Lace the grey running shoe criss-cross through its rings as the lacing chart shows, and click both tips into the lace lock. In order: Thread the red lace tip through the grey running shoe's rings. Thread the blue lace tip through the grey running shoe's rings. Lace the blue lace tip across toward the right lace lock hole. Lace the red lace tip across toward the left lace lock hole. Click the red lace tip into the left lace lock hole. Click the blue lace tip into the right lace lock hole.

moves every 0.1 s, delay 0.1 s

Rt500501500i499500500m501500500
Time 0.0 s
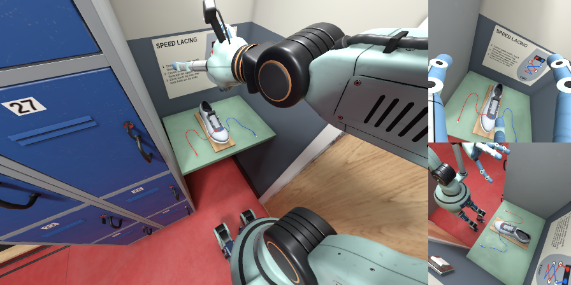C554 R495541344454534582588510546142t500418647i571541647m429541647e568511219

R499502503499499497500t500512500i490494500m510494500
R497506507498498493500
R494510512496497488500t500511500i491495500m509495500
R492512516494496485500t500507499i491495499m509495499
R491515518493495482500t500506500i491495500m509495500
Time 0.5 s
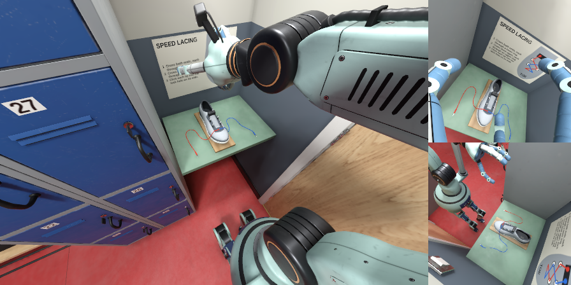C554 R493545348457546578587498549120t500432647i559534647m441534647e564508226

R491517518493493481500t500505500i491495500m509495500
R491517516493492481500t500506500i490494500m510494500
R491518515492491481500t500507500i490494500m510494500
R491519514491490481500t500508500i490494500m510494500
R491520513491490482500t500508500i490494500m510494500
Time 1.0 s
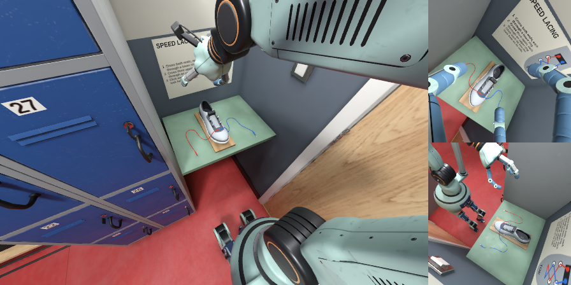C554 R489554356466568565575478562094t500441647i546526647m454526647e556504240

R491520512491489483500t500508500i490494500m510494500
R491519510491488484500t500508500i490494500m510494500
R492520508490487485500t500508500i489494500m511494500
R492520507489486485500t500511500i489494500m511494500
R491520506489486486500t500512500i489494500m511494500
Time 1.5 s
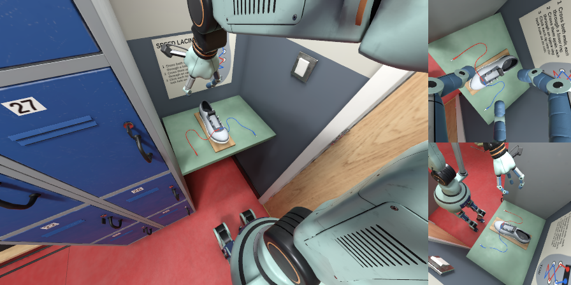C554 R485565361478587545551471581064t500453647i531518647m469518647e545503258

R491520504489486487500t500512500i489494500m511494500
R492519503489485488500t500512500i489493500m511493500
R493519502488484489500t500513500i490494500m510494500
R493519501487484490500t500513500i495497500m505497500
R493519500487485490500t500513499i496498499m504498499
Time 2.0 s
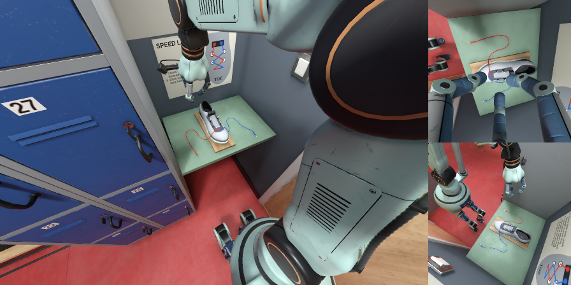C554 R480577362492598517515484598025t500474647i516509647m484509647e532509279

R493518500487484491500t500502499i496498498m504498498
R493518499487484492500t500505497i489494495m511494495
R494517498486484494500t500504500i499499500m501499500
R494517496485484494500t500503501
R495516496485484495500t500501501
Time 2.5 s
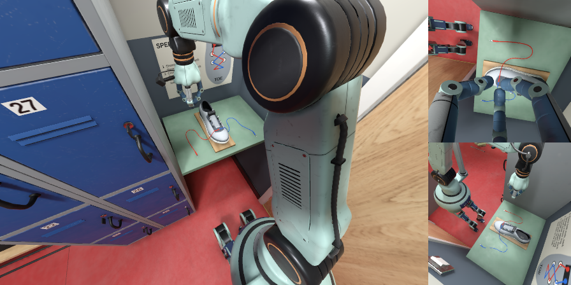C554 R477587360505599491484510598012t500483646i511506645m489506645e521518294

R495516496485484496500t500501499i498499499m502499499
R495515496485484496500t500509496i489494494m511494494
R495514495486485497500t500500501i500501500m500501500
R496511495488488498500t500503499i496498498m504498498
R498508496490490499500t500497502i506504503m494504503
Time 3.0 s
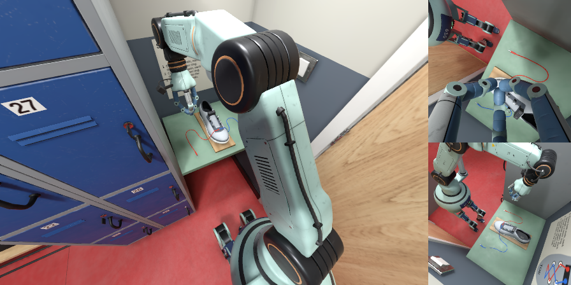C554 R475594357516594470461534586005t500486645i508505644m492505644e514527304

R499506498493494499500t500499501
hold
hold
hold
hold
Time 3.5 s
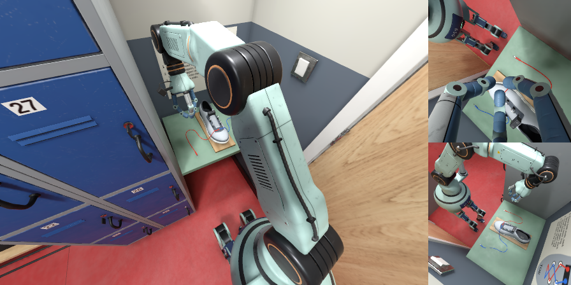C554 R475595357520591464456541580014t500484646i513507646m487507646e511532308

R500504500e500503499
R500509500e500509499
R500514499e500516500
R500519499e500520500
R500524500e500522500
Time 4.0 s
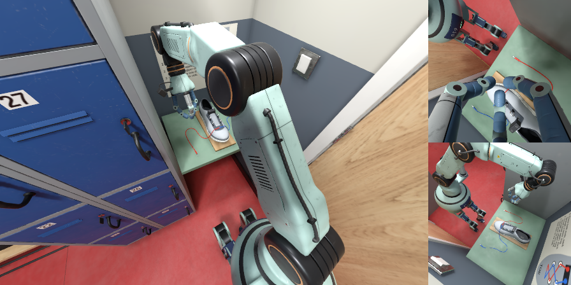C554 R475596356520591464456541580014t500484646i513508646m487508646e511533308

R500526501e500522501
R500525501e500521501
R500522500e500520500
R500521500e500520500
R500520500e500520501
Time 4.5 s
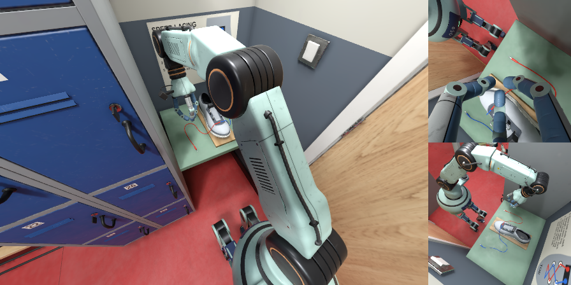C554 R475598355520591464456541580014t500484646i513508646m487508646e511532307

R499521500e500520501
R499521500e500520501
R500521501e500520501
R500521501e500520501
R500521500e500520501
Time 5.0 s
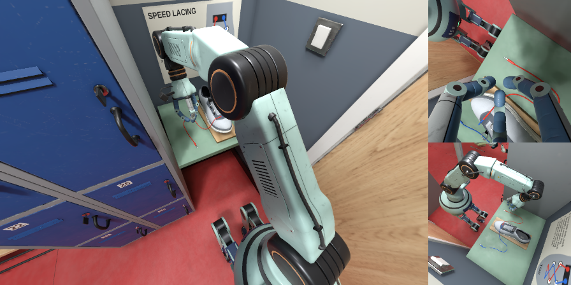C554 R476598353520591464456541580014t500484646i513508646m487508646e512531305

R500521500e500520501
R500521500e500520501
R500521500e500519501
R500520500e501518501
R500519500e501517501
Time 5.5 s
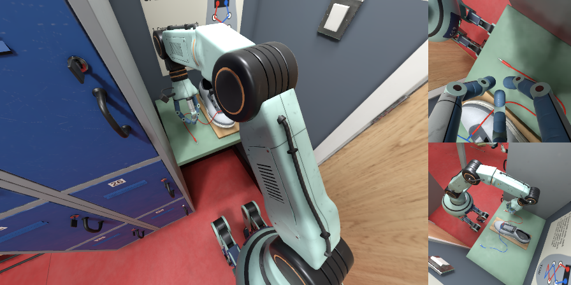C554 R478597350520591464456541580014t500484646i513508646m487508646e514529302

R500516500e501516500
R500512499e501515499
R501506499e501509499
hold
hold
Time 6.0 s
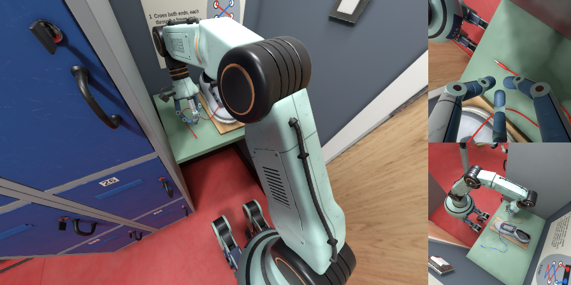C554 R479594347520591464456541580014t500484646i513508646m487508646e516528299

hold
hold
hold
R500505497500499500500
R499510494
R499514491499499500500
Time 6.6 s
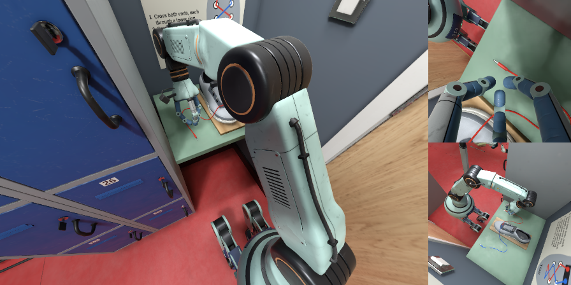C554 R479596345520591464455541579014t500484646i513508646m487508646e516527298

R499517490
R499516491
R499514493
R500512496
R500510498
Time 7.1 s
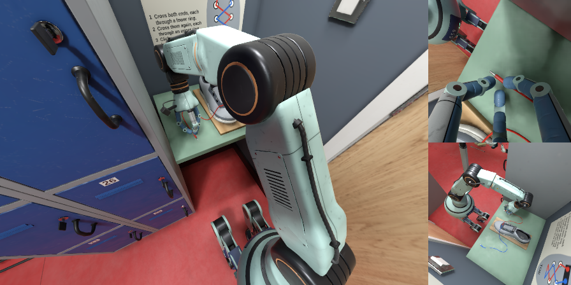C554 R479603341521591464455542579014t500484646i513508646m487508646e516526297

R500508500500499500500
R500507500
R500506500
R500507500i501501501m499501501
Ri502503502m498503502
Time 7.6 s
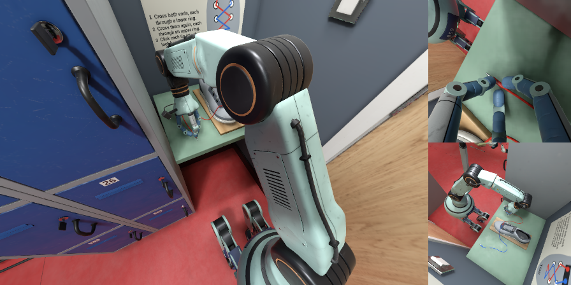C554 R479606342521591464454541578012t500484646i512505645m488505645e516527298

R501505499
Ri502505503m497505503
Ri503506503m497506503
hold
Ri504507504m496507504
R500504499t500505500i499503503m501503503
Ri498501502m502501502
Ri497500501m503500501
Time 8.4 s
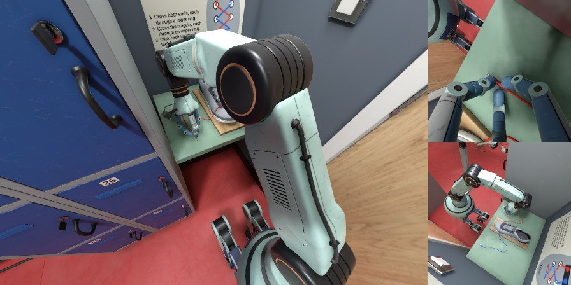C554 R478606342521591464454541578010t500486646i511505646m489505646e516527298

Rt500505500i496499500m504499500
Rt500505500i496500501m503500501
Ri501502501m499502501
Rt500506499
Rt500507496i493497496m507497496
hold
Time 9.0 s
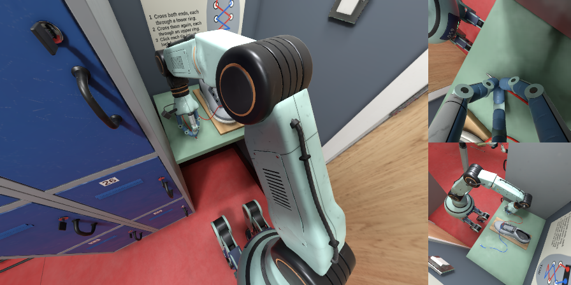C554 R479606341521591464454542578003t500491648i509504646m491504646e516527298

Ri492496496
hold
R500502500
R500500500
R500496500
R501492500
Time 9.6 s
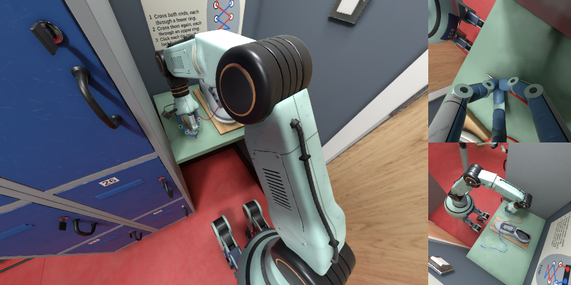C554 R479606341521591464454542578000t500492646i507503646m493503645e516527298

R500490500t500506497i493497496m507497496
R500490500t500507497i492496496m508496496
R500490500t500501499i498500499m502500499
R500490500t500509495i488494493m512494493
R500491500t500516490i480489485m520489485
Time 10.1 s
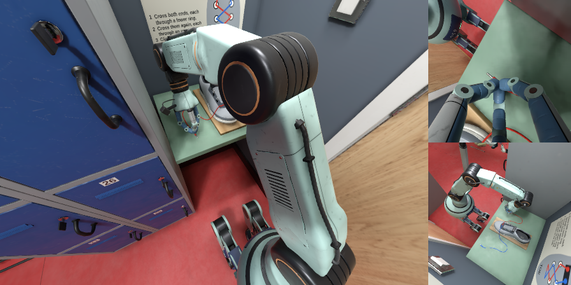C554 R479600341521591464454542578000t500492646i507503646m493503646e517526296

R500494500t500520487i476486480m524487480
R500497500t500517490i478489484m521489484
Rt500518488i476487481m524487481
hold
hold
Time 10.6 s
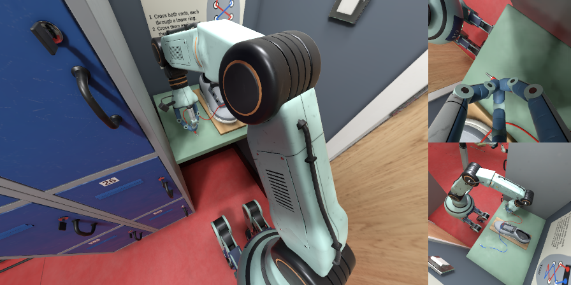C554 R479598341521591464454542578000t500494645i506503645m493503645e517525296

R502496501501495500500
R504492502502490500500
R505489502504485501500
R506487503505481501500
R507484503506478501500
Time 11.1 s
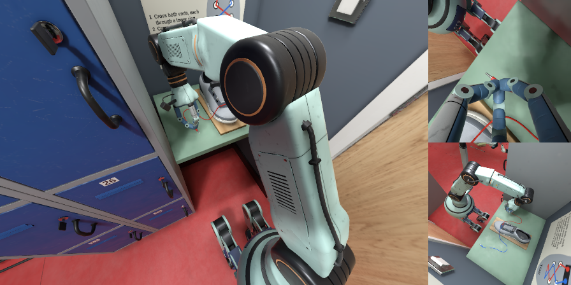C554 R480595342525592470443539573000t500494645i506503645m493503645e517524294

R508483503506476501500
R509482503507475501500
R510482504507475501500
R510481504507474501500
R509482504506474501500
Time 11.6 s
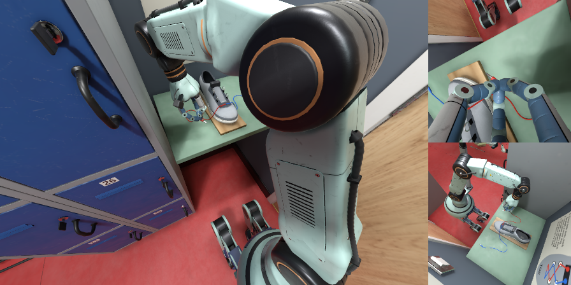C554 R485586345531595494416530545000t500494645i506503645m494503645e523516285

R510484506506475501500
R510487508507475501500
R510490509507475502500
R510492510506476502500
R511494512506476501500
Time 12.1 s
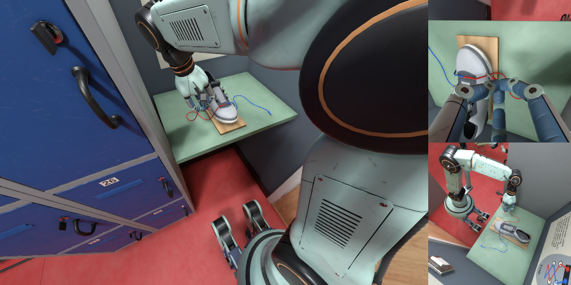C554 R491578349525595520403525503000t500494645i506503645m494503645e533509274

R511495513507476501500
R510495513507477502500
R510496513506478502500
R510497512505479501500
R509497510505481501500
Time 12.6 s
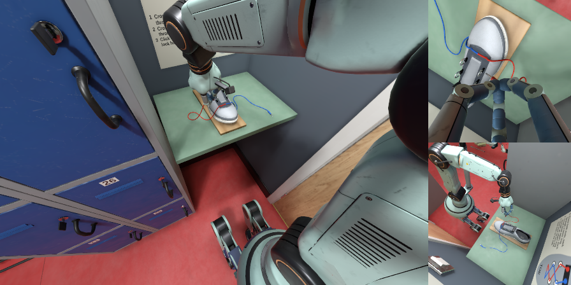C554 R496576357508591540411525460000t500494645i506503645m494503645e542505263

R507497509504485501500
R505498507503489501500
R503499504502494500500
hold
hold
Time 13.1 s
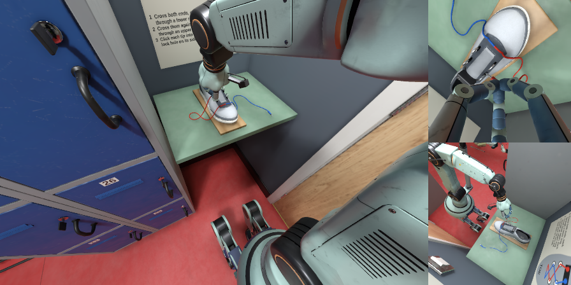C554 R499574361498589545421526444000t500494645i506503645m494503645e544504260

hold
hold
R503502503
R507505505
R511507508
R513507509
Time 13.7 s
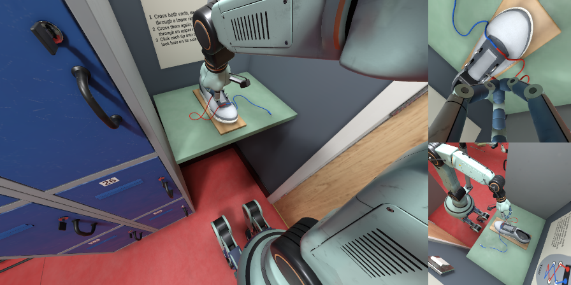C554 R500575362498589546421527444000t500494645i506503645m494503645e544504260

R512508509501499500500
R511509508
R508509507
R504509505500501499500
R502509504502502498500
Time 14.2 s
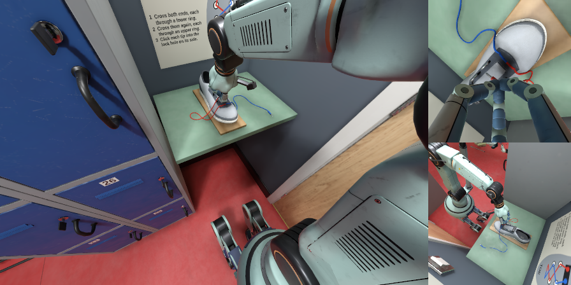C554 R506580367497589546422527444000t500494645i506503645m494503645e542504262

R501508504503504497500
R501506504505505495500
R501505504506506493500
R501504504507506492500
R502504504508506491500
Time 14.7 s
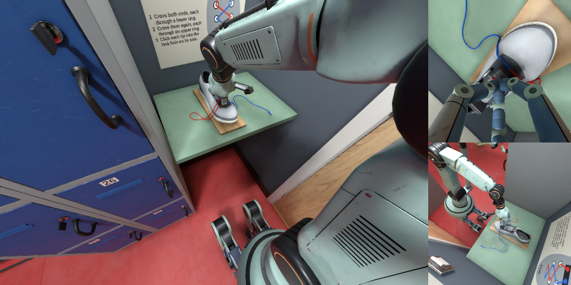C554 R507584369508585552420536452000t500494645i506503645m494503645e541505264

R502503504508505490500
R502502503508504490500
R502502502508505490500
R501502502507506491500
R501500503506508492500
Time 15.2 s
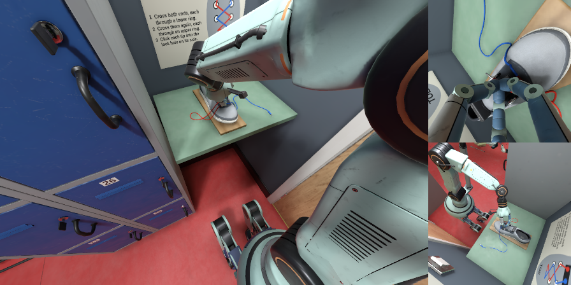C554 R509585371529572562425558468000t500494645i506503645m494503645e538507269

R501498502504509494500
R501497501503508496500
R502497501502506498500
R503497501501504499500m524487481
Rt500517489
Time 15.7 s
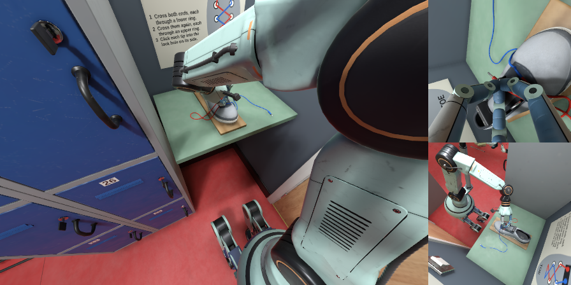C554 R510584372543566562426565481000t500494645i506503645m494503645e534508273

R502498501t500512493i482490487m517490487
Rt500501498i495497496m505497496
Rt500493502i504502501m496502501
Rt500493502i506503501m495503501
Ri505503501
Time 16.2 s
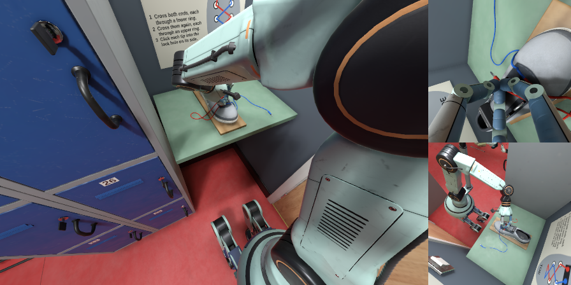C554 R511583373544566561426565482000t500492645i507504646m493504645e534509273

Rt500495501i505503501m495503501
R499499499t500497500
R499498498499499501500
R499496498498497503500
R499495497497495504500
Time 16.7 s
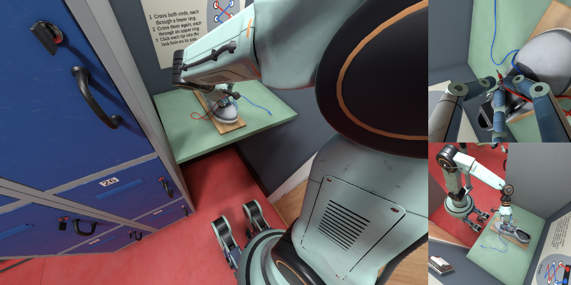C554 R510583372542567561426564481014t500485647i513507647m487508647e535508272

R500495496496493506500
R500496495494492508500
R500496496495493507500
R500497498496494506500
R500498499
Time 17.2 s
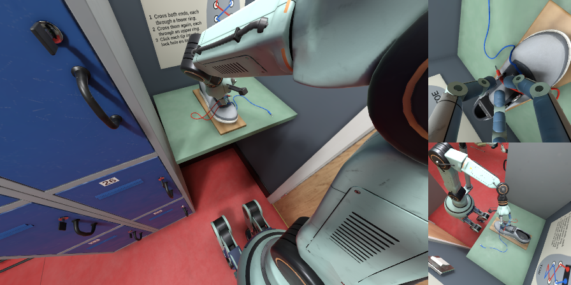C554 R510581370528575560423555468015t500485647i513508647m487508647e540506267

hold
hold
hold
R499503500500499500500
R499506501499498501500
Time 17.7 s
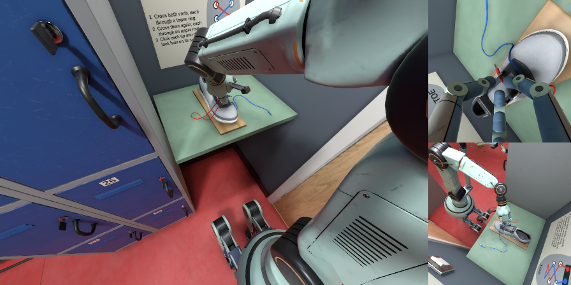C554 R510580370524577559422552465015t500485647i513508647m487508647e541505265

R499508502499498501500
R498508502
R498507501
R499505501
hold
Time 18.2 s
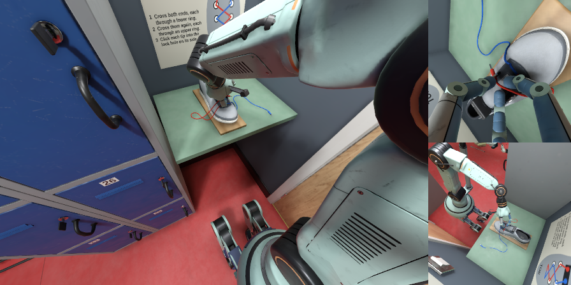C554 R509584371522577559423551462015t500485647i513508647m487508647e540506267

R500501501
Rt500505500i495497500m505497500
hold
Ri495497499
Rt500505500i494497499m505497499
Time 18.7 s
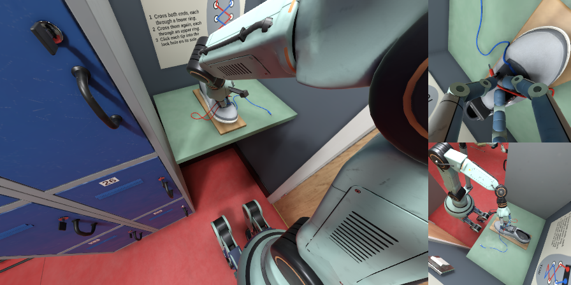C554 R509585371522577559423551462008t500488647i511506647m489506647e540506267

Rt500505500i495497500m505497500
Rt500505500m505497500
Rt500505500i494497499m506497499
Rt500506499i492496498m508496498
Rt500507499
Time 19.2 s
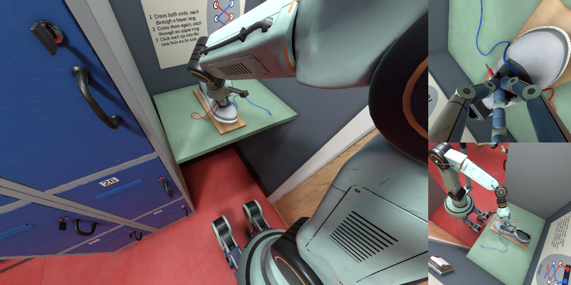C554 R509585371522577559423551462000t500493648i508504648m492504649e540506267

Rt500509495i486493492m514493492
Rt500518489i475486482m525487482
Rt500525483i468482473m532482473
hold
hold
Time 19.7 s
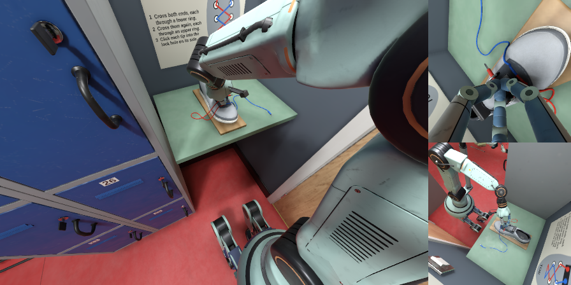C554 R509585371522577559423551462000t500496647i505504649m495504649e540506267

hold
R500499500502500498500
R501499500503502496500
R502498500505504494500
R502498501506505493500
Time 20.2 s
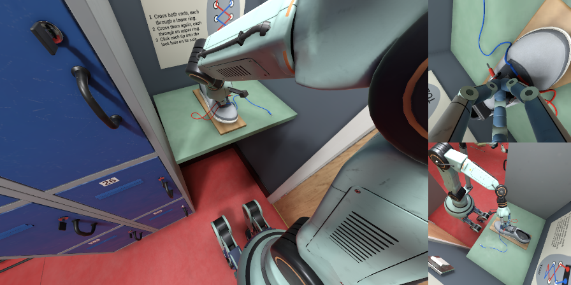C554 R509584371526575561424555466000t500496647i505504649m495504649e539506268

R503498502505506493500
R503499503504506494500
R502500503503506496500
R501500502502505498500t500523485m530481475
R501500501502503499500t500516489i478486482m523486482
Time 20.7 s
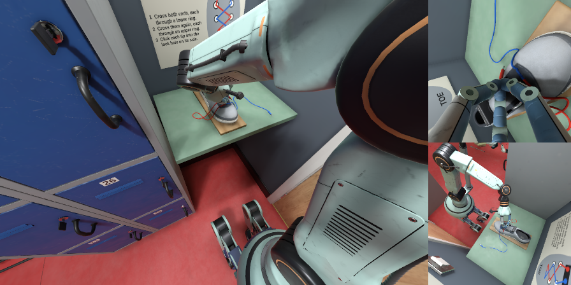C554 R511583372540567563427565478000t500496647i505504649m495504649e536508272

R501500501501501499500t500502496i493495493m507495493
Rt500491499i505502497m495502497
Rt500491500i507503498m493503498
Ri507504499m493504499
hold
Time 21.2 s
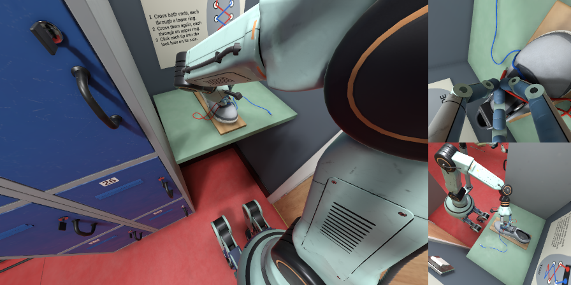C554 R511583372542565563427566480007t500488646i510506646m490506646e535508272

Ri502501500m498501500
Rt500498500
R500498499499499501500
R501496499499498501500
R502495498499496502500
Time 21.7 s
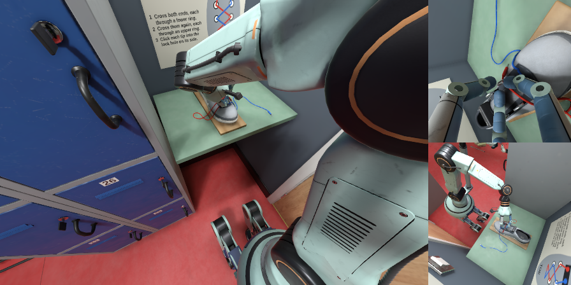C554 R511583372541566563427565479014t500485647i513508646m487507646e536508272

R501494497498496503500
R501492497496497505500
R501491498494498506500
R501490499492501508500
R500491499491503509500
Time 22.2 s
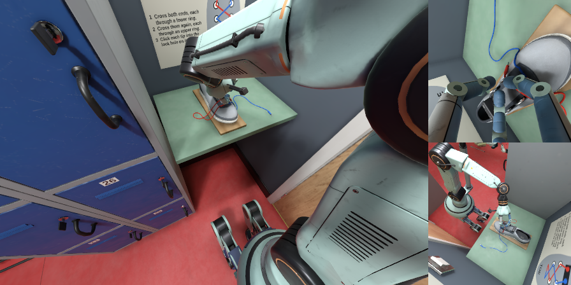C554 R511579371533572561424558472015t500484647i513507646m487507646e539506267

R499493500492503508500
R499494500494502507500
hold
R500499500499501501500
hold
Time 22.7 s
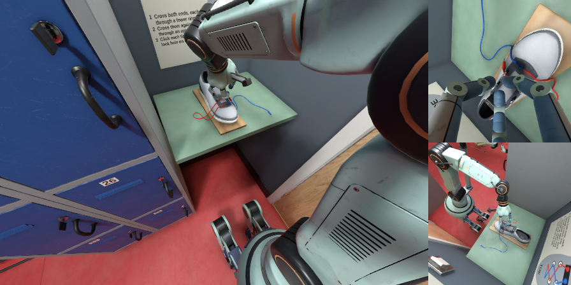C554 R511576370525583551416544468015t500484647i513507646m487507646e539506267

hold
R505501501499504501500
R511502502498510502500
R515502504497515502500
R518502505497517502500
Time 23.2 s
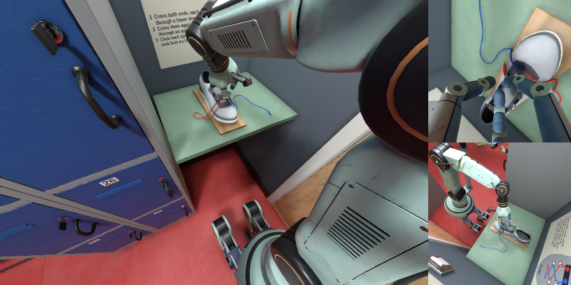C554 R513577371527584547413542474015t500484647i513507646m487507646e539506269

R521504506496520502500
R524504506495523503500
R525505507495525503500
R526505507495525503500
R526505507495525503500
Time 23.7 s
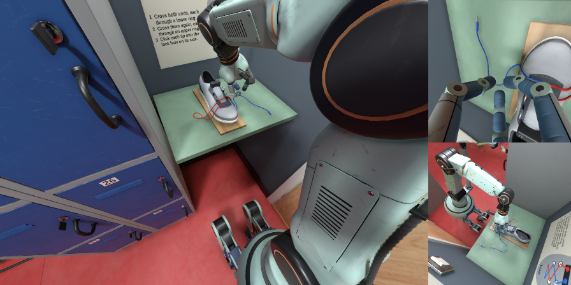C554 R525578373537589527407537507015t500484647i513507646m487507646e535510278

R526505507495525503500
R526507506495524503500
R526509506495524503500
R525511506495524502500
R524513507495523502500
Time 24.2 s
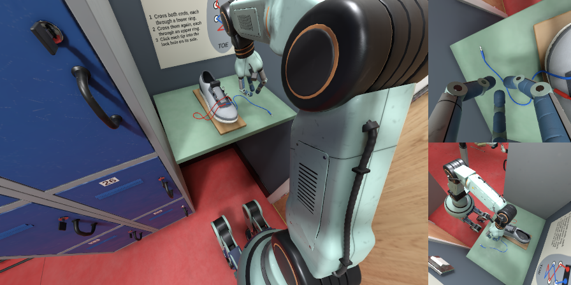C554 R539582376537593500417533545015t500484647i513507646m487507646e535517292

R523515506495523502500
R523517506495523502500
R523517505495522502500
R522517505494521502500
R519516505495520502500
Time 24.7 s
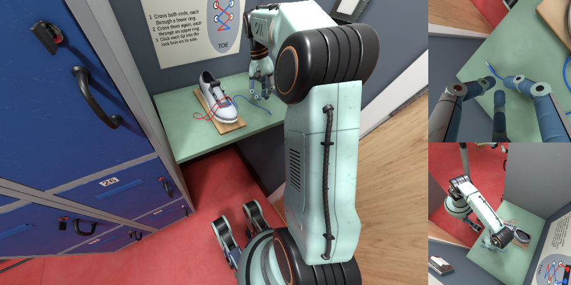C554 R552590378528593477442536573015t500484647i513507646m487507646e540527307

R517515504496518502500
R514511503497514502500
R511508502497510501500
R506505501498506500500
R502502500
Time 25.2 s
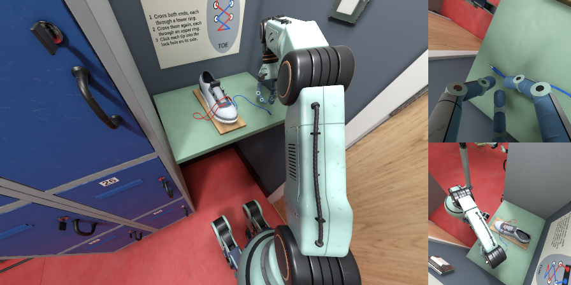C554 R560597380516591463465540584015t500484647i513507646m487507646e546537317

hold
hold
R501504496
R503508492500501500500
R503510491499501500500
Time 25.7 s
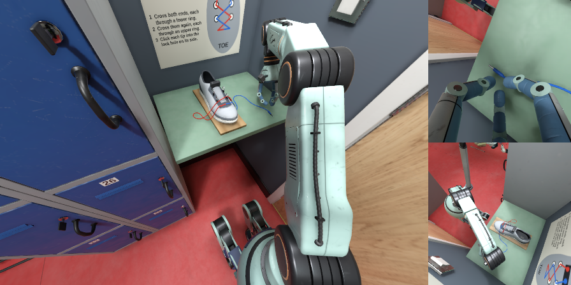C554 R561599379515591462467541585015t500484647i513507646m487507646e547537317

R503511492499501500500
R502510494
R501509496
R500508498
R500507500
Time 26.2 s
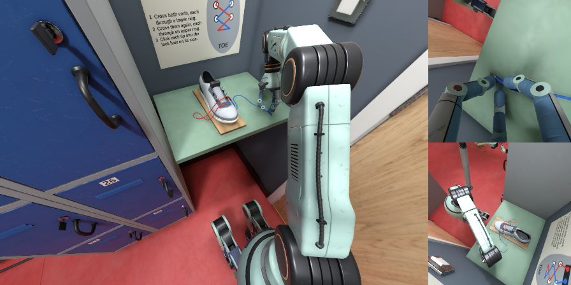C554 R562604376514591461468542585015t500484647i513507646m487507646e547534315

R500506500
R500505500
Ri500501501m500501501
R500503500
Rt500505500i498500502m502500502
Ri497500501m503500501
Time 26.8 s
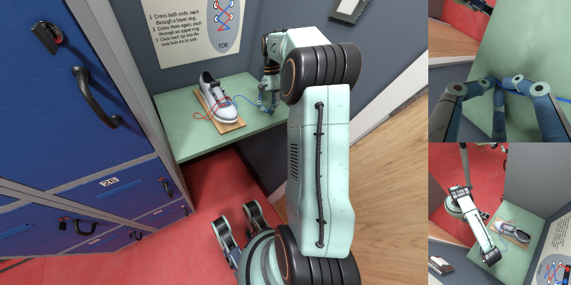C554 R562606376514591461468542585012t500484647i512506646m488505646e547535316

Rt500505500i497500501m503500501
Rt500505500i496499501m504500501
Rt500505500m504500501
Rt500506500i501502501m500502501
Rt500505497i495499497m505499497
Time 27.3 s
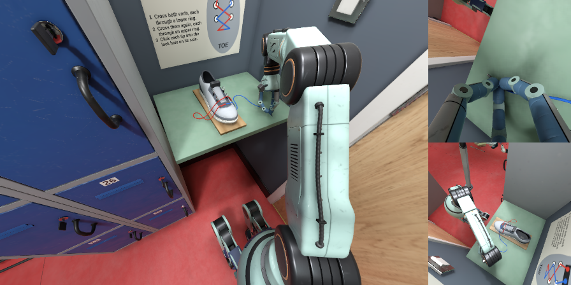C554 R562606376515591461468542585002t500491648i508503647m492503647e547535316

Rt500506496i493497496m507497496
Rt500508496i491495496m509496496
hold
hold
R500501500t500508496i491496495m509496495
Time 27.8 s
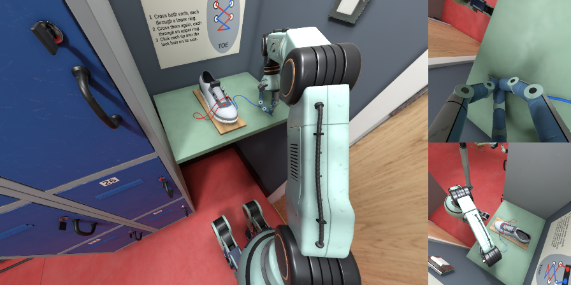C554 R562606376515591461468542585000t500492647i507503646m493503646e547535316

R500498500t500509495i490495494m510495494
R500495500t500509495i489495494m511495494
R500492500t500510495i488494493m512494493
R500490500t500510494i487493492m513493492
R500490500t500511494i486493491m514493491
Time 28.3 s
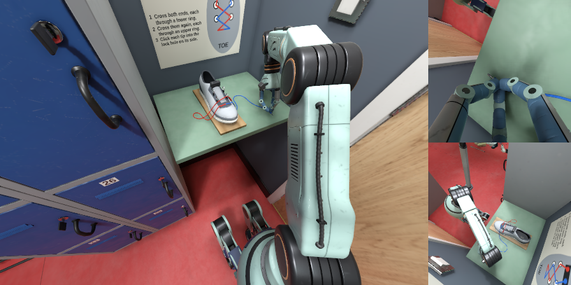C554 R562603376514591461468542585000t500493647i507503646m493503646e547534315

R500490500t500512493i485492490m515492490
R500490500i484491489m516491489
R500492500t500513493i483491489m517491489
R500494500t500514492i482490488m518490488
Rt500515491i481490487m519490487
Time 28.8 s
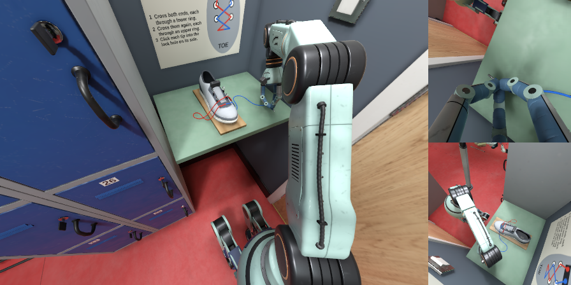C554 R562599376514591461468542585000t500494646i506503646m493503646e547533314

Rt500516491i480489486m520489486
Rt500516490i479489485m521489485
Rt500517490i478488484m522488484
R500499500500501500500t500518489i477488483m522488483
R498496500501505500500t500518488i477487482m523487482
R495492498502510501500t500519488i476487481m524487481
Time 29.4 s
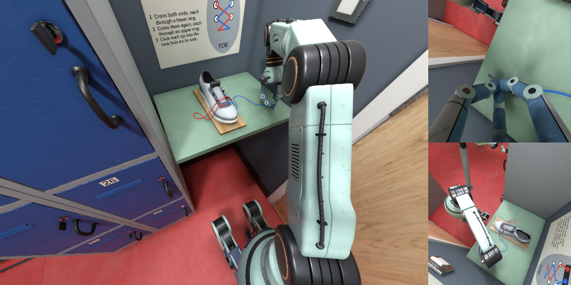C554 R562597376514591461469542586000t500494646i506503646m493503646e547533314

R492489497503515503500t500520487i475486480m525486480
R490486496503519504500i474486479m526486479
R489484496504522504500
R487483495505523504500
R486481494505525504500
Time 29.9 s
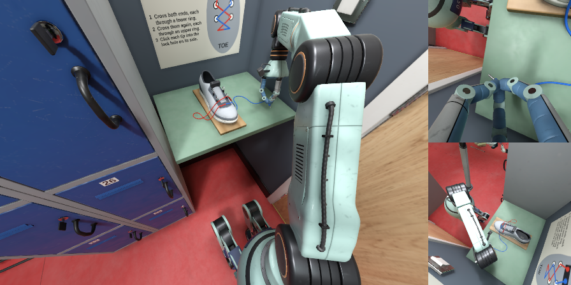C554 R556590374496594465497535594000t500494646i506503646m494503646e549528309

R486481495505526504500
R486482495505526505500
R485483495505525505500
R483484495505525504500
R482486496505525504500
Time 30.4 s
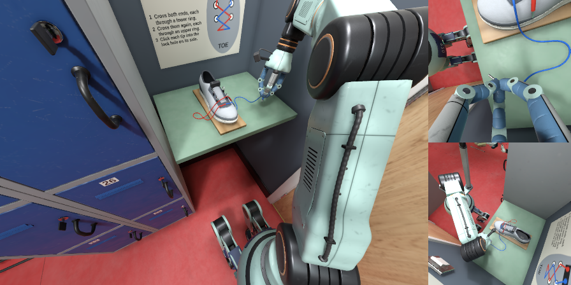C554 R547581371475595481539527588000t500494646i506503646m494503646e548518297

R481489497505525504500
R479492498505524504500
R476494499506524504500
R476495499506524504500
R477495499505523504500
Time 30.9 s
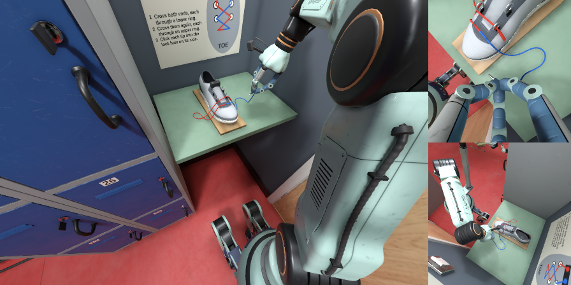C554 R536576371465594503571524566000t500494646i506503646m494503646e544511284

R476496500505522504500
R478496500504520504500
R481497499504518503500
R484498500503515502500
R488498500503511502500
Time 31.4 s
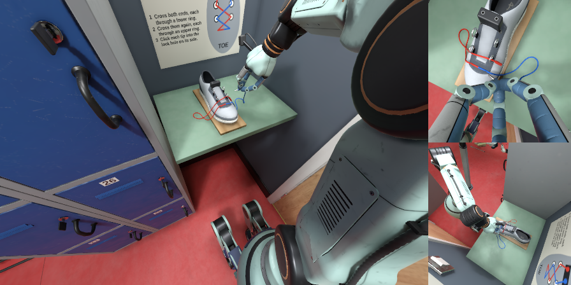C554 R524574371464590525590526536000t500494646i506503646m494503646e541507271

R493499500502506501500
hold
R500500500
hold
hold
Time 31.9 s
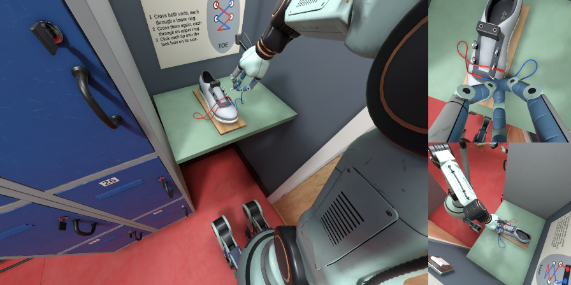C554 R521574371466589531593526527000t500494646i506503646m494503646e541506267

R496502499
R492505498
R488507497
R485508497
R484508497
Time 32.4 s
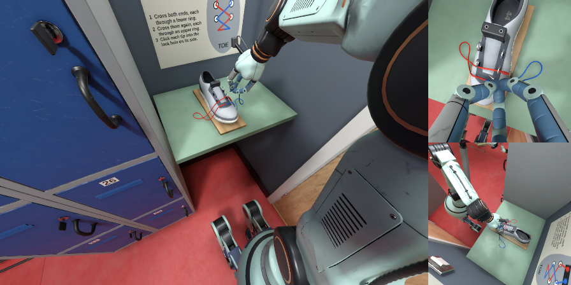C554 R517576370466589531593526527000t500494646i506503646m494503646e541506267

R486509498
R489510499
R492510500500500501500
R495509500500499502500
R497508501500497503500
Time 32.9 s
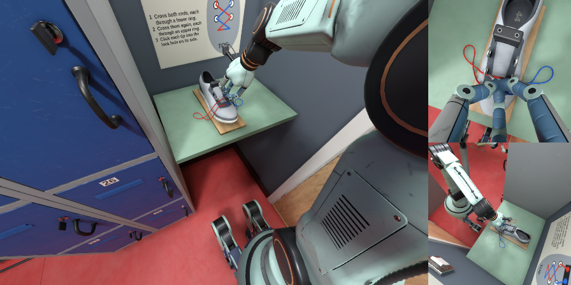C554 R511582370465588530592527528000t500494646i506503646m494503646e541506267

R497506502499496506500
R496505502498495508500
R496504501498494509500
R496504501498494511500
R497503501498495512500
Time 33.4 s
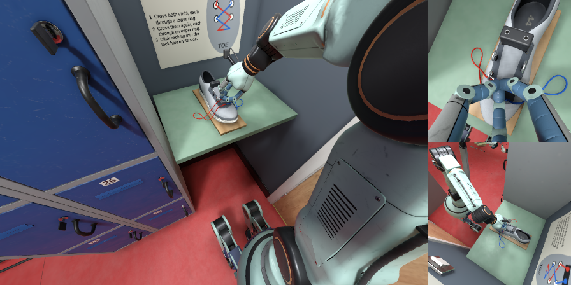C554 R508584370449583524584541535000t500494646i506503646m494503646e541507273

R497503501498495512500
R498502501498496512500
R498502500497496511500
R498502500497497510500
R498502500498498507500i475486480m525486480
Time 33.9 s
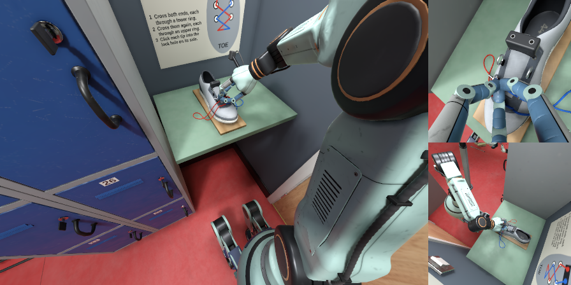C554 R506585370433573516572558539000t500494646i506503646m494503646e542509279

R499501500499498504500t500514491i481490486m519490486
Rt500502497i494497495m506498495
Rt500494500i504503500m496503500
Rt500493501i505504501m495504501
R499501500m496503501
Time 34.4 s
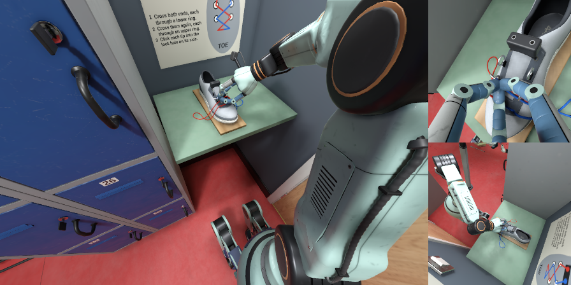C554 R506585370429569514568562539001t500492645i508504645m492504645e542510282

Rt500492502i505504501m495503501
R500499500t500491502i503502500
R501497500500501498500t500489503i503502500
R502494499501502495500t500490503m499501500
R503493498502503492500t500498501
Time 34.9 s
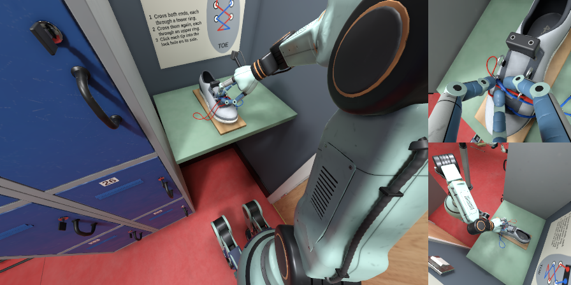C554 R507584370431570515570560539016t500483647i513508646m487507647e542510281

R505492498502503489500t500502500
R505492498503504487500t500504499
R504493498503504488500
R503495498502503491500
R502497500501502495500
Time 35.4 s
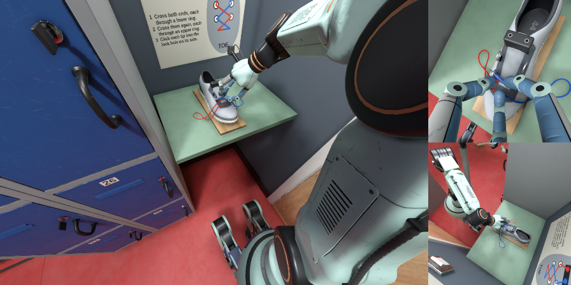C554 R510580369448582523583543536015t500485646i514508646m486508647e541507272

hold
hold
hold
R499502499499499503500
R498504499499498507500
R498506500498498511500
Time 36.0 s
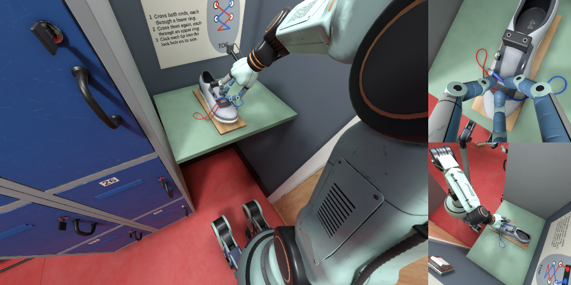C554 R509581369447582522582544536015t500485646i514508646m486508647e541507273

R498507501497498514500
R498507501498498514500
R498507501499498511500
R498507501499499507500
R499507502
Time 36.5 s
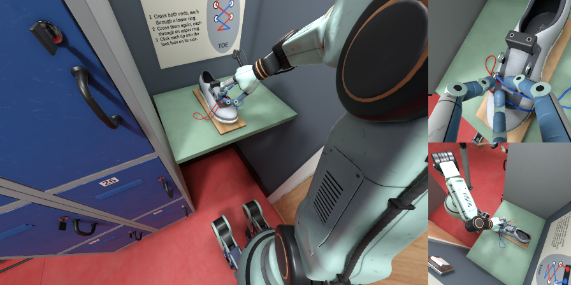C554 R508583369430570517570561537015t500485646i514508646m486508647e542509278

R500505502499500501500
R500504501
R499503501
hold
Rt500505500i496500501m504499500
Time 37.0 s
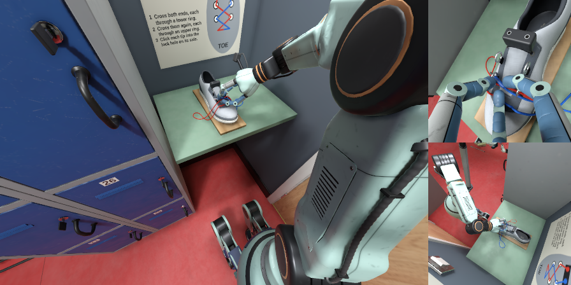C554 R507585370428568517568563537014t500485646i513506646m486507646e542510281

Ri497500501
Ri496500501
Rt500505500i496499500m504498500
Ri495500500m504498500
Rt500505500i495499500
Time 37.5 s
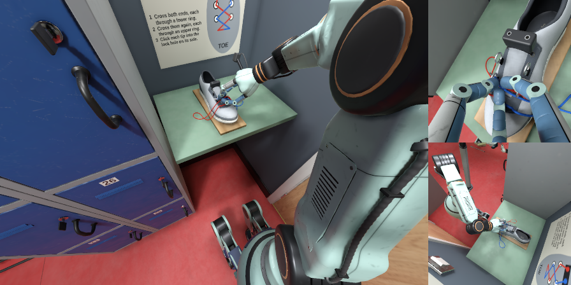C554 R507586370428568517568563537004t500491646i510504647m491505646e542510281

Rt500500499i498501499m501500499
Rt500506497i491497496m508496496
R500501500500500501500t500506497m509496496
R500500500500498502500i491497496
R499499500499496503500i491498496
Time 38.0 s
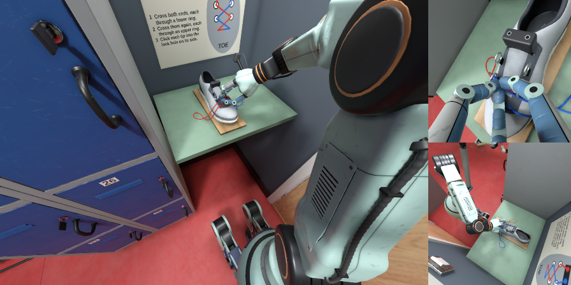C554 R507586370428567516567564537000t500495645i508502646m493503646e543510281

R498499500499494505500
R497498500499493506500
R497498501498493506500t500504498
R497498501498493507500
R498498500499494506500
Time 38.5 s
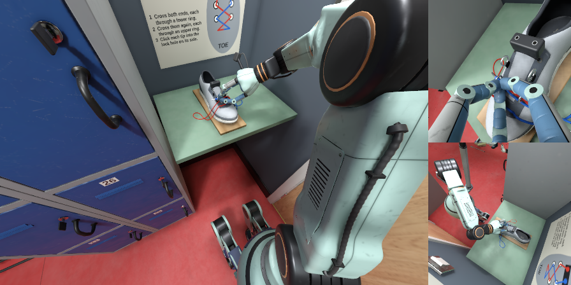C554 R506585370420560506557571542000t500495646i508503647m493505647e544513287

R498498500500495504500i491496495m507495495
R498499500500497503500t500502499i494498497m505497497
Rt500496500i499501499m499500499
Rt500493501i503503500m496502500
Rt500493501i503503500m496502500
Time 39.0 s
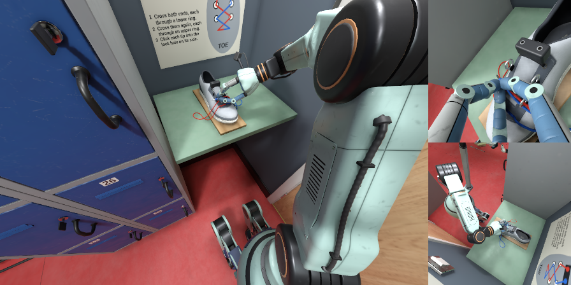C554 R505584370417555500550574545001t500493646i508504647m492505647e545515291

hold
Rt500498500
hold
Rt500498500i504502500m498501500
R501499500500500499500
R502497500t500498500i505503501m498501500
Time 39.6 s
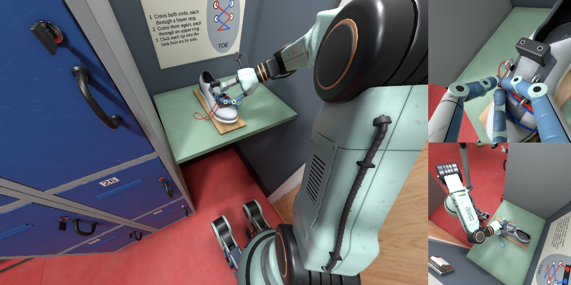C554 R505584370417556500550574545011t500486647i511506646m488507647e545515291

R502496500500502497500
R502495500501504494500i504502501
R502495498503505491500i503502501
R502496498503506489500i499500500
R502496497503507487500
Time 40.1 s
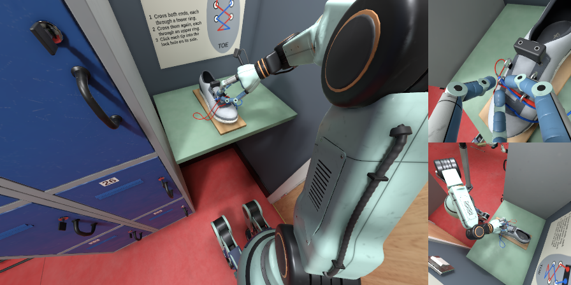C554 R506582369423564507560567544016t500485647i516509647m487508647e544512286

R502496497503507487500
R501496498502506489500i499499500
R501497499502505492500
hold
hold
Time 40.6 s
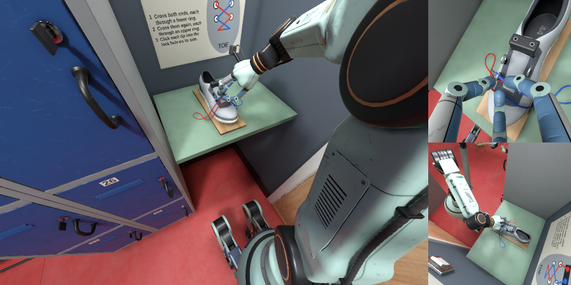C554 R508580369438576518576552539015t500485647i514508647m487508647e541508276

R500500500500500499500
R500500500
hold
hold
hold
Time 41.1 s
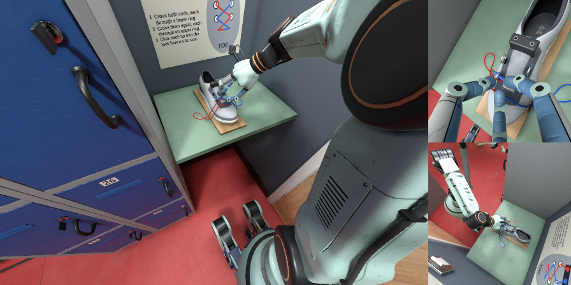C554 R508580369439577518576552539015t500485647i514508647m487508647e541508275

hold
hold
hold
hold
hold
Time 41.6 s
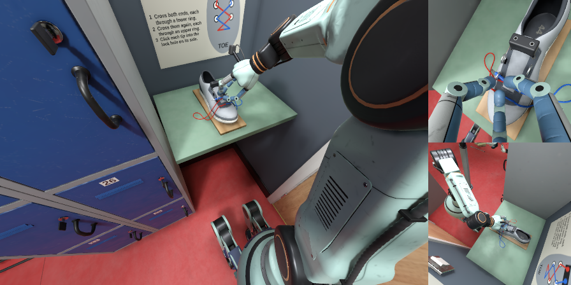C554 R508580369439577518576552539015t500485647i514508647m487508647e541508275

hold
hold
hold
R500502501500501499500
R501505502500503497500
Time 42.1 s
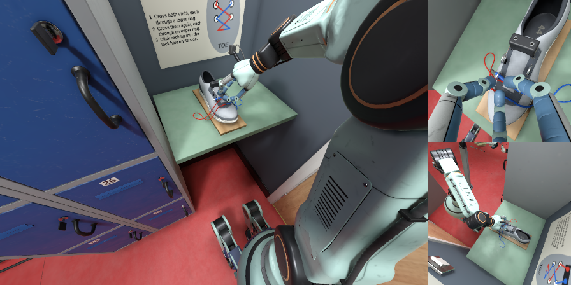C554 R508581369439577519577551538015t500485647i514508647m487508647e541508275

R501507502501504495500
R501507502501504495500
R501507503501503496500
R500507503501502497500
R499505502
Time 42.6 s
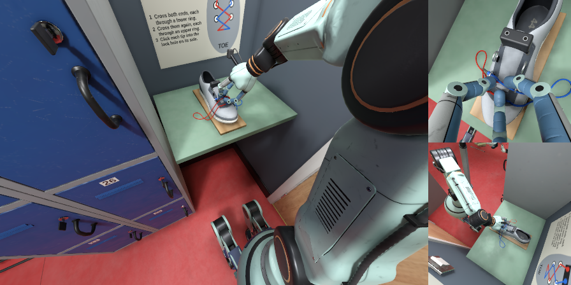C554 R508585371446581523583545534015t500485647i514508647m487508647e541508274

R500503501500501500500t500505500i495498500m505497500
Ri495498500
Rt500505500i495498500
Rt500505500i494498500m505498500
R500501500t500505500i494498500m505498500
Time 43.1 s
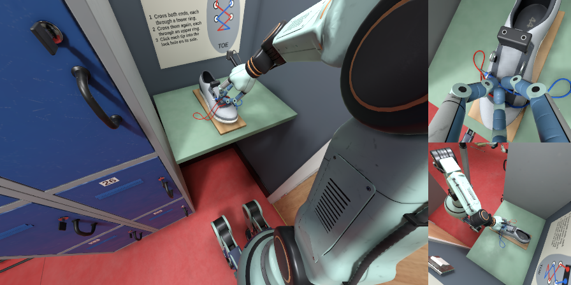C554 R508585371447581524583545534005t500490647i510505647m491505647e541508274

Rt500505500i494498500m505498500
Rt500506499i493498499m506497499
Rt500507499i492497499m507497499
Ri493498498m505497498
R498502500499499502500t500509495i488494493m511494493
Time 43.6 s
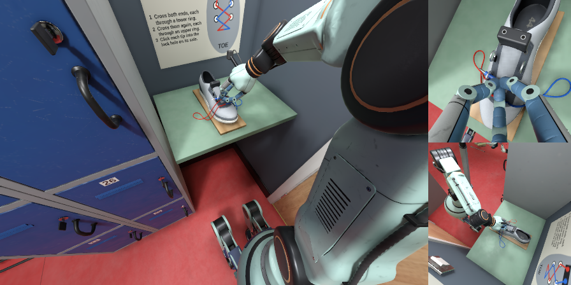C554 R509585371446581524583545534000t500493649i508503649m494503649e541508274

R498501500499498505500t500518490i477489485m521488486
R497499499499497508500t500525484i469483476m529483476
R497497499498496510500t500525484i469483475m530482475
R498497499498495510500
R498498499498494510500i470482474
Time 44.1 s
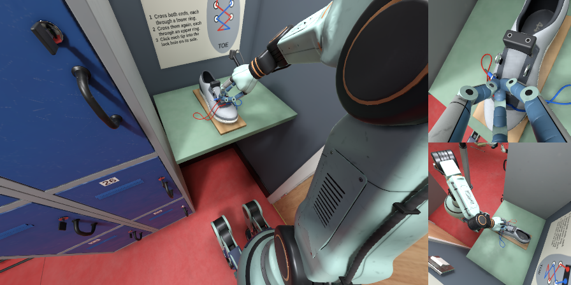C554 R507584370434573518574557537000t500495648i505503649m495504648e542509278

R497499499498493509500
R496500500499493507500
R496500500499494504500
R497500500499495503500i470483475
Rt500517489i478487482m522487483
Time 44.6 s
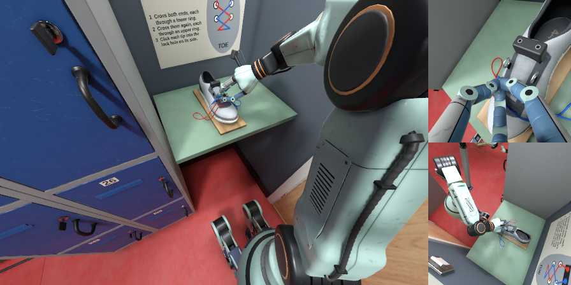C554 R505583370426566509563565543000t500495648i506503649m495504648e543511284

R499500501500499501500t500502495i493496492m506496493
Rt500492499i505503498m494502498
Rt500492500i507504499m493503499
Rt500494501i507504500m492504500
Ri505503500
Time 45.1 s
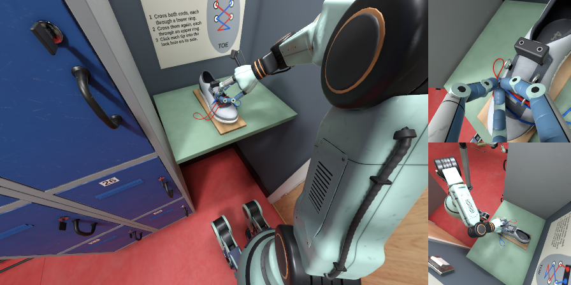C554 R505583370425565507561566544007t500488647i510506646m490506646e543512285

Rt500499500i501501500m498501500
Rt500498500i501501500m499501500
R501498498500502499500
R501496497500503498500
R500494496501505496500
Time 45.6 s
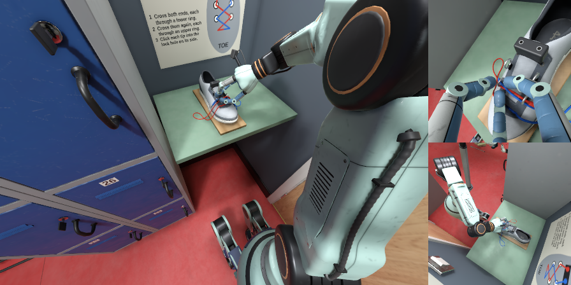C554 R505582369426566509563565543015t500485647i514508647m486508646e543511283

R499493497501505493500
R497493496502504489500
R495495497503503484500
R493497497503501480500
R491498497504500477500
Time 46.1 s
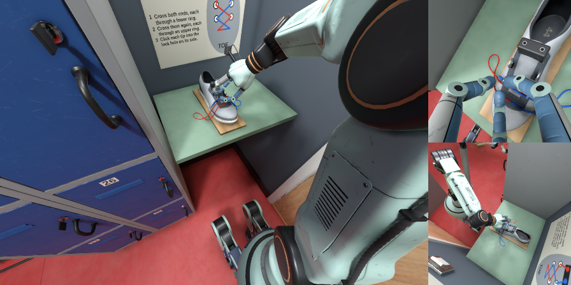C554 R504580368441579516577549540015t500485647i514508647m486508646e541508275

R490499498504499475500
R490498498504499475500
R490499498504499475500
R490499497504499475500
R490500497504500475500
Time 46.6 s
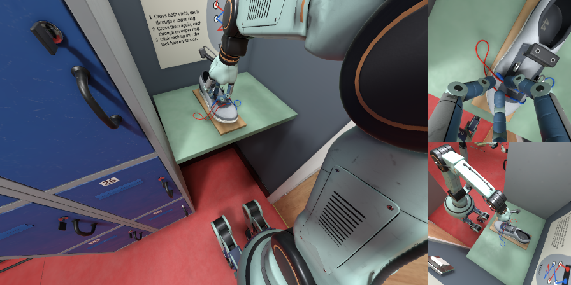C554 R500580366486596523590503544015t500485647i514508647m486508646e538507272

R490500498504500475500
R490501498504499476500
R491501498504499477500
R493500499504499481500
R494500499503499485500
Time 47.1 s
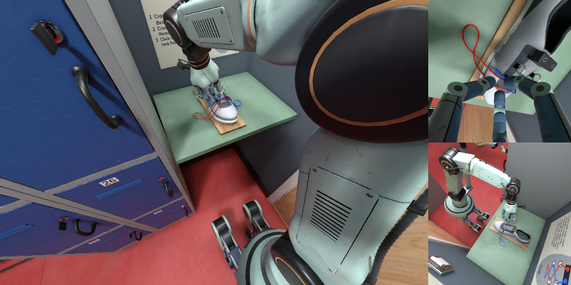C554 R496580366523593530583465543015t500485647i514508647m486508646e533510277

R497500499501500491500
hold
R501501500500500500500
hold
hold
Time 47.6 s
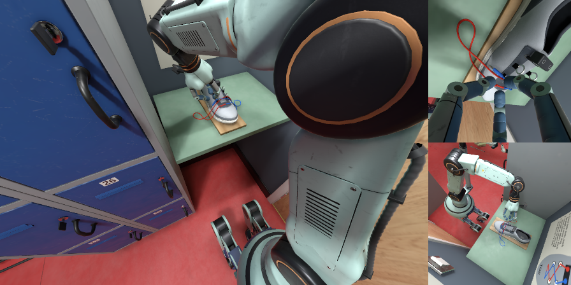C554 R496580365533589532579456543015t500485647i514508647m486508646e529512280

R500506501502501499500
R500512501503501498500
R501516502503501498500
R502515503503501498500
R503512504503501499500
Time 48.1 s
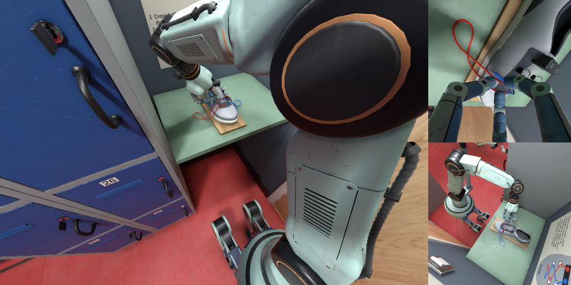C554 R496586367536586535578451539015t500485647i514508647m486508646e528513280

R504509504
R504506503
R504504502
R502502501
hold
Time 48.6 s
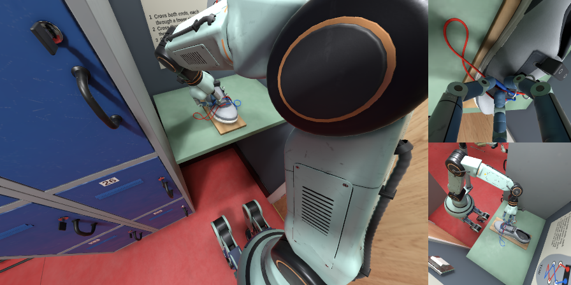C554 R498589368536586536578451538015t500485647i513508646m486508646e528513281

Rt500506499i496498500m504498500
hold
Rt500506500m504498500
Rt500504500i496498500m504497500
Rt500504500i496498500m504497500
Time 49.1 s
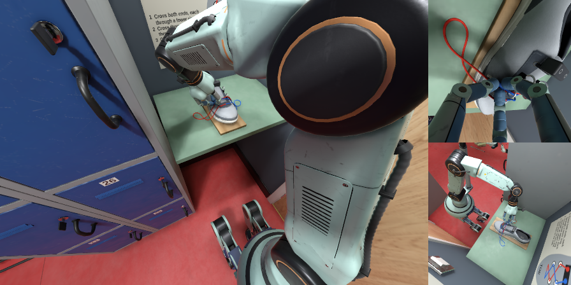C554 R498589368536586536578451538006t500490647i510506646m490506647e528513281

Rt500505500i496498500m504497500
Rt500505500i501500500m500500499
R501501501t500506499
Rt500507499i501500499
Rt500508495i490494495m510494495
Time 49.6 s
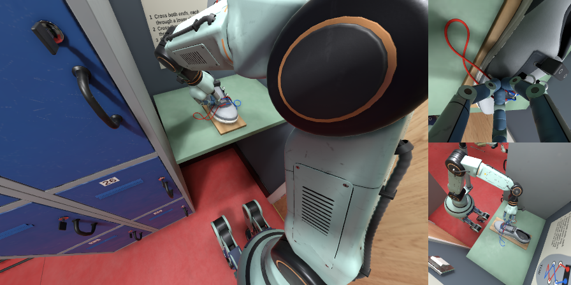C554 R497588368536586536578451538003t500494648i510506647m490506646e528513281

Rt500508495i489493495m511493495
Rt500508494i488493494m512493494
Rt500509495i489493494m511493494
R501501501498500503500t500511494i488493493m512493493
R501501501496500507500i487493492m513493492
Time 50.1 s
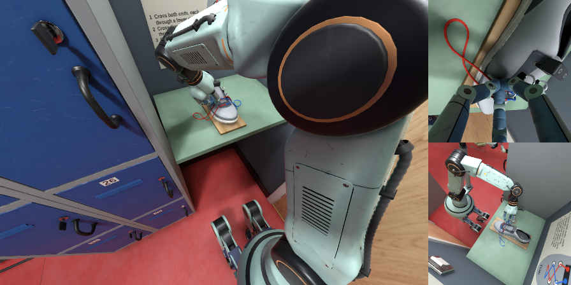C554 R498588368536586536579451538000t500494647i507504646m493504646e528513281

R500501501494501512500t500512493i486492491m514492491
R499500500493501515500t500513492i485492490m515492490
R498499499492500516500t500514492i484491489m516491489
R498498499492500517500i483491489m517491489
R497498499492500517500t500515491i482490488m518490488
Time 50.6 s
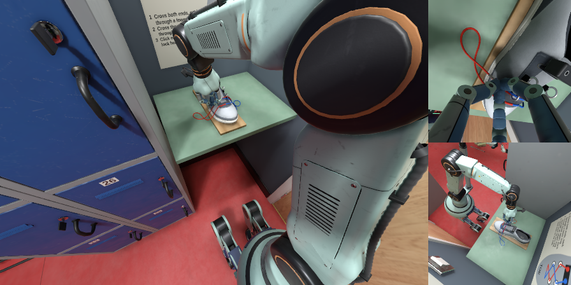C554 R496589367513596524588477543000t500495647i507503646m493503646e531512280

R496498499492500517500t500516491i481490487m519490487
R495498499493500515500t500517490i480489486m520489486
R495499499494500513500t500517489i479488485m521488485
R496499499496500510500t500518489i478488484m522488484
R498499499497500506500t500519488i478487483m523487483
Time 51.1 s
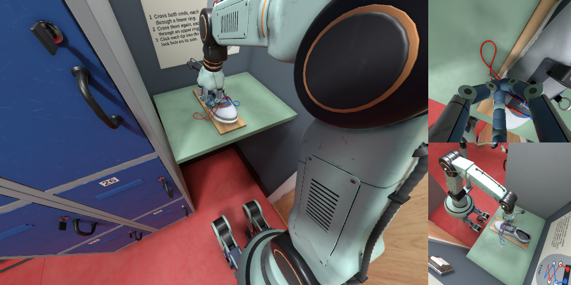C554 R493588366487598512590507544000t500495646i507504646m493503646e534511281

Ri477487482m524487482
Rt500520487i476486481m524486481
Rt500521486i475486480m525486480
hold
hold
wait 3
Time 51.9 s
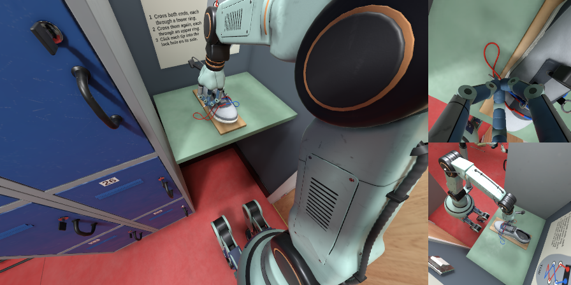C554 R493588366483598510589511543000t500495646i507503646m493503646e535511281

hold
hold
hold
hold
hold
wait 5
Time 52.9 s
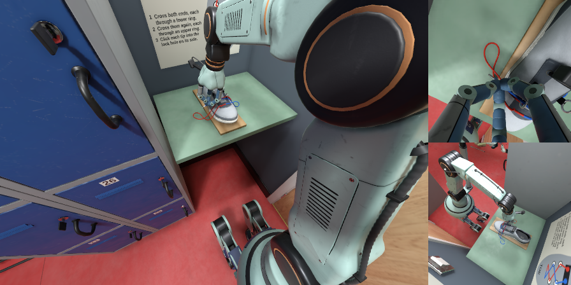C554 R493588366483598510589511543000t500495646i507503646m493503646e535511281

hold
hold
hold
hold
hold
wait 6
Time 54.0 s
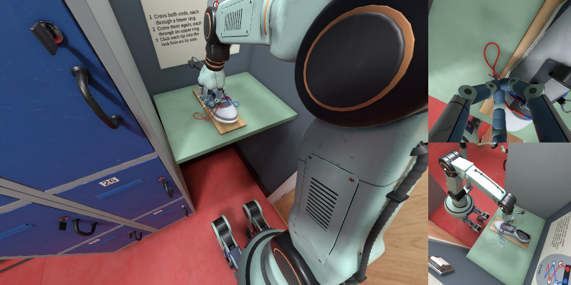C554 R493588366483598510589511543000t500495646i507503646m493503646e535511281

hold
hold
hold
hold
hold
hold
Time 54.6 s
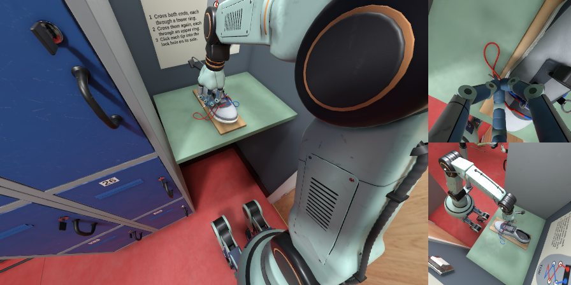C554 R493588366483598510589511543000t500495646i507503646m493503646e535511281

hold
hold
hold
hold
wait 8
R500498499500498503500
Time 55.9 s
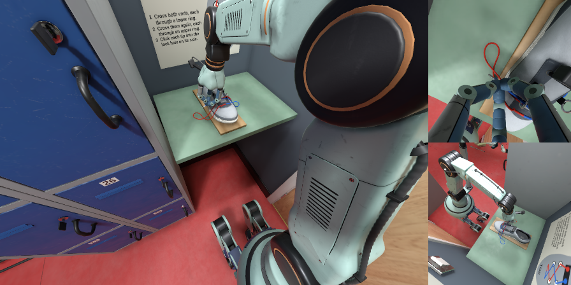C554 R493588366483598510589511543000t500495646i507503646m493503646e535511281

R500496497501496506500
R501494495501494509500
R501493494501492511500
R501491494501491512500
R501490493501491513500
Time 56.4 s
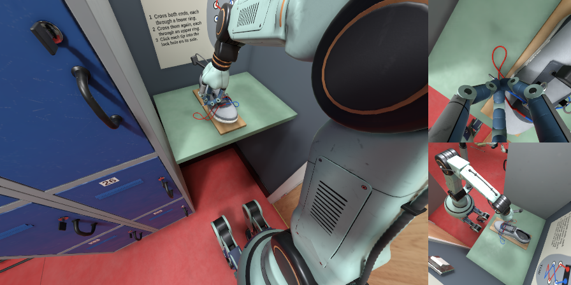C554 R492585364468594509582523553000t500495646i507503646m493503646e537510278

R501490493501490513500
R501488492501490512500
R501486489500490511500
R502482486500489509500
R504477482499488506500
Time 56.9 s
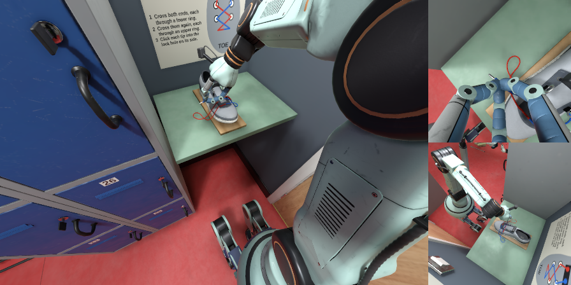C554 R492576357446584501562539569000t500495646i507503646m493503646e540508273

R505474479498488504500
R505472477497488502500
R505471475497489501500
R504471474497490500500
R504471473498491500500
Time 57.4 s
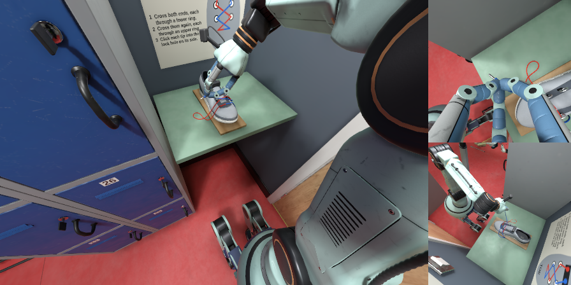C554 R495563346444582488546543578000t500495646i507503646m493503646e540506269

R504471472499493500500
R505472471499496499500
R504473469499497499500
R504474469500497499500
R504475470501498499500
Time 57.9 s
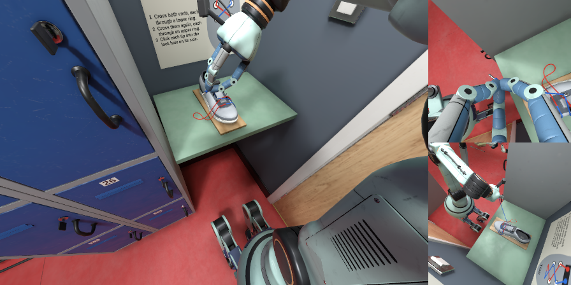C554 R497548329446582482539544581000t500495646i507503646m493503646e542504257

R504474470501499498500
R503475471
R502476472500498499500
R501479475
R500482479
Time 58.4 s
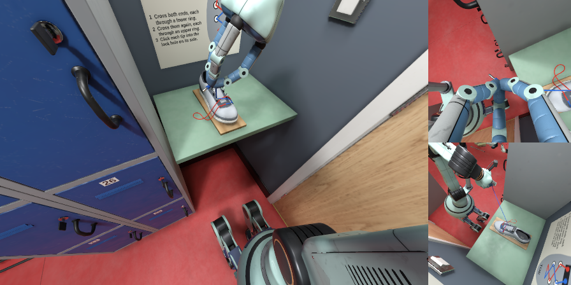C554 R499534313448584482538541583000t500495646i507503646m493503646e543503243

R499485483
R499488485
R499491488
R499493492
R499496496
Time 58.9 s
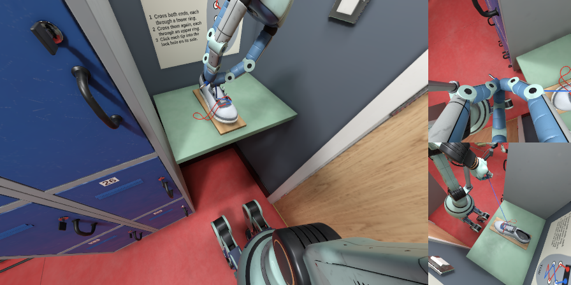C554 R499527305448584482537541583000t500495646i507503646m493503646e545503237

hold
hold
hold
hold
R498505505502495498500
R497511512504491496500
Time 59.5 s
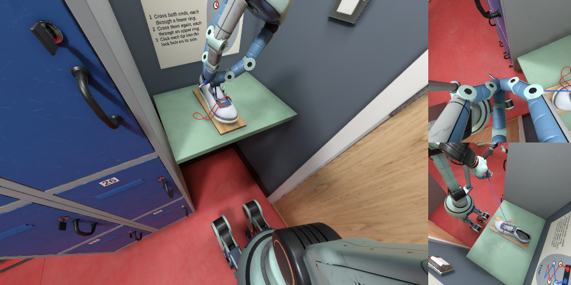C554 R499527304448584482537541583000t500495646i507503646m493503646e545503236

R495515518505487494500
R494518520506484493500
R493521523507481492500
R493523526508479491500
R492524528509478491500
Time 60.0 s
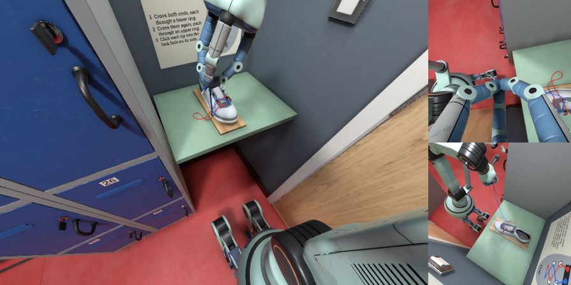C554 R496537315466592478515528595000t500495646i507503646m493503646e545503253

R492525528509478491500
R492525527509478491500
R492524526509477491500
R493522525509477491500
R494520523509477492500
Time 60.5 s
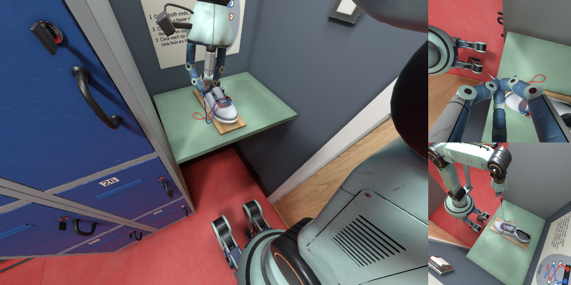C554 R493550330491598485476513596000t500495646i507503646m493503646e539506268

R494517520509477493500
R494514517509476493500
R495511515509476494500
R495509514508476494500
R495508513508476494500
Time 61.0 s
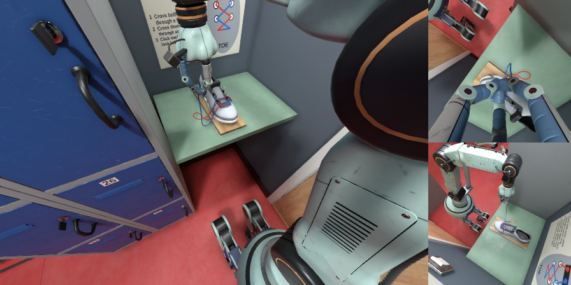C554 R490558340507600500441504580000t500495646i507503646m493503646e536508271

R495508512508476495500
R496508512508476495500
R497508512508476494500
R497508513508476494500
R497508513507476495500
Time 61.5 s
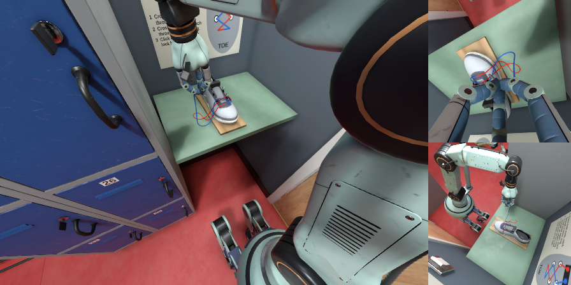C554 R488562348514597519411503546000t500495646i507503646m493503646e536508271

R499508513506476495500
R502507513506476495500
R505506513505477495500
R507506513504477495500
R508506513504477494500
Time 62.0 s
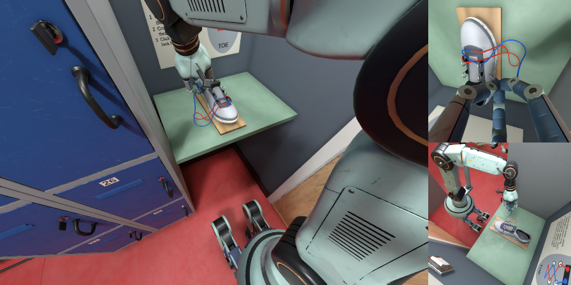C554 R488566356511593535401510503000t500495646i507503646m493503646e538506269

R510505513503477494500
R510505513503477495500
R509505514503478495500
R509504512503480495500
R508503511502483495500
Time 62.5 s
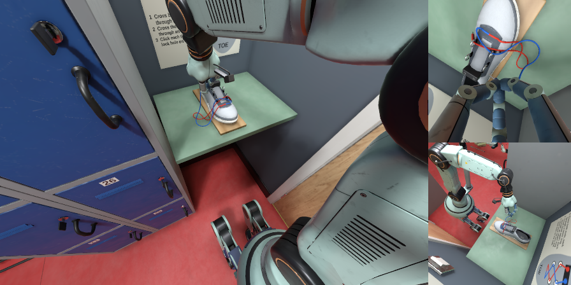C554 R493569364503590544410521462000t500495646i507503646m493503646e540506266

R507503508502486496500
R505503507501489497500
R503501504501494499500
hold
hold
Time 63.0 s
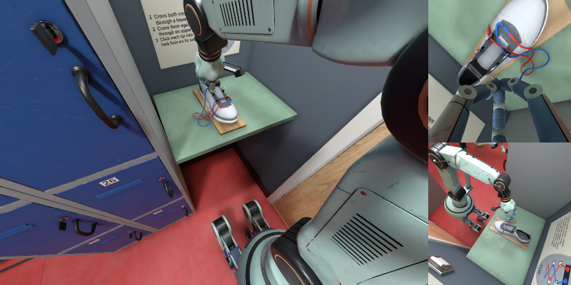C554 R496570368498589546423528443000t500495646i507503646m493503646e541505265

hold
hold
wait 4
R503502502
R507504505
R511506509500499499500
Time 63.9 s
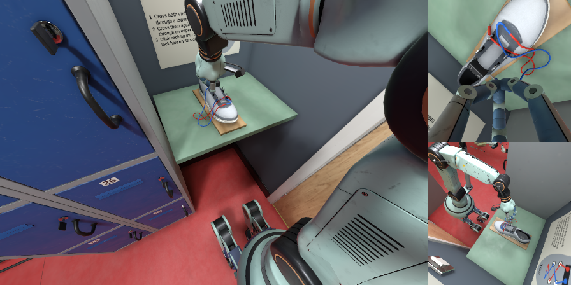C554 R496571368498588547423528443000t500495646i507503646m493503646e541505265

R513508510
R513509510
R511509509
R507509507
R504509505
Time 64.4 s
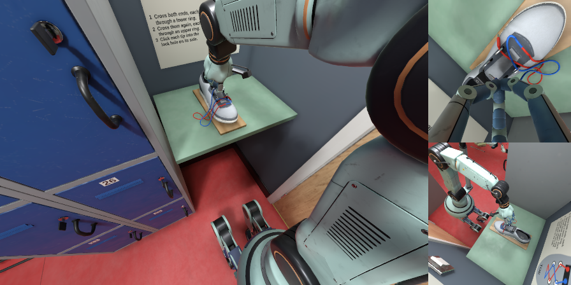C554 R502575373498589546423529442000t500495646i507503646m493503646e540506267

R503509504502502498500
R502508504503503496500
R501506504505505494500
R501505504506506493500
R500504504507506492500
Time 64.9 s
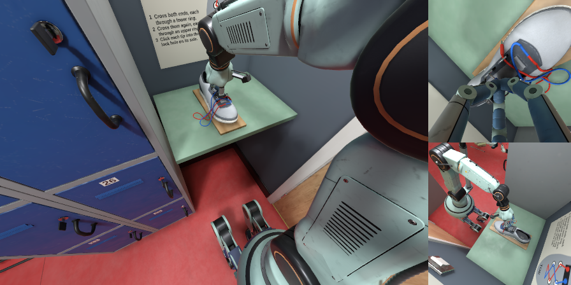C554 R504579376505586550423535447000t500495646i507503646m493503646e539507269

R500504503508506491500
R500503502508506490500
R501502501508505490500
R500502502508505491500
R500501502507506491500
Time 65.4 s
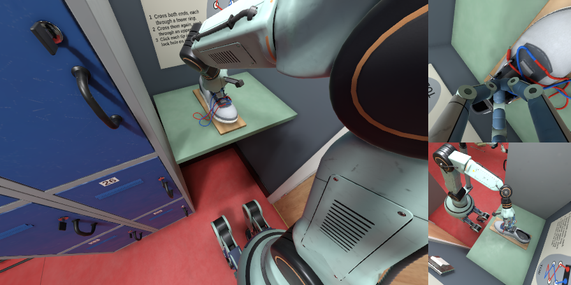C554 R505581378526575561426556463000t500495646i507503646m493503646e535508273

R501500502506508493500
R501499501505510496500
R502497501504509498500
R502497501502507499500
R503497501501504499500
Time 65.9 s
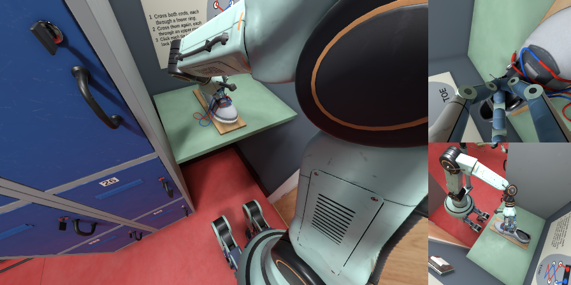C554 R506580379542566562427565480000t500496646i507504646m493504646e531510277

hold
R502498500500501500500t500513491i481489486m519489486
Rt500501497i494496495m506496495
Rt500492500i503501500m496502500
Rt500492500i505502500m495502500
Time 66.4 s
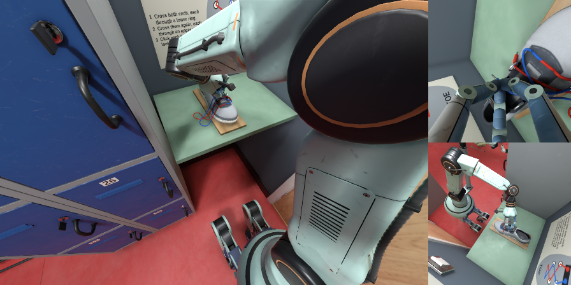C554 R507580379544566561426565482000t500495646i507504646m493504646e531511277

Rt500494501i504503501m495503501
R500501500m497502501
hold
Rt500497500i502502500m497502501
R499499500m496503501
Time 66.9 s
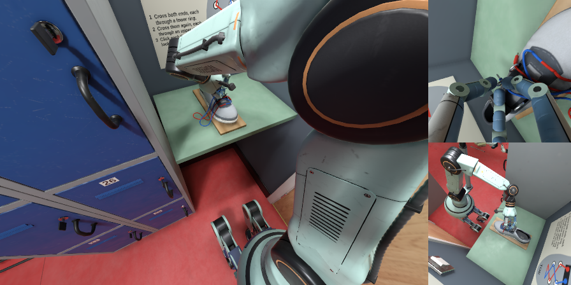C554 R507579379544566561426565483009t500487647i511506647m489506646e531510277

R499498499500499500500t500498500i502501500
R498497498499498502500m496503501
R498496498497497504500m496503501
R499496497495495506500
R499496496494493507500m500499500
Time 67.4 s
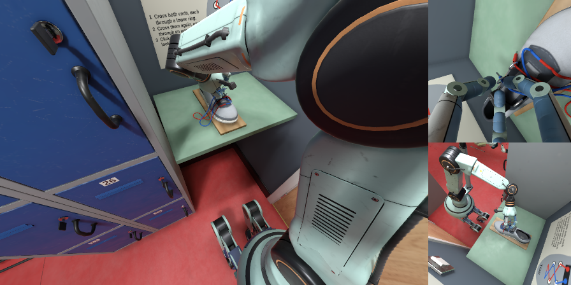C554 R506578378540568561425563479016t500485647i513508647m486509647e532510276

R499496496494492508500m502499500
R500497496495492508500
R500497497495494507500m501499500
R499498498496495506500
R499499499
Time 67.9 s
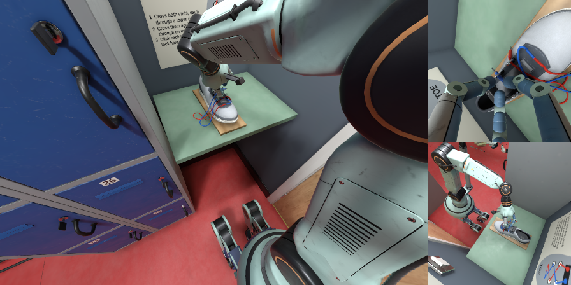C554 R506577376523578558421550463015t500484647i513508647m486508647e537507270

hold
hold
hold
R500502501499498500500
R500505501499497501500
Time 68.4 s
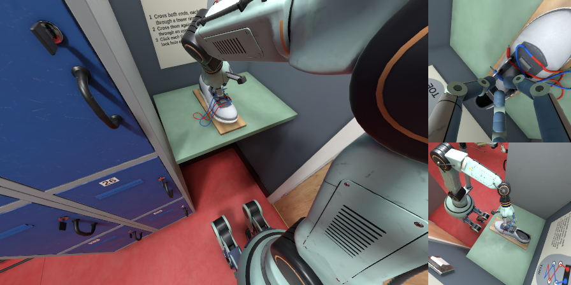C554 R505577376518580557421547460015t500484647i513508647m486508647e538507269

R500507502500496501500
R500507502500496500500
R499507502500497500500
R499507502500498500500
R499505501
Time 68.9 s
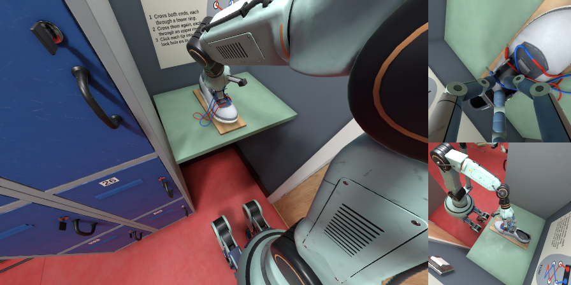C554 R505580377515580558423546455015t500484647i513508647m486508647e538507269

R499503501
R499502500
Rm501501500
hold
Rt500505500i496498500m506499500
Rm506498500
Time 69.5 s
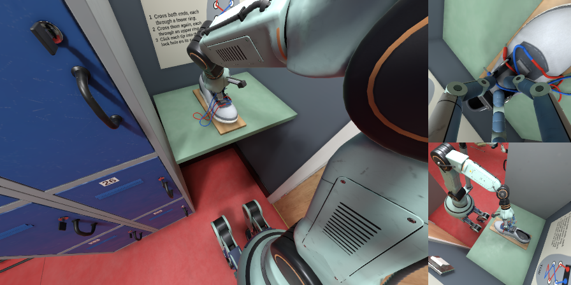C554 R504582377514580558424546455015t500485647i513508647m486506647e538507270

Rt500505500i496497500
Rt500505500i495497500m506498499
Rt500505500i495497500m506498500
Rt500505500i495497500m505498500
Rt500503499i496498498m504499498
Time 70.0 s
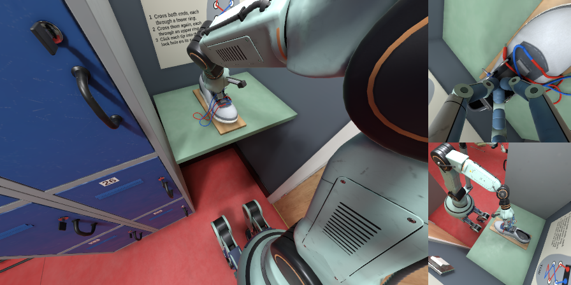C554 R504582377514580558424546455001t500492647i508504647m492503647e538507270

Rt500505497i494496496m507497496
Rt500506497i493496496
R501499500501500499500
R501498500503501497500t500509496i490494494m511494494
R501498500505503495500t500516491i480489486m520489486
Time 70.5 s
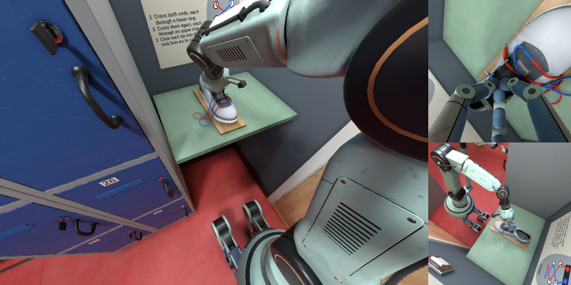C554 R505581377515580559424547455000t500493647i506504647m493504647e538507270

R502498501506504493500t500523485i473484477m528484477
R503497502507505492500t500522486i473484478
R503498502507506492500
R502499502506507494500t500516491i480488486m521488485
R502499503504508495500t500509495i488493492m513493492
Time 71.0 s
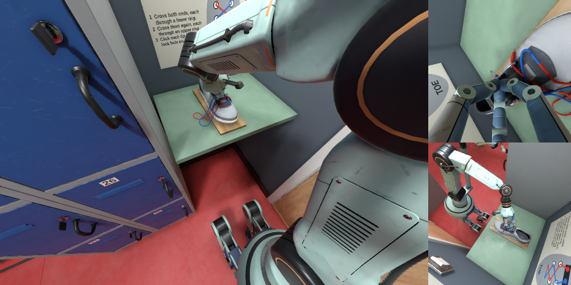C554 R506580378531570565428561468000t500494646i505504646m494503647e535508272

R502499503503507497500t500502498i496498497m505498497
R501500502502505498500i496498497m505498497
Rt500500498i499499498m502500498
Rt500495499i503502499m497503499
Rt500492500i506504500m494505500
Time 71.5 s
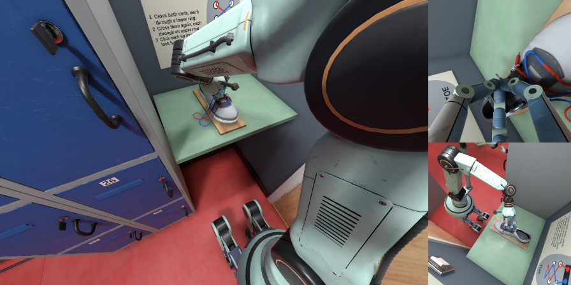C554 R507579379539566565428565477000t500492646i507504647m493504647e533509275

hold
hold
Rt500498500i503502500m497501500
R501498500499499500500t500499500i502501500
R501496499499497501500
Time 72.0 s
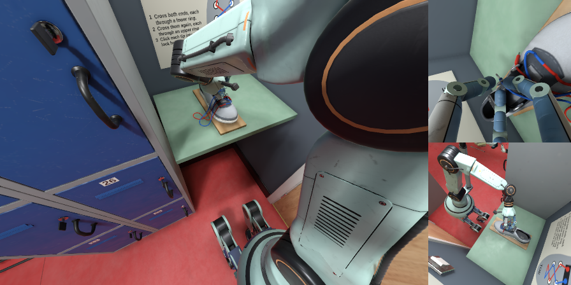C554 R507579379539566565428565477014t500485646i512508646m488508647e533509275

R502495498498496502500i501500500
R502494497497496503500t500501500i500499500m500499500
R501492497496497505500
R501490498495499506500
R501491499492503508500
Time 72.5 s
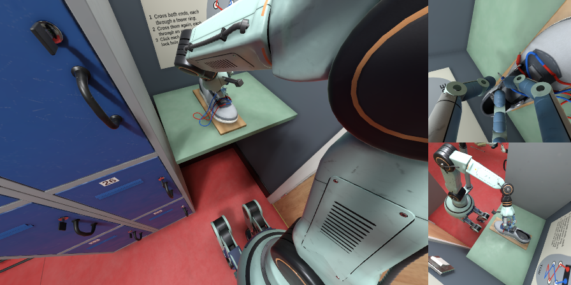C554 R508576378532570564426561470015t500485646i514508646m487508647e536507271

R500492500491505509500
R498493500492505508500
R499494500494504506500
R499497500496503504500
hold
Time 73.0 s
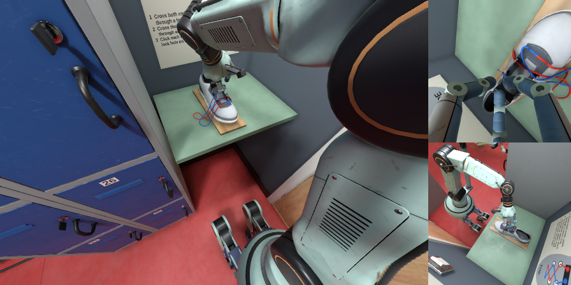C554 R507573377525582551417546468014t500485646i513508646m487508647e536508272

R500500500500500500500
hold
R500500500
R499503500503499497500
R499507500506499493500
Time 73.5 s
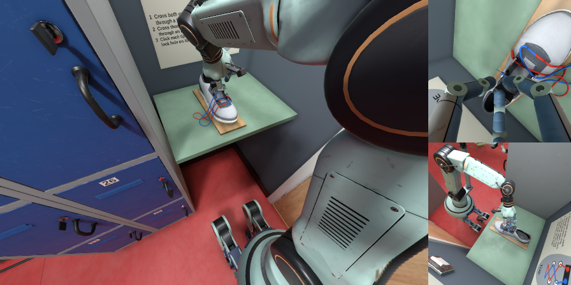C554 R507572377525583550416544468014t500485646i513508646m487508647e536508273

R499511500508498490500
R498513501510498489500
R497513501510498489500
R497512501509498490500
R498510501506498493500
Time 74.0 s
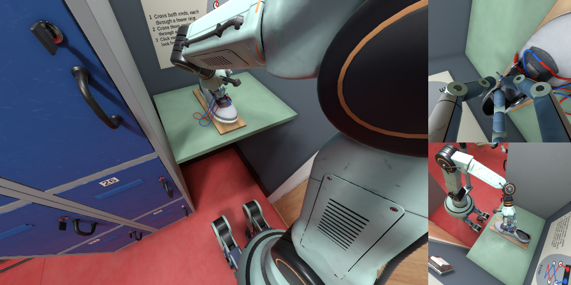C554 R507578378536569563426562474014t500485646i513508646m487508647e534508273

R498509501503499496500
R499507501
R499505501501500500500
hold
R500501501
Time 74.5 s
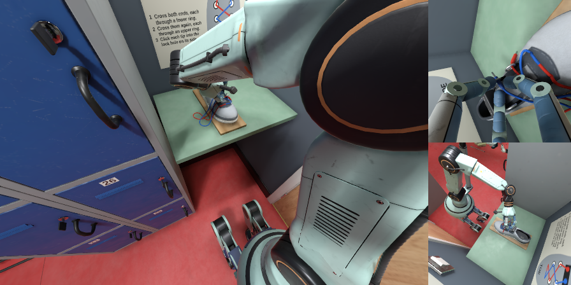C554 R506582378540562567431569477014t500485646i513508646m487507646e532509275

Rm499501500
Rt500504500i496498500m504499500
hold
Rt500504500
Rt500505500i496498500m504498500
Rt500505500i496498500m504498500
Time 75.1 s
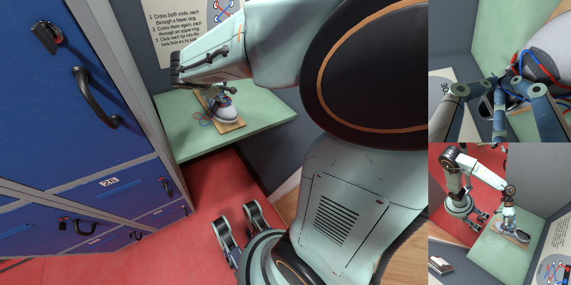C554 R506581379540562568431569477006t500489647i510505647m491506646e532510276

Rt500505500i498499500m504497500
Rt500506497i493497496m507496496
Rt500514492i482491489m517490489
Rt500522486i473486480m526486480
Rt500523486i472487479m526486479
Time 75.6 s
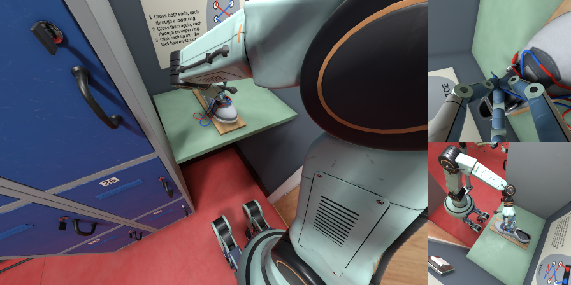C554 R506581379540562568431569478000t500491647i508502646m493502646e532509275

Rm526489480
R498502500500502499500t500521487i475491482m525491481
R499501500501504498500
R499500501501505498500
R500499501502505498500
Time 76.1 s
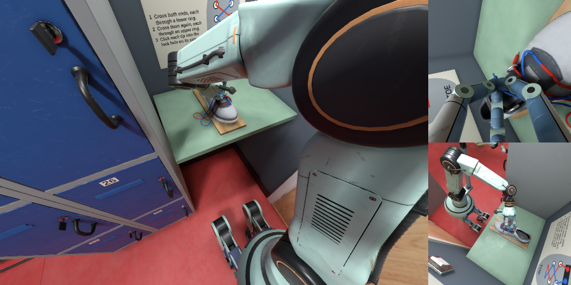C554 R506581379544560567432571481000t500493646i506499645m494499645e531510276

R500498500502505497500
R500498500502505497500
R501497500502505498500i475489481
Rt500517490i477490483m523490483
R501499500500501499500t500507495i488495491m512495491
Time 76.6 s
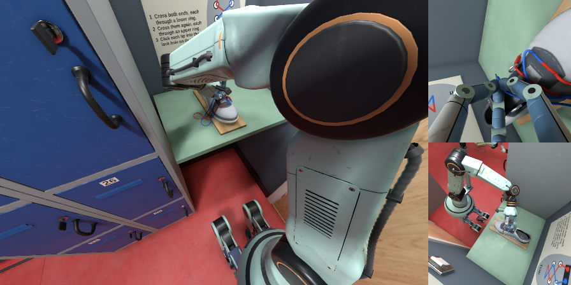C554 R507580379552556564433574490000t500494646i506502646m494502646e528512280

Rt500497500i500502499m500502499
R501499500t500493501i505504501m495504501
Ri505505501m495505501
Ri505504501
Ri502502500
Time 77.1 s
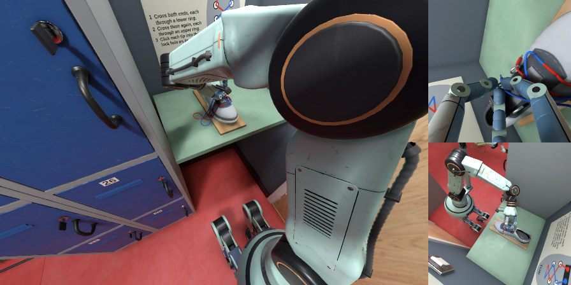C554 R507580379553556564434574490007t500488647i510506646m491505646e528512280

Rm497502501
R499500500t500497500i501501500m494503501
R499498500m493504501
R498497499499499502500t500498500
R498496499497497504500i501500500m493504502
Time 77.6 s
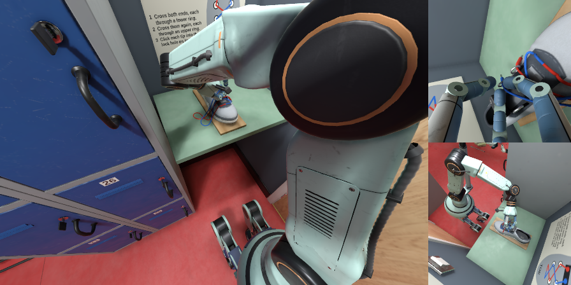C554 R507579379552556564433574490012t500485647i513508646m490507645e528512280

R499495498495495506500m493503502
R500495498494494509500m493503502
R501496497493493510500m497501502
R501496497492492510500m502499500
R501496497493493510500m504498499
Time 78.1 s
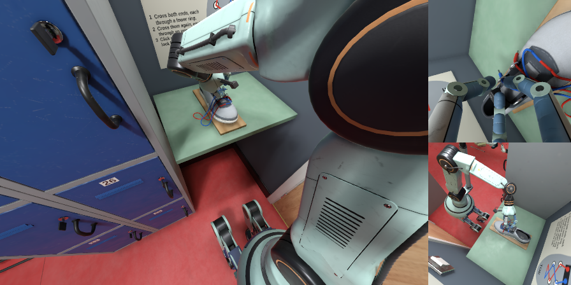C554 R506577377536569562426562475018t500485647i513508646m482510648e534509274

R501497498494494508500m504498499
R501498499496496505500
R500499500
R499500500499499501500
R500500500
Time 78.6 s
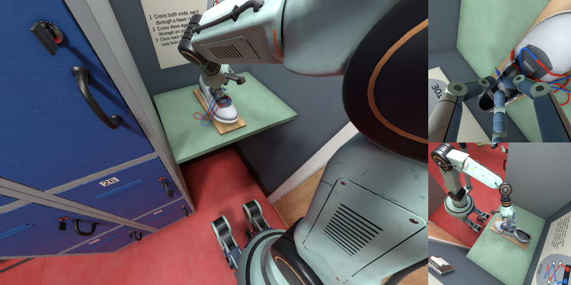C554 R506576376524577559422552465015t500485647i513508646m486508647e538507270

hold
hold
hold
hold
hold
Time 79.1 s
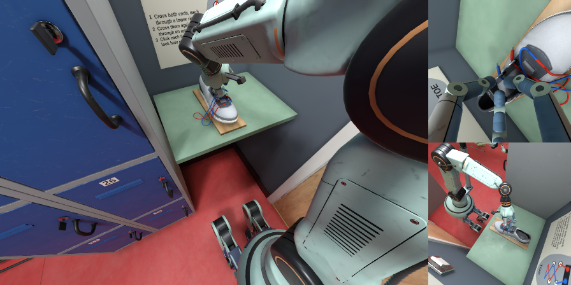C554 R506576376524577559422552464015t500485647i513508646m487508647e538507270

hold
hold
R503498500497501504500
R506496501493501508500
R509494502489501511500
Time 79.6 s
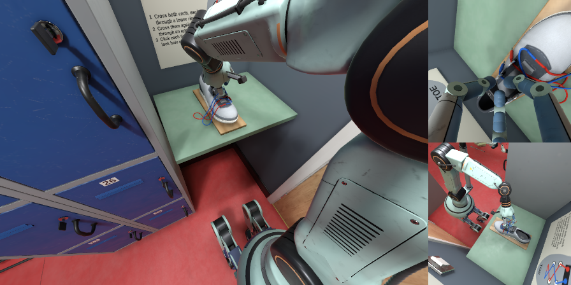C554 R507576376521580556420547463015t500485647i513508646m487508647e538507270

R510495502487501514500
R511497502485501516500
R513499502484501518500
R513502503483501518500
R513504503483501518500
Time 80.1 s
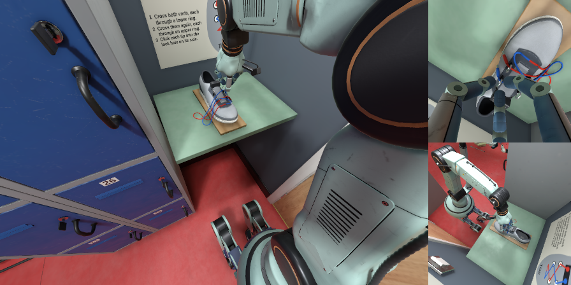C554 R513575377494595529410508456015t500485647i513508646m487508647e538508275

R513506503484501519500
R513507502484501518500
R512506502484500517500
R511506502486500516500
R509506502488501513500
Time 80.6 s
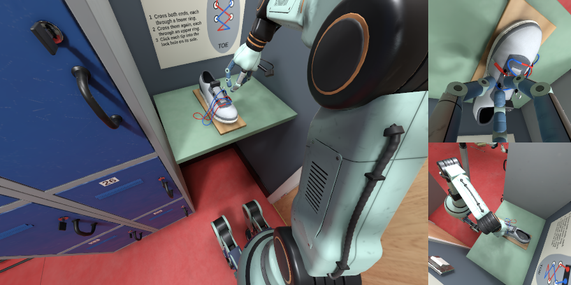C554 R518578377466594504413470460015t500485647i513508646m487508647e541513287

R506505501491501510500
R503503500495500505500
hold
R500500500
R500500500500500500500
hold
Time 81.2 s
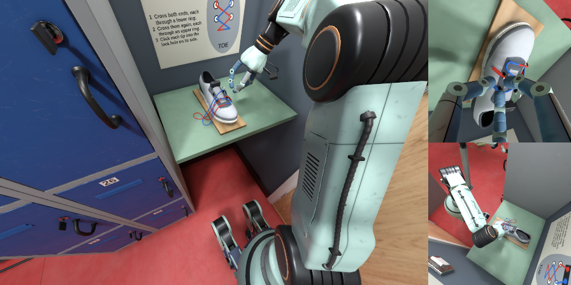C554 R520579377455589494418456465015t500485647i513508646m487508647e544517295

R499502500499501497500
R498505500498502494500
R497508500497503491500
R497510499496504490500
R496510499497503492500
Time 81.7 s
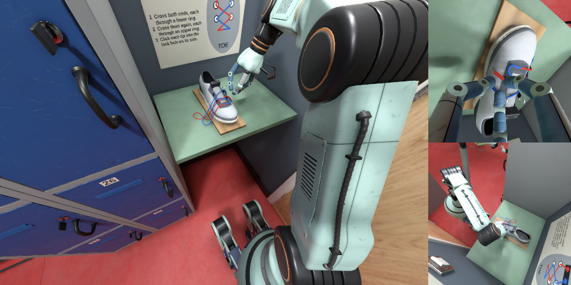C554 R520582377464593492412463469015t500485647i513508646m487508647e542518296

R496509499498502494500
R496508499
R496507499499500499500
R497506499
R497505499
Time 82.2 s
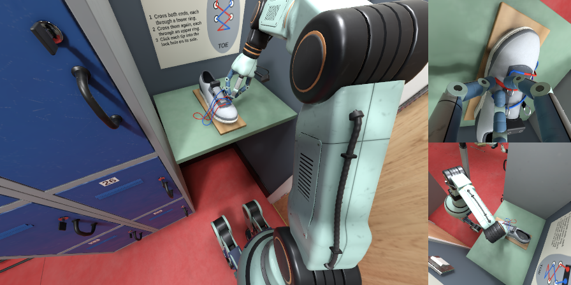C554 R518586376470595490409469472015t500485647i513508646m487508647e540519297

hold
hold
Rt500505500i496498500m504497500
hold
Rt500505500i496498500m505497500
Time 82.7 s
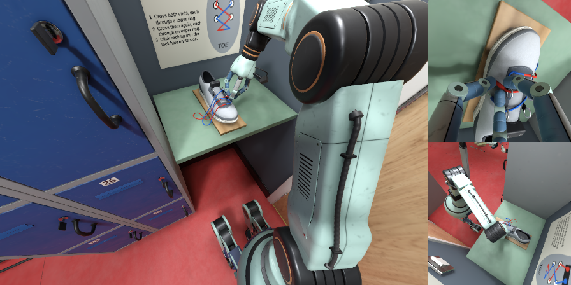C554 R517587376470595490409469472009t500488647i511507647m489506647e540519297

Rt500505500i496497500m505497500
Rt500505500i496497500m505497500
Rt500505500i496497500m505497500
Rt500504500i495497500
Rt500505498i495497498m506497497
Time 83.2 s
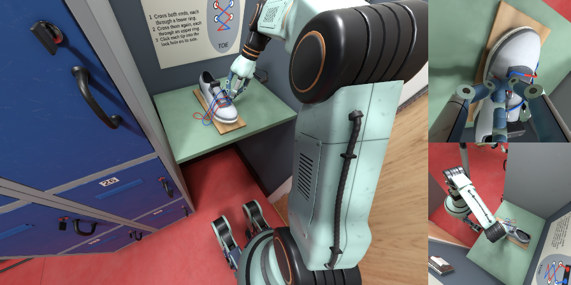C554 R517587376470595490409469472000t500492648i508504647m493504648e540519297

R500500500500500499500t500506497i493496496m507496496
R500500500502500496500t500506497i495497496
R501500500504500493500t500506497i494496496m507495496
R501499500505500488500i494496497
R501498500507500485500
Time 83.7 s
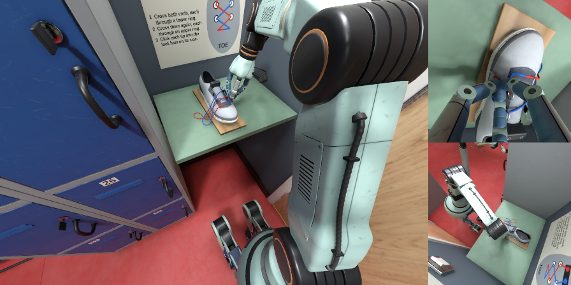C554 R518587376481598495406480471000t500493648i507504647m494504648e539518295

R501498500508500483500
R502498500508500483500
R503498501508500483500m507496496
R504498501508500483500
R504497501507500485500
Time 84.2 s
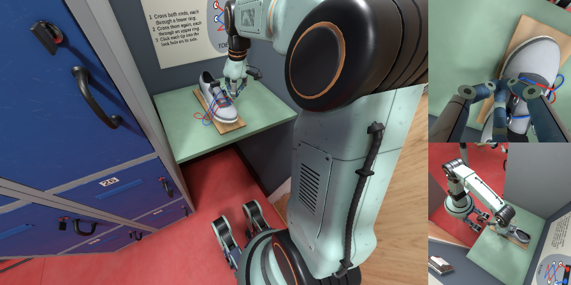C554 R520587377509599508405511471000t500493648i507504648m494504648e536515289

R504498501506500487500t500505497
R503498501505500491500
R502498501503499494500m506497496
Ri494497496
hold
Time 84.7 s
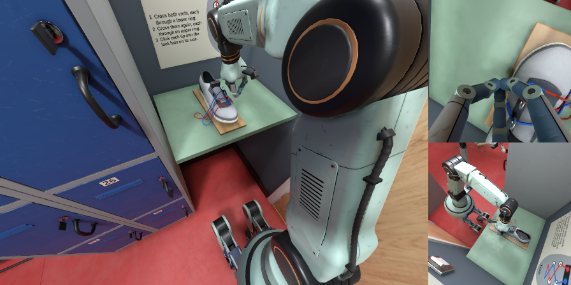C554 R522585378526595517409530472000t500493647i507504647m494504648e534514287

Ri495497497
hold
hold
hold
Rt500504498m506497497
Rt500501498i498499498m503499498
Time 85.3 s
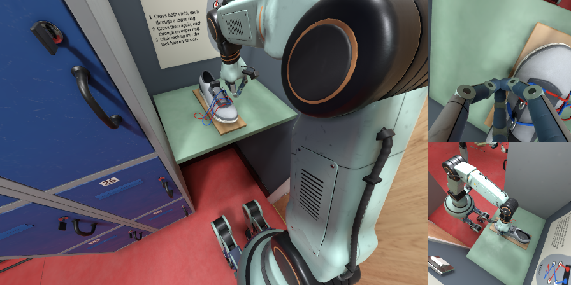C554 R522585378526595517409530472000t500493647i507504647m494504647e534514287

Rt500494499i503502499m496502499
Rt500490499i507504499m492505499
Rt500491500i507504500
hold
R500500500500500501500t500499501i502501501
R500500500499500504500m499500500
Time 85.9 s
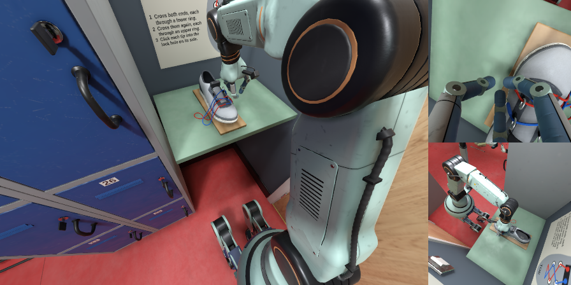C554 R522585378526595517409530472017t500483646i514508647m486509646e534514287

R501499500497500508500t500501500
R502498500496499512500
R502498501495498515500m501499501
R502498501495498517500m501499500
R503498501494498519500
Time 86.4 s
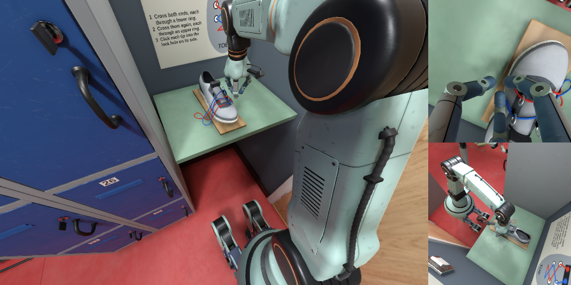C554 R522585378506599510405509469016t500484646i514508647m486509647e537514288

R503497501494498520500
R502498502494498520500
R502498502494498520500
R503498501494498519500
R503499501494498518500
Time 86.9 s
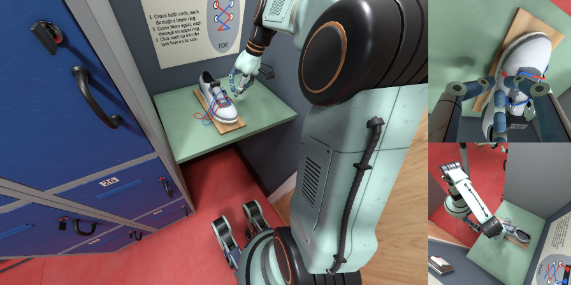C554 R522583378470595499410471466015t500484646i514508647m487508646e542517294

R502499501494498517500
R501499501495498514500
R501499500497499510500
R501500500498499506500
hold
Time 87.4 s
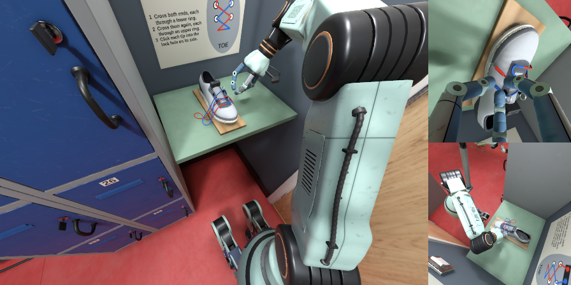C554 R522582378448585490422448467015t500484646i514508647m487508646e546520300

R500501500500500500500
hold
hold
R498506500497501500500
R496512499494503500500
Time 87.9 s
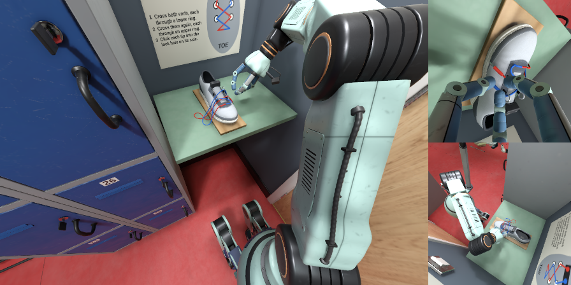C554 R522583378447584489422447467015t500484646i514508647m487508646e546521300

R494515498494503500500
R494514497495502501500
R493512498496502501500
R493509498
R494505498
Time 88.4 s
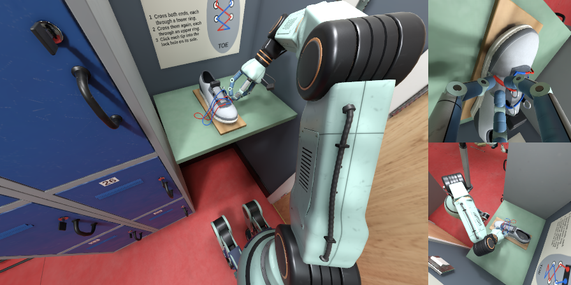C554 R519590377446582484421443476015t500484646i514508647m487508646e545523303

R496503498
hold
hold
Rt500505500i495497500m503499501
hold
Rt500505500m503499501
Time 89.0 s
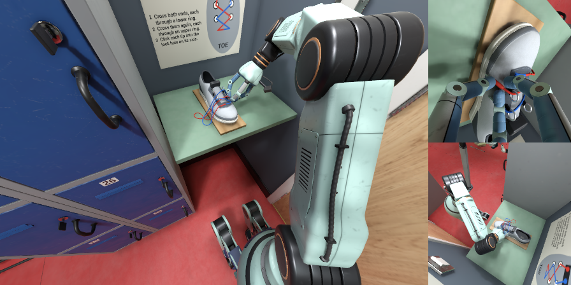C554 R518591377445582484421443476014t500485647i513508647m487506646e545522302

Rt500505500i494496499m504499500
R498503501t500505500i494496499m505498500
Rt500505500i493496499m505498500
Rt500506500i493495499m500501500
Rt500506500i498498499
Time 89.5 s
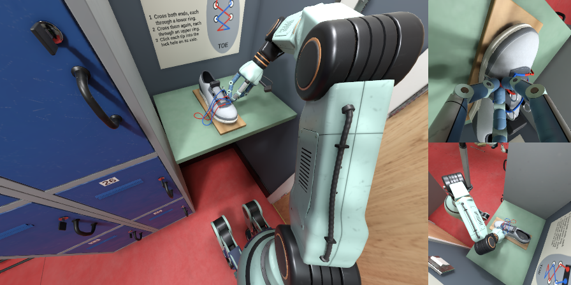C554 R518590377446582484421443476003t500492647i509505648m492505647e545522303

Rt500507499
Rt500506497i492495495m506496497
Rt500507495i488493493m509494495
Ri489493494
R496503499500500500500
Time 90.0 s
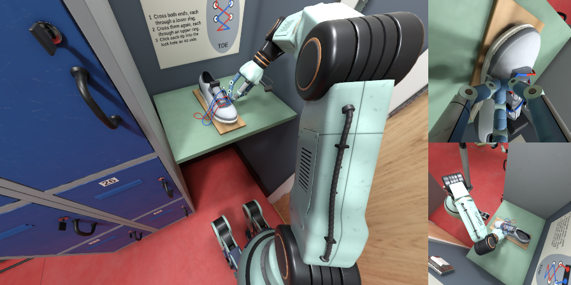C554 R518590377446583484421444476000t500494647i506504647m493505646e545522302

R497503499501500497500t500509496i489494494m509495495
R498502499503499493500i488493494m510494495
R499502500505499488500t500510495i487492493m511493494
R500501501507500485500t500511494i486492491m512493493
R502500501508500484500t500512494i485491491m513492492
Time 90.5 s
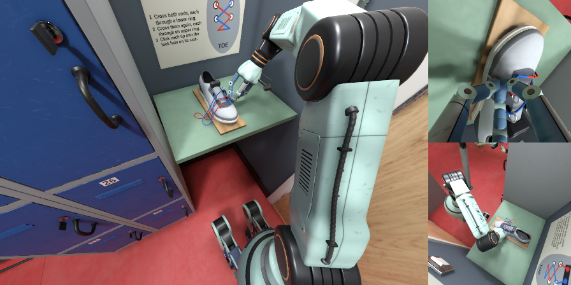C554 R519591377455588488416453473000t500494647i506504648m493504647e543521300

R503499501508500483500t500513493i484491489m514492491
R504498502508500483500i483490488m515491490
R505497502508500483500t500514492i482489487m516491489
R506497502507500485500t500515491i481489486m517490488
R506497502507500487500t500516491i480488486m518490488
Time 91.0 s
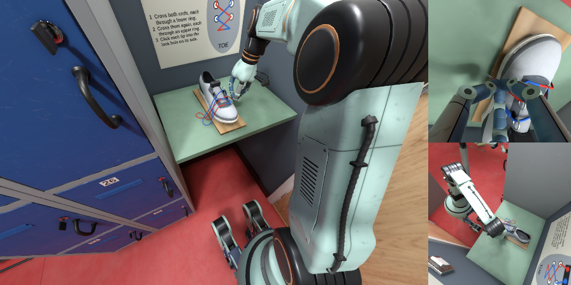C554 R522590378486599503406488468000t500494647i506503647m493504647e539516291

R504499502505500490500t500516490i479488484m519489486
R502499501503500494500t500517490i478487484m520489486
R501500501501500497500t500518489i477487483m521488485
Ri476486482m522488484
R500500500t500519488i475486481m523487483
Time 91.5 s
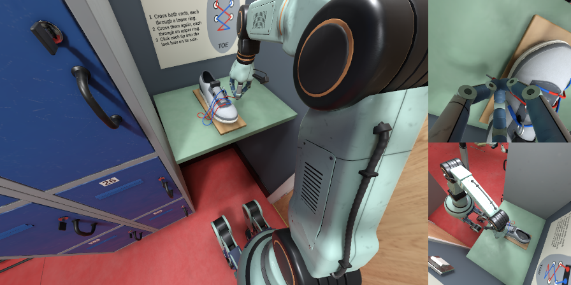C554 R524590379499600509405502468000t500495647i506503647m493504647e538515289

Rt500520487i474485479m523487481
Rt500521487m524486481
R500498499503501498500t500521486i473484478m525486480
R501495498506503497500t500522486i472484477m526485479
R501492496508505495500
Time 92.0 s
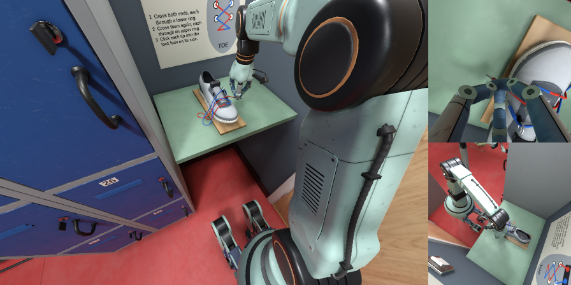C554 R524589379502599514405506470000t500495647i506503647m493504646e538513286

R501490496510506494500
R501489496512507493500
R502489495513508492500
R501488495513508491500
R502487494512508491500
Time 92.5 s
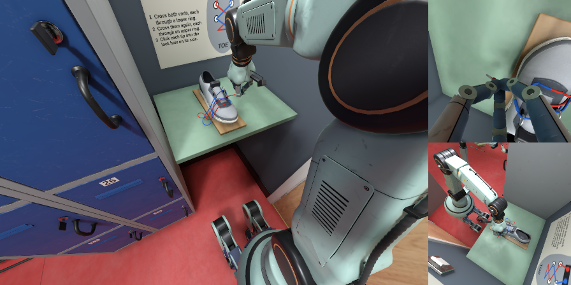C554 R526583377516594532404522485000t500495647i506503647m493504646e538509277

R504485493511508492500
R506482491509509494500
R509478488506510494500
R512475484503511495500
R514472482501512496500
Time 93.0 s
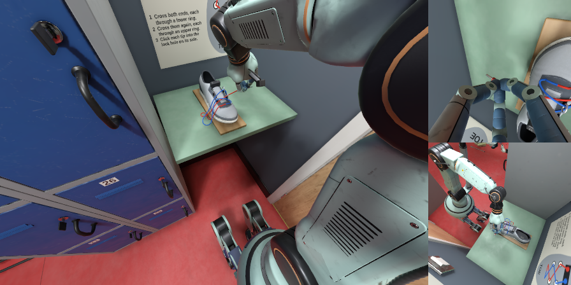C554 R530572371535584542407535508000t500495647i506503647m493504646e540506266

R516470481499512497500
R517469480499511498500
R518470479499510498500
R520470479499507499500
R521471479498505500500
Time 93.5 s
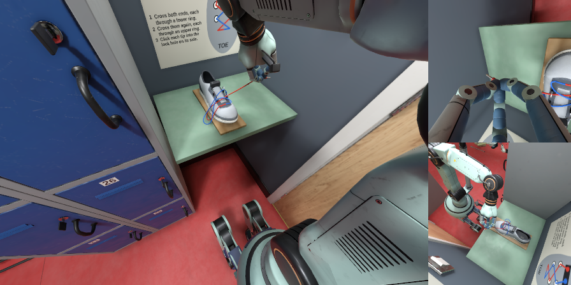C554 R540555360545583534411538524000t500495647i506503647m493504646e543504258

R521472478499504501500
R522473478499503501500
R523473477499502501500
R522474478499501501500
R521474479499501501500
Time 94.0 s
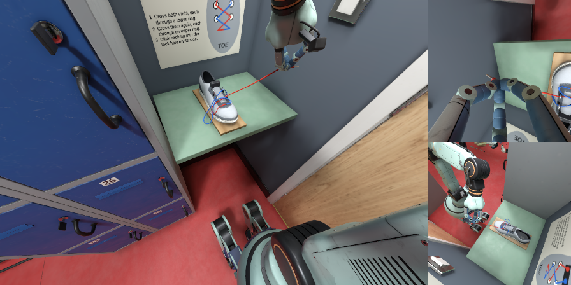C554 R551542349544584531411536528000t500495647i506503647m493504646e545503249

R521476481500502501500
R520479483
R518481485
R515484489
R513487491
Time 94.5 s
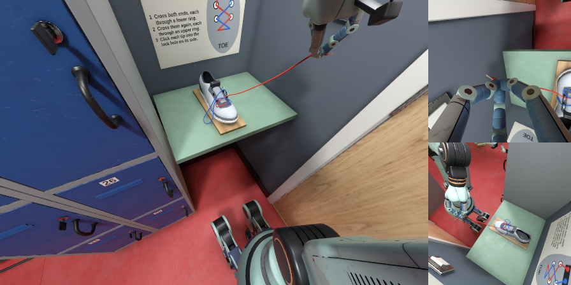C554 R562530339543585530411535529000t500495647i506503647m493504646e543503239

R510491494
R508493496
R504496498
hold
hold
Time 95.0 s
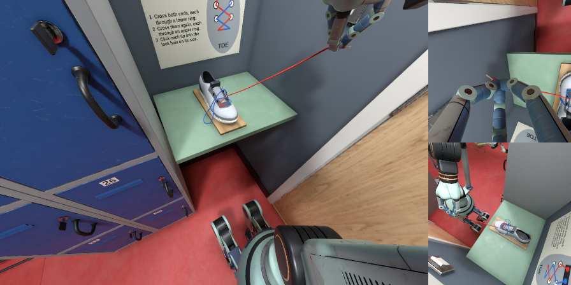C554 R566526337544585530411535529000t500495647i506503647m493504646e540503237

hold
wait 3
R496505505499505503500
R492510510499509506500
R489515515498513508500
R487518516498516509500
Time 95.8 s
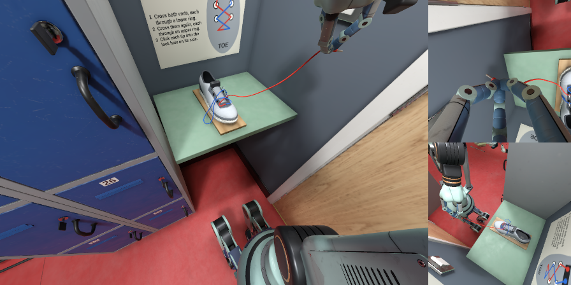C554 R562530340541588523413530540000t500495647i506503647m493504646e541503244

R485521520498519510500
R483523522498520512500
R482525524498522513500
R482525524498523513500
R483525523498522513500
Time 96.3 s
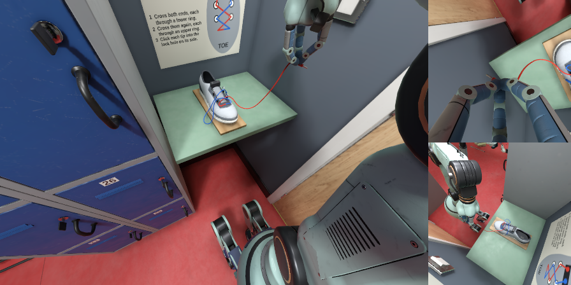C554 R554541350528596508428516567000t500495647i506503647m493504646e541504260

R484524522498522513500
R484522521499523513500
R485519519499523512500
R488516517500523511500
R491514516500524511500
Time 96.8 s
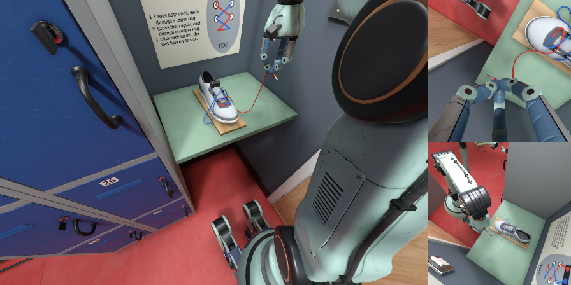C554 R544554362504600497464504593000t500495647i506503647m493504646e542510280

R492511514500524511500
R493509512501524510500
R493508511501524510500
R493509511501524510500
R493509512501524509500
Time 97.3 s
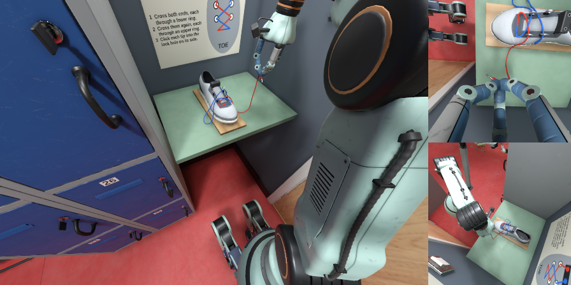C554 R539559369484599500509501600000t500495647i506503647m493504646e543512284

R493508511500524509500
R493507510500524510500
R493508510501524509500
R491507508500524508500
R489507507499524508500
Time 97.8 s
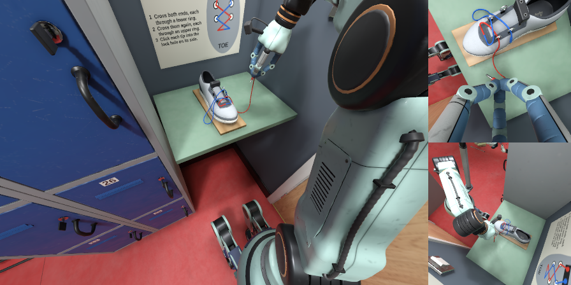C554 R535563375471595510548505588000t500495647i506503647m493504646e544511284

R487507505499524507500
R486506503499523506500
R485505501498522506500
R485505501497523506500
R485505501497523506500
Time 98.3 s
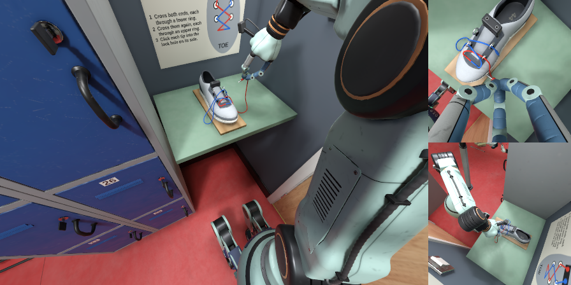C554 R527567377466592521579516559000t500495647i506503647m493504646e542509279

R485505501498522505500
R486504501498519505500
R487504500498517504500
R490504500498514503500
R493502500499511503500
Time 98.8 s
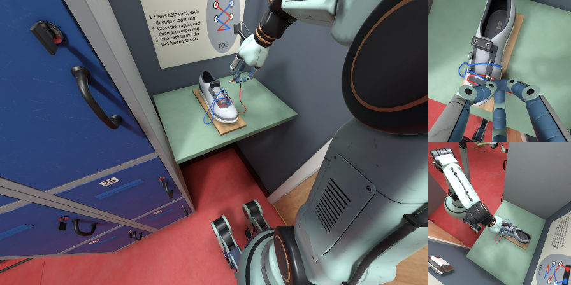C554 R520569378467590529593526525000t500495647i506503647m493504646e541508274

R496501500499506502500
hold
hold
R496503500
R491505499
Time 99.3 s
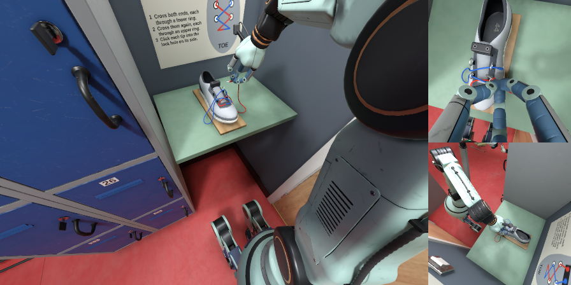C554 R518570378467589530594529517000t500495647i506503647m493504646e541507273

R487507498
R484508497500501500500
R484509497
R485509498
R488510499
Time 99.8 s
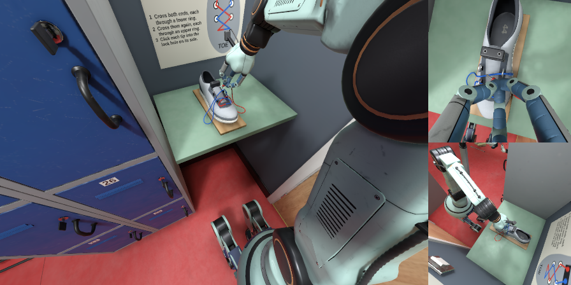C554 R510574377468590531594528516000t500495647i506503647m493504646e540507273

R493510500
R495509501500498502500
R497508502500497504500
R497507502499496506500
R496505501499494509500
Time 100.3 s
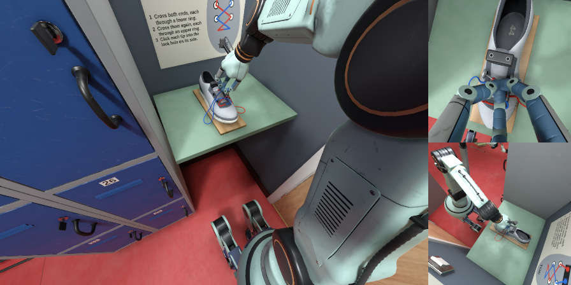C554 R507579377462588529592533520000t500495647i506503647m493504646e540508275

R496504501498494511500
R496504501498494511500
R497504501498495512500
R497503501497496513500
R498502501497496513500
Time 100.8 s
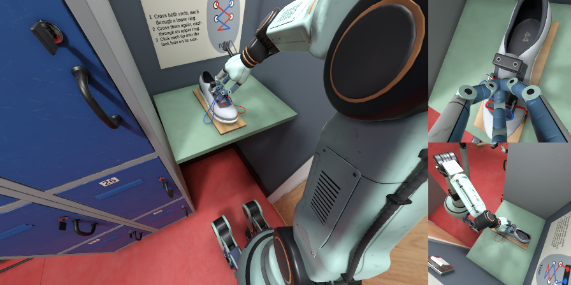C554 R504581377443580521582551527000t500495647i506503647m493504646e541510280

R498502500498495512500
R498501500499492510500
R498500500500491507500
R498499500502490505500
R499498500503489504500
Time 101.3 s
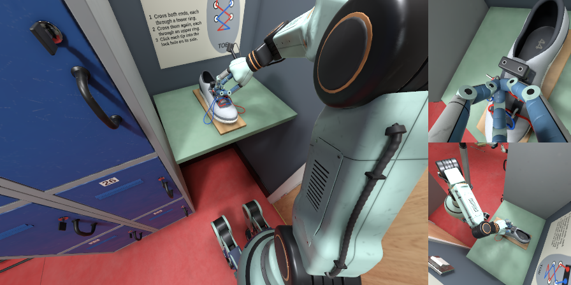C554 R502581377428569511567565535000t500495647i506503647m493504646e542513287

R499498500503490503500
R498498499502493502500
R497497498501496501500t500521486
R497498498m525485479
Rt500514490i480487483m519488485
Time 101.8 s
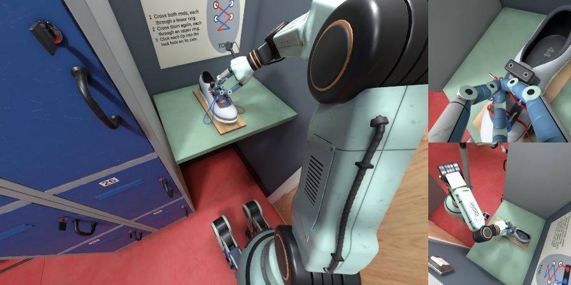C554 R501580377425566504560565547000t500496646i506504648m493505647e543515291

R499499499t500501497i494495494m506495495
Rt500492500i504501498m496501499
Rt500492500i505502499m495502500
Rt500494501
hold
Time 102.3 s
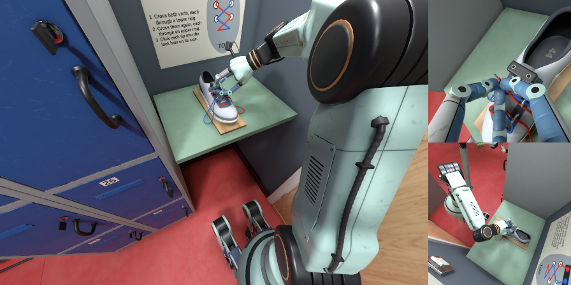C554 R501580376425566504559566546007t500488646i509505646m490506646e543515291

Ri503502501
Rt500497500i506503501m498501500
R501498501i506504502m498501500
R502497501500500499500i507504502
R502496500501502497500i507504502
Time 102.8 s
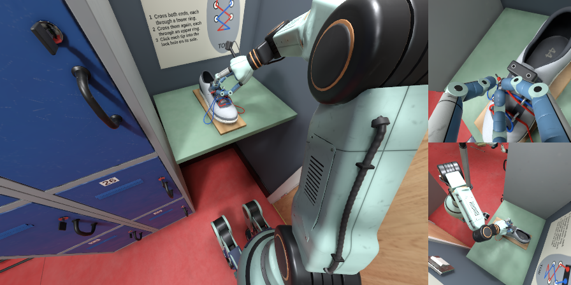C554 R502579376425566504560565546012t500485647i510506645m487507646e543515291

R503496499502505495500i507503502
R503496498502507492500i505503502
R503496498502508491500i499500500
R503497498502508492500i497499499
R502498498502506493500
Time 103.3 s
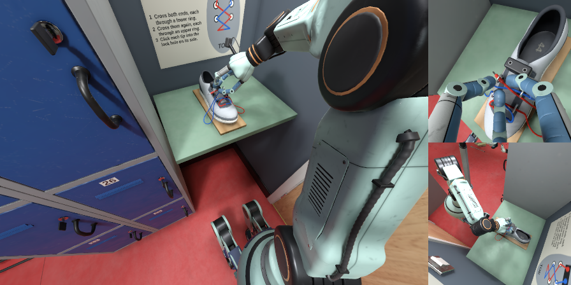C554 R504577376435575515573555540017t500484647i516509647m487508646e542511283

R501499499i498498499
Ri499499500
hold
hold
R500501499500503499500
R500503499500506498500
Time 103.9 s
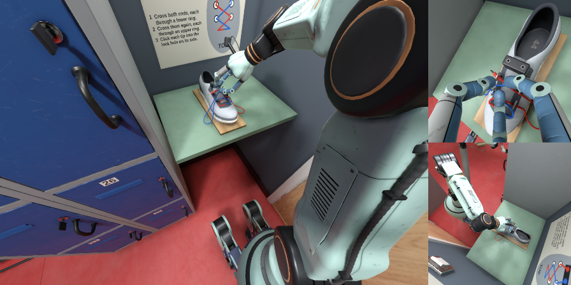C554 R504577376438577518576552539015t500484647i514508647m487508646e541510281

R500504500500508498500
R500506500500509499500
R500506501501507499500
R500506501501505499500
R500505501
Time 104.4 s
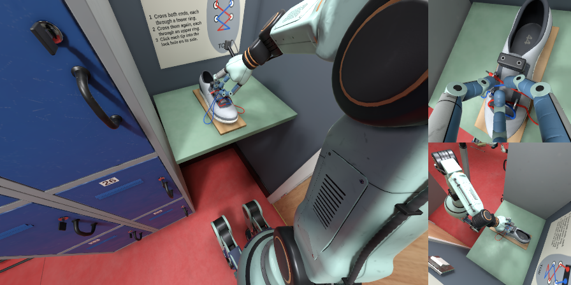C554 R504580376443578527582550528015t500484647i514508647m487508646e541509276

R500504501t500505500i496497500m504498500
hold
R499501501t500505500i495498500m504498500
Rt500505500i495498500m504497500
R500500500t500505500i495498500m504497500
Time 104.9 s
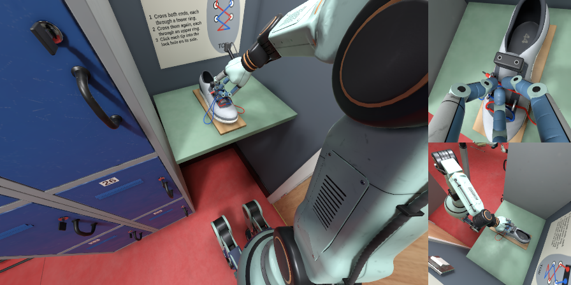C554 R504581377444578527582550527006t500489647i510505647m490506647e541509277

Rt500505500i495497500m504497500
Rt500505500i495497500m505497500
Rt500506499i494496499m506497499
Rt500507499i493496498m507496498
Rt500506497i491495495m509495495
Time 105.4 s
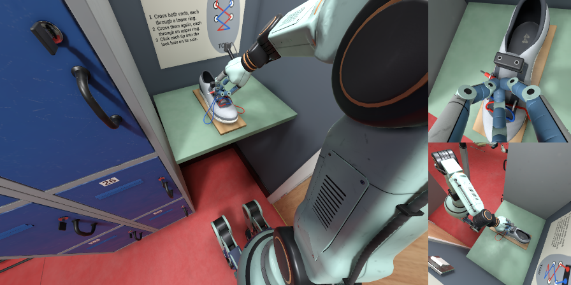C554 R504581377444578527582550527000t500494648i507504649m493504649e541509277

Rt500515491i480489486m519489487
Rt500523485i471483477m528484478
Rt500525484i469482474m530482475
hold
hold
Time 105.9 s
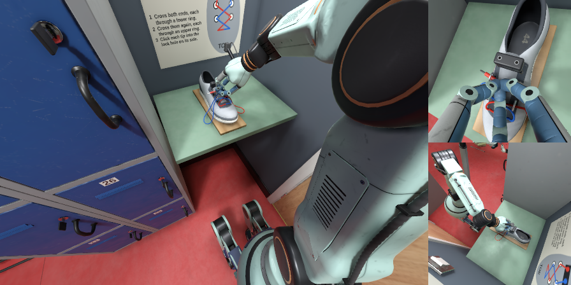C554 R504581377444578527582550527000t500495647i505504648m495504648e541509277

R499499500499499502500
R499498499499498505500
R498498499499496509500
R498498499499495510500
R497499500499493509500
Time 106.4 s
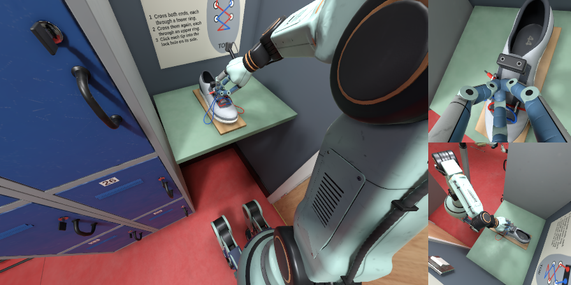C554 R503580376437574524578556529000t500496647i505504648m495504648e541509279

R496499501500491508500
R497500501500491506500
R498500501499492504500t500523485i470482475m529482476
Rt500516489i478486482m522487483
Rt500502496i494495493m506495493
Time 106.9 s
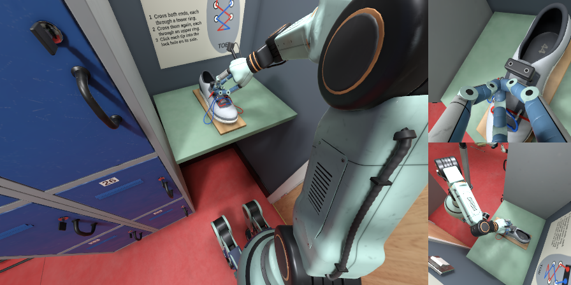C554 R501580376426566513565565539000t500496647i505504648m495504648e542512286

Rt500492499i505502498m495502498
Rt500492500i507503499m493503499
Ri508504500m493504500
Ri505502500m496502500
Ri502501500m499501500
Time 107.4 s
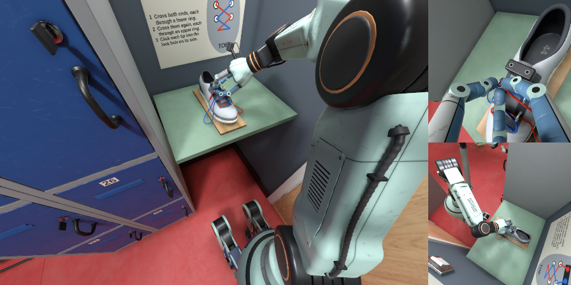C554 R501580376425566512564566539011t500487647i512507647m488507646e542513286

Rt500498500i501501500m499501500
R500498499500502499500
R500496497501504498500
R500493496501506496500
R499493496501507494500
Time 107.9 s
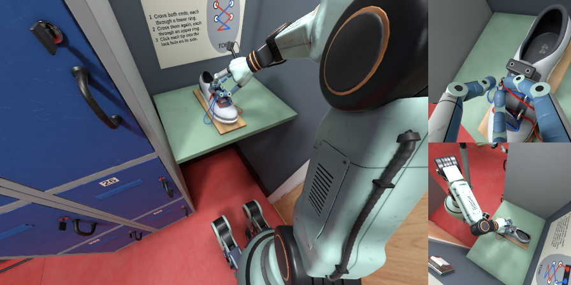C554 R501578375428568517568563536014t500485647i513508647m487508646e542511282

R496494496502506489500
R494496496502503483500
R492498497503501479500
R491499498503499477500
R490499498503498475500
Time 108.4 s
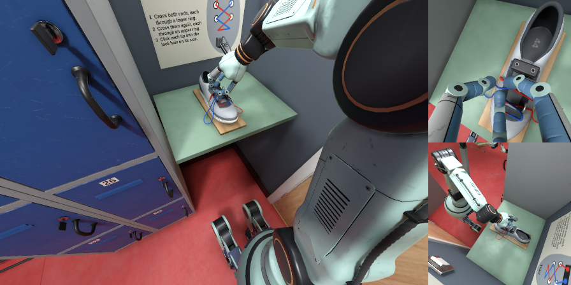C554 R499577374454585524586537535015t500485647i513508647m487508646e540508275

R490500498504498475500
R490500497504499475500
R490501497503499475500
R490501498503498474500
R490502499504498474500
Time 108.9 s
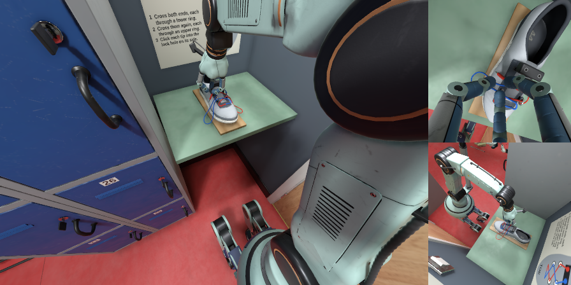C554 R495577372497596529592491539015t500485647i513508647m487508646e535510277

R490501498504498475500
R491501498504498475500
R491502498504498475500
R491503498503499476500
R492502498503499481500
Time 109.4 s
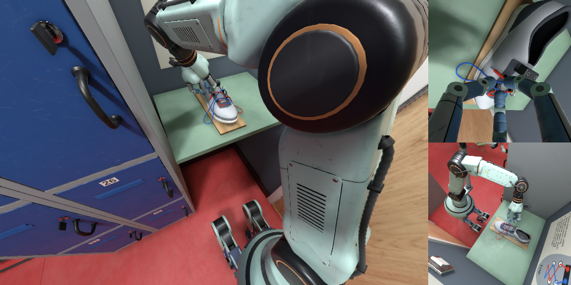C554 R491578372534587536579453539015t500485647i513508647m487508646e526514283

R494501499502499485500
R498500499501500491500
hold
hold
hold
R501507501502500499500
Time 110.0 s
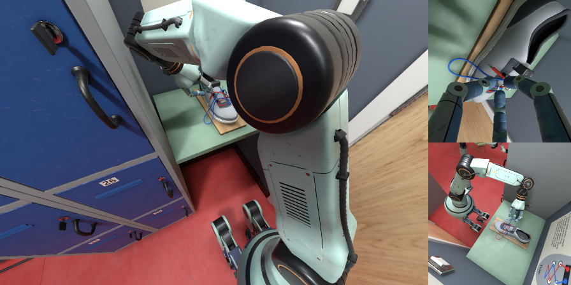C554 R490578371549578538569438538015t500485647i513508647m487508646e519518287

R503513502503501497500
R504516504504501497500
R505516505504501497500
R506512505
R506508504
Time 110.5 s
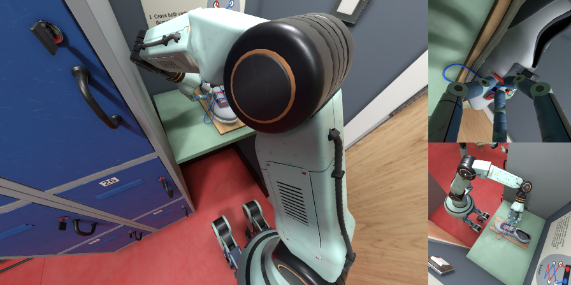C554 R492584373554573542566433533015t500485647i513508647m487508646e518520288

R506505503
R504504503
R502502502
hold
hold
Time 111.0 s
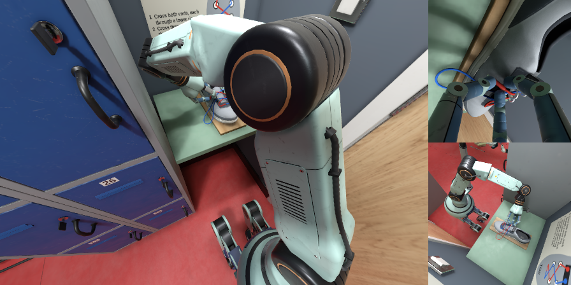C554 R494587375554573542566433533015t500485647i513508647m487508646e518520288

Rt500506500i496497500m504498500
hold
Ri496497500m504498500
Rt500506500i495497500m504497500
Rt500506500i495498500m504497500
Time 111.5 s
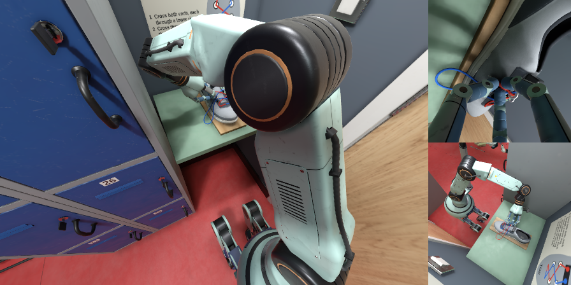C554 R494587375554573542566433533005t500490647i510505647m490506647e518520288

Rt500506499i499500499m502498500
Rt500506496i492496495m507496496
hold
Rt500508496i491495496m509495496
Rm508496496
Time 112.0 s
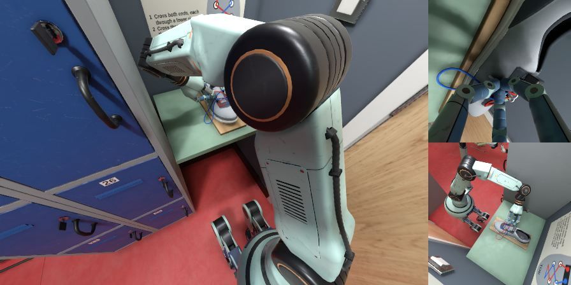C554 R494587375554573542566433533000t500493647i507504646m493504646e518520288

Rt500509496i491495496m509495495
R501500500499500503500t500510495i490494494m510495494
R500500500497500507500i488494493m511494493
R499500500494500512500t500511494i487493493m512493493
R498500500492500515500t500512494i486492492m513493492
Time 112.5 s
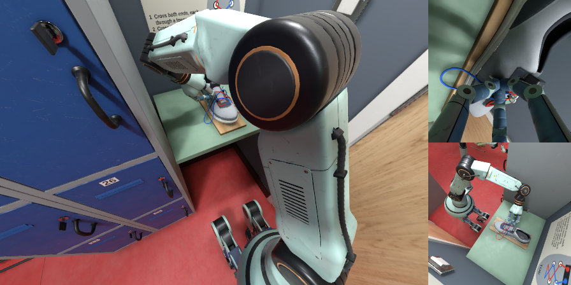C554 R493587375548578540571439535000t500493647i507504646m493504646e519519288

R498499499492501517500t500513493i485492491m514492491
R498498499492501517500t500514492i485491489m515491490
R497498499492500517500i484490489m516491489
R496499499492500517500t500515491i483490488m517490488
R495500498493500515500t500516491i482489487m518490488
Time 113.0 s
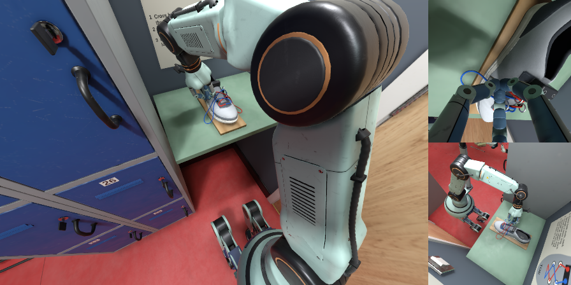C554 R491587374522594526585469542000t500494647i506504647m493504646e525516287

R495499499494500513500t500517490i481489486m519489486
R496499499496500510500i480488485m520489485
R498499499497500506500t500518489i479488484m521488485
Rt500519488i478487483m522487483
Rt500520488i477487482m523487483
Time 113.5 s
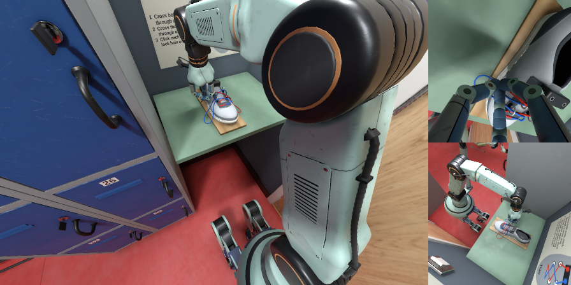C554 R489586373504598518589488544000t500494647i506504647m493504646e528515287

Rt500521487i476486481m524487482
Rt500521486i475486480m524486480
R500500500500500501500t500522486i474485479m525485480
R500498499500498503500t500522485m526485479
R500496497500497506500
R500493496500495509500
R500492495499493512500
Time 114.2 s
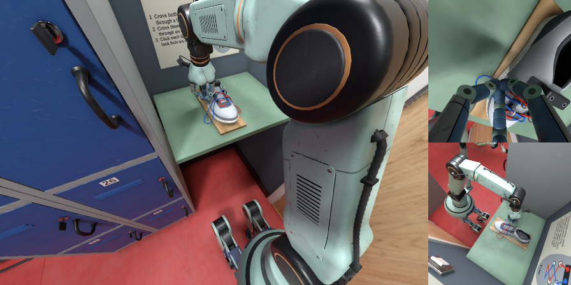C554 R488585372497598518588494547000t500494647i506504647m493504646e531514284

R501491495499493514500
R501490494499492515500
R500490493499491515500
R500489494499492515500
R501488493499492514500
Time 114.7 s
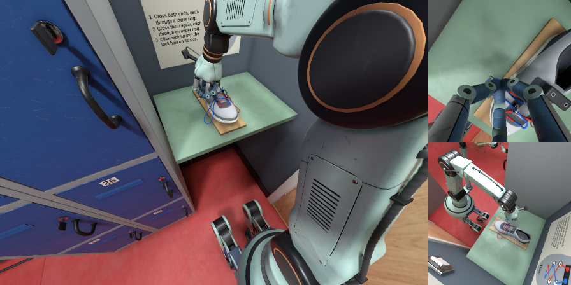C554 R488580369472595514580515558000t500494647i506504647m493504646e535511280

R501487492499491513500
R502483488499490511500
R503480485498490509500
R503476481497489506500
R504473479497488503500
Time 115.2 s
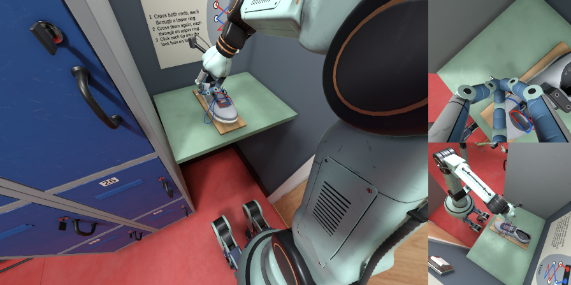C554 R488572363450587506563532570000t500494647i506504647m493504646e538509276

R505471476497488502500
R507470474498489501500
R507471474498490500500
R507472473498492499500
R507472472499494498500
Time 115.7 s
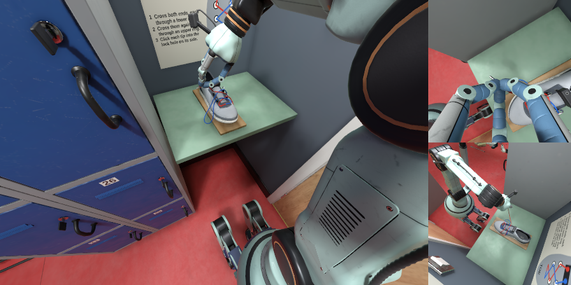C554 R491555347448585491545537581000t500494647i506504647m493504646e540506268

R508473471500495498500
R508475472501497498500
R506477474501498498500
R504478475
R502481479500499499500
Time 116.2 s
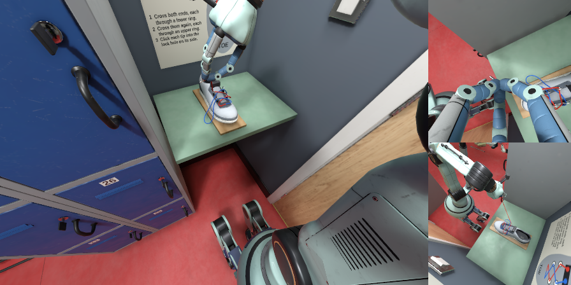C554 R495542334451587489541534584000t500494647i506504647m493504646e542504257

R501485482
R500488485
R499491489
R499493492
R499497495
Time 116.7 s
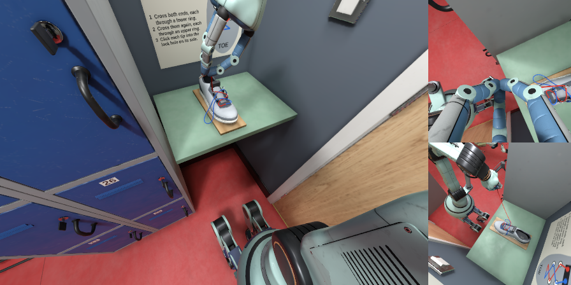C554 R496534324452587489541533585000t500494647i506504647m493504646e544503250

hold
R500500500
hold
hold
R500503504504499499500
R500506508509498499500
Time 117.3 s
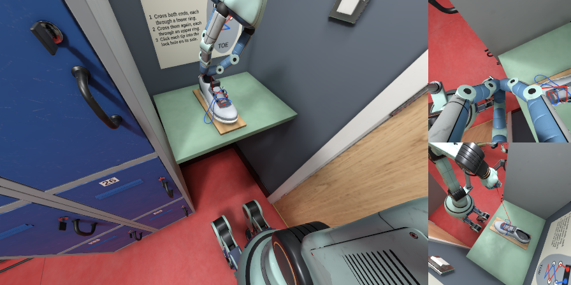C554 R495533323452587489541534585000t500494647i506504647m493504646e544503249

R499508512513497498500
R499509514517497497500
R500512516519497497500
R500514518521497496500
R500515520523497496500
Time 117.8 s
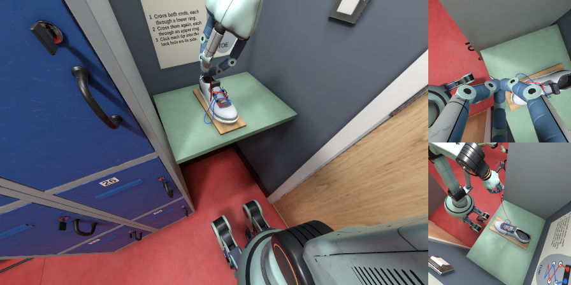C554 R495538330456589509537509592000t500494647i506504647m493504646e546503244

R500515520524497496500
R500515520524497496500
R500515521524496496500
R500515521524496496500
R500516521523497496500
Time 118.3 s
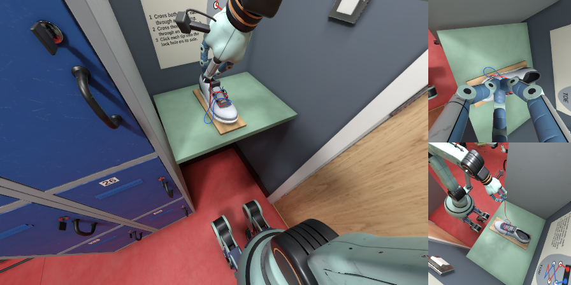C554 R495547344460579546529463588000t500494647i506504647m493504646e553503235

R500516520522498495500
R501516521521499494500
R501515521519500493500
R501514521517501492500
R500512520514502492500
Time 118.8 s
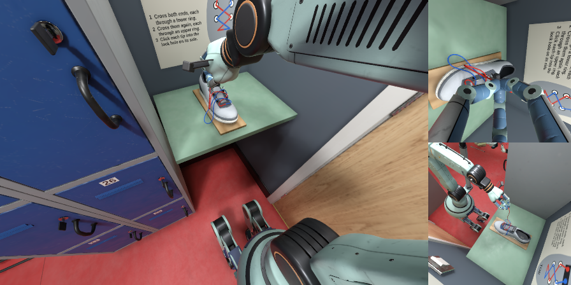C554 R496555356467561572521431569000t500494647i506504647m493504646e556503237

R500512520511504492500
R500512520510505491500
R500512521510505490500t500522486
R500511522510505490500
R500511522510506490500
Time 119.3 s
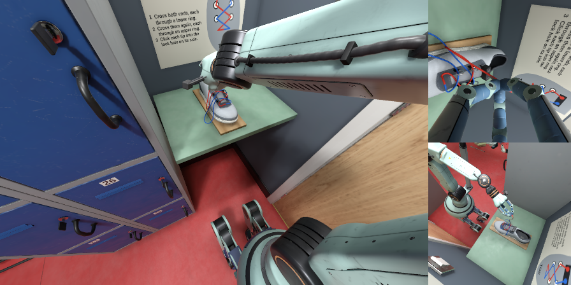C554 R496561366480551584513417554000t500494647i506504647m493504646e554503245

R500510520510506491500
R500509518509505492500
R500508514507504493500
R500506511506503494500
R501503507504502496500
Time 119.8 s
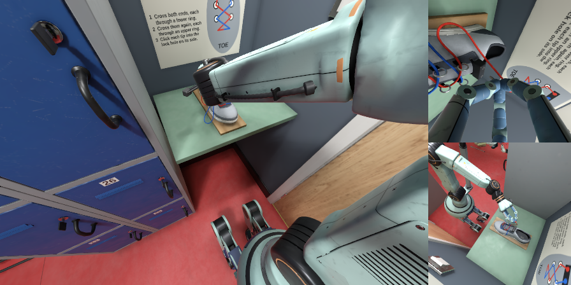C554 R496566377496539592503408539000t500494647i506504647m493504646e546504258

R501501503
hold
hold
hold
hold
R500503502
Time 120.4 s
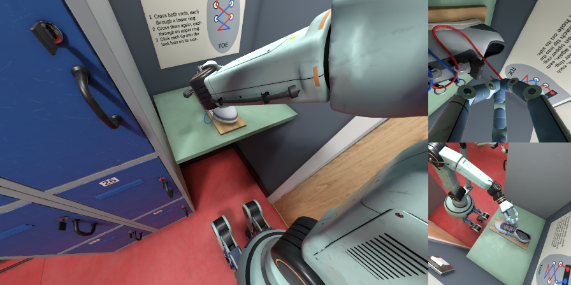C554 R497566379499536593501407536000t500494647i506504647m493504646e545504260

R500505504
R500507506
R501507505
R500507503
R500507501
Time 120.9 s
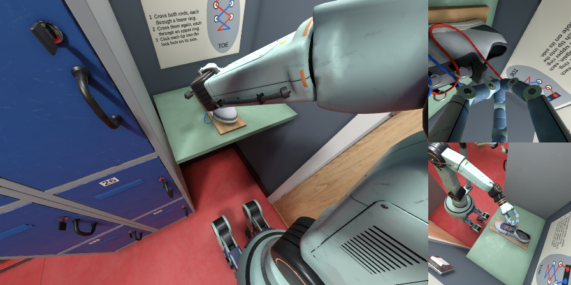C554 R497569381499536593501407536000t500494647i506504647m493504646e543505262

R500506500
R500505500
R500505500
R500505500
R500504499
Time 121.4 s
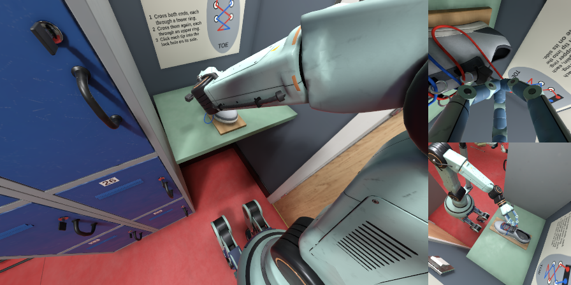C554 R497572381499536593501407536000t500495647i506504647m493504647e542505264

R500505499
R500503500
hold
hold
hold
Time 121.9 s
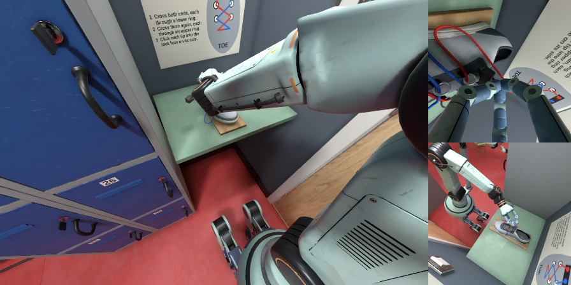C554 R497573381499536593501407536000t500496646i506504647m493504647e541505264

R500502500
R500503500
R500504500
R500504500t500520486m525485479
Rt500513490i481488485m519489485
Rt500500497i495496495m506496495
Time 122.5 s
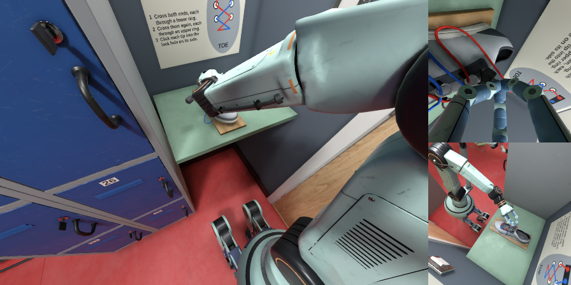C554 R497574381499536593501407536000t500496646i506505647m493505647e541505265

Rt500491500i505502499m496502499
R499502500t500491501i506502500m495502500
Ri507503501m494503501
R500500500499501500500t500493502
R501499501496501500500t500492503
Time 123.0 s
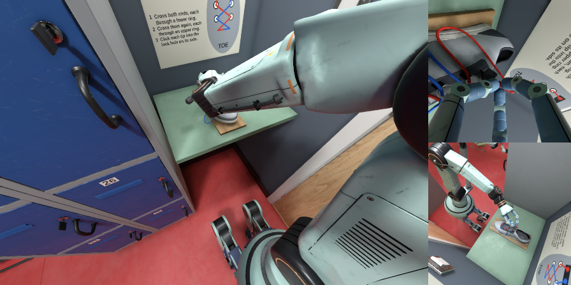C554 R497574381499536593501407536007t500490645i511506646m489506646e541505265

R500497501492500500500t500492503i501501500
R500494501489500500500t500492503
R500491501487500500500t500492503
R501490501485499499500
R501490501485499499500t500499500
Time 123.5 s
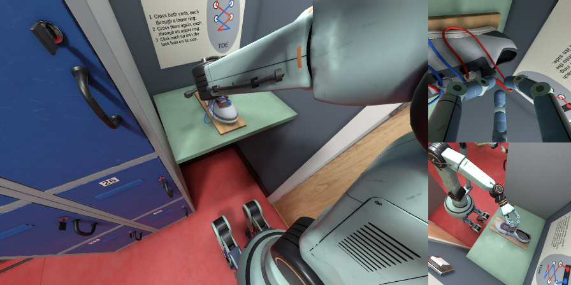C554 R497572381500552585501415552017t500481648i514508646m487508647e543505263

R500491502484500500500t500503499
R499493503483500500500t500504499
R499494503482500500500
R499496503482500500500t500502499
R499498503484499500500
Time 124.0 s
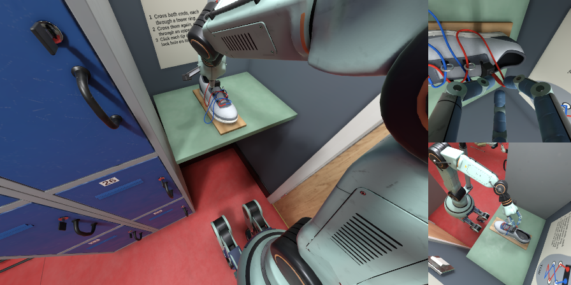C554 R497568382500576565500435576015t500484647i514508646m487508647e539506268

R499499503488499500500
R500499502493500500500
hold
R500500500
hold
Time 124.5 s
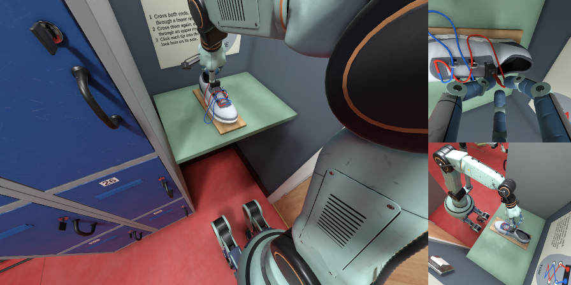C554 R497568382499585553499447585015t500485646i514508646m487508647e537508273

hold
R500500501
Rt500504500i496498500m505497500
R501500501
Rt500504500i496497500
R500500500t500504500i496497500m505497499
Rt500504500i496497500m505497499
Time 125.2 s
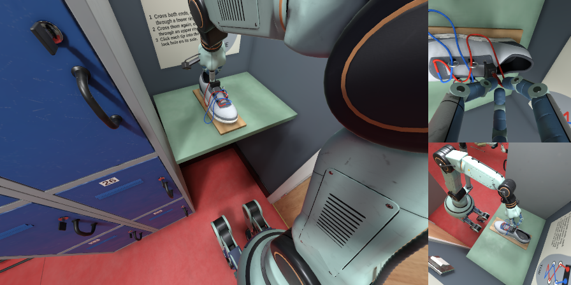C554 R497568383499585553500447585007t500488646i510506647m491505647e537508273

Rt500504500i495498500m505497500
Rt500505500i495497500m504497500
R500501500t500505500i494497500m505497500
R500503500t500506500i494496499m506496499
R500505500t500507499i493496498
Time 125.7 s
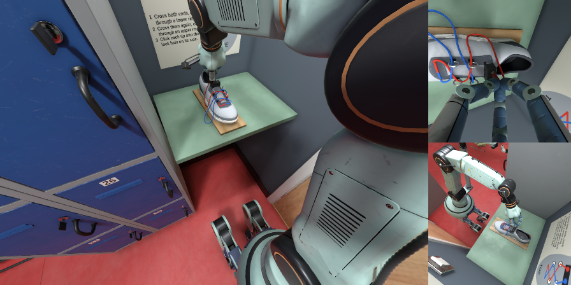C554 R497568383499585553499447585000t500492648i506504649m494504649e537508273

R500506500t500506497i492495496m507495496
R500506501t500510494i487492492m512491492
R500507501i487491492m513491492
R500509500t500510495
R500509500
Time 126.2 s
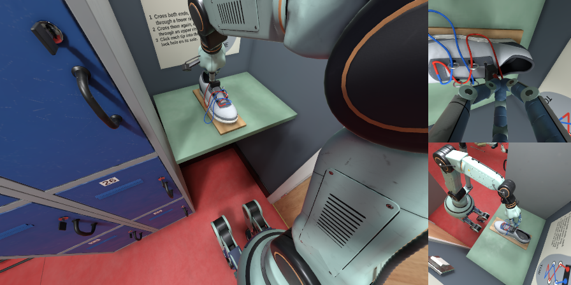C554 R497569383499585553499447585000t500494648i506504649m495505649e537508273

R500507501
R500508501
hold
hold
R500505501
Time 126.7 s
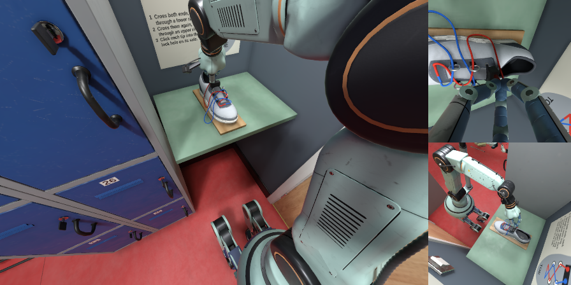C554 R497570383499584554500446584000t500495648i506505649m495505649e537508273

R500503501t500509496m512490493
R500501501500500500500t500504497i492494494m507493494
R500498500501500500500t500496498i501499496m498499496
R500497499502500500500t500491498i506503497m492502497
R500495499502500500500t500492499i507504498m492504498
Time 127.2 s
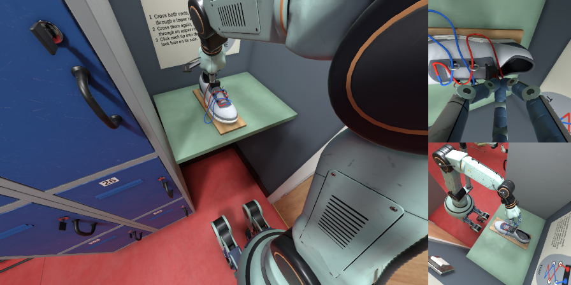C554 R497569382499584554500446584000t500492647i507504647m494504647e537508272

R500496499502500500500
R500497499502500500500m496502501
hold
hold
hold
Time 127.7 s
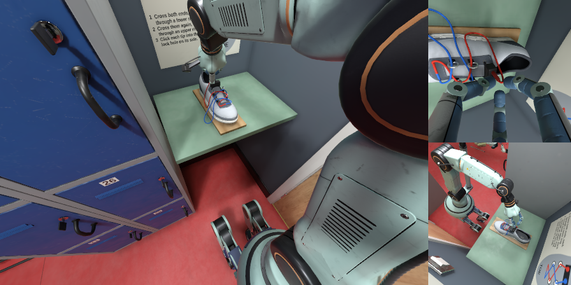C554 R497568382499582557499443582015t500485647i513508646m486508647e538507271

R500499497
R500497494500499499500m501500500
R500494492498497498500
R500493490496495497500
R502492490493492495500
R504492490491488493500
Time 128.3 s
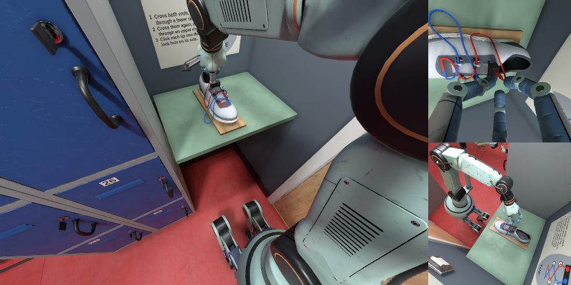C554 R497566379499584555495445583015t500485647i513508646m487508647e539506269

R507495494489484493500
R511499498487481494500
R515502503486478495500
R518504506486476496500
R518506508488475498500
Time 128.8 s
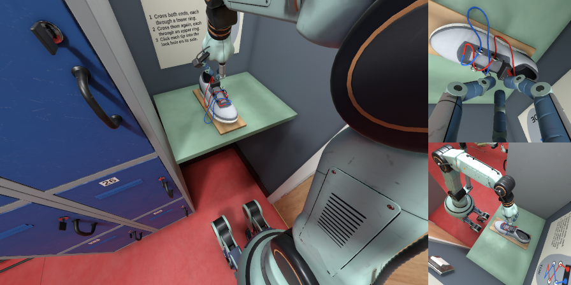C554 R503564376494594532457468585015t500485647i513508646m487508647e537509276

R517507509490474501500
R516507509493474504500
R516508509494473506500
R515508508495473507500
R513508509496474508500
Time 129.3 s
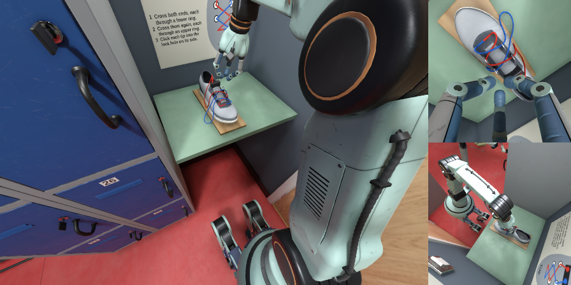C554 R510567379481597513425477562015t500485647i513508646m487508647e538513287

R511508508498474509500
R510509507501474510500
R508509505503476511500
R506509504505477512500
R506510504507478513500
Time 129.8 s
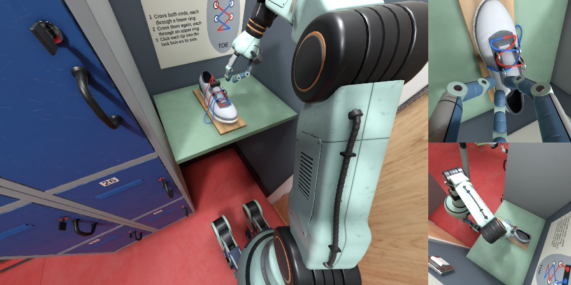C554 R516572383460592496409461517015t500485647i513508646m487508647e543521300

R505510503507479514500
R504509503507480513500
R504509503506481512500
R503507503505485510500
R502505502504489507500
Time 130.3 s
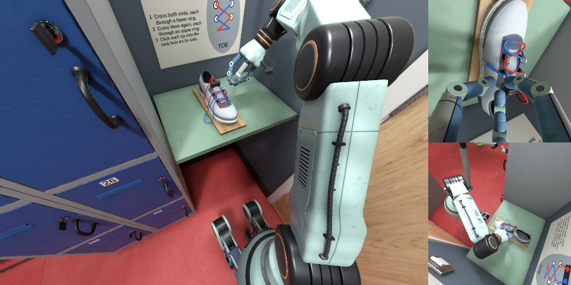C554 R518576384443582489421442481015t500485647i513508646m487508647e546525305

R501503500502494504500
hold
hold
R500500501500500500500
hold
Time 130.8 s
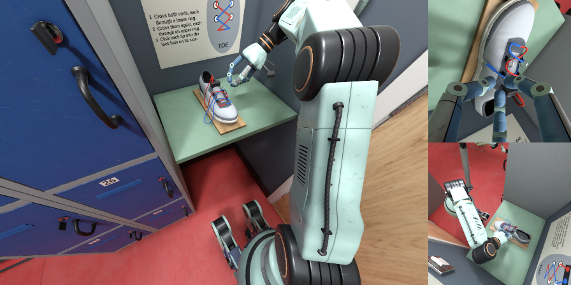C554 R518578385439578486427438471015t500485647i513508646m487508647e548527308

hold
R500506500500500502500
R501513500499499505500
R501518501498499507500
R500520502498499508500
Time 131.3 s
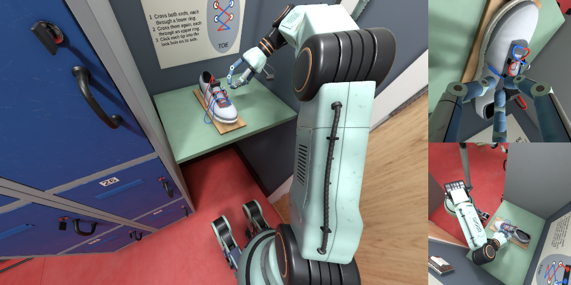C554 R518582385434574484432433471015t500485647i513508646m487508647e549529310

R498518501499499506500
R496515499499499504500
R494509498500499503500
R494506498
R494504499
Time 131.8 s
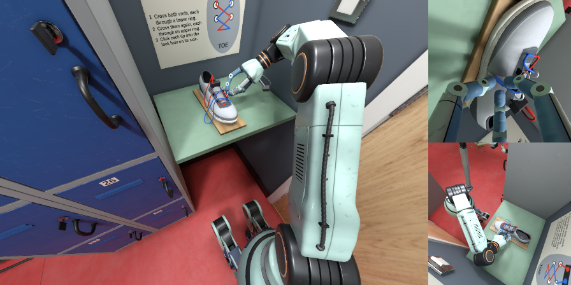C554 R516589385429568482438428470015t500485647i513508646m487508647e549531312

R495503499
hold
hold
Rt500505500i497498501m504497500
hold
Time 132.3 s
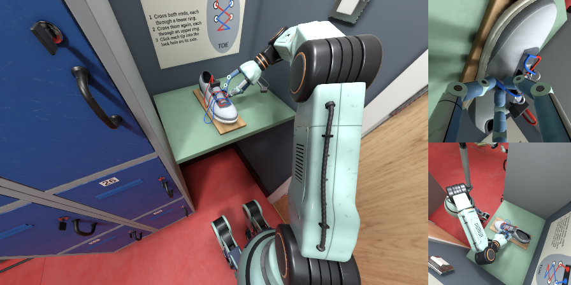C554 R515590384429568482438428470014t500485647i513508646m487508647e549531312

Rt500505500m505497500
Rt500505500i496497500m505497500
Rt500505500i496497500m505497500
Rt500505500i496497500m505497500
Rt500504498i496498498m506497497
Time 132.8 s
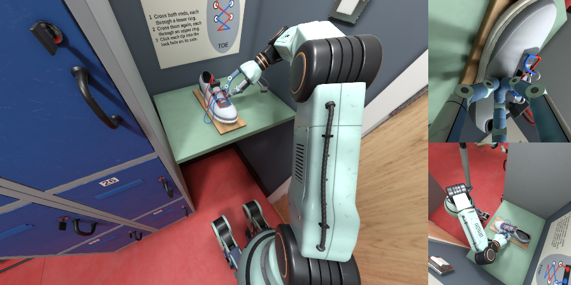C554 R515590384429568482438428470002t500491648i508505647m492504648e549531312

Rt500512493i486493491m515491489
Rt500519487i478488482m524486480
Rt500521486i476486480m526486478
hold
hold
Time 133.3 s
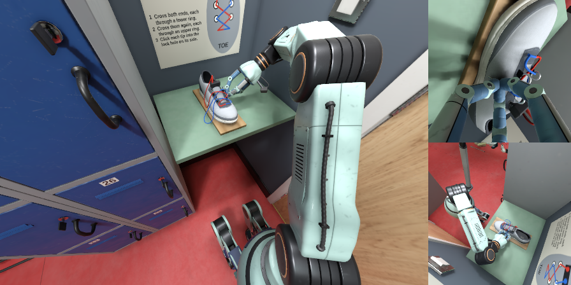C554 R515590385429568482438428470000t500493646i507503646m494503646e549531312

hold
R500499500501500497500
R501499500503500493500
R502498501505500488500
R503498502507500484500
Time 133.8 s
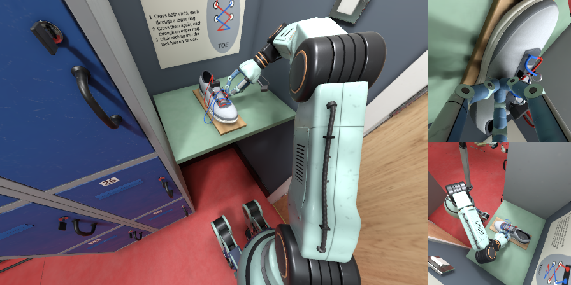C554 R515590385434574484433433468000t500493646i507503646m495503646e548530311

R504498502508500483500
R504497502508500483500
R504497503508500483500
R505497503508500483500
R506497503508500485500
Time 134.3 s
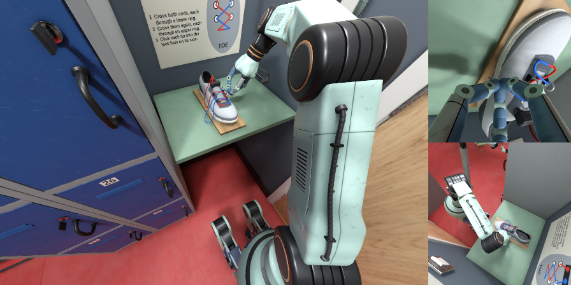C554 R519589387463593498415465460000t500493646i507503646m495503646e542523302

R505497503507500487500
R504499502504500490500
R502499502502500494500
hold
R501500500501500499500
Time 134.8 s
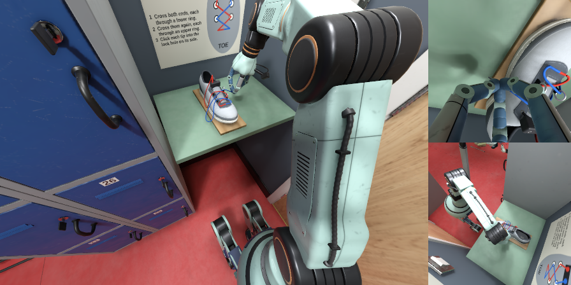C554 R521588388477597505411481458000t500493646i507503646m495503646e540521299

hold
hold
R500498499502502498500
R500495498504504496500
R500492496507506494500
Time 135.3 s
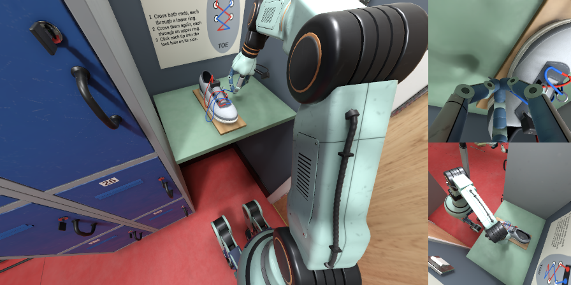C554 R521588388480598508410485460000t500493646i507503646m495503646e540520298

R501491495509507492500
R502489495510509491500
R502489495510509490500
R502489495511510489500
R502488494511510489500
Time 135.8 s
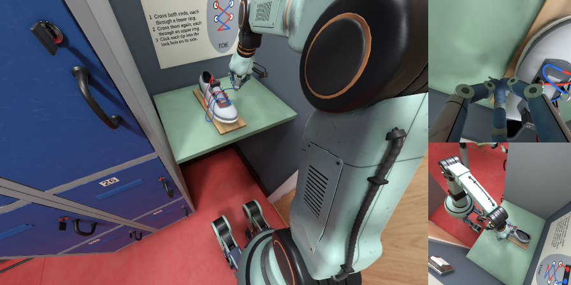C554 R523582386498596526404505473000t500493646i507503646m495503646e538513286

R502488494510510490500
R503487494510510490500
R504484492509510491500
R507481488506510493500
R510477485503511494500
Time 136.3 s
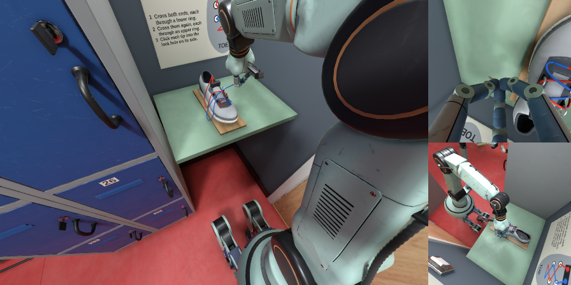C554 R525574382521588542403525494000t500493646i507503646m495503646e538509275

R513473483502512495500
R515471481500512496500
R517469479499512497500
R517470479498511498500
R517470477499509499500
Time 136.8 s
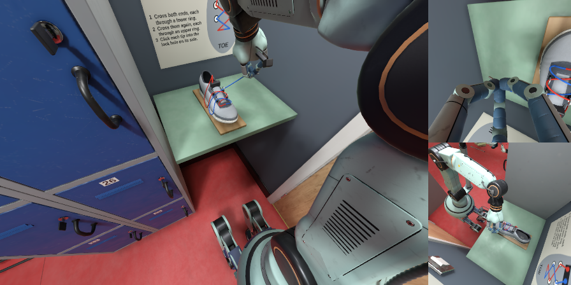C554 R535557371536586536407532517000t500493646i507503646m495503646e540506267

R518472476499507500500
R518472475499505501500
R517473476498504502500
R517475477499503502500
R517478481
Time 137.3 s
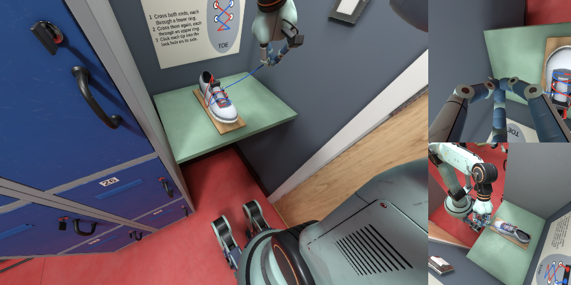C554 R543544359537587532408530525000t500493646i507503646m495503646e543504258

R516481484499501501500
R514484488
R513487490
R510490493
R508493495
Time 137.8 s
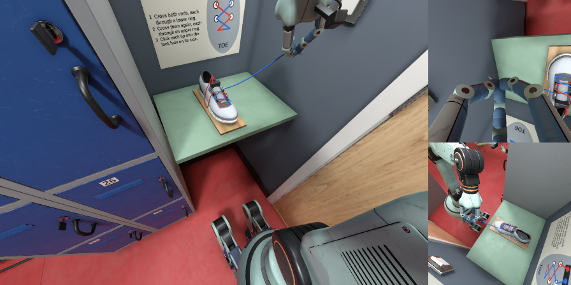C554 R552534351536588531408529526000t500493646i507503646m495503646e543503250

hold
R501499499
hold
hold
hold
R497503503502501504500
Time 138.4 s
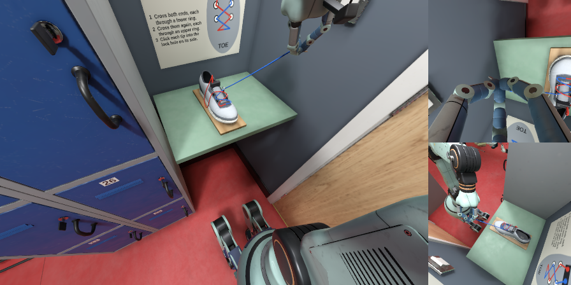C554 R553534350537588531408529526000t500493646i507503646m495503646e543503249

R493506506505502509500
R490508508507503513500
R488510510509503515500
R487513512510504517500
R485514512511504520500
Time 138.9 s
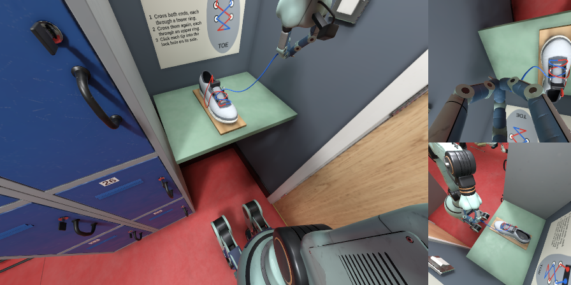C554 R546539355517589541406503533000t500493646i507503646m495503646e541503246

R483515513512504521500
R483515513512504521500
R485513512510504519500
R492507507506502511500
hold
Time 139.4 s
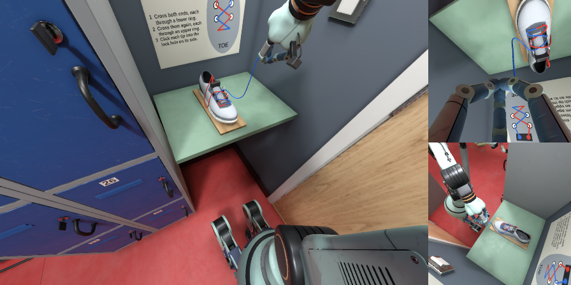C554 R538545362492582556413467537000t500493646i507503646m495503646e539503241

R500500500501500501500
hold
hold
hold
hold
hold
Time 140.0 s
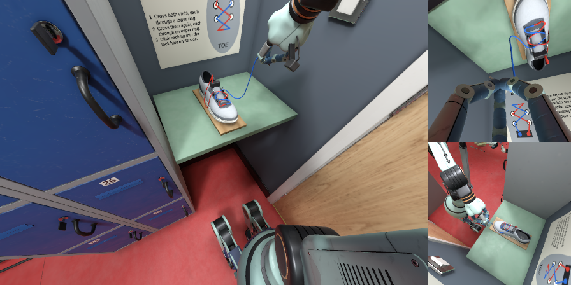C554 R538545362491582557413466536000t500493646i507503646m495503646e539503240

hold
hold
R495504503500500502500
R490507506500500503500
R487510509500500504500
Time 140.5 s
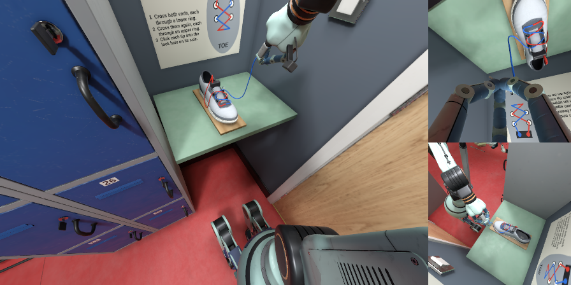C554 R537546362490582557414464536000t500493646i507503646m495503646e539503241

R484512511501499505500
R481513512501499507500
R480514513501499508500
R480515514501500509500
R480515513501500511500
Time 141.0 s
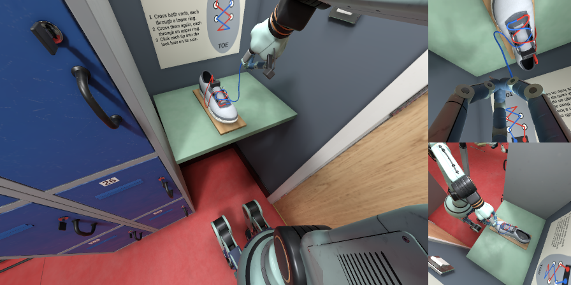C554 R527553369480579558418454535000t500493646i507503646m495503646e541503246

R482514512502499513500
R485512511502499515500
R488511509502499517500
R489510508502498519500
R490509507502498520500
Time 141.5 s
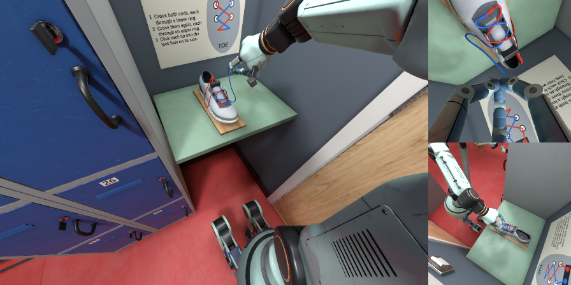C554 R517561375456568559436430532000t500493646i507503646m495503646e540504254

R490509507502499520500
R491508507502499520500
R491508507502499520500
R492508507502499518500
R493507506502499516500
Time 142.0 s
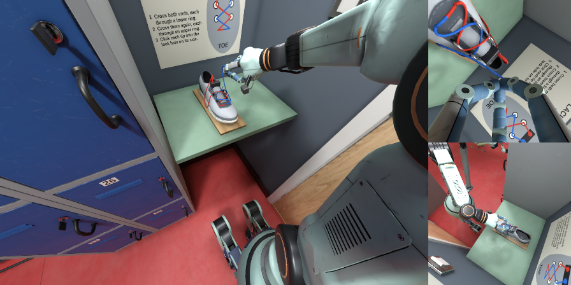C554 R511564379436548559462412529000t500493646i507503646m495503646e540504260

R495505504502500513500
R496504503502500510500
R497502502501499506500
R499501501
hold
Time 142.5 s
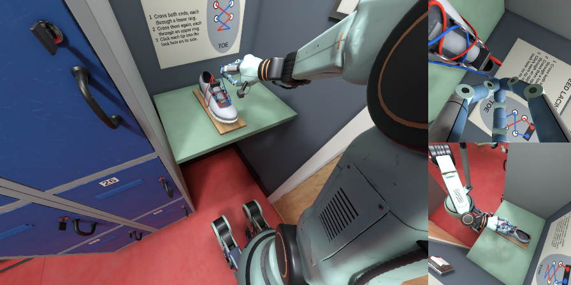C554 R509566381427534560478406527000t500493646i507503646m495503646e541506267

hold
hold
hold
hold
R498502502
R495504505500500499500
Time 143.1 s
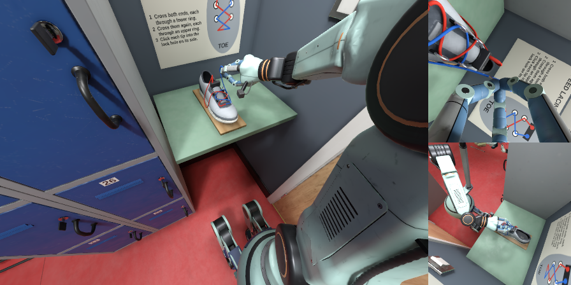C554 R509566381427534560478406527000t500493646i507503646m495503646e541506268

R493505507501500498500
R493506508501499498500
R493507508501499499500
R495507507501500499500
R497506503
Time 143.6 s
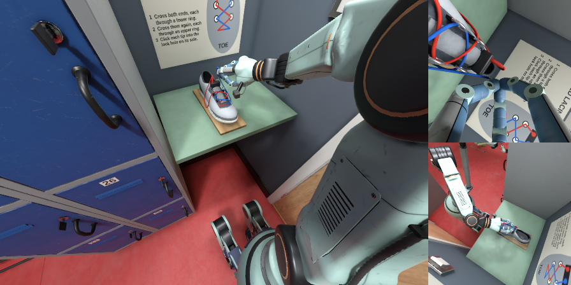C554 R505569384428535559475406525000t500493646i507503646m495503646e541507272

R499506501
R500506500
R500505500
R500504500
R500504500
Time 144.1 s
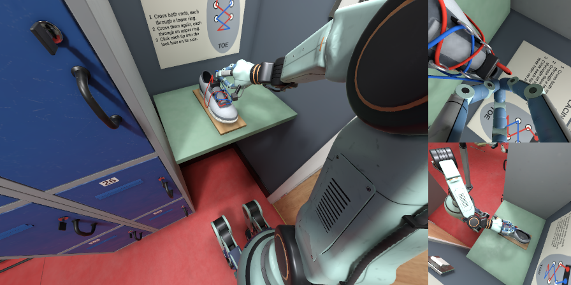C554 R505572385428535560475406525000t500493646i507503646m495503646e541507273

R500504500
R500503500
hold
hold
R500501500
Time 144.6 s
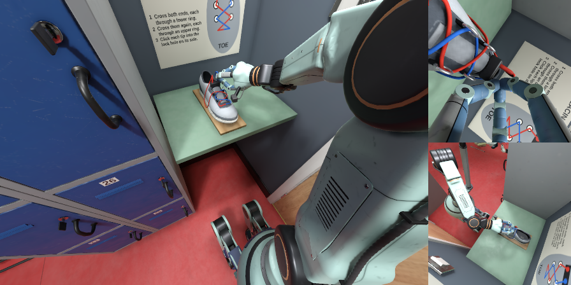C554 R505573386428535560475406525000t500493646i507503646m495503646e541508274

hold
hold
R500502500
R500503500
R500503500
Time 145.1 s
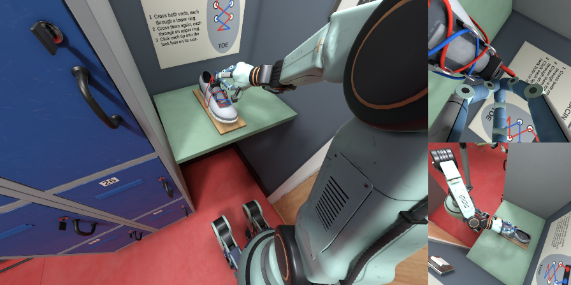C554 R505574386428535560475406525000t500493646i507503646m495503646e541508275

R500504500i476487481m524485480
Rt500513491i482491486m518489486
Rt500502497i494498495m504497495
Rt500494500i504503500m494502500
Rt500493501i505504501m493503501
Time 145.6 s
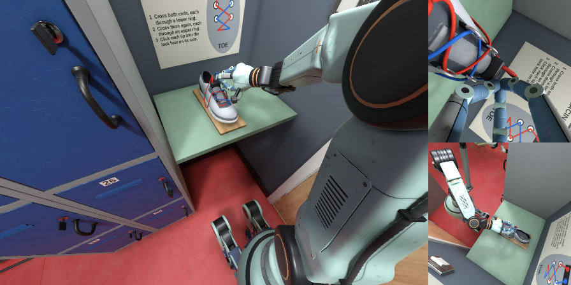C554 R505574386428535560475406524000t500494645i507504646m495504646e541508275

Rt500493502i506504501m493503501
R500501500499499499500t500490503
R499499500498499496500t500488504
R500497500495500494500t500487504
R500494499493500491500t500487505
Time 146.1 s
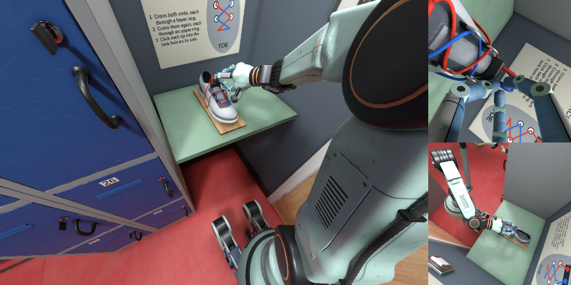C554 R504574385429539558471408526011t500490644i513508646m487508646e541508274

R500492500492499489500t500488504
R500491500491499488500t500491503
R500491500490499487500t500494502
R499491501490500487500t500503499
R498492502490500487500t500507498
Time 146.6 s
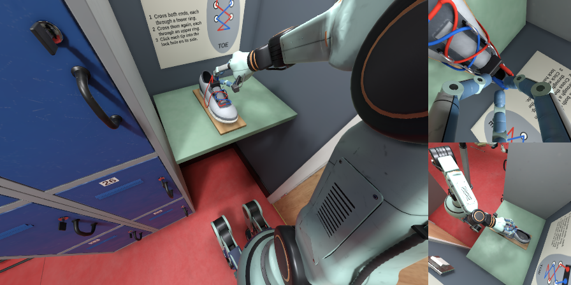C554 R505571385437559550455420538020t500477649i514508646m487508646e541507271

R497494502489499486500t500507498
R497496502489500486500
R498497503490500488500
R498498502492500490500t500501500
hold
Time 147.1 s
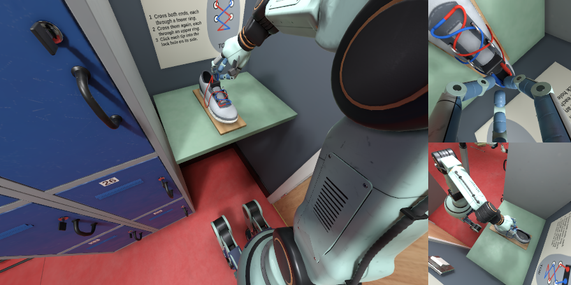C554 R504568386455581537437442552016t500484647i514508646m487508646e540509277

R499500500
R500499500500500500500
hold
hold
R500499501
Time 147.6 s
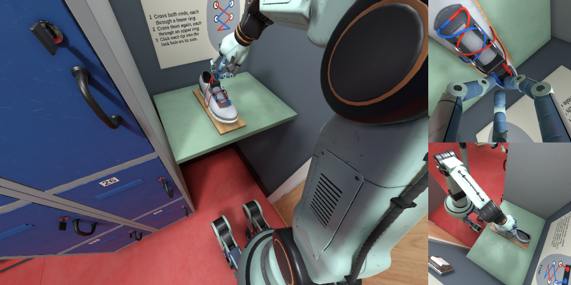C554 R504568386459585534435447554015t500484647i514508646m487508646e540510279

R500499502t500505500i496498500m504498500
hold
Rt500505500
Rt500505500i496498500m504498500
Rt500505500i496498500m504498500
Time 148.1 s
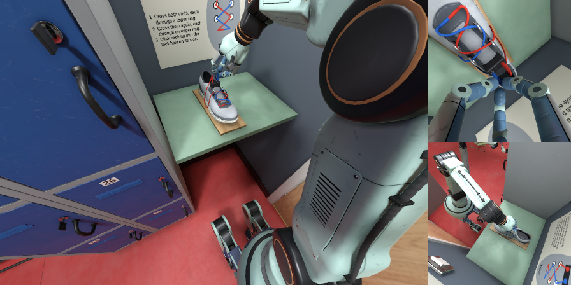C554 R504568386459585534435447554006t500490647i510506646m490506646e539510280

Rt500505500i496498500m504498500
Rt500504500i496497500m504497500
Ri496497500m504497500
R500502500t500505497i495497497m505497497
R500504500t500506497i494496496m506496496
R500505500t500510495i490494493m510493493
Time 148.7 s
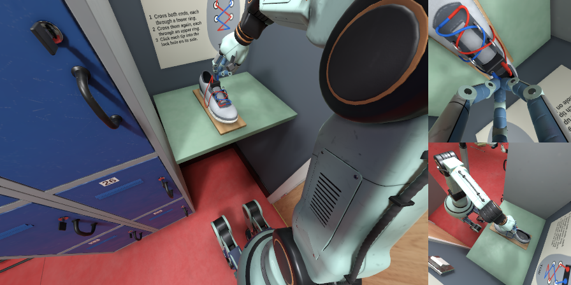C554 R504568386459585534435447554000t500494647i507505647m494505647e539510280

R500505500t500517491i481488487m519488487
R500505500t500517490i480487486m520487486
R500507500t500512493i485490490m515490490
R500508500t500507496i491493494m509493494
R500508501t500505498i493494496m507494496
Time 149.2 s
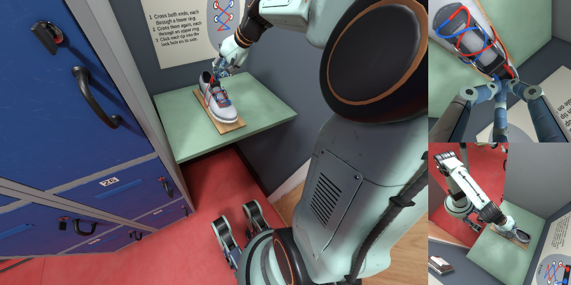C554 R504570386459584534435446553000t500497646i505505647m495505647e539510280

R500507501
Rt500506497
hold
R500503501
R500501501
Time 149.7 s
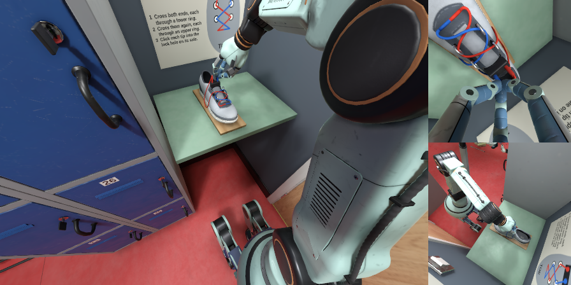C554 R504570386458584534435446554000t500497646i505506647m494506647e539510280

R500499500500500500500t500501499i496495497m504495497
R500497500t500493500i503500499m497500499
R501495499501500501500t500489500i507502500m493503500
R501495499502500502500t500490500i508503500m493503500
R501496499502500502500i506503500
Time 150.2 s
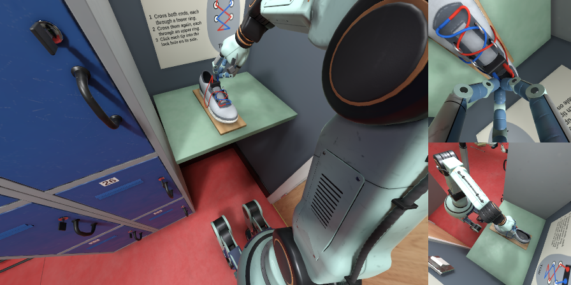C554 R504569386458583535436445553006t500489646i509505646m491506646e540510279

R501497499501500502500i503502500
hold
hold
hold
R502499499
R504497497
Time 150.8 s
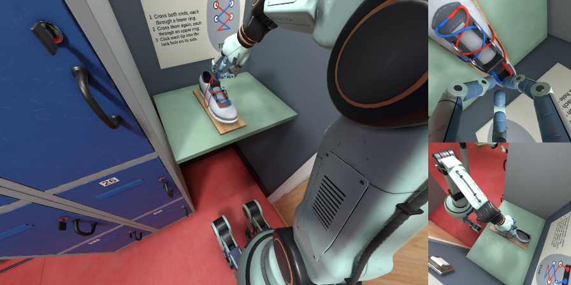C554 R505568386456582536437443552015t500485647i514508646m487508647e540509277

R506495495
R508494493
R511491491501500501500
R513487490502500502500t500494500i505503500m495503500
R516484488503500504500t500485500i513507500m487508500
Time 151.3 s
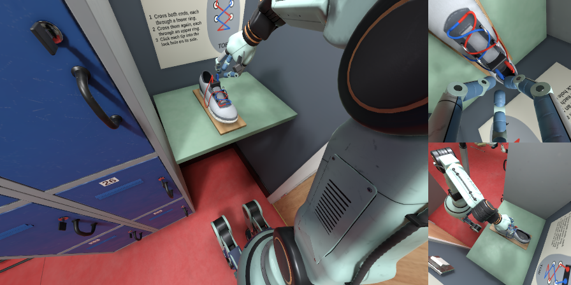C554 R509564382455581537437441551015t500485647i514508646m487508647e541507272

R518482487504500505500t500495500i504502500m496503500
R519479486504500505500t500488500i511507500m489507500
R519477488503500504500t500481500i518510500m482510500
R518477490
R516479492501500501500
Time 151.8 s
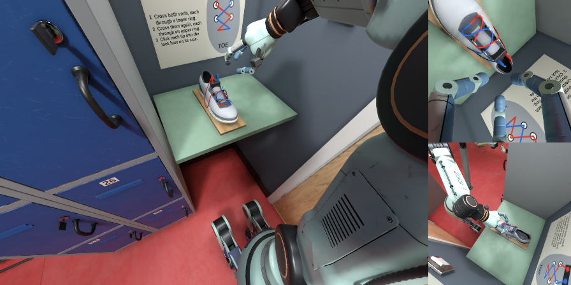C554 R518554376449575542442434548045t500468647i526515647m474515647e541505264

R513482494
R510487495
R505493498
R502498500
R500500500
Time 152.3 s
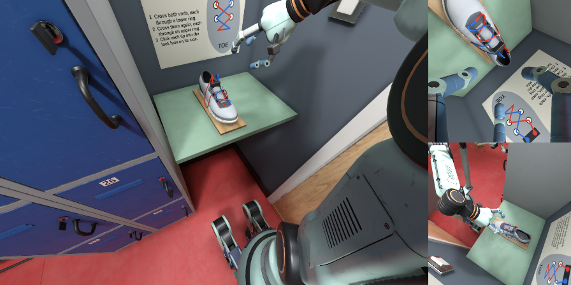C554 R524545373448574543443433547074t500455647i539522647m461522647e540505262

hold
hold
hold
hold
hold
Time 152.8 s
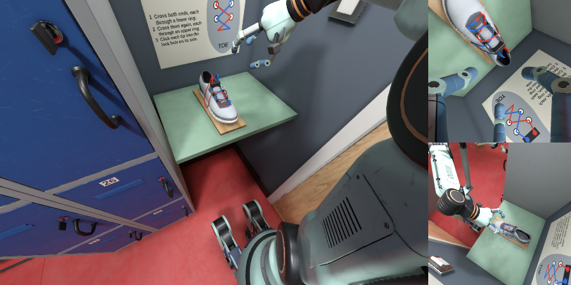C554 R524545373448574543443433547074t500455647i539522647m461522647e540505261

hold
hold
hold
hold
hold
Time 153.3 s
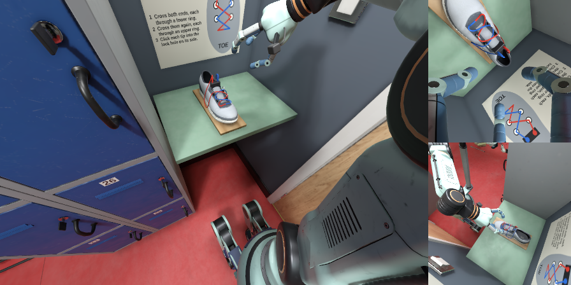C554 R524545373448574543443433547074t500455647i539522647m461522647e540505261

done
